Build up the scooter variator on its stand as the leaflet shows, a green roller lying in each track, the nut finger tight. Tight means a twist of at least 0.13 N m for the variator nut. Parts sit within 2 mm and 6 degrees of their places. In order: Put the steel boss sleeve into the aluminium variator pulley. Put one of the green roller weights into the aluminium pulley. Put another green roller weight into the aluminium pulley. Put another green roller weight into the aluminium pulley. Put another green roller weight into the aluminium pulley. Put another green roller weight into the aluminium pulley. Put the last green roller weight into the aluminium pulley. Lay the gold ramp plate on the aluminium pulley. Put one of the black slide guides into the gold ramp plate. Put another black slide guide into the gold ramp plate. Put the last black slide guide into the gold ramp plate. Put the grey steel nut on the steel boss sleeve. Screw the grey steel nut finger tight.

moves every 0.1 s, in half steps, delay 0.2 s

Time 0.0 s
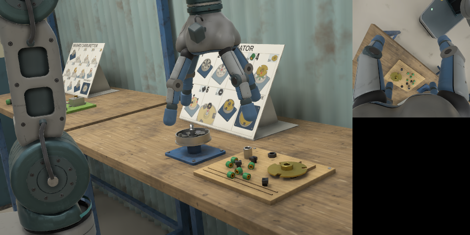C514 R512543439500600500446500584160t500407658i593500658m500593658r407500658e448487409

hold
B505500502
B518500507
B534500515
B546501521
B551501523
B549501521
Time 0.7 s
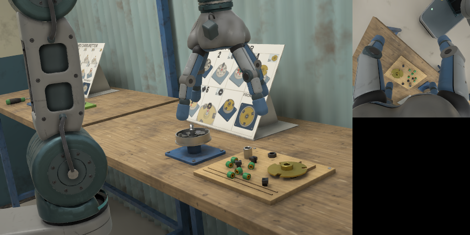C514 R520543448500600500444500583160t500407658i593500658m500593658r407500658e454487414

B541501516
B527500511
B511500503
hold
hold
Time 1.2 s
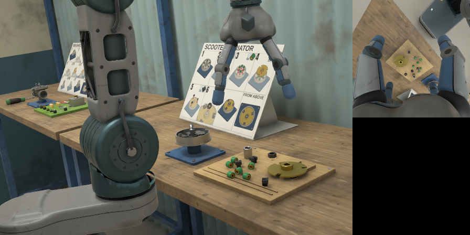C514 R534544468500600500439500579160t500407658i593500658m500593658r407500658e472487432

hold
hold
hold
hold
Ri506500497r494500497
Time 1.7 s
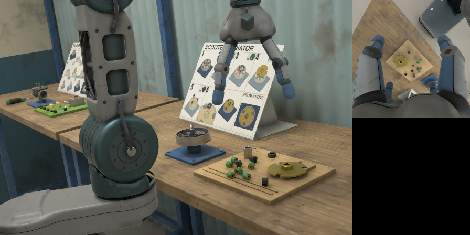C514 R533543468500600500439500579160t500407658i593500658m500593658r407500658e472487432

Ri517500491r483500491
Ri519500490r481500490
Ri521500487r479500487
Ri517500488r483500488
Ri513500490r487500490
hold
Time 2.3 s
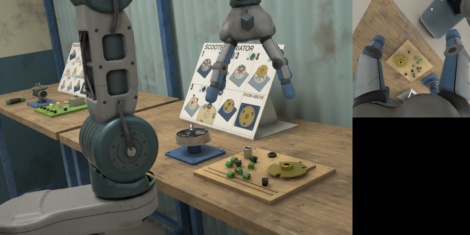C514 R533543468500600500439500579160t500407658i611500648m500593658r389500648e472487432

hold
R501502517500498500500t500507500m500493500e500500514
R501506536500494500500t500512500m500488500
R500510557500492500500t500511500
R501510562500492500500t500511499m500489499
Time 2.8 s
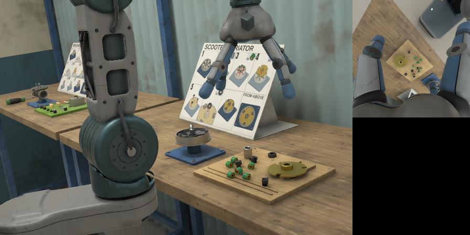C514 R534543468500600500439500579160t500408658i624500638m500592658r376500639e472487433

R502514565500490500500t500511500m500489500
R504516566500490500500t500511500m500489500
R502520565501490498500t500512500m500488500
R501522562501492498500t500511500m500489500
R501524562501492498500t500511500m500489500
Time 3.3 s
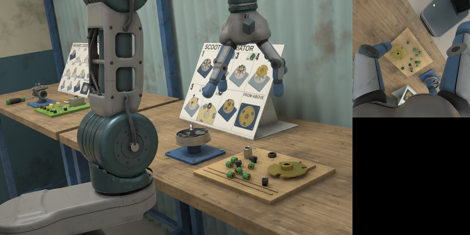C514 R534547484499600500432500574128t500427658i624500638m500574658r376500638e477488442

R502528560500490500500t500512500m500489500
R502532558500490500500t500512500m500489500
R502536558500492500500t500512500m500489500
R501538555501492498500t500512500m500488500
R502542553501492498500t500512500m500488500
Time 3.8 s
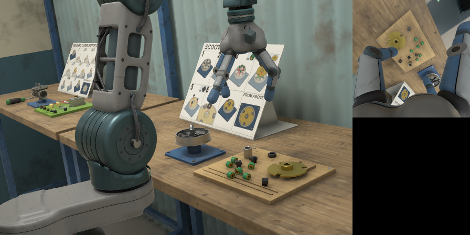C514 R535554500500600500426500568094t500445658i624500638m500558658r376500638e482490452

R502542550501492498500t500512500m500488500
R502544550500494500500t500513500m500487500
R502546546500494500500t500513500m500487500
R502552539500494500500t500512500m500487500
R501556529503496499500t500506500m500487500
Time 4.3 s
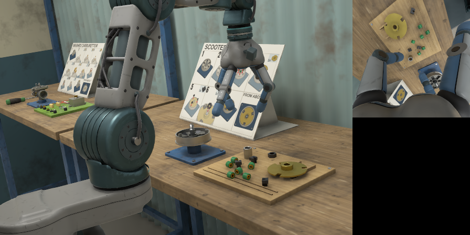C514 R535564514500600499422500563059t500463658i624500638m500542658r376500638e486494462

R500562519503498499500t500504500m500494500
R500564507m500497499
R502562501t500505498i499500500m500495497r501500500
R500550500t500501500i500500499m500497500r500500499
R500536500
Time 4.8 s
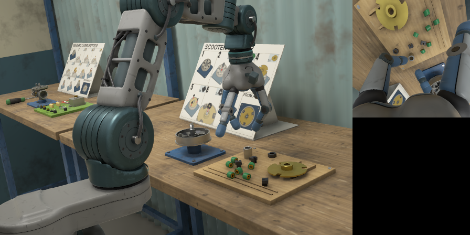C514 R536580521500600500420500560033t500475658i624500638m500527658r376500638e489498468

R500518500t500498501i501500499m500500501r499500499
Rt500499500i500500501r500500501
Ri501500500r499500500
hold
hold
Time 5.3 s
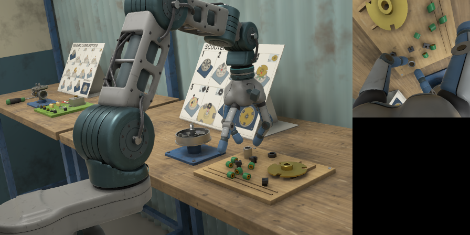C514 R536588521500600500420500560030t500476658i624500638m500525657r376500638e491499470

R498514503
R497530505
R497534505
R499526502
R499514497
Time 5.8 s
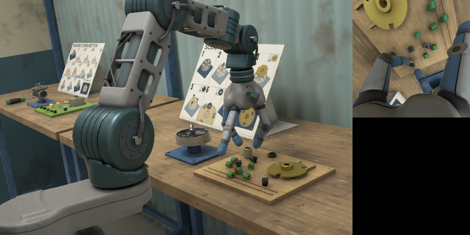C514 R535591521500600500420500560030t500476657i625500638m500525657r375500638e491500470

hold
R500500500
hold
hold
Rt500505500m500495500
hold
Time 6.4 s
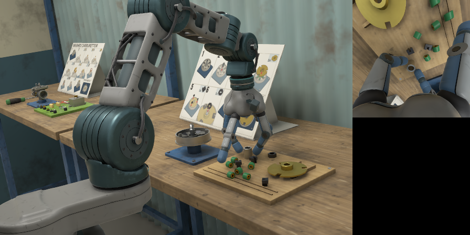C514 R535594522500600500420500560030t500476657i625500638m500525657r375500638e492500471

Rt500505500
Rt500505500m500495500
Rt500505500m500495500
Rt500501500m500499500
Rt500503498i499500501m500494497r501500501
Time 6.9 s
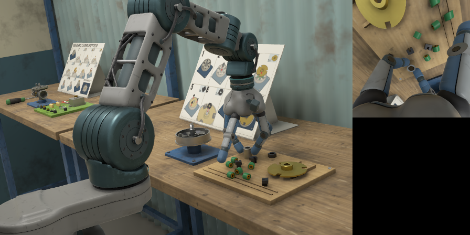C514 R535594521500600500420500560019t500481658i625500638m500520658r375500638e492500471

Rt500506496i495500504m500490494r505500504
Rt500508496i493500506m500487493r507500506
Ri493500506r507500506
Ri493500505r507500505
Ri493500505r507500505
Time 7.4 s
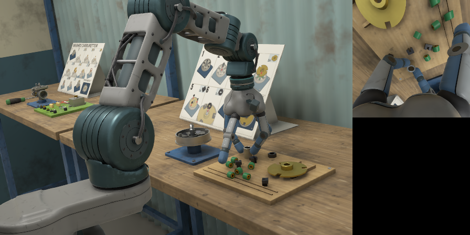C514 R535594521500600500420500560016t500483657i620500642m500518657r380500642e492500471

Ri493500505r507500505
Ri493500505r507500505
Ri493500505r507500505
Ri493500504r507500504
R500490500i493500504r507500504
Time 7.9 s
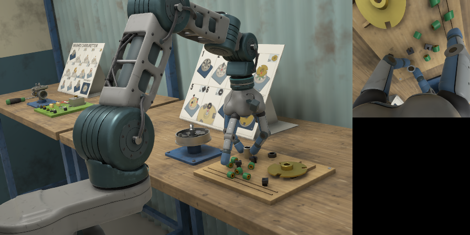C514 R535594521500600500420500560016t500483657i610500649m500518657r390500649e492500471

R500474500
R494452506500502500500i494500503r506500503
R483432513500504500500
R464430527500508500500
R444442541500514500500i497500501r503500501
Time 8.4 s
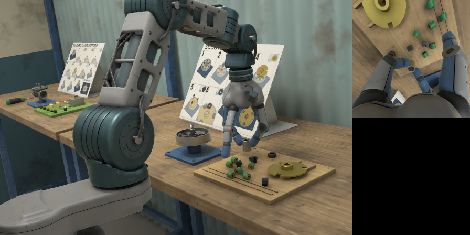C514 R534587522500600500421500561016t500483657i601500654m500518657r399500654e490499470

R430458553499516502500
R425468557499518502500
R425476557500518500500
R424482558500518500500
R426486555500516500500
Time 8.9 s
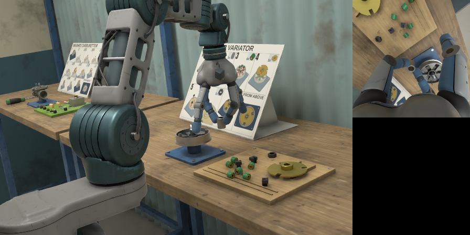C514 R519575534500600500430500571016t500483657i597500656m500518657r403500656e481496474

R434490549500516500500
R449494537500512500500
R465496525499508502500
R482498514
hold
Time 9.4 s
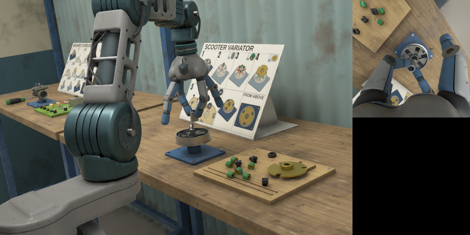C514 R502572546501600500440500580016t500483657i597500656m500518657r403500656e473496481

hold
hold
hold
R500514500
R500528500
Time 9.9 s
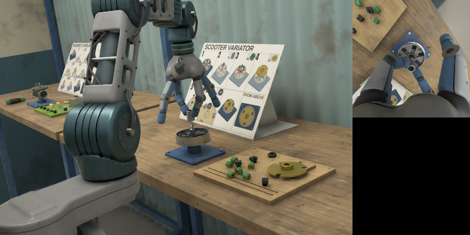C514 R501572548500600500440500580016t500483657i597500656m500518657r403500656e472496482

R500538500
R500540500
R500540500
R500536500
R500528500
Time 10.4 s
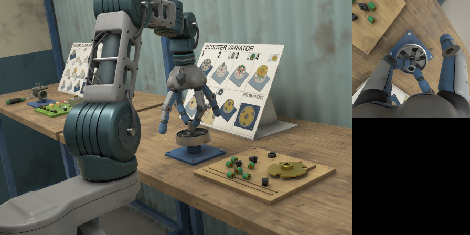C514 R501580548500600500440500580016t500483657i597500656m500518657r403500656e473497484

R500520500
hold
R500504500
hold
hold
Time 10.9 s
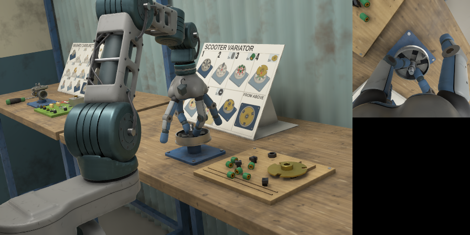C514 R501585548500600500440500580016t500483657i597500656m500518657r403500656e474498485

Rt500504498m500494497
Rt500501500m500501500
Rt500498500m500502500
Rt500495500m500504500
hold
Rt500496500i505500498m500502500r495500498
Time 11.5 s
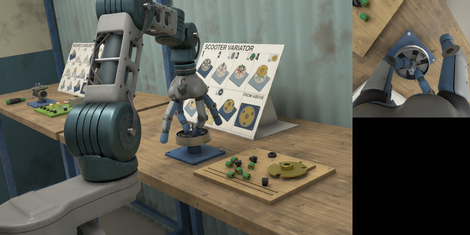C514 R501585548500600500440500580019t500482657i597500656m500520657r403500656e474498485

Ri514500493m500501500r486500493
Ri515500491m500501500r485500491
Rt500499500i515500491r485500491
Ri514500490r486500490
Ri512500491r488500491
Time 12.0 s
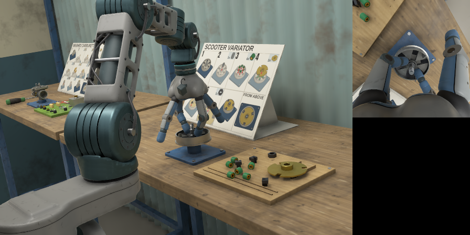C514 R501585548500600500440500580027t500477657i609500649m500523657r391500649e474498485

Ri508500493r492500493
hold
R501496498t500504500m500496500
R501480498
R501458498t500504500i501500499m500496500r499500499
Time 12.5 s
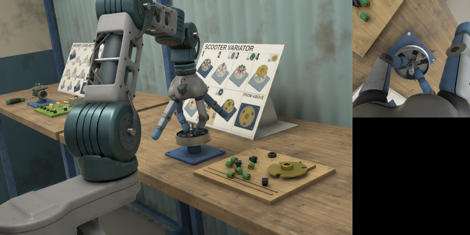C514 R501585548500600500440500580028t500477657i623500639m500523657r377500639e474498485

R500430493t500502499m500496498
R505416480t500507497i498500502m500489495r502500502
R518436448t500502499i500500499m500496498r500500499
R533470417500502500500t500505498i498500502m500492497r502500502
R538494401t500507496i495500505m500489494r505500505
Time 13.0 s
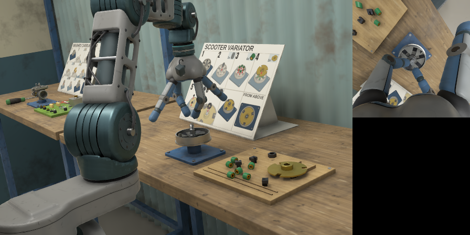C514 R502571545500600500440500580012t500484655i623500639m500515655r377500639e472496481

R537504398i493500506r507500506
R536512397t500496502i502500498m500506503r498500498
R538516397t500496503i502500498m500504503r498500498
R537520398t500494504i499500500m500508505r501500500
R536524400t500501500i495500504m500500501r505500504
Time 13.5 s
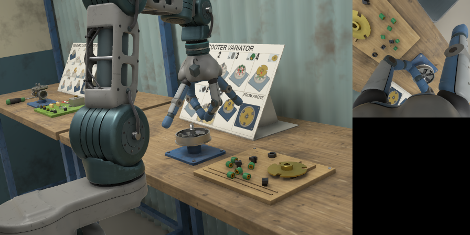C514 R511570519500600501441500581003t500487654i620500642m500509652r380500642e473490461

R534532403t500497502i504500497m500507504r496500497
R533540410m500506503
R523556437
R513566464
R504560486
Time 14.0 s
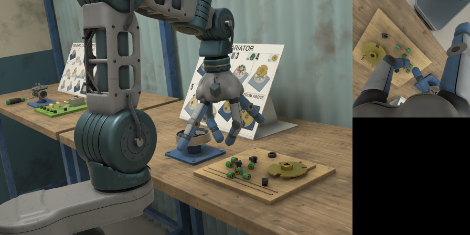C514 R520579494500600501441499581015t500482657i623500639m500517657r377500639e473488446

R502540497
R500518500
hold
hold
R500500500
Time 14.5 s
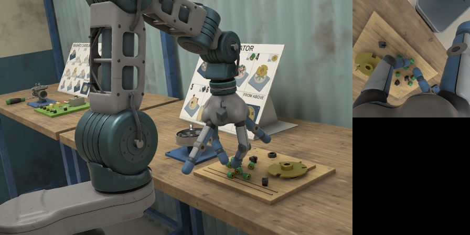C514 R521590491500600500441500581017t500482657i624500638m500518658r376500638e477489447

hold
R500510500
R500524500
R500532500500498500500
R500528500
R500518500
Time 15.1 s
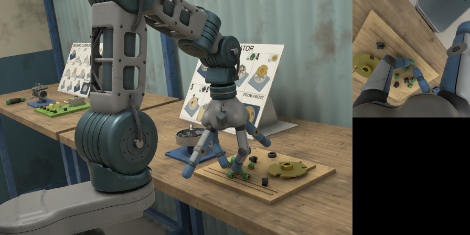C514 R521593491500600500441500581017t500482657i624500638m500518658r376500638e478489448

R500508500
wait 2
R500500500
Rt500505500m500495500
hold
Rt500505500m500494500
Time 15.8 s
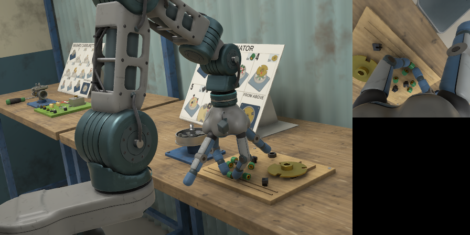C514 R521596492500600500440500580017t500482657i624500638m500518658r376500638e479489449

Rt500501500m500499500
Rt500503498i499500501m500494497r501500501
Rt500505497i495500504m500491495r505500504
Ri493500506r507500506
Rt500506498i493500506m500491496r507500506
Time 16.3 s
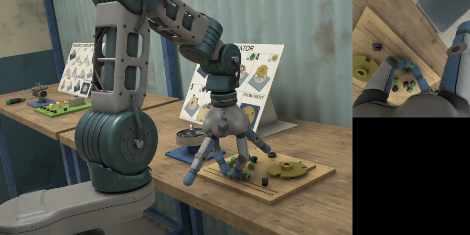C514 R521596492500600500440500580010t500486658i624500638m500515658r376500638e479489449

Ri493500505r507500505
Ri493500505r507500505
Rt500506497i493500505r507500505
Ri493500505r507500505
R500496500i493500505r507500505
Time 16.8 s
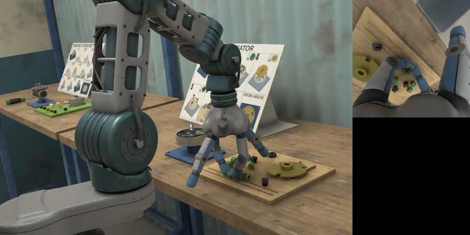C514 R521596492500600500440500580008t500486658i614500646m500514658r386500646e480489449

R500478500
R500456504
R496434518500496500500
R489422540500490500500t500505498i501500499r499500499
R478436569500482500500
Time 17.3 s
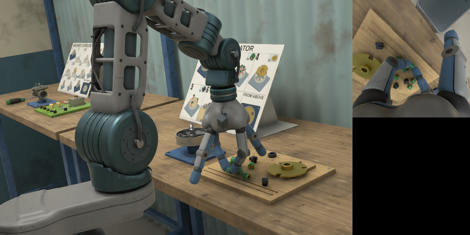C514 R521592492500600500440500580008t500487657i606500652m500514658r394500652e478489448

R472460594500478500500
R469478606499476502500i498500501r502500501
R467482609500474500500
R468486608500474500500t500505497i497500502m500491495r503500502
R468490608500474500500
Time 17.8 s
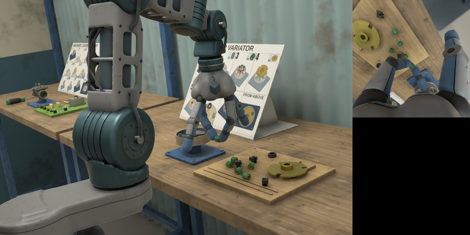C514 R516578510500600500429500570008t500487658i606500651m500514658r394500651e475489455

R468494608500474500500
R469496606501474498500
R471498600503476499500
R474500587502478501500
R481500564502484501500
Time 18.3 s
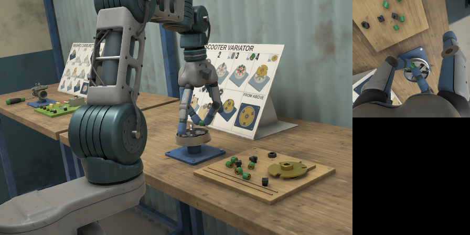C514 R508575538500600499414501551008t500486657i604500653m500514658r396500653e476495476

R488500542501490498500
R495498520
hold
hold
hold
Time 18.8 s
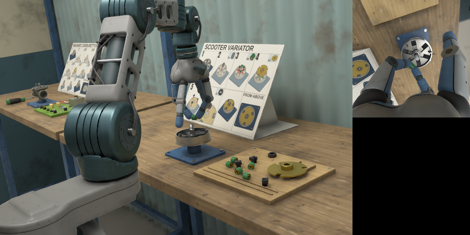C514 R503575553500600499408500540008t500486657i603500653m500514658r397500653e475500488

R501518498
R501536498
R500546500
R500542500
R500532500
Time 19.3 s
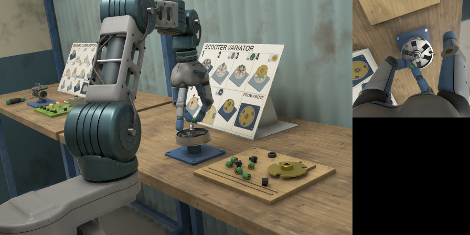C514 R503579553500600500409500540008t500486657i603500653m500514658r397500653e475501488

R501522498
R500512500
hold
hold
Rt500504499m500493497
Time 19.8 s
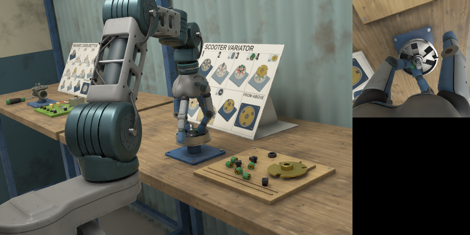C514 R503586553500600500408500540008t500487657i603500653m500514658r397500653e476502489

Rt500501499m500498499
Rt500499500m500501500
Rt500497500m500503500
Rt500496500m500504500
hold
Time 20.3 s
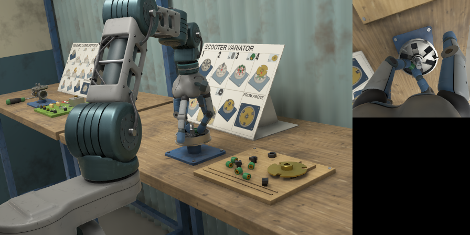C514 R503586553500600500408500540009t500486657i603500653m500515658r397500653e476502489

hold
Rm500503501
Rm500503501
Rt500499500
Rm500504501
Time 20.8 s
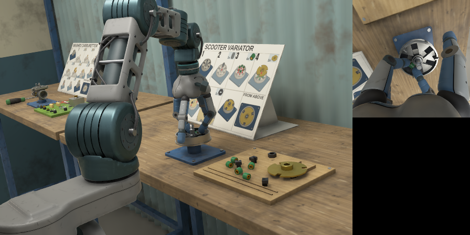C514 R503586553500600500409500540015t500483657i603500653m500517657r397500653e476502489

hold
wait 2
R500482500t500501500m500503502
R501462498500502500500t500499500i520500485m500502501r480500485
R505440489500504500500t500503499i518500487m500494498r482500487
R511432474500506500500t500499500i514500490m500498499r486500490
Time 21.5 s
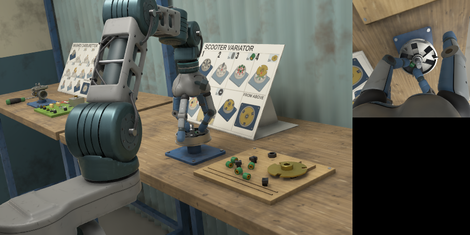C514 R503584553500600500409500540019t500482657i604500653m500520658r396500653e476502489

R522454445500512500500i508500493r492500493
R534484420500518500500
R539502404499520502500
R539504404499520502500
R538508406499520502500
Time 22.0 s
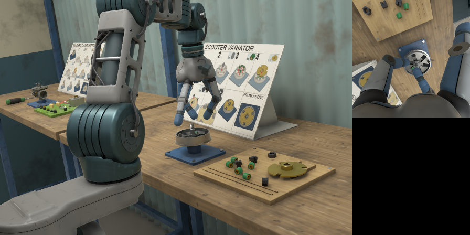C514 R509573540501600500413500550018t500481657i623500639m500518657r377500639e476496479

R538510406500520500500
R539512404500520500500
R539514404498520499500
R539518407497520501500
R538520408499520502500
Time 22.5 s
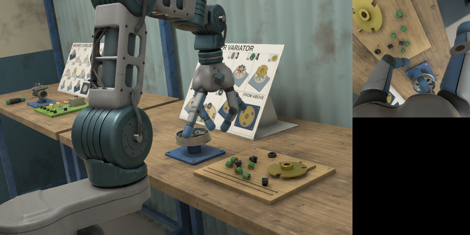C514 R518576515500600501424500565018t500481657i624500638m500518657r376500638e477491461

R538522406500520500500
R535524409500520500500
R527534430498516499500
R520544453498510499500
R509542478
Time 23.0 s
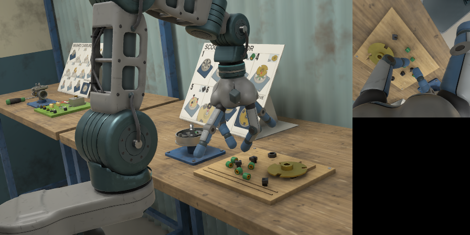C514 R528582491500600501437499577018t500481657i624500638m500518657r376500638e478489447

R504530490
R500516500500500500500
hold
hold
R500500500
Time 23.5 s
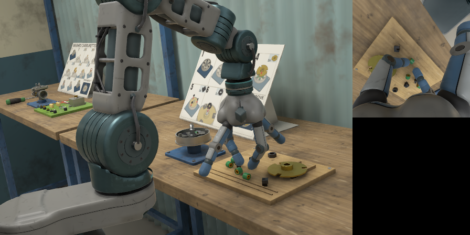C514 R529590487500600500439500579018t500481657i624500638m500518657r376500638e481489446

hold
R500508500
R500524500
R500532500
R498530499
R500518500500498500500
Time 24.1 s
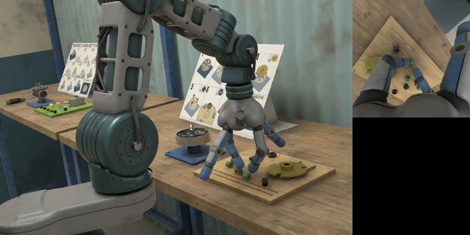C514 R529593487500600500439500579018t500481657i624500638m500518657r376500638e482490447

R500508500
hold
hold
Rt500504500m500496500
hold
Rm500496500
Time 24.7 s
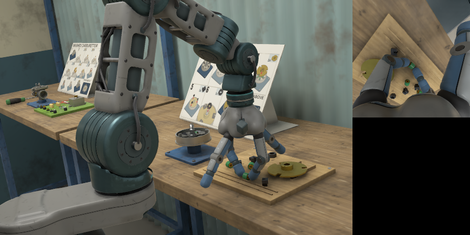C514 R529596487500600500438500578018t500481657i624500638m500518657r376500638e484490449

Rt500504500m500495500
Rt500502500m500498500
Rt500502499i499500501m500496498
Rt500504497i496500504m500492495r504500503
Ri494500505r507500506
Rt500505498i493500505m500492496
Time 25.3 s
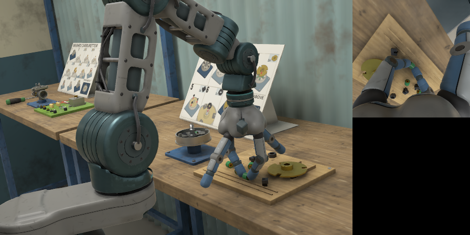C514 R529596487500600500438500579010t500485657i623500638m500514658r376500638e484490449

Ri493500505m500493497r507500505
Ri493500505r507500505
Rt500505498i494500504r507500505
R500498500i494500504r507500505
R500482500i495500504r507500505
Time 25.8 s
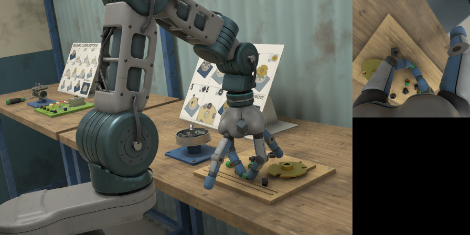C514 R529596487500600500438500579009t500486657i614500646m500514657r386500646e484490449

R499462502500502500500i496500503m500492496r507500504
R489442517500506500500i495500503
R480432537500510500500i493500504
R465444560500514500500r503500501
R456464579500520500500
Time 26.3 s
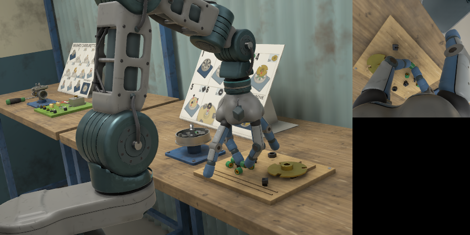C514 R528587489500600500440500580009t500486657i607500651m500514657r396500652e481489447

R451476587499522502500
R450480589499524502500
R450482589500524500500
R449486589500522500500
R448488590502522501500
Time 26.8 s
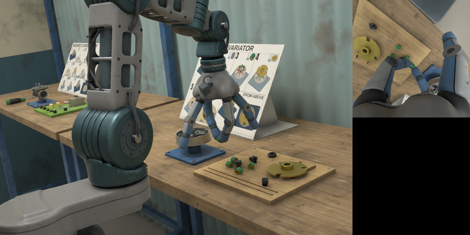C514 R516578510500600499456501590009t500486657i602500653m500514657r398500653e475489455

R448492588502522501500
R448492588502524501500
R449494589500524500500
R454496582500520500500
R459498569501516498500
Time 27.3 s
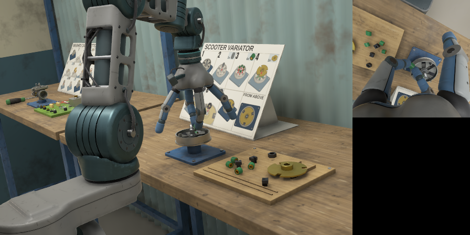C514 R503576533500600500476500597009t500486657i602500653m500514657r398500653e471491470

R472498549503512499500
R483498532502508501500
R493498515
R497500505
hold
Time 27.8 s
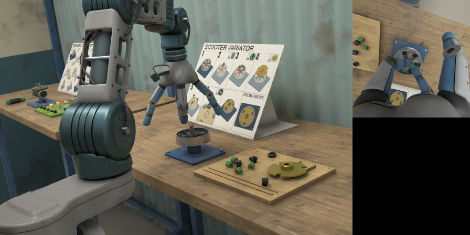C514 R495575547500600500488500599009t500486657i602500653m500514657r398500653e468494482

hold
hold
R500516500
R500534500
R501544498
R501544498
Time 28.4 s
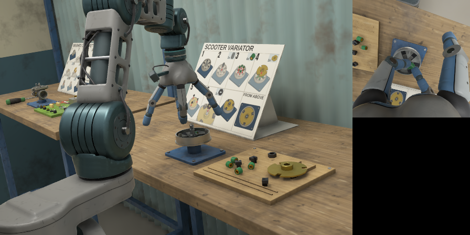C514 R495576548500600500488500599009t500486657i602500653m500514657r398500653e468495483

R500534500
R499522502
hold
hold
R501500498
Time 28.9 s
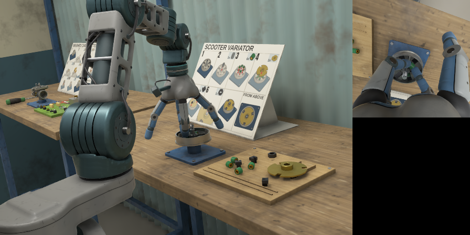C514 R495586548500600500488500599009t500486657i602500653m500514657r398500653e469496485

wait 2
Rt500502499m500496499
Rt500501500m500501500
Rt500498500m500502500
Rt500497500m500503500
hold
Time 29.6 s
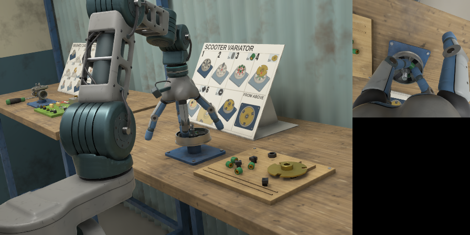C514 R495586547500600500488500599010t500485657i602500653m500515658r398500653e469496485

Rm500502500
hold
hold
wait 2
R500482500t500499500
R501462498
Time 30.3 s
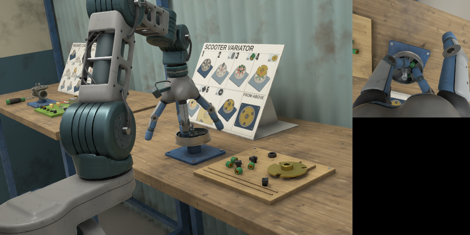C514 R495586547500600500488500599015t500483657i602500653m500517657r398500653e469496485

R508448486500508500500i509500495r491500495
R519448469500516500500i515500490m500501500r487500492
R531466451500526500500i517500489r486500491
R536488438500532500500i513500490r488500492
R542502432500536500500i509500493r491500494
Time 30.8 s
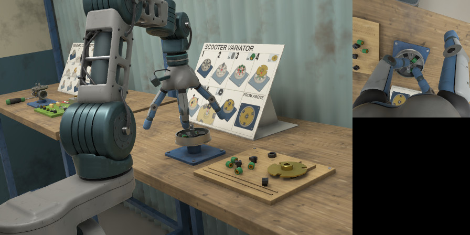C514 R497577545500600500493500600016t500482657i608500650m500518657r392500650e469494481

R542506432500538500500r493500494
R542508432500538500500i503500497r495500495
R542510432497536501500
R542512432497536501500
R542514432500536500500e513496461
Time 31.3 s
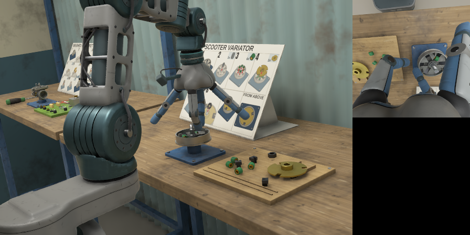C514 R507576528500600501525499597017t500482657i623500639m500518657r378500640e470490469

R541516431500536500500e513496461
R541518431500536500500e511496467
R541520434500536500500e511496471
R541522434500536500500
R537526441498530499500
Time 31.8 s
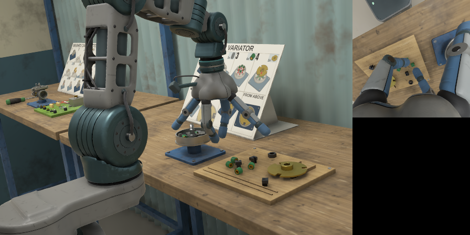C514 R518580510500600500555500583017t500482657i624500638m500518657r376500638e473489459

R529532454498524499500
R514534473500514500500
R505530489500506500500
R500516500
hold
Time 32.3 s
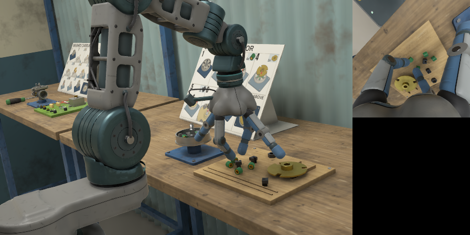C514 R526588496500600500574500568017t500482657i624500638m500518657r376500638e477489455

R500500500
hold
hold
R500516500500498500500
R500530500
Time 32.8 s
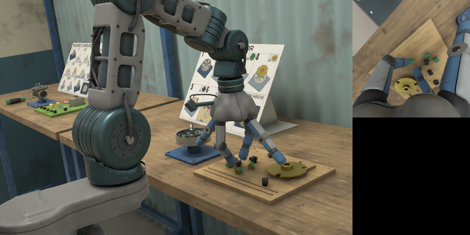C514 R526590496500600500574500567017t500482657i624500638m500518657r376500638e477489456

R500534500500498500500
R500524500
R498514499
hold
R500500500
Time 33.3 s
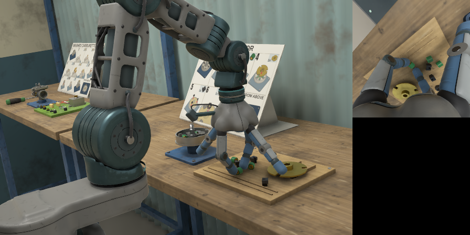C514 R526596496500600500573500568017t500482657i624500638m500518657r376500638e480490458

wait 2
Rt500504500m500495500
hold
Rt500505500
Rt500505500m500495500
Rt500502499m500496498
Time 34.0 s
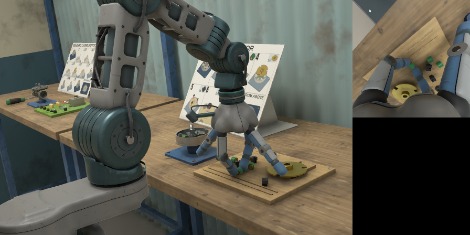C514 R526596496500600500573500568012t500484657i624500638m500515657r376500638e480490458

Rt500504497i496500503m500492495r504500503
Ri493500506m500492495r507500506
Rt500507497m500490496
Ri493500505m500491497r507500505
Rt500506498i493500505r507500505
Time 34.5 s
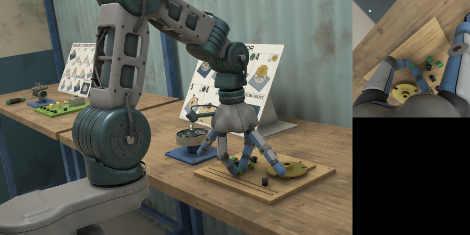C514 R526596496500600500573500568009t500486657i621500641m500514657r379500641e480490458

Ri493500505r507500505
Ri493500505m500490495r507500505
R500490500i493500505r507500505
R500470500i493500504r507500504
R495446511
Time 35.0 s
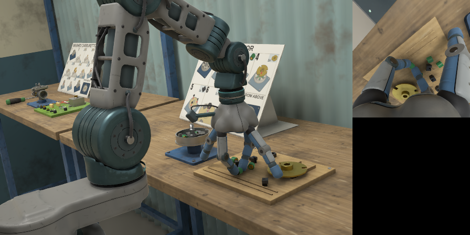C514 R526596496500600500573500568008t500486657i611500648m500514658r389500648e480490458

R485430531500502500500
R473432559500504500500i497500501r503500501
R462450580499506502500
R456468593499506502500
R454478596500506500500
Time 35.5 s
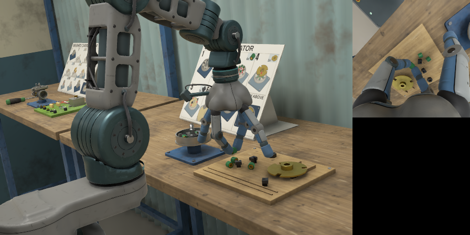C514 R523583502501600500574499567008t500486658i603500653m500514658r397500653e474489457

R453482598500508500500
R453484598500508500500
R455490595500506500500
R459492585502506501500
R467494569
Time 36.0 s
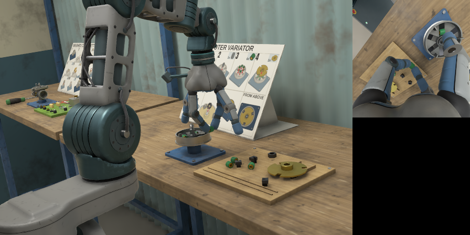C514 R512576527500600499578500562008t500486658i602500653m500514658r398500653e471491471

R479498548
R489500526501502498500
R496500510
hold
hold
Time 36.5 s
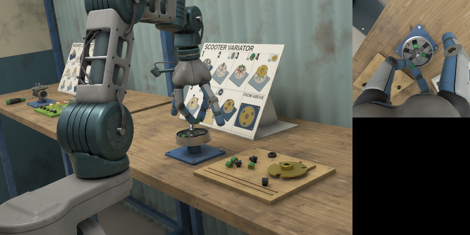C514 R504575543500600500580500559008t500486658i602500653m500514658r398500653e469494482

hold
R500516500
R502534501500498500500
R502544501
R500544500
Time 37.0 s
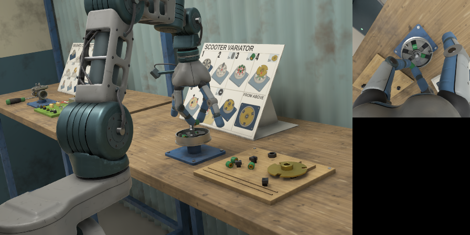C514 R504577543500600500581500559008t500486658i602500653m500514658r398500653e469494482

R498534499
R500522500
R500510500
hold
hold
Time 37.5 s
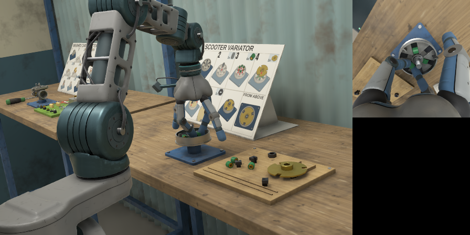C514 R504586544500600500580500560008t500486658i602500653m500514658r398500653e471496484

Rt500503499m500495498
Rt500499500m500499500
Rt500498500m500502500
Rt500496500m500504500
Rt500496500m500505500
Rm500504500
Rt500497500m500504500
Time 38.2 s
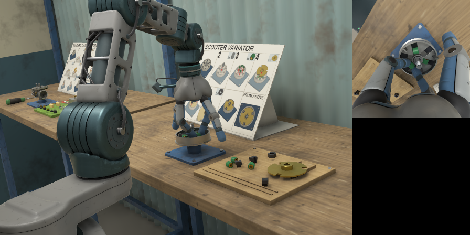C514 R504586543500600500580500560012t500484658i602500653m500515658r398500653e471496484

hold
Rm500503500
hold
Rm500502501
Rt500501500i522500485m500497499r478500485
Rt500504498i517500489m500493497r483500489
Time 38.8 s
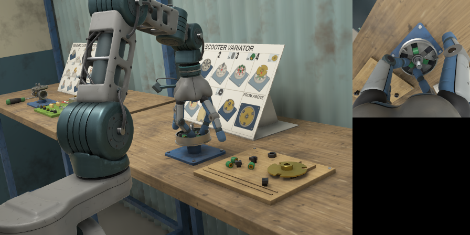C514 R504586543500600500580500560020t500481657i602500653m500520657r398500653e471496484

R500498500t500503499i510500494m500494498r490500494
R500480500i498500502r502500502
R501458498500498500500t500498502i506500495m500503502r494500495
R508442486500486500500t500498501i508500493r492500493
R510460485500484500500
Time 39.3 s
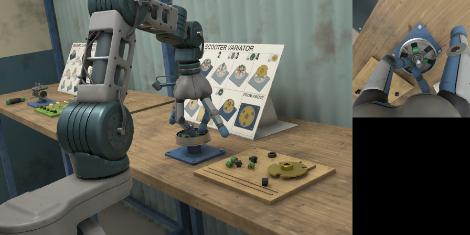C514 R504583543500600500580500560011t500484656i615500645m500514655r385500645e470496484

R505484492
R500500500499498502500
hold
R501500498
hold
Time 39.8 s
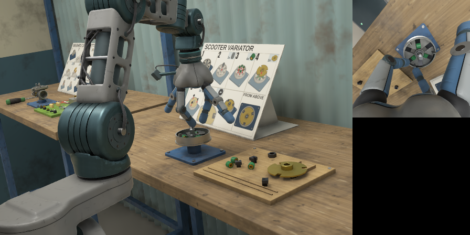C514 R505577542500600500575500566017t500482657i624500638m500518657r376500638e470494481

R504496493500492500500
R508490484500482500500
R517490466500466500500
R523496451500450500500
R531504442500440500500
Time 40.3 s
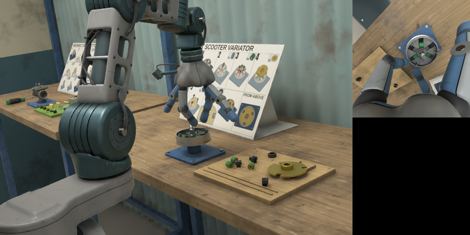C514 R506576539500600500569500573017t500482657i624500638m500518657r376500638e470494479

R532508437500436500500
R532514437500436500500
R532516437500436500500
R531522439500436500500
R531526439500436500500
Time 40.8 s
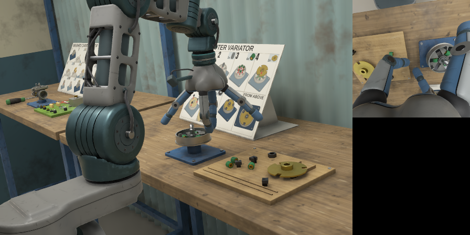C514 R514578524500600500521500598017t500482657i624500638m500518657r376500638e474491468

R529532442498440499500
R524538449498448499500
R517540466500466500500
R508534484500484500500
R502522497500494500500
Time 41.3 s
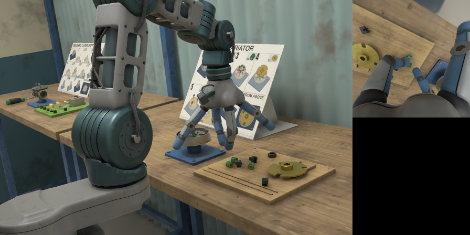C514 R521586509500600500470500595017t500482657i624500638m500518657r376500638e478491459

R500510500
hold
hold
hold
R499514502
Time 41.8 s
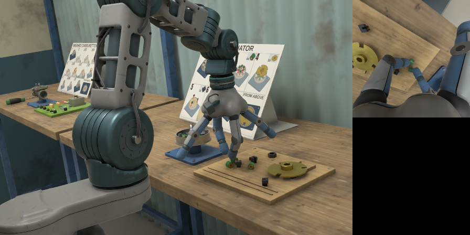C514 R522590508500600500465500594017t500482657i624500638m500518657r376500638e480491459

R499530502
R501534503
R500526500
R501514498
hold
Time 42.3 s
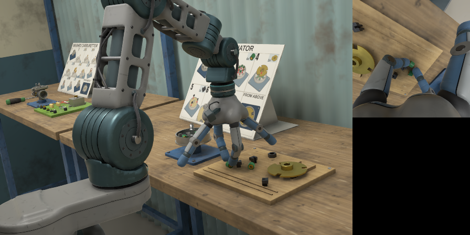C514 R522595508500600500465500594017t500482657i624500638m500518658r376500638e481492461

R500500500
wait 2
Rt500504500m500495500
hold
Rt500504500m500495500
Rm500499500
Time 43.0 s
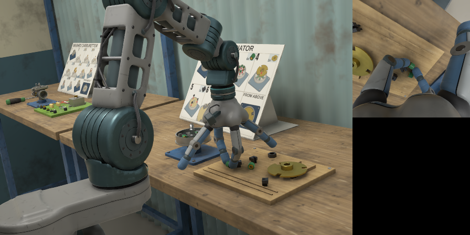C514 R522596508500600500465500594013t500484657i624500638m500516658r376500638e482492462

Rt500502498i499500501m500495497r501500501
Rt500504497i496500503m500491495r504500504
Ri494500505r506500505
Rt500505498i493500505r507500506
Ri494500505m500493497r507500505
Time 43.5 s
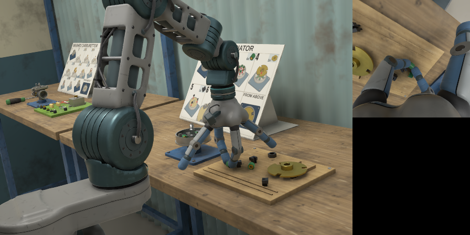C514 R522596508500600500465500594009t500485657i622500639m500513657r378500640e482492462

Ri495500504r507500505
Ri496500503r507500505
Ri495500504r507500505
R500490500i494500504m500492496r506500504
R500472500r507500504
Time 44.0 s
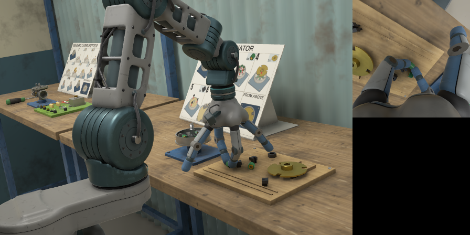C514 R522596508500600500465500594009t500486657i614500645m500514657r388500647e482492462

R495448508500496500500i494500504r507500504
R485430521500486500500
R475432536500476500500
R467452550498468499500i495500503
R462470557498464499500
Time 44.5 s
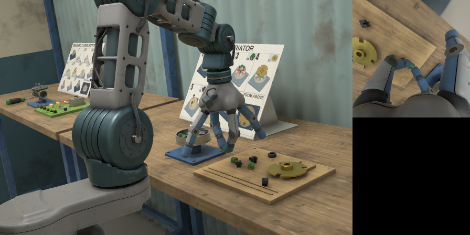C514 R520585511500600501459499591009t500486657i607500651m500514657r397500653e479491459

R460478560500462500500
R459482559500462500500
R459486559499462502500
R460488560500464500500
R461490558500464500500
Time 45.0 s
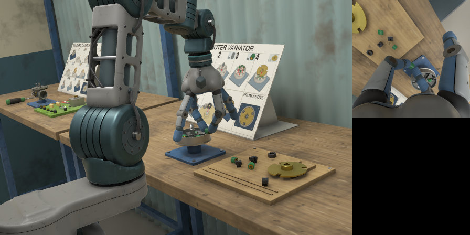C514 R510577526500600500432500573009t500486657i603500653m500514657r397500653e475491465

R462492554502464501500
R464496551502468501500
R473498540500474500500
R483498527500482500500
R490498515500490500500
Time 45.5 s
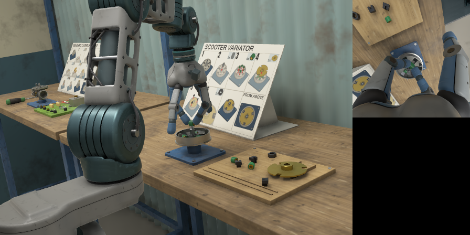C514 R500575540500600500413500549009t500486657i603500653m500514657r397500653e473493475

hold
R499500502
hold
hold
R500516500
R500534500500502500500
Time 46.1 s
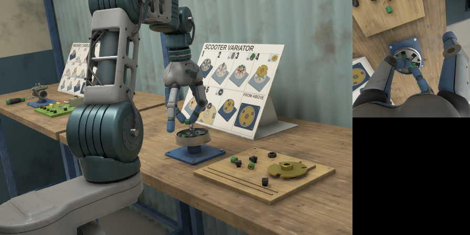C514 R499575543500600500410500543009t500486657i603500653m500514657r397500653e472494478

R500544500
R500544500
R498534499
R500522500
R500510500
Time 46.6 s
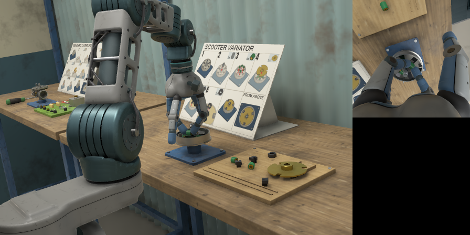C514 R499584543500600499410500544009t500486657i603500653m500514657r397500653e473496480

hold
hold
Rt500502499m500496498
Rt500501500m500501500
Rt500498500m500502500
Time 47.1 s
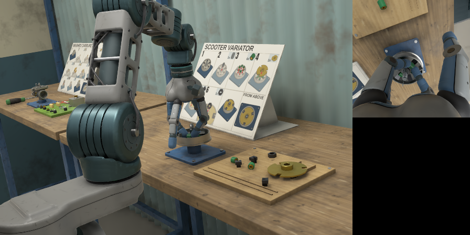C514 R498586543500600500410500544008t500486657i603500653m500513657r397500653e473496480

Rt500497500m500503500
hold
hold
Rm500503501
Rt500499500
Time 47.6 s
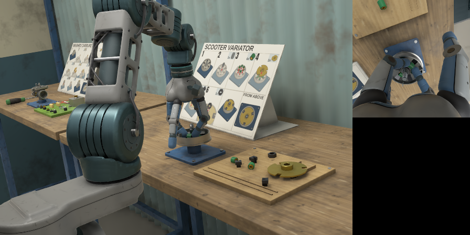C514 R498586543500600500410500544012t500483657i603500653m500514656r397500653e473496480

hold
Rm500504501
hold
hold
R500480500m500504502
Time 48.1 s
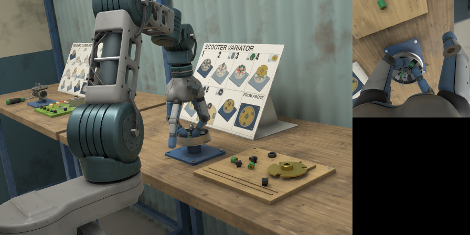C514 R498586543500600500410500544013t500483657i603500653m500515656r397500653e473496480

R504460498t500499500m500504502
R524450477500506500500t500500501i506500497m500502501r494500497
R546454453500514500500i513500492r488500492
R566478435500520500500i514500490r484500489
R574504426500520500500i514500490m500499500r486500490
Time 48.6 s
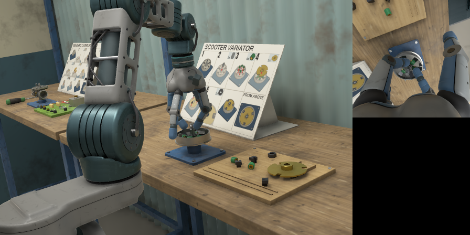C514 R501578540500600500411500546018t500482657i605500652m500519658r395500652e473495477

R575524424500520500500i510500492r489500492
R573534425500520500500i507500494
R563542436500518500500r496500497
R550546451500514500500i502500498
R531544470500510500500
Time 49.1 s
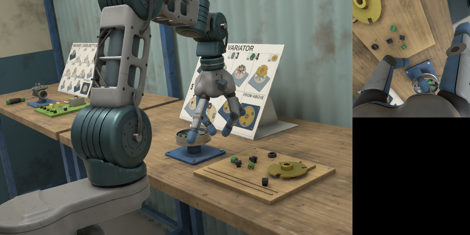C514 R520581521500600500421500562017t500482658i622500640m500518658r377500639e479493466

R514534485
R504518498
hold
hold
hold
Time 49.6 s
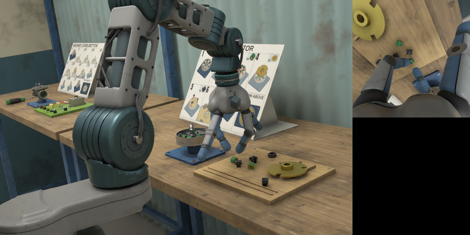C514 R525590515500600500425499566017t500482658i624500638m500518658r376500639e484494464

R500516500
R500530500498502499500
R500534500
R499524502
R498514499
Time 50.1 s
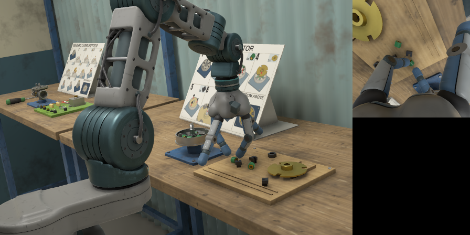C514 R525594516500600500425500567017t500482658i624500638m500518658r376500638e485495466

hold
hold
hold
Rt500505500m500494500
hold
Rt500506500m500494500
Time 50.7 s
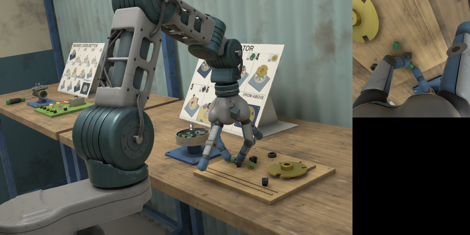C514 R525596516500600500426500567017t500482658i624500638m500518658r376500639e486495467

Rt500502499m500497499
Rt500504497i499500501m500493496r501500501
Rt500505496i495500504m500490494r505500504
Rt500506497i493500506m500490495r507500506
Ri493500506r507500506
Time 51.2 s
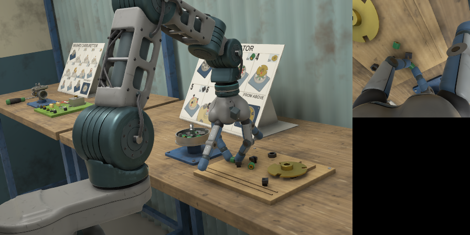C514 R525596516500600500426500567009t500486657i623500639m500514658r377500639e486495467

Ri493500505r507500505
Ri493500505r507500505
Ri493500505r506500504
Ri493500505r507500505
R502490501i493500505r507500505
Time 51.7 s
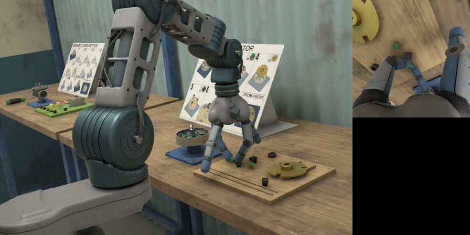C514 R525596516500600500426500567008t500486657i613500647m500514658r387500647e486495467

R500474500
R497452505500504500500i498500501r502500501
R489432517500510500500i501500499r499500499
R482432533500520500500
R472450549500528500500i499500500r501500500
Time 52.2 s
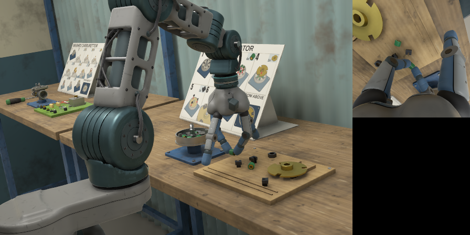C514 R525589516500600500427500568008t500486657i606500652m500514658r394500652e484494465

R469468558500532500500i497500501r503500502
R466476559499534502500
R466480559502536501500i497500502r504500502
R466484559502536501500r501500500
R467488557500534500500
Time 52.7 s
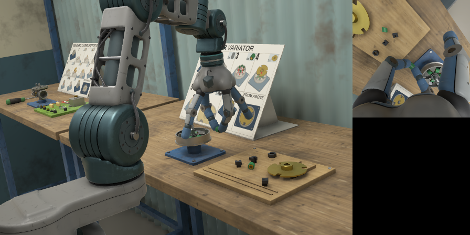C514 R517578529500600500447500585008t500486657i604500652m500514658r396500653e479494471

R467492560500534500500r501500500
R468494555500532500500
R472494549500530500500
R479496537500524500500
R486498527502516501500
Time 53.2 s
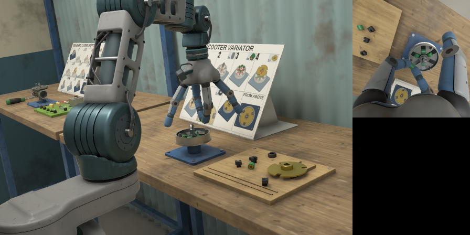C514 R509575544500600500476500597008t500486657i602500654m500514658r398500653e475497481

R493500515502508501500
R497500505
hold
hold
R499502497
R500508496
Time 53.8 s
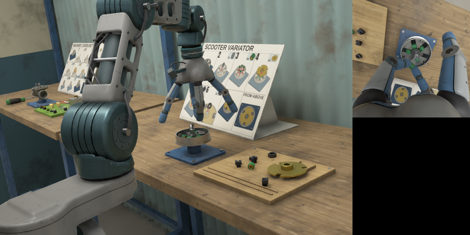C514 R506575549500600500486500599008t500486657i602500654m500514658r398500654e474498486

R499520497
R500532500
R500540500
R500540500
R500530500
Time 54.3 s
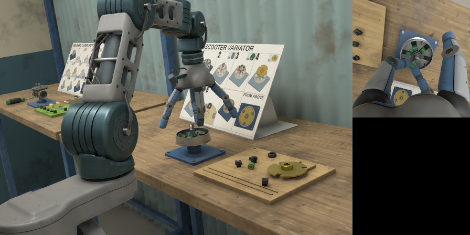C514 R506580549499600500486500599008t500486657i602500654m500514658r398500654e474498486

R500520500
hold
hold
hold
R500502500t500503499m500495498
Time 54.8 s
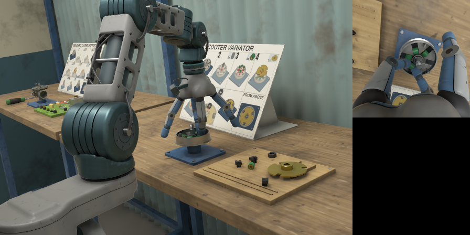C514 R507586549500600500486500599008t500486657i602500654m500514658r398500654e475499487

Rt500501500m500501500
Rt500498500m500502500
Rt500496500m500505500
hold
hold
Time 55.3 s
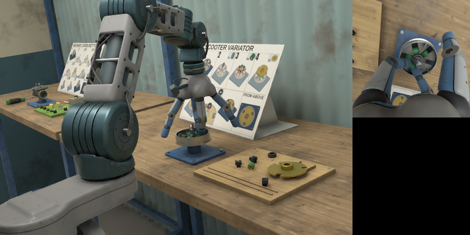C514 R507586549500600500486500599010t500485658i602500654m500515658r398500654e475499487

Rt500497500m500504501
Rt500496500m500504501
Rm500505502
Rt500496501
Rm500506502
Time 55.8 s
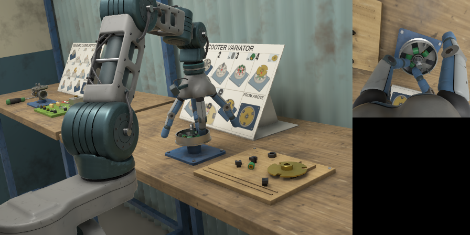C514 R507586549500600500486500599014t500483656i602500654m500516657r398500654e475500487

hold
Rt500497502m500507502
hold
R498500499t500497502m500507503
R498486499t500496502
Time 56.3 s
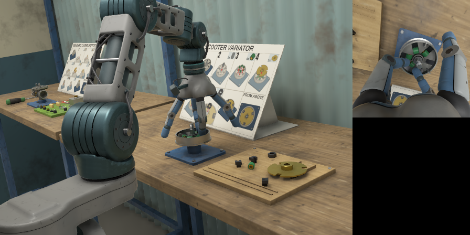C514 R507586549500600500486500599016t500482657i602500654m500517657r398500654e475499487

R499468497
R510452480500506500500
R525448459500514500500t500501500i505500497m500499500r495500497
R543466435500524500500t500503499i513500492m500496499r488500493
R551488421500528500500i514500490m500495498r486500491
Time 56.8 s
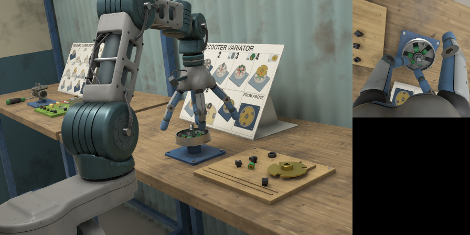C514 R508579546500600500489500599026t500478659i602500654m500523659r398500653e475498485

R553506415500530500500i513500491r487500492
R551512414498530499500i508500493r489500492
R553516415498530499500i506500495r491500493
R553520415499530502500i506500495r494500495
R552524417499530502500
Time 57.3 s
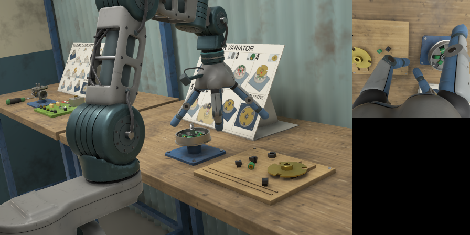C514 R520577526500600500514500599019t500481658i619500643m500519658r381500642e477493472

R551526419500528500500r498500498
R541532431500524500500
R534538446500520500500i501500499
R520538468498512499500
R508530486
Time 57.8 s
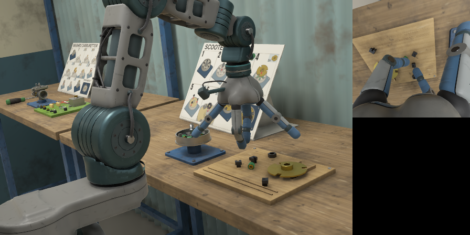C514 R532584505499600501538500592018t500481658i623500639m500519658r376500638e482492462

R500516496
R501506498
hold
hold
hold
hold
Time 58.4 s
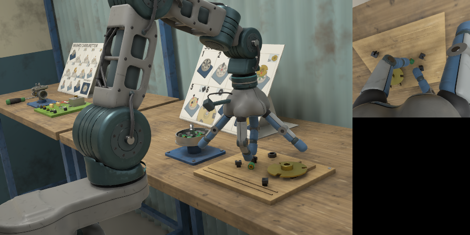C514 R534590502500600500541500591018t500481658i624500638m500519658r376500638e484493461

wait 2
R500500500500492500500
R500504500500484500500
R500518500500482500500
R500528500500484500500
R500530500500490500500
R500524500
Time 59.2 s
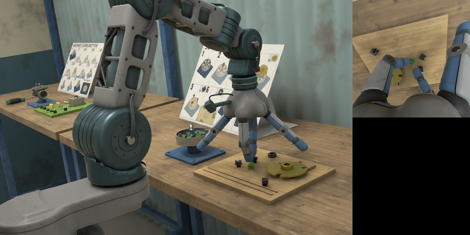C514 R534591502500600500533500594018t500481658i624500638m500519658r376500638e485493461

hold
R499504502
hold
hold
hold
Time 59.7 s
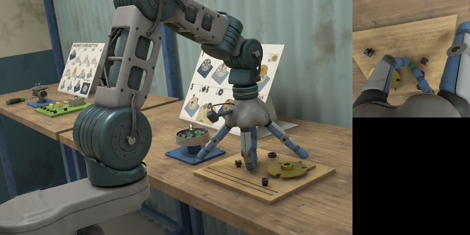C514 R534596502500600500529500596018t500481658i624500638m500519658r376500638e487494463

Rt500506500m500495500
hold
Rt500506500m500495500
Rt500504500
Rt500504498i499500500m500495497r501500500
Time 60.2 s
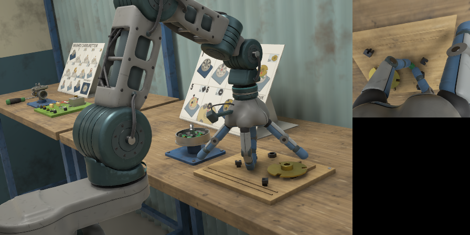C514 R534596502500600500529500596011t500486658i624500638m500516658r376500638e487494463

Rt500505496i496500504m500491495r504500504
Ri493500506r507500506
Rt500506497m500490495
Ri493500505m500490496r507500505
Ri493500505r507500505
Ri493500505r507500505
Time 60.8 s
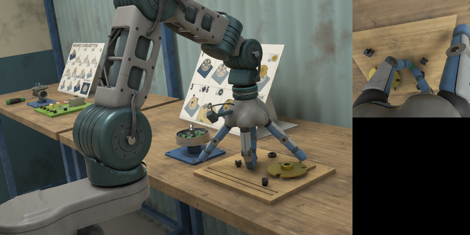C514 R534596502500600500529500596008t500487657i619500643m500514657r381500643e487494463

Ri493500505r507500505
R500490500i493500505r507500505
R500470500i493500504r507500504
R500444500
R500416500
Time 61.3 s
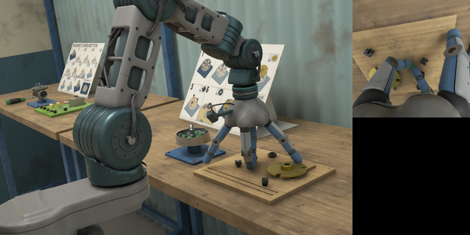C514 R534596502500600500529500596008t500487657i609500650m500514658r391500650e487494463

R492406509500504500500i497500501r503500501
R478412528500510500500
R460436553499518502500
R447464573499526502500
R438486584499530502500
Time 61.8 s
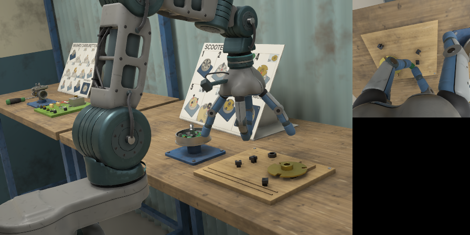C514 R533576505501600500532499595008t500487657i602500653m500514658r398500653e480491459

R434496586500532500500
R434500586500532500500
R437504586502532501500
R435508585502530501500
R435512585500530500500
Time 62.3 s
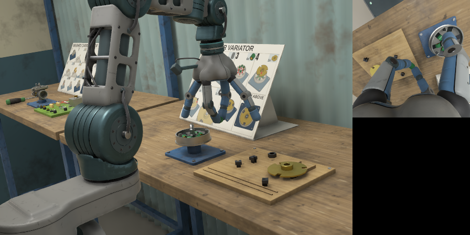C514 R517571526500600500556500583008t500487657i602500653m500514658r398500653e473491470

R438514581500530500500
R446514575502528501500
R460512557503522499500
R471508539503514499500
R482504522500508500500
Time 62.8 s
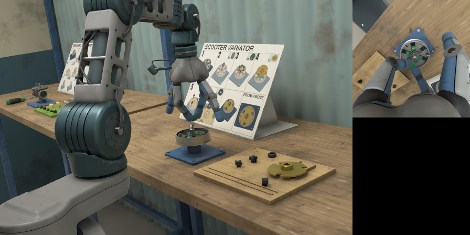C514 R502574547500600499576501565008t500487657i602500653m500514658r398500653e468495485

hold
R501500503
R502500501503498499500
R500500500
hold
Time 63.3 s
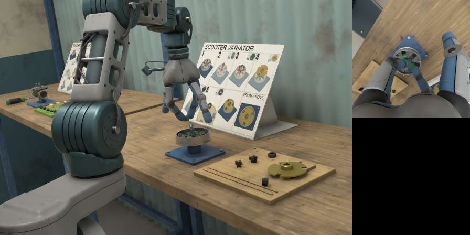C514 R497575553500600499581500559008t500487657i602500653m500514658r398500653e466497489

R500502500
R498516499
R499532497
R499542497
R500544500t500505498m500489494
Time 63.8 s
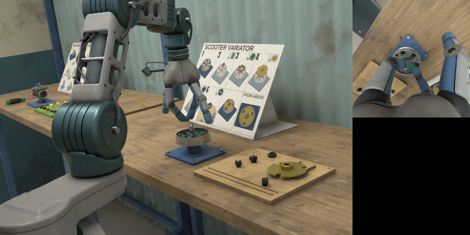C514 R497576553500600500580500560008t500487657i602500653m500514658r398500653e466497489

R500534500
R500522500
R500510500500502500500
hold
hold
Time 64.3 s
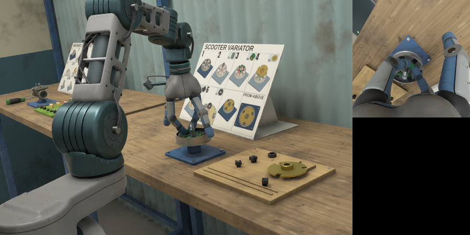C514 R497585553500600500580500560008t500486658i602500653m500514657r398500653e467498491

hold
Rt500503499m500495498
Rt500499500m500499500
Rt500498500m500502500
Rt500495500m500504500
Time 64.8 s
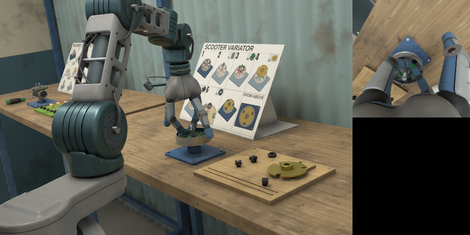C514 R497586553500600500581500559008t500486658i602500653m500514657r398500653e467498491

Rm500504499
hold
Rt500496501m500503500
Rt500496501
Rt500495502m500503501
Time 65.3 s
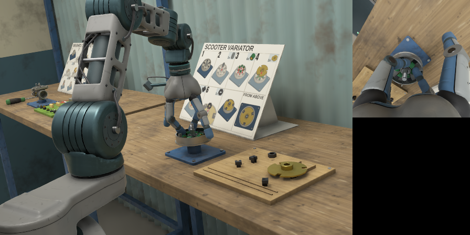C514 R497586553500600500581500559014t500484657i602500653m500517657r398500653e467498491

hold
Rt500495502m500503501
Rt500495502m500503501
hold
Rt500495502m500503501
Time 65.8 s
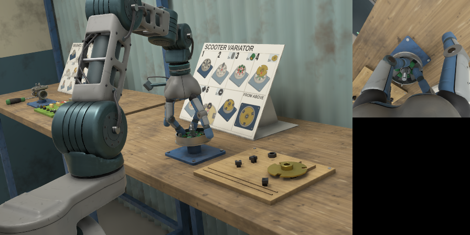C514 R497586553500600500581500559016t500483657i602500653m500518657r398500653e467498491

R502498497t500489501i505500497m500509501r495500497
R502482497t500484501i514500492m500514501r486500492
R504464493t500483501i516500490m500515501r484500490
R519450477500502500500
R539448456500506500500t500501500i510500492m500500499r490500492
R559466435500508500500t500506499i507500494m500495499r492500494
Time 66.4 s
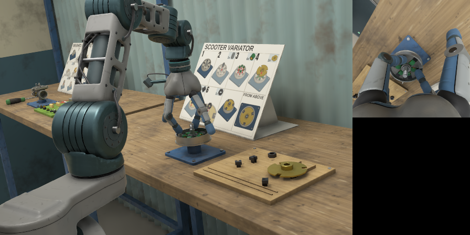C514 R498582552500600500581500559040t500469658i612500648m500529658r388500648e467497490

R571488424500510500500t500507499i506500495
R573502421500512500500
R573504421499512502500r499500499
R573506421498512499500m500499501
R573508421498512499500
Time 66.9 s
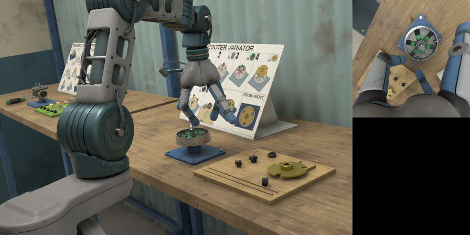C514 R512575536500600501585500552036t500472657i623500639m500528657r377500639e471493478

R573508421500512500500
R574510419500512500500
R574512419500512500500
R570514421498510499500
R571514420498510499500
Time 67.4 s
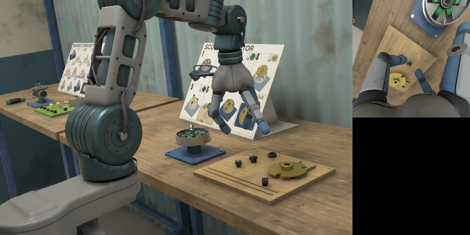C514 R531577515500600501590500543035t500473657i624500638m500527658r376500638e479493468

R570516421500512500500
R565522430500512500500
R555528442500508500500
R534532465498504499500
R516530482
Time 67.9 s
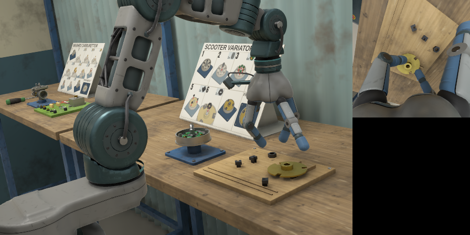C514 R549582495500600500594500534035t500473657i624500638m500527658r376500638e489494461

R503520495501502498500
hold
R500500500
hold
hold
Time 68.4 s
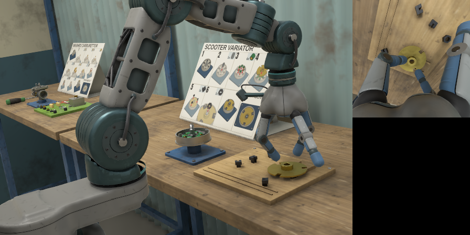C514 R553588490500600500595500531035t500473657i624500638m500527658r376500638e493496459

hold
R499516502
R499530502
R499534502
R499526502
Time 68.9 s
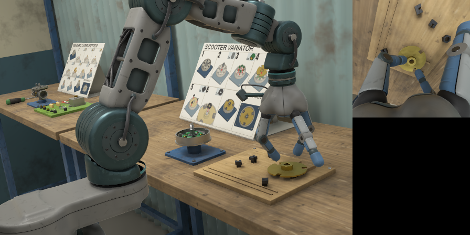C514 R553589490500600501595500531035t500473657i624500638m500527658r376500638e494496460

R500514500
hold
R500500500
hold
hold
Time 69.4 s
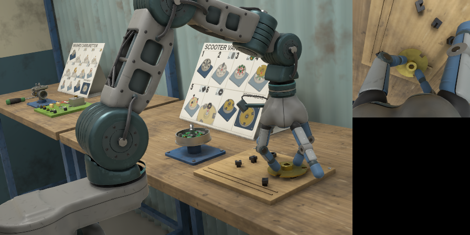C514 R553594490500600500595500531035t500473657i624500638m500527658r376500638e495497461

Rt500505500m500494500
hold
Rt500505500m500494500
Rt500505500m500494500
Rt500505500m500499499
Rt500501500m500497499
Rt500504498i499500501m500491496r501500501
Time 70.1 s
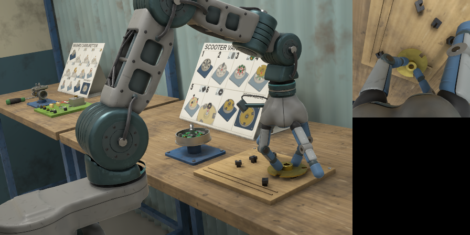C514 R553594490500600501595500531023t500479658i624500638m500521658r376500638e495497461

Rt500507496i495500504m500484493r504500504
Rt500509495i493500506m500482491r507500506
Ri493500506m500484492r507500506
Rt500510495i493500505m500483492r507500506
Ri493500505m500484492r507500505
Ri493500505r507500505
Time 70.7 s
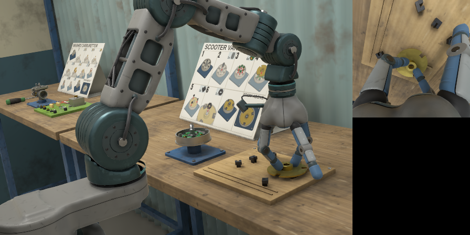C514 R553594490500600500595500531021t500480657i618500643m500519657r382500643e495497461

Ri493500505r506500504
Ri493500505r507500504
Ri493500504r506500504
R500488500i495500503r506500504
R500468500r506500503
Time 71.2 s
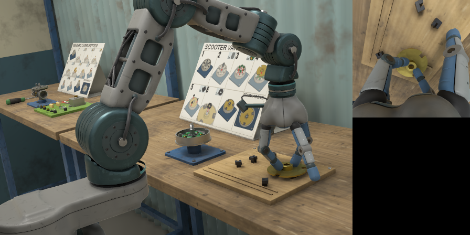C514 R553594490500600500595500531021t500480657i608500650m500519657r391500650e495497461

R491446511i496500502r502500501
R472430530500502500500
R450436554499506502500r502500501
R435456570499508502500
R428474578500508500500i498500501
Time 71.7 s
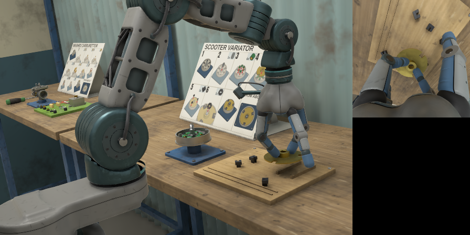C514 R551585493500600501595500531021t500480657i602500654m500519657r397500654e491495460

R424480580500508500500
R423482582500508500500
R425486583500508500500
R425488583500508500500
R424488580500510500500
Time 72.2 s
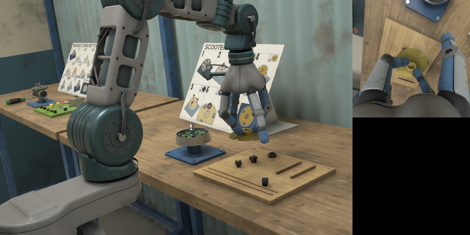C514 R533577513500600500597500524021t500480657i599500655m500519657r399500655e479492468

R423490582499508502500
R423494582502508501500
R427494579502508501500
R434496572500508500500
R447496559500506500500
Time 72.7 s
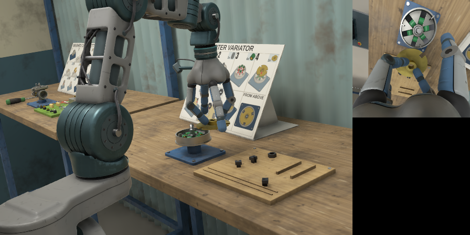C514 R513574534500600500599500516021t500480657i599500655m500519657r399500655e470493478

R463498541
R479496522502502501500
hold
R499500502
hold
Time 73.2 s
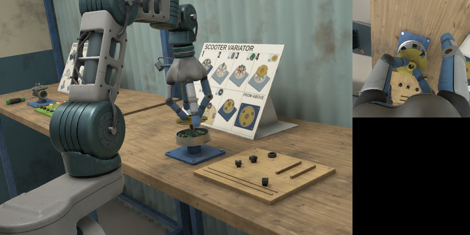C514 R501573548500600500599500511021t500480657i599500655m500519657r399500655e466495486

hold
R501508498500496500500
R503520499500494500500
R502528501
R502530501
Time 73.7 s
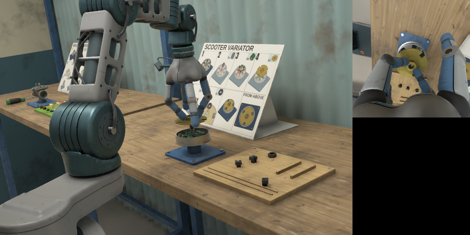C514 R501574548500600500599500512021t500480657i599500655m500519657r399500655e466495486

R498528499
R500524500
R500520500
R500514500
R500508500
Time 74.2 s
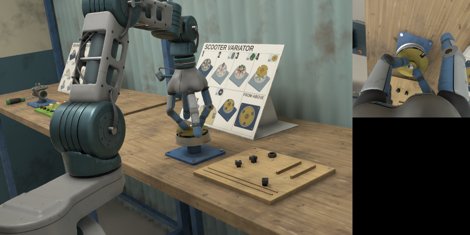C514 R501582548500600500599500513021t500480657i599500655m500519657r399500655e467496488

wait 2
Rt500505498m500492496
Rt500501500m500501500
Rt500498500m500502500
Rt500496500m500504500
Rt500495500m500504500
Rm500504500
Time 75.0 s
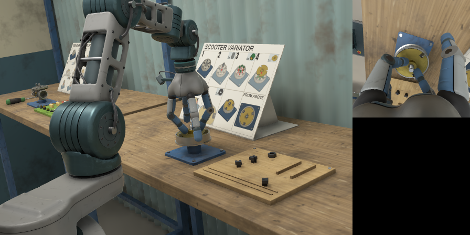C514 R501584548500600500599500513023t500479657i599500655m500521658r399500655e467496488

Rt500499500m500504500
hold
R500494500m500503500
R500482500m500501500
R500468500i509500495m500501500r491500495
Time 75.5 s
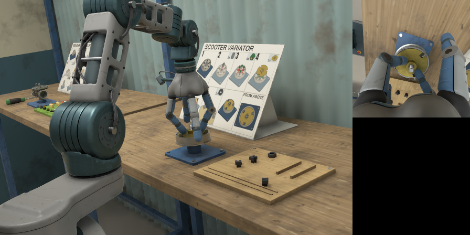C514 R501584548500600500599500513032t500475657i599500655m500526657r399500655e467496488

R500456500t500499500i515500491r486500491
R500458500i518500488r482500488
R500468500i514500490r485500489
R500482500i512500491r489500491
hold
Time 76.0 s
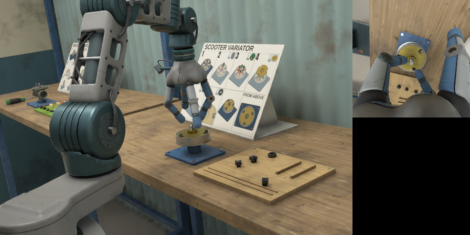C514 R501575548500600500599500513034t500474657i614500647m500527657r385500646e466495487

Ri505500495
Rr498500498
hold
R502500497t500504500m500496500
R510500485
R519502469500504500500t500504500m500496500
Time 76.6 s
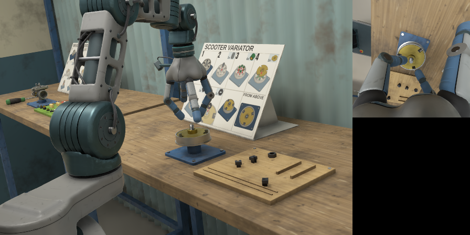C514 R501573548500600500599500513034t500474657i624500639m500527657r377500639e466495486

R533506450500508500500t500499500m500499500
R544508433500510500500t500505498i499500501m500492497r502500502
R553512422500512500500t500502500i500500499m500497500r499500500
R554514421500512500500t500506498i499500501m500491497r502500502
R553518422500512500500t500510495i496500504m500484492r504500504
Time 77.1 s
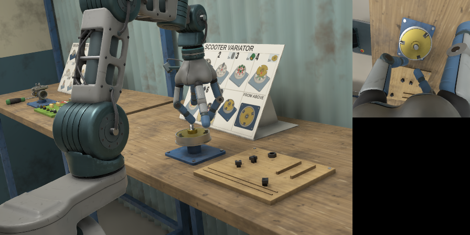C514 R509575536500600500600500508022t500479656i623500639m500520656r377500639e467493480

R551522421498512499500t500501500i501500500m500498499r500500499
R551528421498512499500t500503499i497500503m500494497r501500501e526496462
R548532426500512500500t500493504i503500497m500511506r497500497
R541540438500510500500i502500498
R529542457500506500500
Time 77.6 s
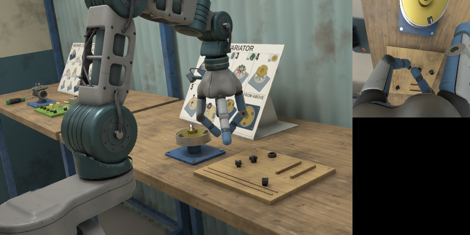C514 R522581516500600500600500497007t500485655i621500641m500511653r378500640e472491470

R516538477
R507528488500502500500
R500514496
hold
hold
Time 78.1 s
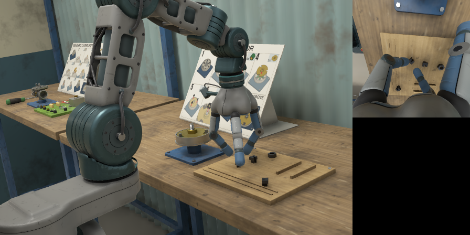C514 R527590507500600500600500493021t500480657i624500638m500520658r376500638e478492466

R499516502
R499530502500498500500
R500534500
R498526499
R498514499
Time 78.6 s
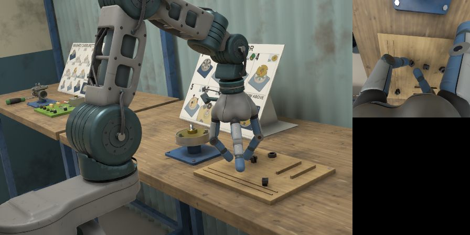C514 R527594508500600500600500493022t500480657i624500638m500520658r376500638e479492467

hold
hold
Rt500505500m500494500
R502500501
Rt500505500
Rt500505500m500494500
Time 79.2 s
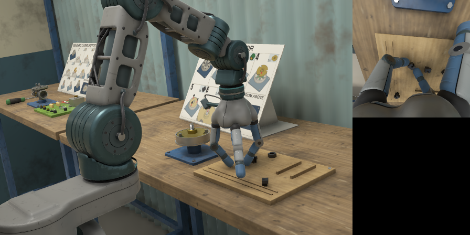C514 R527596508500600500600500493018t500482657i624500638m500518658r376500638e480493468

Rt500502498i499500501m500495497r501500501
Rt500505497i494500505m500490495r504500503
Rt500505496i493500506m500490493r507500506
Rt500507497i493500506m500490495
Ri493500505r507500505
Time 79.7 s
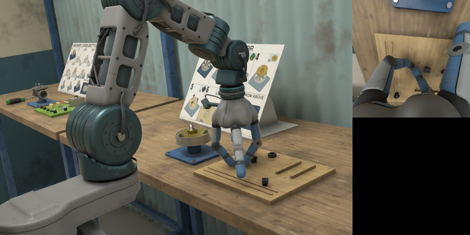C514 R527596508500600500600500493012t500484657i621500640m500515658r378500640e480493468

Ri493500505r507500505
Ri493500505r507500505
Ri493500505r507500505
R500496500i493500505r507500505
R500482500t500505498i493500504r507500504
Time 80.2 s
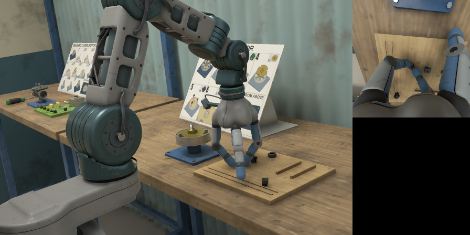C514 R527596508500600500600500493011t500485657i611500648m500515658r388500648e480493468

R498464503i494500503r507500504
R490442515500498500500i496500502r506500503
R480430532500496500500t500506497i495500502r506500503
R467440557498494499500i495500502r506500503
R458458575498492499500
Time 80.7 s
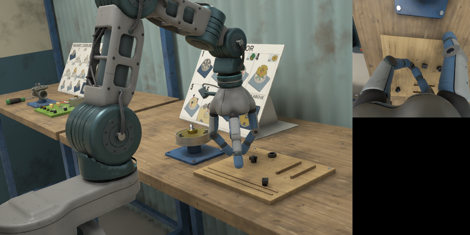C514 R526587510500600501600500494011t500484657i603500653m500515658r398500653e477492467

R453474586499490502500
R451478587499492502500
R451482587500492500500
R449484589500490500500
R450488589502490501500
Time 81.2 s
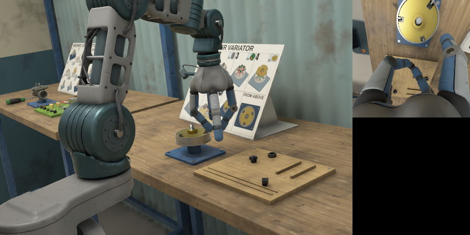C514 R515578530500600499600500501011t500485657i598500655m500515658r402500656e472492475

R451492587502492501500
R456494579500492500500
R462496568501492498500
R472498549
R482498529502496501500
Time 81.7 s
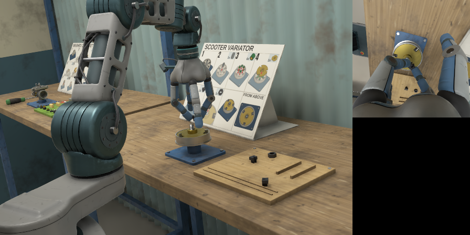C514 R503575552500600499600500509011t500485657i598500655m500515658r403500656e468497489

R492498514
R500500504
hold
hold
hold
R503516499500502500500
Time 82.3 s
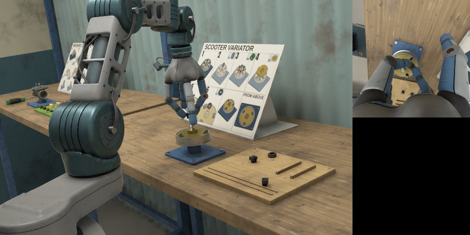C514 R499575557500600500599500512011t500485657i598500655m500515658r403500656e467500494

R503530499
R502534501
R500526500
R498522499
R500520500
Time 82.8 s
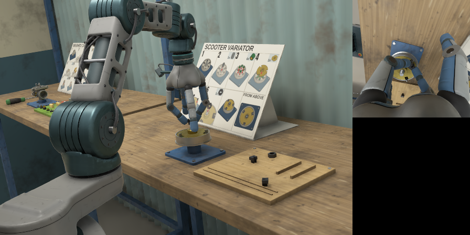C514 R500580558500600500599500511011t500485657i598500655m500515658r403500656e468500494

R500512500
hold
hold
Rt500504498m500492496
Rt500501500m500497499
Rt500499500m500501500
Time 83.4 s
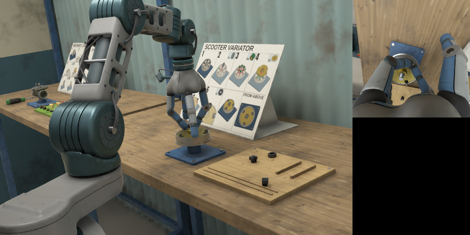C514 R500583557500600500599500511011t500485657i598500655m500515658r403500656e468501495

Rt500497500m500503500
Rt500496500m500504500
hold
Rt500499500i502500499m500504500r498500499
hold
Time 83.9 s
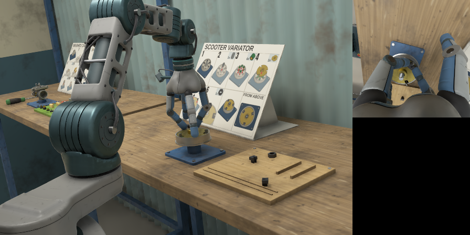C514 R500583557500600500599500511016t500482657i598500655m500517658r403500656e468501495

hold
hold
hold
R500482500
R505464496
R520458475500492500500i511500494r489500494
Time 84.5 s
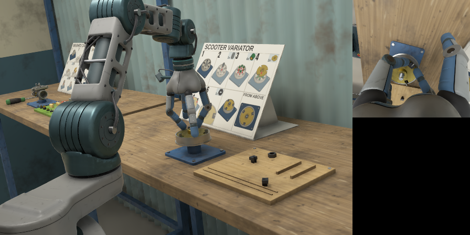C514 R500583557500600500599500511021t500480657i599500654m500521658r401500655e468501495

R542466451500486500500i514500492r483500490
R559482431500480500500t500499500i519500488r480500487
R566498424500478500500i515500489
R569508420500476500500r491500493
R570512418498476499500i507500494r494500495
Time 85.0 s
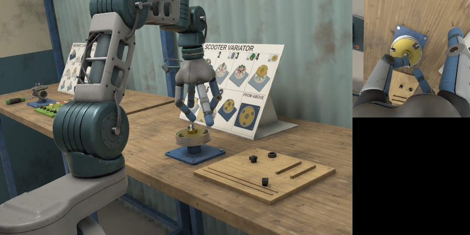C514 R509575547500600501598500522022t500480657i615500646m500521658r384500645e470497488

R567516419498478499500r496500496
R566520421500478500500
R567524422500478500500
R566528424500478500500
R555534435498480499500
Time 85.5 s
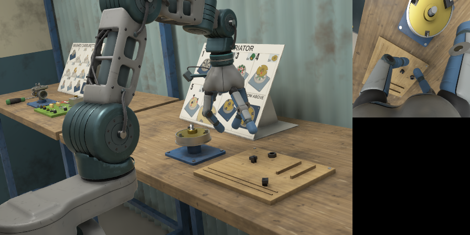C514 R526580526500600501591500542022t500479657i624500638m500521658r377500639e478495476

R543538449498484499500m500499500
R525536471
R509530489
R501516498
hold
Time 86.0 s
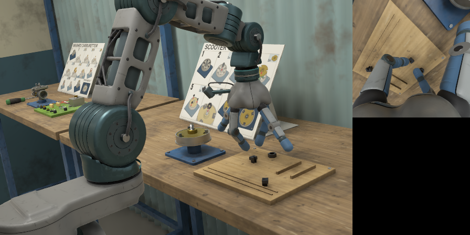C514 R538588513500600500585500553022t500479657i624500638m500520658r376500639e486496470

R500500500
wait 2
R499516502
R499530502
R500534500
R498526499
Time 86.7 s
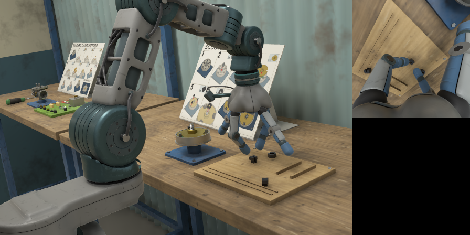C514 R537591513500600500585500553021t500479657i624500638m500520658r376500639e487496470

R498514499
R500504500
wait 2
Rt500505500m500495500
hold
Rt500505500m500495500
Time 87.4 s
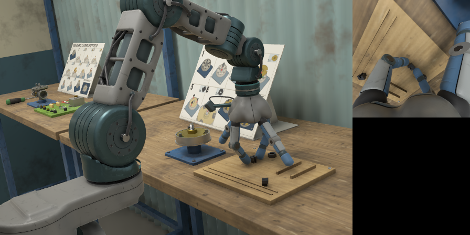C514 R537596513500600500585500553021t500479657i624500638m500520658r376500639e488497472

Rt500505500m500495500
Rt500502499i499500501m500496498
Rt500505497i495500505m500491495r503500502
Rt500505496i493500506m500490494r507500506
Rt500507497m500489495
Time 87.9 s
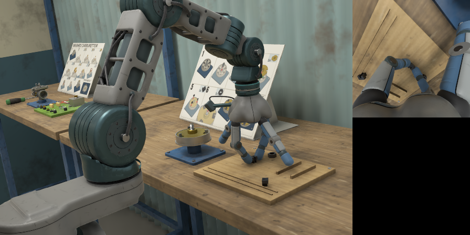C514 R537596513500600500585500553013t500484658i624500638m500516658r376500639e488497472

Ri493500505r507500505
Ri493500505m500490496r507500505
Ri493500505m500490495r507500505
Ri493500505r507500505
R500490500i493500505r507500505
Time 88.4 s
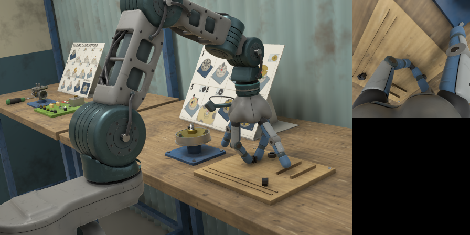C514 R537596513500600500585500553011t500485658i614500646m500515658r386500646e488497472

R500472500i493500504r507500504
R493450507500496500500i493500504r507500504
R483430520500488500500
R467430538500480500500i494500503r506500503
R450444554500472500500
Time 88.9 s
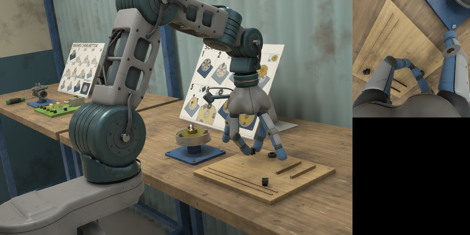C514 R536589514500600500584500555011t500485658i604500653m500515658r396500653e487496470

R441464565499464502500
R439474568499462502500i497500501r503500501
R440482566500464500500
R440484566500464500500
R444488564500466500500
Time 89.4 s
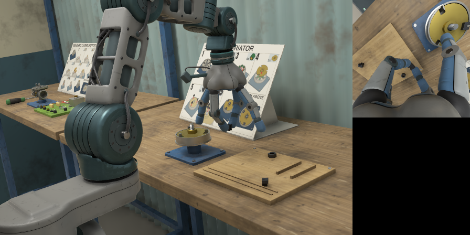C514 R523577528500600500565500576011t500485658i598500655m500515658r402500655e479494474

R451492556500470500500
R461496544500476500500
R472496530502482501500
R482498517502490501500
hold
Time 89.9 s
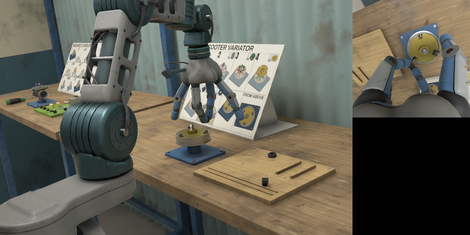C514 R511575543500600500543500590011t500485658i597500656m500515658r403500656e474496482

hold
hold
hold
hold
R503504499
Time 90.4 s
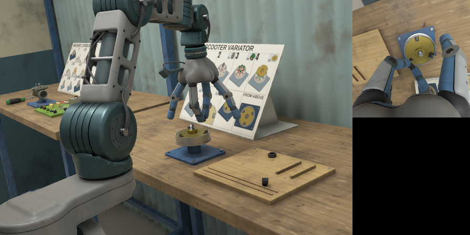C514 R509575544500600500540500592011t500485658i597500656m500515658r403500656e473496483

R504508500500502500500
R503518499
R500528500
R500530500
R500526500
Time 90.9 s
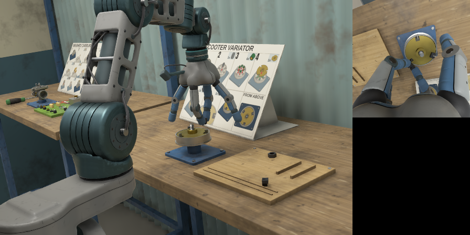C514 R510577544500600500541500591011t500485658i597500656m500515658r403500656e474496483

R500520500
R500518500
R500512500
hold
hold
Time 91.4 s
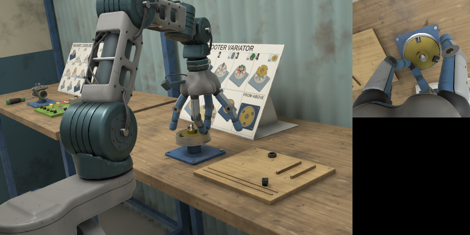C514 R510583544500600500541500591011t500485658i597500656m500515658r403500656e475497484

Rt500503499m500495498
Rt500499500m500499500
Rt500498500m500502500
Rt500496500m500504500
Rt500496500m500505500
Ri502500499m500504500r498500499
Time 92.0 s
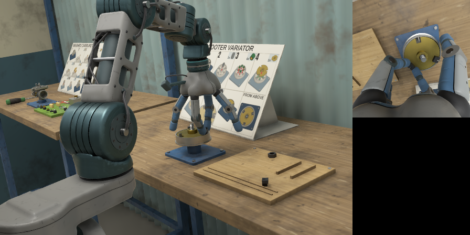C514 R510583544500600500541500591014t500483658i597500656m500516658r403500656e475497484

Rt500497500m500504500
hold
Rt500498500
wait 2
R501480498
R505462489t500501500i525500484m500497499r475500484
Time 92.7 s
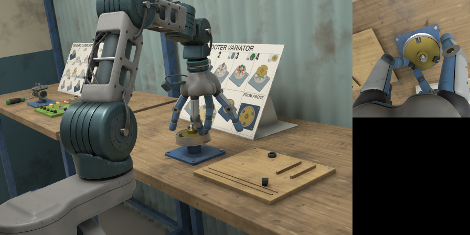C514 R510583544500600500541500591023t500479657i599500655m500521657r401500655e475497484

R517458461500496500500t500505498i521500487m500492497r479500487
R529468431499494502500t500507497i509500495m500489495r491500495
R540482409499494502500t500500501i510500492m500501501r491500492
R542496402500492500500t500497502r493500494
R542504402498492499500
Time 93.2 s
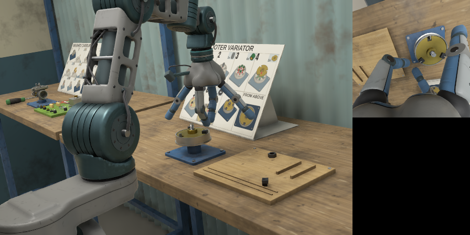C514 R514576534500600500538500592011t500484655i616500645m500514654r384500645e474494478

R541508400498492499500
R542512402498492499500
R543514400499492502500
R542516402499494502500
R541518403500494500500
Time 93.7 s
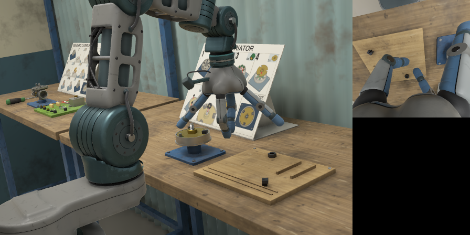C514 R525577509500600500531499595021t500480658i624500638m500520658r376500638e476490461

R540520402498492499500
R540522405498492499500
R536530416500494500500
R529536431500496500500
R518536457
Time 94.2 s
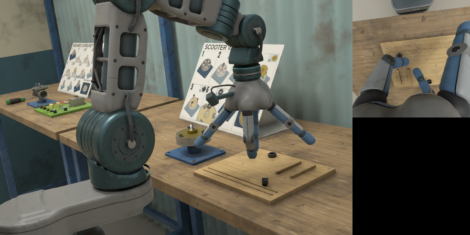C514 R535583483500600500525500597021t500480658i624500638m500520658r376500638e479489448

R509530482498498499500
R502518497
hold
hold
hold
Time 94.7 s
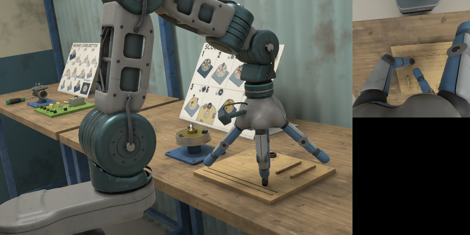C514 R538590476500600500523500597021t500480658i624500638m500520658r376500638e483489445

R499514502
R499530502
R499534502
R499526502
hold
R500504500
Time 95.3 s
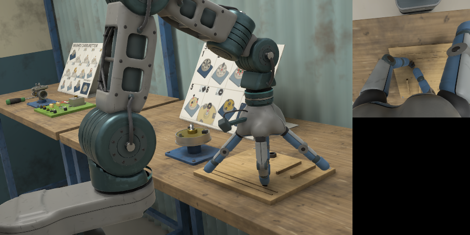C514 R538595476500600500523500597021t500480658i624500638m500520658r376500638e485490446

hold
hold
Rt500505500m500495500
hold
Rt500501500m500494500
Rt500499499m500494500
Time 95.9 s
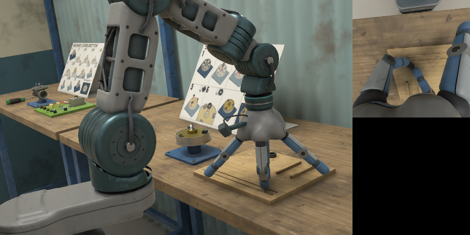C514 R538596476500600500523500597018t500481658i624500638m500518658r376500638e486490447

Rt500504499m500498499
Rt500508497i498500501m500494496r502500502
Ri495500505r505500505
Ri493500506m500493496r507500506
Rt500505498i493500505m500493497r507500506
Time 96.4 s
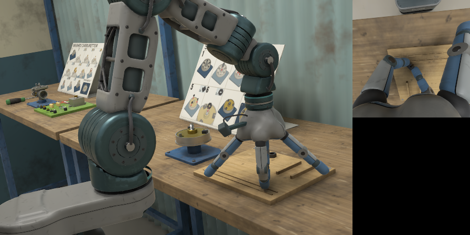C514 R538596476500600500523500597013t500482658i623500639m500514657r377500639e486490447

Rt500503499i493500505m500495497
Ri494500504r504500503
Ri495500504m500494497r501500501
hold
hold
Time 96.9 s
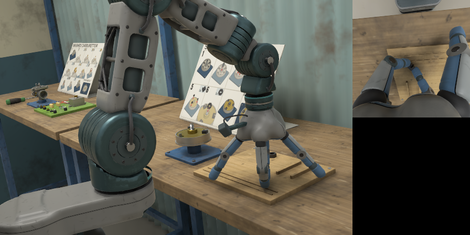C514 R538596476500600500523500597012t500484658i614500646m500515657r385500646e486490447

R500490500
R500472500r499500499
R495452508500496500500
R484434525500490500500
R468436548500482500500
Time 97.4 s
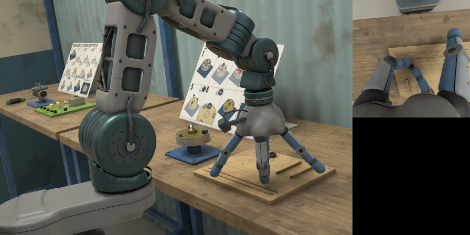C514 R538592476500600500523500597012t500484658i611500649m500515657r384500645e484490446

R453456568500476500500
R445474581499470502500t500504498i499500501m500492496r501500501
R443480584499468502500t500503499i498500501m500493497
R443482584500468500500i499500500m500494498
R441484583500468500500i502500499
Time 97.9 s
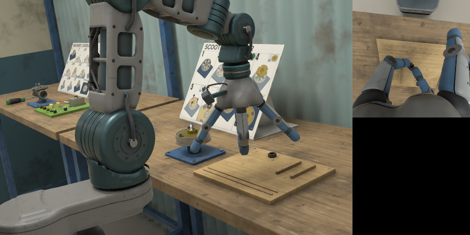C514 R528580491500600500503500600012t500484658i611500649m500515657r384500645e476488448

R443486584502468501500i501500499r499500499
R443488584501468503500i501500499m500494497
R443490584500470500500i501500499
R442492586500470500500
R440494585500468500500
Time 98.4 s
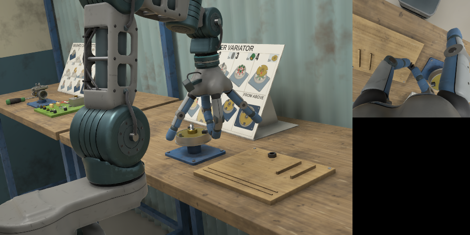C514 R513576513500600500474500597012t500484658i611500649m500515658r384500645e472489457

R443496584502468501500
R446496579502470501500
R450496573500472500500
R461498556500478500500
R473500540502486501500
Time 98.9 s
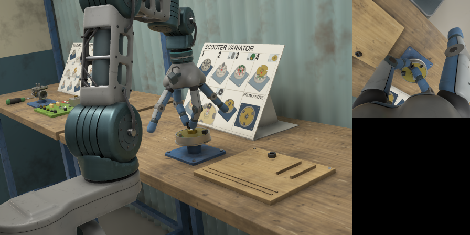C514 R498575535500600500449500586012t500483658i612500648m500515657r384500645e469491471

R486500522503492499500
hold
hold
R501498498
hold
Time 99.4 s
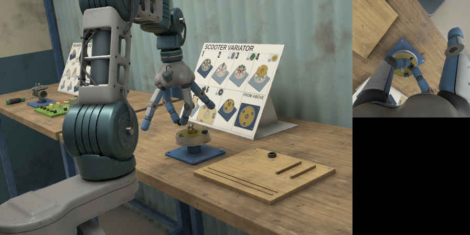C514 R493575543500600500440500580012t500483658i612500648m500515657r384500645e468493477

hold
R500500500
R500502500498500499500
R499502502494498499500
R498502503490498496500
R498502503489498495500
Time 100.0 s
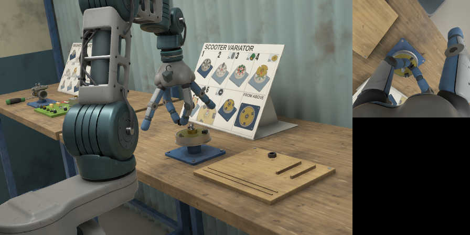C514 R493575542501600499441501580012t500483658i612500648m500515657r384500645e467493477

R499504502489498495500
R497502501490498496500
R499510502
R500520500
R501528498
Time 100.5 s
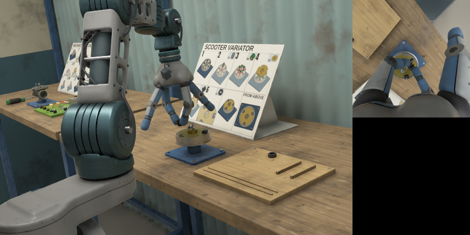C514 R493575543503599491439510579012t500483658i612500648m500515657r384500645e466495483

R500528500
R500524500
R500520500
R500514500
R500506500
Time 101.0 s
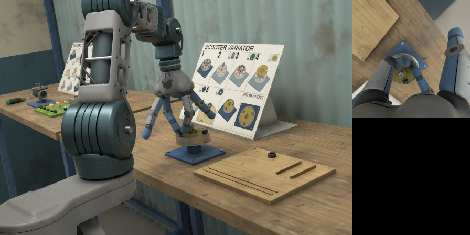C514 R493582543504599490439510579012t500483658i612500648m500515657r384500645e467496485

hold
hold
Rt500502499m500497498
Rt500499500m500499500
Rt500498500m500502500
Rt500496500m500504500
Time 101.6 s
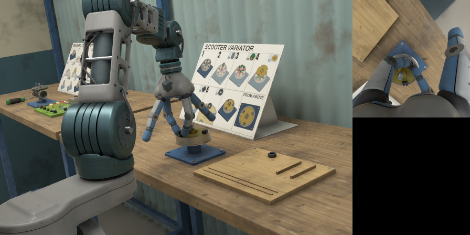C514 R493583543504599491439510579012t500483658i612500648m500515657r384500645e467496485

Rm500505500
Rm500504500
hold
Rm500503501
hold
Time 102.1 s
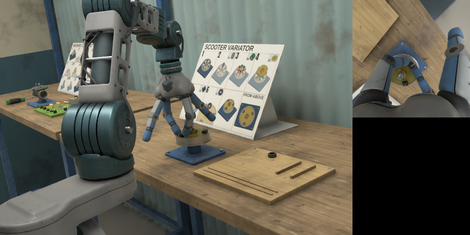C514 R493583543504599490439510579020t500479658i612500648m500518657r384500645e467496485

hold
R501482498506500501500t500498499i505500496m500505501r497500497
R510464495511500505500t500499499i508500494m500506501r495500495
R540458480513498506500i509500493m500503500r494500495
R570468471511496505500i508500494m500499500r495500496
R592486463507494504500m500499500
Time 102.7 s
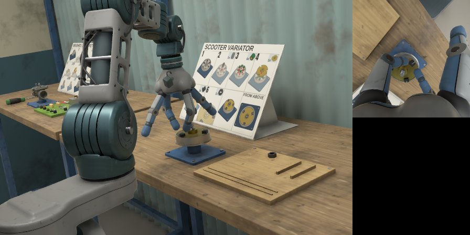C514 R494579542502600496439505579026t500478657i617500644m500523658r381500642e467494481

R598498460503494502500i503500497m500499500r498500498
R601510459502494501500
R600514461500494500500
R600518461500494500500
R598522460500494500500
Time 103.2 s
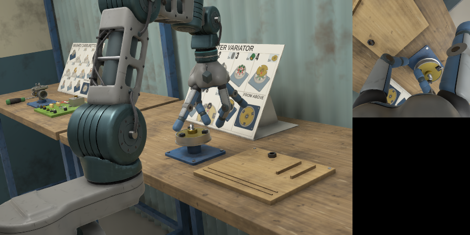C514 R518577532500600500435500576025t500478657i624500639m500522658r376500638e478495474

R598526460
R594528462501496498500
R581536468501494498500
R566540473
R540538485
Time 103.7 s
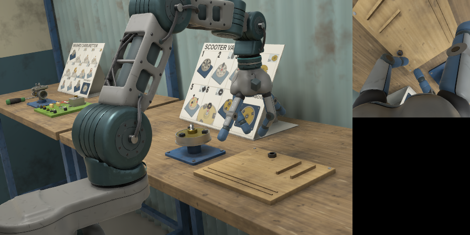C514 R543583522499600500431499572025t500478657i624500638m500522658r376500638e492501472

R519530493499500497500
R504518498
R500506500
R500500500500500500500
hold
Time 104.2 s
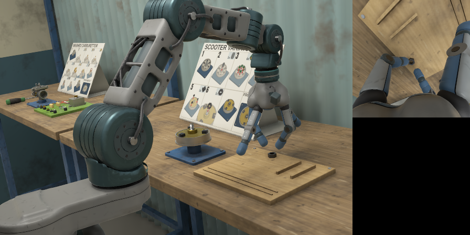C514 R550591519500600500430500571025t500478657i624500638m500522658r376500638e499505473

hold
R499514502
R499530502
R499534502
R500526500
hold
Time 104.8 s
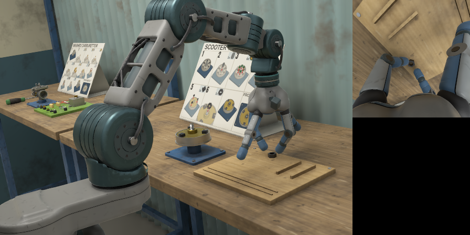C514 R550595519500600500430500571025t500478657i624500638m500522658r376500638e499506473

R500504500
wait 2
Rt500504500m500495500
hold
Rt500505500
Rt500505500m500495500
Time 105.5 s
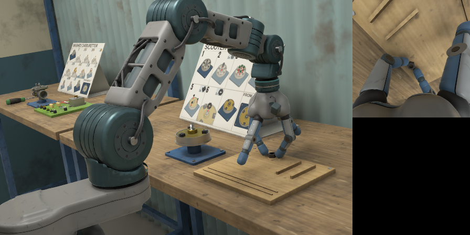C514 R550597519500600500430500571022t500480657i624500638m500521657r376500638e500507474

Rt500505500m500495500
Rt500501499m500497498
Rt500504497i498500502m500492495r502500502
Rt500507496i494500505m500488493r506500505
Rt500507496i493500506r507500506
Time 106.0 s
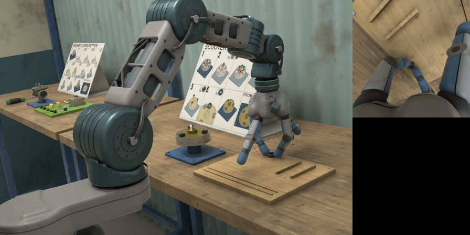C514 R550597519500600500430500571016t500483658i624500638m500518658r376500638e500507474

Ri493500506r507500506
Ri493500505r507500505
Ri493500505r507500505
R500490500i493500505r507500505
R500470500i493500505r507500505
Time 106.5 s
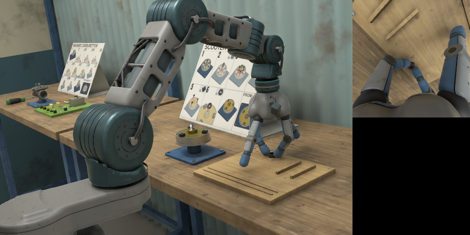C514 R550597519500600500430500571014t500484656i614500646m500517657r385500646e500507474

R490446505500490500500i493500505r507500505
R472430515500474500500
R454432528500458500500i499500501
R439452537500444500500i503500498r500500499
R431470539500438500500
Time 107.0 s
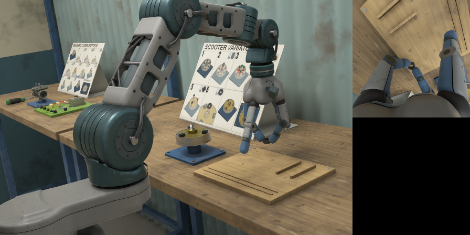C514 R547586521500600500422500562014t500484656i605500653m500517657r394500652e497504473

R428476540500436500500
R428478540499436502500r505500502
R430480541499434502500r508500504
R430486541500434500500
R430488541500436500500
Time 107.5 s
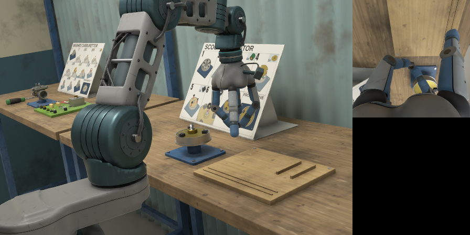C514 R529578532500600500401500511014t500484656i609500651m500517657r396500652e488499474

R428490540500436500500
R430492541500436500500
R432494538500438500500
R438496535499444502500
R450498528499454502500
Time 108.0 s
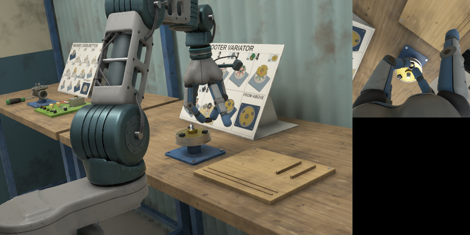C514 R511575542501600500411501454014t500484656i609500651m500517657r402500655e480498478

R466498521502468501500
R481498512502482501500
hold
hold
R500500500
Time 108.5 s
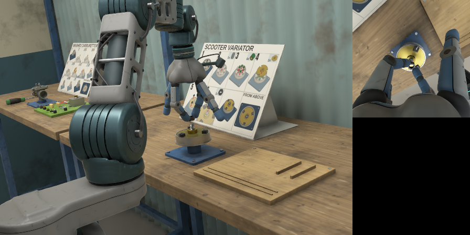C514 R501574548500600500430500429014t500484656i609500651m500517657r402500655e476498481

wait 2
R500502500
R502506501
R502510501
R502512501
R500514500
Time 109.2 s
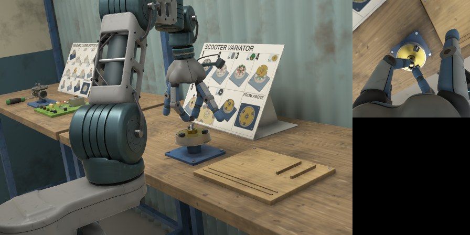C514 R501575548500600500430500429014t500484656i609500651m500517657r402500655e476499481

R500512500
R500512500
R500510500
hold
R500502500
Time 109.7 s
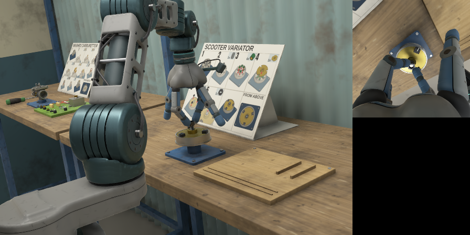C514 R501578548500600500430500429014t500484656i609500651m500517657r402500655e476499482

hold
Rt500500501i502500498m500493497r498500499
Rt500500501i504500497m500494498r494500497
R500502500i505500496r492500496
hold
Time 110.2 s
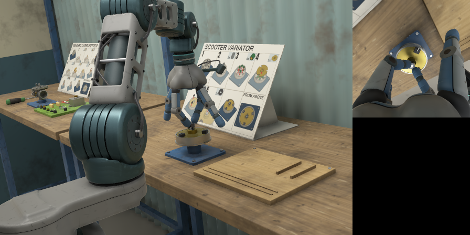C514 R501578548500600500430500429009t500487654i609500650m500516656r402500655e476499482

Rt500501500i503500498m500494497r494500497
Ri499500501
Rr496500498
R502506501500498500500t500497501i502500498m500499499r493500495
R502506501498492499500t500493502i509500493m500504501r488500491
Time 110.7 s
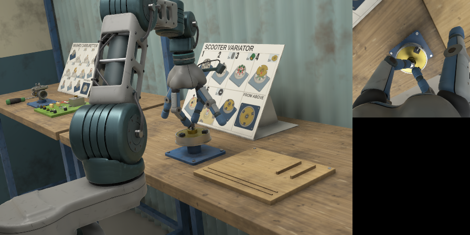C514 R501578548500600500430500429009t500487655i614500647m500515657r393500651e476499482

R500508500498486499500t500491502i510500492m500506501r488500491
R500510500500480500500t500492502i509500492m500506501r489500491
R500506500500478500500m500505501
R500504500500482500500t500499500m500502500
R499502502500490500500
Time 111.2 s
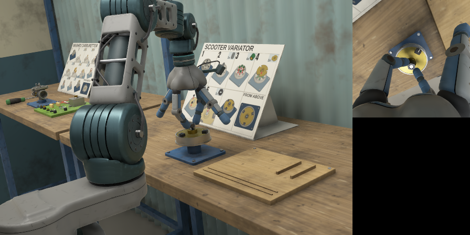C514 R501580548500600500436500423022t500479657i621500641m500520657r379500641e476499482

Rm500499500
hold
hold
R501500498500502500500t500505500m500495500
R501500498500510500500m500494500
R500500500500548500500
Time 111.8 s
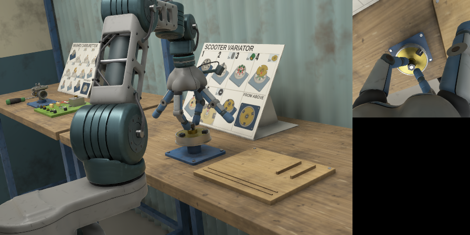C514 R501580548500600500443500418024t500478657i624500638m500521658r376500638e476500482

R499500502500586500500t500505500
R497500501500606500500t500502498m500495497
R501500498500610500500t500505497i497500503m500490495r503500502
R501500498500612500500t500507495i493500506m500486492r507500506
R500500500500612500500i493500506m500487493
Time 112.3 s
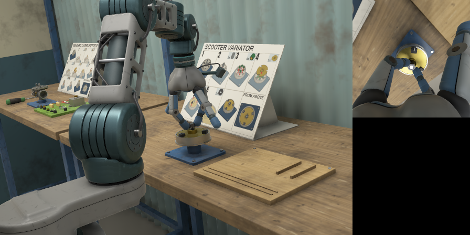C514 R501580548500600500410500456016t500483658i624500638m500518659r376500638e476499483

R500500500500612500500t500507497i493500506r507500505
R500498500500612500500i493500505r507500505
R500498500500610500500i493500505m500488494r507500505
R500498500500610500500i493500505r507500505
R500498500500612500500i493500505r507500505
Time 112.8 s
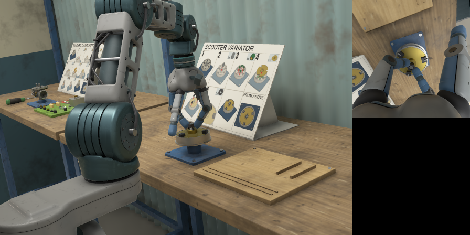C514 R501580548500600500415500553014t500483657i616500645m500517657r385500645e473498484

R500500500500612500500i493500505r507500504
R501500498500610500500i495500503r507500504
R501498498500610500500i499500500r507500504
R500498500500612500500i502500499r508500504
R500498500502612501500i499500500
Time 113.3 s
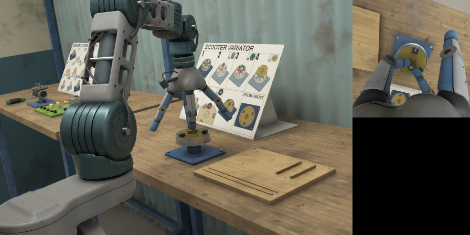C514 R501580548500600500498500600014t500483657i606500652m500517657r395500652e471497485

R500500500502610501500i497500502
R500500500500610500500i498500501
R500498500500612500500i497500501
R500498500500612500500
R500500500500610500500
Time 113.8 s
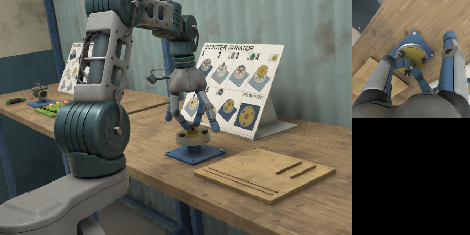C514 R501580548500600500583500556014t500483657i604500653m500517657r402500656e468496487

R500500500500610500500i496500502
R500498500500612500500i495500502
R500498500500612500500
R500500500500610500500
R500500500500610500500
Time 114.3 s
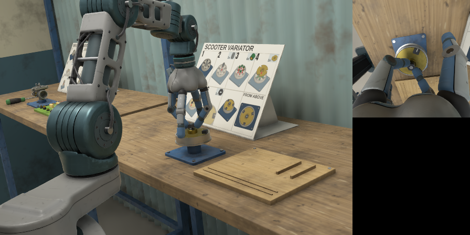C514 R501580548500600500592500460014t500483657i600500655m500517657r402500656e465496489

R500498500500612500500
R500498500500604500500
R500498500501566498500
R500498500501526498500
hold
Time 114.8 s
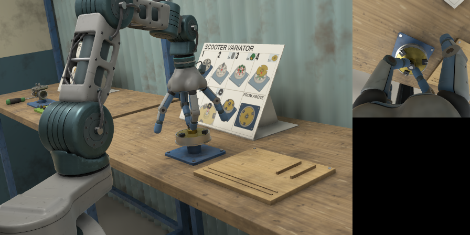C514 R501580548499600500517500402014t500483657i597500656m500517657r402500656e462496490

hold
hold
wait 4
R500498500500498500500t500504498m500494497
R500498500500488500500t500499500m500501500
R500498500498448499500t500498500m500502500
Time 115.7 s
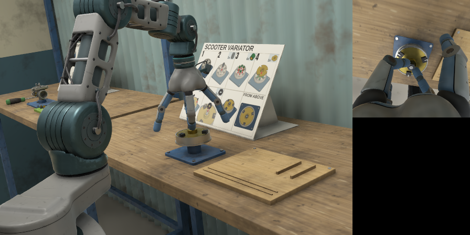C514 R501580548500600501506501400014t500483657i597500656m500517657r402500656e461496490

R501498498498404499500t500497500m500503500
R501500498500380500500
R500500500499374502500t500498500i502500499r498500499
R500500500499374502500m500501500
R500500500500376500500
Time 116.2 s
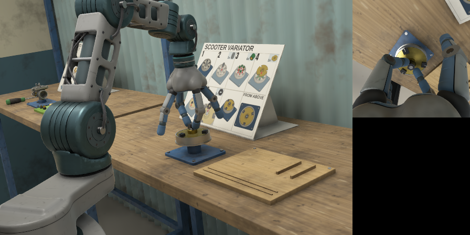C514 R501580548501600500560500420021t500480657i597500656m500520658r402500656e463496489

R498500499500376500500i512500494r488500493
R498500499500376500500i515500492r485500491
R500500500500374500500i518500489r485500491
R502500501500374500500i514500490r488500492
R500500500500376500500i511500491r490500493
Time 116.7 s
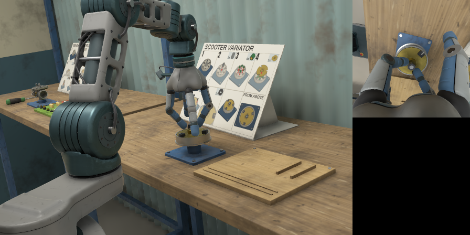C514 R501580548500600500598500519023t500479657i606500651m500521658r393500651e466496487

R500500500500376500500i507500494r491500493
R501500498500376500500i505500496
R500500500500376500500
R500500500498376499500r498500498
R500500500498374499500
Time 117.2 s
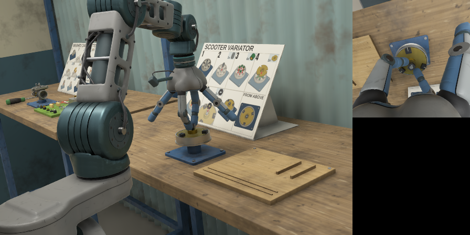C514 R501580548500600500525500597023t500479657i622500640m500521658r378500640e470496485

R500500500500374500500
R500500500500376500500
R500500500500376500500
R500500500500376500500
R500498500500376500500
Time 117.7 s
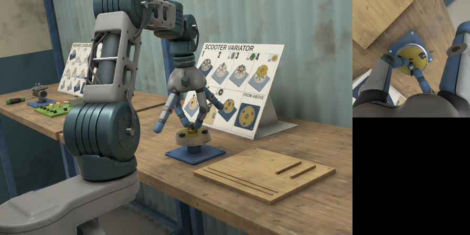C514 R501580548500600500423500564023t500479657i624500638m500521658r376500638e473497484

R500498500500376500500
R500500500500376500500
R500502500500384500500
R500500500500424500500
hold
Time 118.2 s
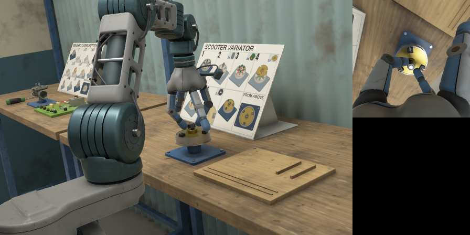C514 R501580548500600500409500459023t500479657i624500638m500521658r376500638e475499483

hold
hold
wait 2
R500502500
hold
hold
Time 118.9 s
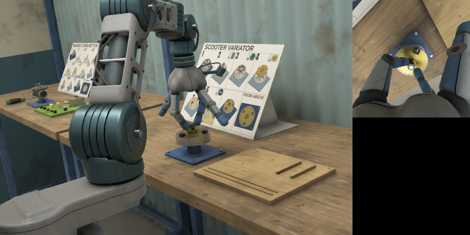C514 R501580548500600500427500431023t500479657i624500638m500521658r376500638e476499482

hold
Rt500504501m500495500
R500500500500510500500
R500500500500550500500t500505500m500495500
R500500500500590500500t500504500m500499500
R500500500500610500500t500504498m500494497
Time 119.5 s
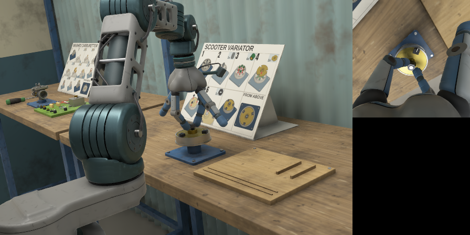C514 R501580548500600500423500436017t500482658i624500638m500518658r376500638e476499483

R500500500500614500500t500506496i497500503m500489494r503500503
R498500499500616500500t500508495i493500506m500486492r507500506
R500500500500616500500i493500506r507500506
R500498500500616500500i493500506m500487494r507500506
R500498500500614500500i493500505r507500505
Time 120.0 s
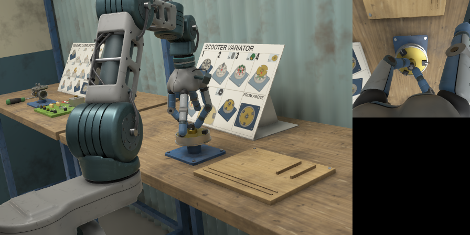C514 R501581548500600500404500530014t500483657i620500642m500517657r380500642e474498483

R500498500500614500500i493500505r507500505
R500498500500616500500i493500505r507500505
R500498500500616500500i493500505r507500505
R500498500500614500500i493500504r507500505
R500498500500614500500i496500502r504500503
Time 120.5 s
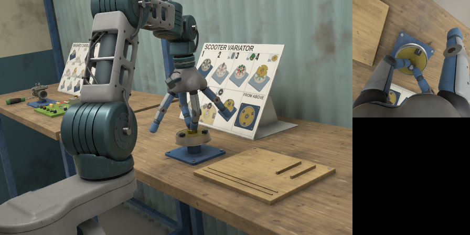C514 R501581548500600500477500597014t500483657i610500649m500517658r390500649e471497485

R500498500500616500500i499500500r501500500
R500498500500616500500i497500502r497500498
R500498500500614500500i495500503
R500498500500614500500
R500498500500616500500i498500501
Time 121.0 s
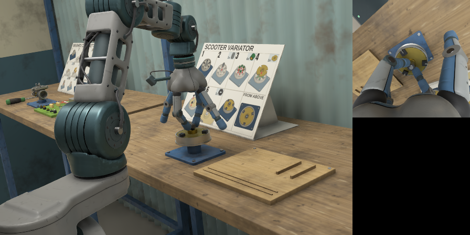C514 R501581548500600500572500569014t500483657i605500653m500517658r393500652e468496487

R500498500500616500500
R498498499500616500500
R500498500500614500500
R500498500501614498500
R500498500501616498500
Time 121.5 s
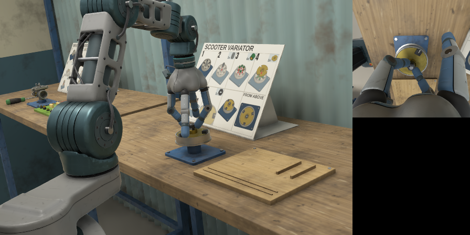C514 R501581548500600500596500473014t500483657i601500654m500517658r392500651e465496489

R500498500500616500500
R500500500500614500500
R500498500500608500500
R500498500501570498500
hold
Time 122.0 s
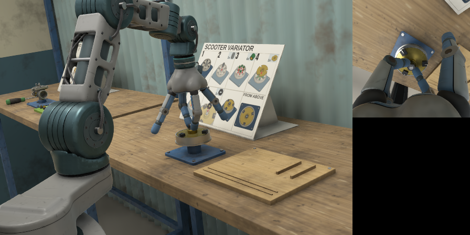C514 R501581548500600500527500404014t500483657i601500654m500517658r392500651e462496491

R500498500500504500500
hold
hold
hold
hold
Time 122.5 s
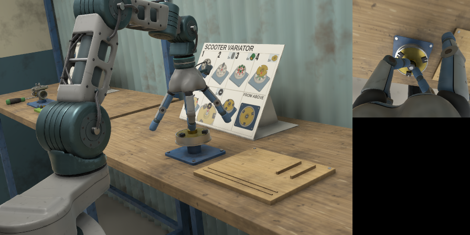C514 R501581548500600500506500400014t500483657i601500654m500517658r392500651e461497491

R500498500500498500500t500506498i499500500m500490495
R500498500500488500500t500502499m500497498
R500498500500446500500t500499500i501500500m500501500
R500498500500404500500t500497500i501500500m500503500
R501500498500380500500t500496500m500503500
R500502500500376500500
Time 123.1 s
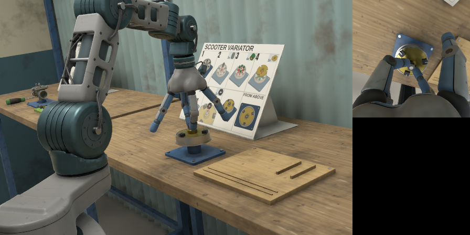C514 R501581548500600500531500405017t500482657i601500654m500518658r392500651e462496491

R498502499500374500500
R498500499500374500500i505500497m500501500r496500497
R501500498499376502500i511500493r493500495
R500500500499376502500i512500492r490500492
R500500500500376500500i512500492r490500492
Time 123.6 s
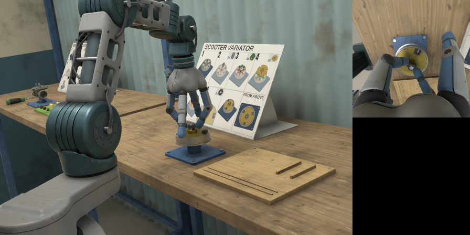C514 R501581548501600500599500486023t500479657i604500653m500521658r390500650e465496488

R500500500500374500500i511500491r491500492
R500500500500374500500i510500491
R502500501500376500500r496500496
R500500500500376500500
R500500500500376500500i502500498
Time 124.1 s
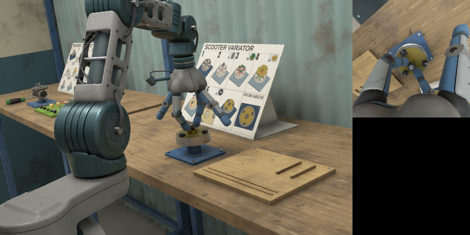C514 R501581548500600500555500583023t500479657i621500641m500521658r378500640e468496487

R500500500500376500500
R500498500500376500500i501500499
R500498500500376500500
R500500500500376500500
R500502500500374500500
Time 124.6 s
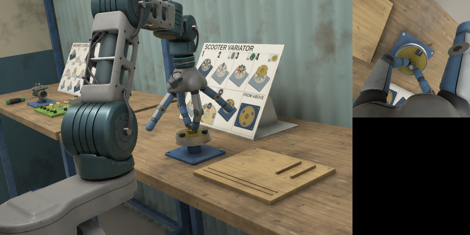C514 R501581548500600500449500586023t500479657i624500638m500521658r376500638e472497485

R500500500500374500500
R500500500501376498500
R500500500501376498500
R500500500500376500500
R500500500500384500500
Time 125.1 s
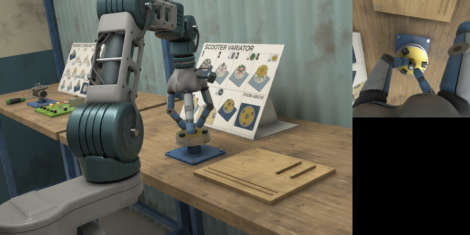C514 R501581548500600500400500491023t500479657i624500638m500521658r376500638e474498483

R500500500500426500500
R499500497500470500500
R500500500
hold
hold
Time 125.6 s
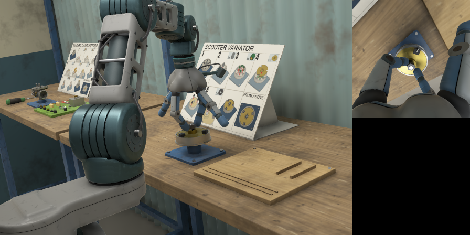C514 R501581548500600500428500431023t500479657i624500638m500521658r376500638e476499482

R498500499500502500500t500505500m500494500
R500500500500512500500
R500500500500550500500t500505500m500494500
R500500500500590500500t500501500m500498499
R500500500500610500500t500503498i499500501m500493496r501500501
R500500500500614500500t500507496i495500505m500489494r503500503
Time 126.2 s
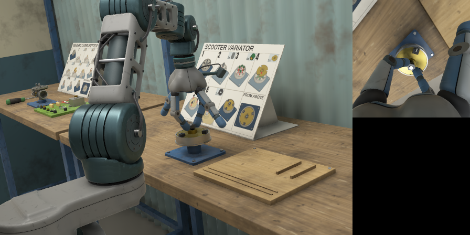C514 R501581548500600500418500442016t500482658i624500638m500518659r376500638e476499483

R500500500500616500500t500509496i493500506m500486493r506500505
R500498500500616500500t500508496r507500506
R500498500500616500500i493500505r507500505
R500498500500616500500i493500505r507500505
R500498500500614500500i493500505r507500505
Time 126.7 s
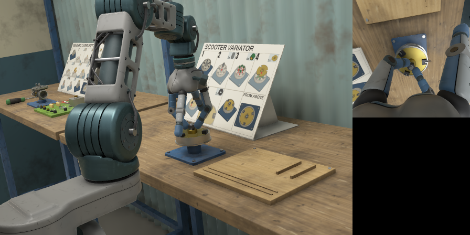C514 R501581548500600500408500539014t500483657i618500643m500517658r381500642e473498484

R500500500500614500500i493500505r507500505
R500498500500616500500i493500505r507500505
R500498500500616500500i493500504r507500504
R500498500500614500500i493500504r507500504
R500498500500614500500r508500504
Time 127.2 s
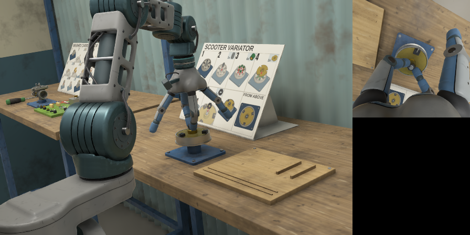C514 R501581548500600500487500599014t500483657i609500650m500517658r391500649e471497485

R500498500500616500500i495500503
R500498500502616501500i496500502r506500503
R501498498502614501500e496498500
R498498499500614500500
R500500500500616500500
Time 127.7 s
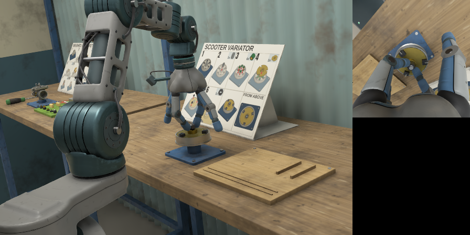C514 R501581548500600500579500561014t500483657i601500655m500516658r400500654e468496487

R500498500500616500500i498500501
R498498499500614500500
R500500500500614500500
R500498500500616500500
R500498500500616500500
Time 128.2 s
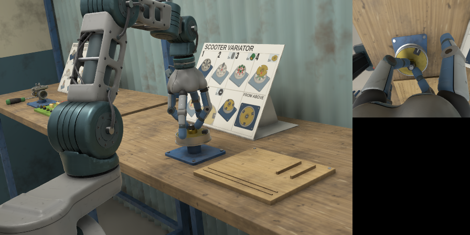C514 R501581548500600500593500464014t500483657i598500656m500517658r402500655e465496489

R500498500500616500500
R498498499501608498500
R498498499501568498500
R500498500500526500500
hold
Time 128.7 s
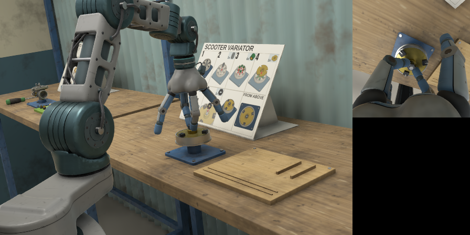C514 R501581548500600500518500402014t500483657i598500656m500516658r402500655e462496491

R500498500500500500500
hold
Rt500504498m500493497
R500498500500496500500t500501500m500499500
R500498500500468500500t500498500m500502500
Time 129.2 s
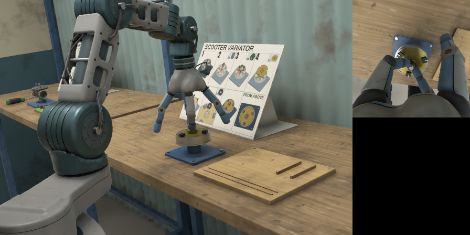C514 R501581548500600500506500400014t500483657i598500656m500516658r402500655e462496491

R500500500500424500500t500496500m500504500
R500500500500390500500m500503499
R500500500500376500500t500498500
R498500499500374500500
R500500500500376500500i503500498m500501500r497500498
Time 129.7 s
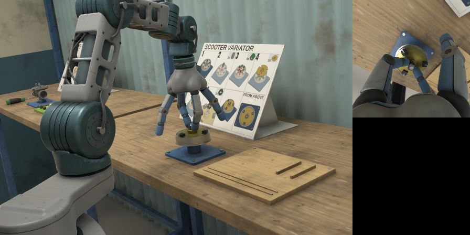C514 R501581548500600500550500414021t500480657i598500656m500520658r402500655e463496490

R501500498499376502500i515500492r487500493
R501500498499374502500i515500491r485500491
R500500500500374500500i515500491r481500488
R500500500500376500500i510500493r485500489
R500500500500376500500r488500491
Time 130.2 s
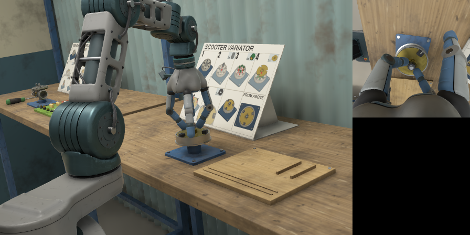C514 R501581548500600500600500508023t500479657i608500651m500521658r393500651e467496488

R500500500500376500500i506500495
R500500500500376500500i506500495
R500500500500376500500i505500495
R500500500500376500500i505500496
R500500500500374500500
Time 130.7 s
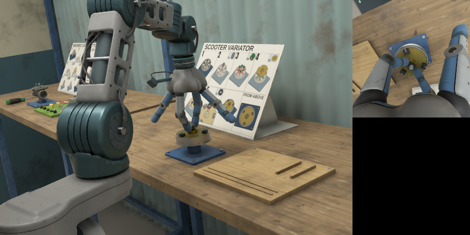C514 R501581548500600500536500593023t500479657i619500642m500521658r377500639e470496486

R500500500500374500500
R500500500500376500500
R500500500500376500500
R500500500500376500500
R500500500500376500500
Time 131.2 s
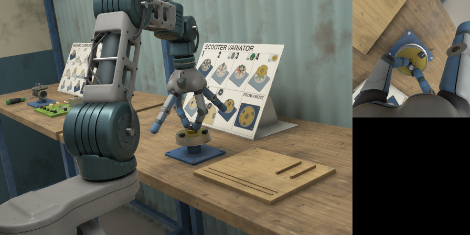C514 R501581548500600500431500572023t500479657i624500638m500521658r376500638e473497484

R500500500501376498500
R500500500501376498500
R500500500500374500500
R500500500500402500500
R500500500500450500500
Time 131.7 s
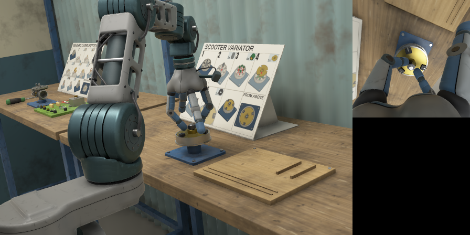C514 R501581548500600500405500470023t500479657i624500638m500521658r376500638e475499483

hold
hold
hold
R501500498500502500500t500504500m500495500
R500500500500512500500
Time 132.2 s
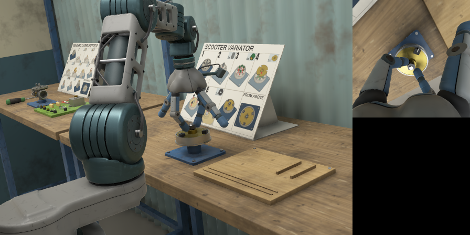C514 R501581548500600500428500431023t500479657i624500638m500521658r376500638e476499482

R502500501500550500500t500504500m500494500
R500500500500590500500t500499500m500494500
R500500500500610500500t500502499m500496498
R500500500500614500500t500505497i498500502m500492495r503500503
R502500501500616500500t500509496i494500505m500488493r507500506
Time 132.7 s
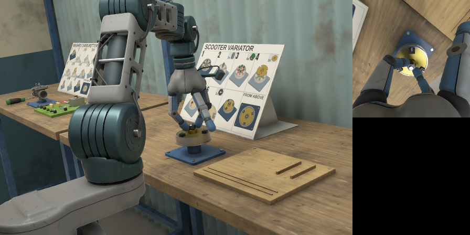C514 R501581548500600500405500468017t500481658i624500638m500517659r376500638e476499483

R500500500500616500500i493500506
R500498500500616500500i493500506r507500505
R500498500500614500500i493500505r507500505
R500498500500614500500i493500505r507500505
R500498500500616500500i493500505m500487493r507500505
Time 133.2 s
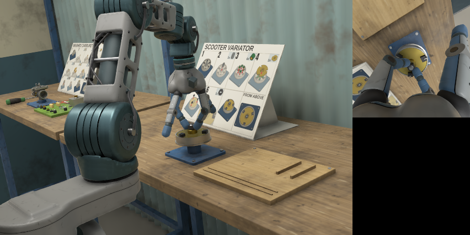C514 R501581548500600500425500566015t500483657i617500644m500517658r384500645e473498484

R500498500500616500500i493500505r507500505
R500498500500614500500i493500505r507500504
R501498498500614500500i494500504r507500504
R501498498500616500500i497500502r506500503
R501498498500616500500i500500499r506500503
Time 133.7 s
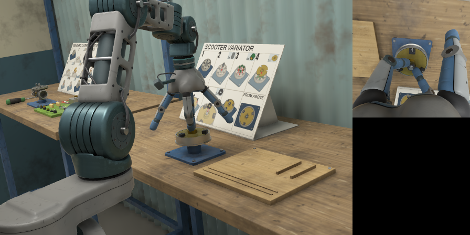C514 R501581548500600500518500598014t500483657i607500652m500517657r394500652e470497485

R501498498500616500500
R500498500500614500500i500500499r505500502
R500498500500614500500i495500503
R501498498500616500500i492500504
R501498498500616500500
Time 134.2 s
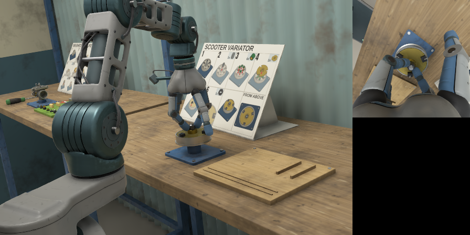C514 R501581548500600500594500535014t500483657i605500652m500517657r402500655e467496487

R500498500500616500500
R498498499501614498500
R498498499501614498500
R498498499500616500500
R500498500500616500500
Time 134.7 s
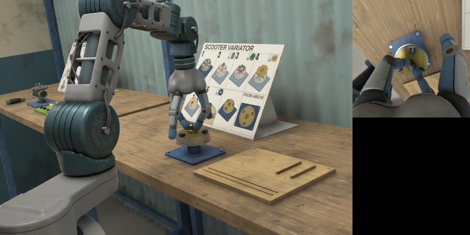C514 R501581548500600500578500437014t500483657i598500656m500517657r403500656e464496489

R500498500500608500500
R500498500500568500500
R500498500500526500500
hold
hold
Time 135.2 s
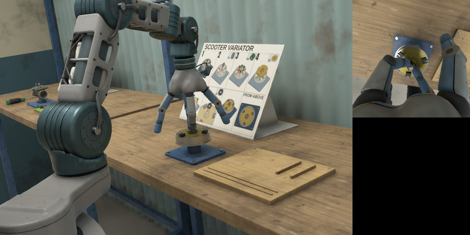C514 R501582548500600500506500400014t500483657i597500656m500517657r403500656e462497491

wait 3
R498496499
hold
hold
R500496500500498500500t500505498m500491496
R500496500500488500500t500502499m500497498
R500498500500448500500t500499500m500501500
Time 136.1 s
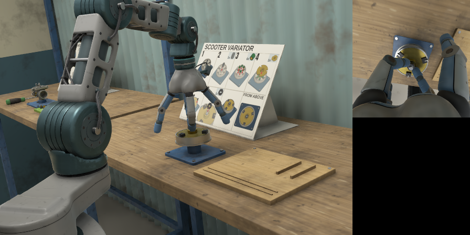C514 R501581548500600500506500400015t500483657i597500656m500517657r403500656e462496491

R500498500500404500500t500497500m500503500
R501500498500380500500
R500500500500376500500
R498500499500376500500t500499500i502500499m500501500r498500499
R500500500500376500500
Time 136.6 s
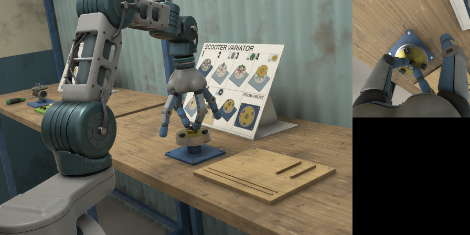C514 R501581548500600500569500427021t500480657i597500656m500520658r403500656e463496490

R501500498500374500500i509500496r491500496
R500500500500374500500i516500490m500501500r483500490
R500500500500376500500i517500489
R500500500500376500500i514500490r486500490
R500500500500376500500i511500492r490500493
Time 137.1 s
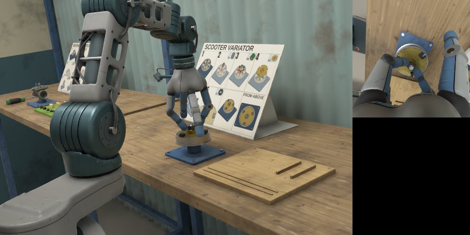C514 R501581548500600500595500530022t500479657i608500650m500521658r392500650e466496488

R500500500498376499500r492500494
R500500500498376499500i505500495r494500495
R500500500499374502500i503500497r496500496
R500500500499374502500
R500500500500376500500
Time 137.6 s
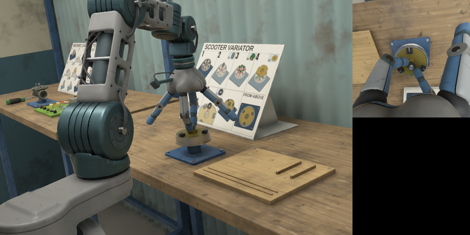C514 R501581548500600500514500599023t500479657i622500640m500521658r379500640e470496486

R500500500500376500500r499500499
R501500498500376500500
R501500498500376500500
R500500500501376498500
R499500502500376500500
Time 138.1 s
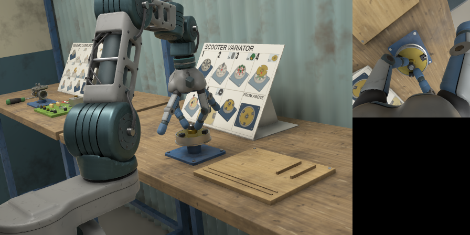C514 R501581548500600500417500555023t500479657i624500638m500521658r376500638e473498484

R500500500500376500500
R500500500500374500500
R500500500500382500500
R500500500500426500500
R500500500500472500500
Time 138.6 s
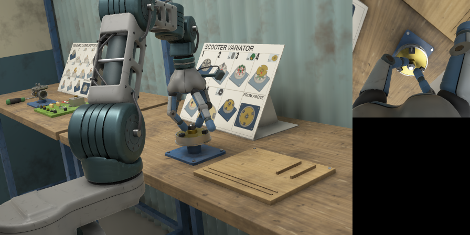C514 R501581548500600500414500449023t500479657i624500638m500521658r376500638e475499483

hold
hold
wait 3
R500502500
hold
hold
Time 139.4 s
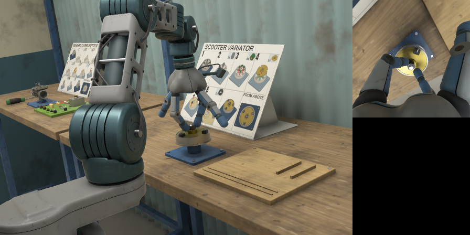C514 R501581548500600500427500431023t500479657i624500638m500521658r376500638e476499483

hold
R501500498500502500500t500504501m500494500
R501500498500510500500
R500500500500548500500t500505500
R500500500500586500500t500501499
R500500500500608500500t500511494i498500502m500485492r501500501
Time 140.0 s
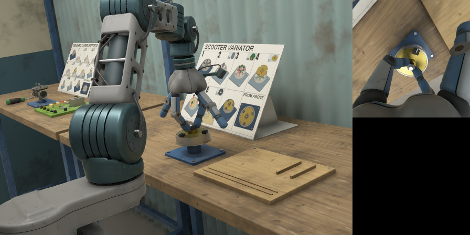C514 R501581548500600500423500436017t500482658i624500638m500518658r376500638e476499483

R500500500500612500500t500519489i495500504m500472482r503500503
R500500500500612500500t500526484i493500506m500463472r505500505
R500498500500612500500i493500505r507500505
R500498500500612500500t500524485i493500505r507500505
R500498500500612500500i493500505m500464474r507500505
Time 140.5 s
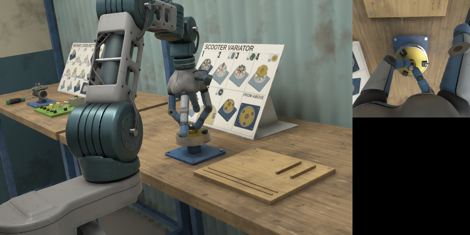C514 R501582548500600500404500527012t500484657i619500642m500516657r379500641e474498484

R500496500500612500500i493500505r507500505
R500498500500612500500i493500505r507500505
R501498498500612500500i493500504r507500505
R501496498500612500500i493500504r507500504e496498502
R501496498500612500500t500523486i493500504m500464473r507500504
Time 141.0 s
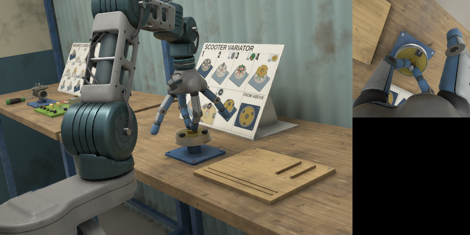C514 R501582548500600500471500596012t500484657i609500649m500516657r390500648e472497485

R501496498500612500500r508500504
R501498498500612500500i495500503
R501498498500612500500i495500503r505500503
R501496498500612500500
R501496498500612500500
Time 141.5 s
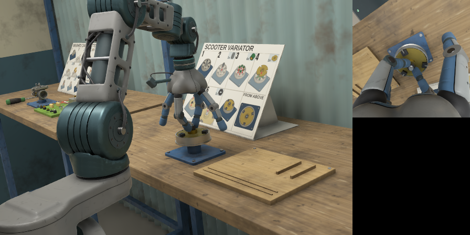C514 R501582548500600500565500576012t500484657i601500654m500516657r399500654e470496486

R501498498500612500500
R499496497500612500500
R499496497500612500500
R499496497500606500500
R499498497500584500500
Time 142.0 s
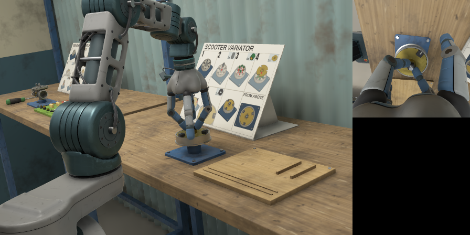C514 R501582548500600500599500485012t500484657i598500656m500515657r402500655e466496488

R499496497502558501500
R499496497502544501500
R498496499500542500500
R498496499500542500500
R498496499500542500500
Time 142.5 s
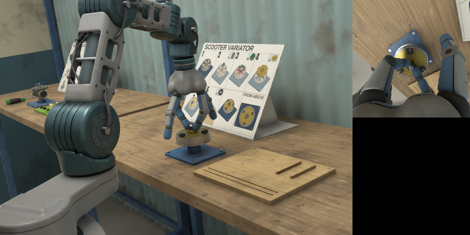C514 R501582548500600500571500430012t500484657i597500656m500515657r402500655e464496489

R499496497499540502500
R498498499499540502500
R500498500500530500500
R498498499500522500500
R498498499500490500500
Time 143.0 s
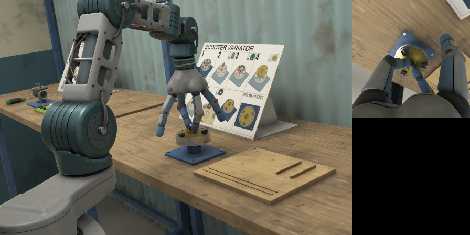C514 R501582548500600500542500409013t500484657i597500656m500515657r402500655e463496490

hold
hold
hold
hold
R500498500500508500500
R500498500500512500500
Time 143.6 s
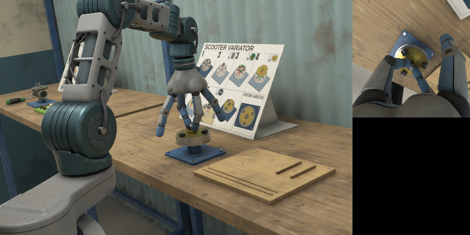C514 R501582548500600500544500410012t500484657i597500656m500515657r402500655e463496490

R500498500500510500500
hold
hold
hold
hold
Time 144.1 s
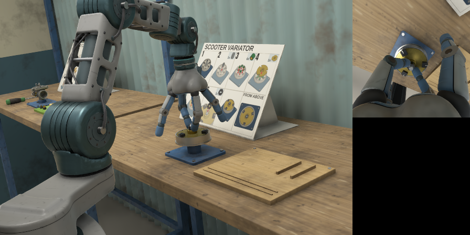C514 R501582548500600499540499408013t500484657i597500656m500515657r402500655e463496490

hold
R498496499
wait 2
Rt500512494m500480489r501500500
Rt500499500m500499500r499500500
Rt500498500m500502500r499500500
Rt500496500m500504500r499500500
Rt500490499i508500496m500511499r493500496
Rt500485500i515500491m500517499r486500492
Rt500489500i518500488m500513499r482500488
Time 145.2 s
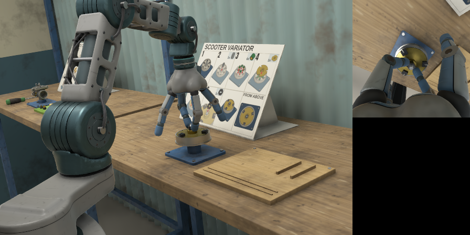C514 R501581548500600499539499408020t500480657i598500656m500519658r401500655e463496490

Ri517500488m500507500r483500488
Ri513500490m500501500r490500492
Ri509500493r492500493
Rt500501500
Ri503500498
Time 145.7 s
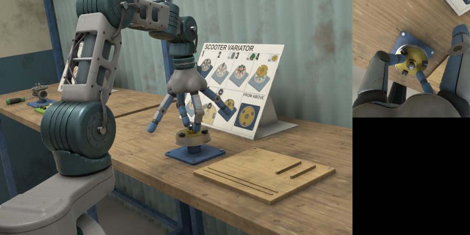C514 R501581548500600499539499408046t500468657i620500642m500532657r380500642e463496490

R500492500
R500478500i501500499r499500499
R499458497502500501500
R499440494
R496430488
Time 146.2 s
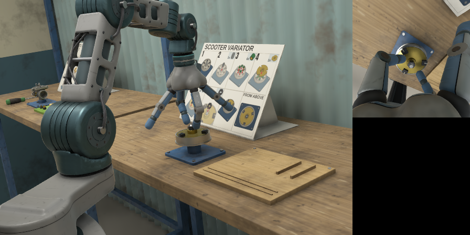C514 R501578548500600499539500408045t500468657i624500638m500532657r376500638e463496490

R489430479
R484434473
R485440472
R486454477
R491468485
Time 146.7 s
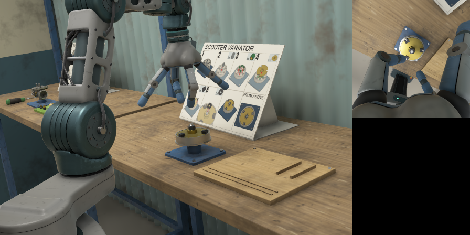C514 R498561543500600501539501408044t500468657i624500638m500532657r376500638e459492484

R495482492
hold
hold
hold
hold
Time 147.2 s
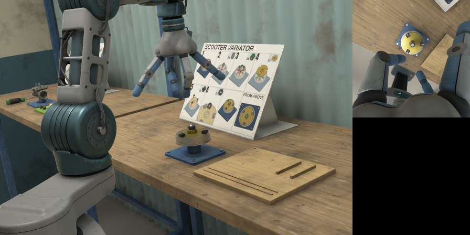C514 R496555541500600500539500408044t500468657i624500638m500532657r376500638e457491480

hold
R500502500
hold
hold
hold
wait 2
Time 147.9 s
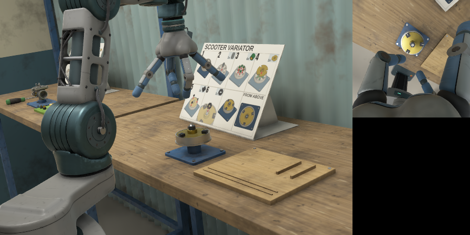C514 R496555541500600500539500408044t500468657i624500638m500532657r376500638e457491480

hold
hold
hold
hold
hold
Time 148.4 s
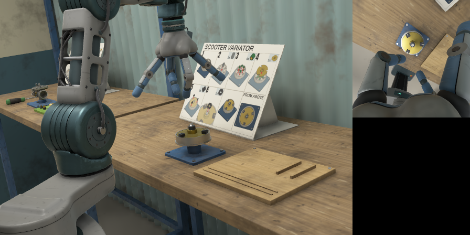C514 R496555541500600500539500408044t500468657i624500638m500532657r376500638e457491480

done
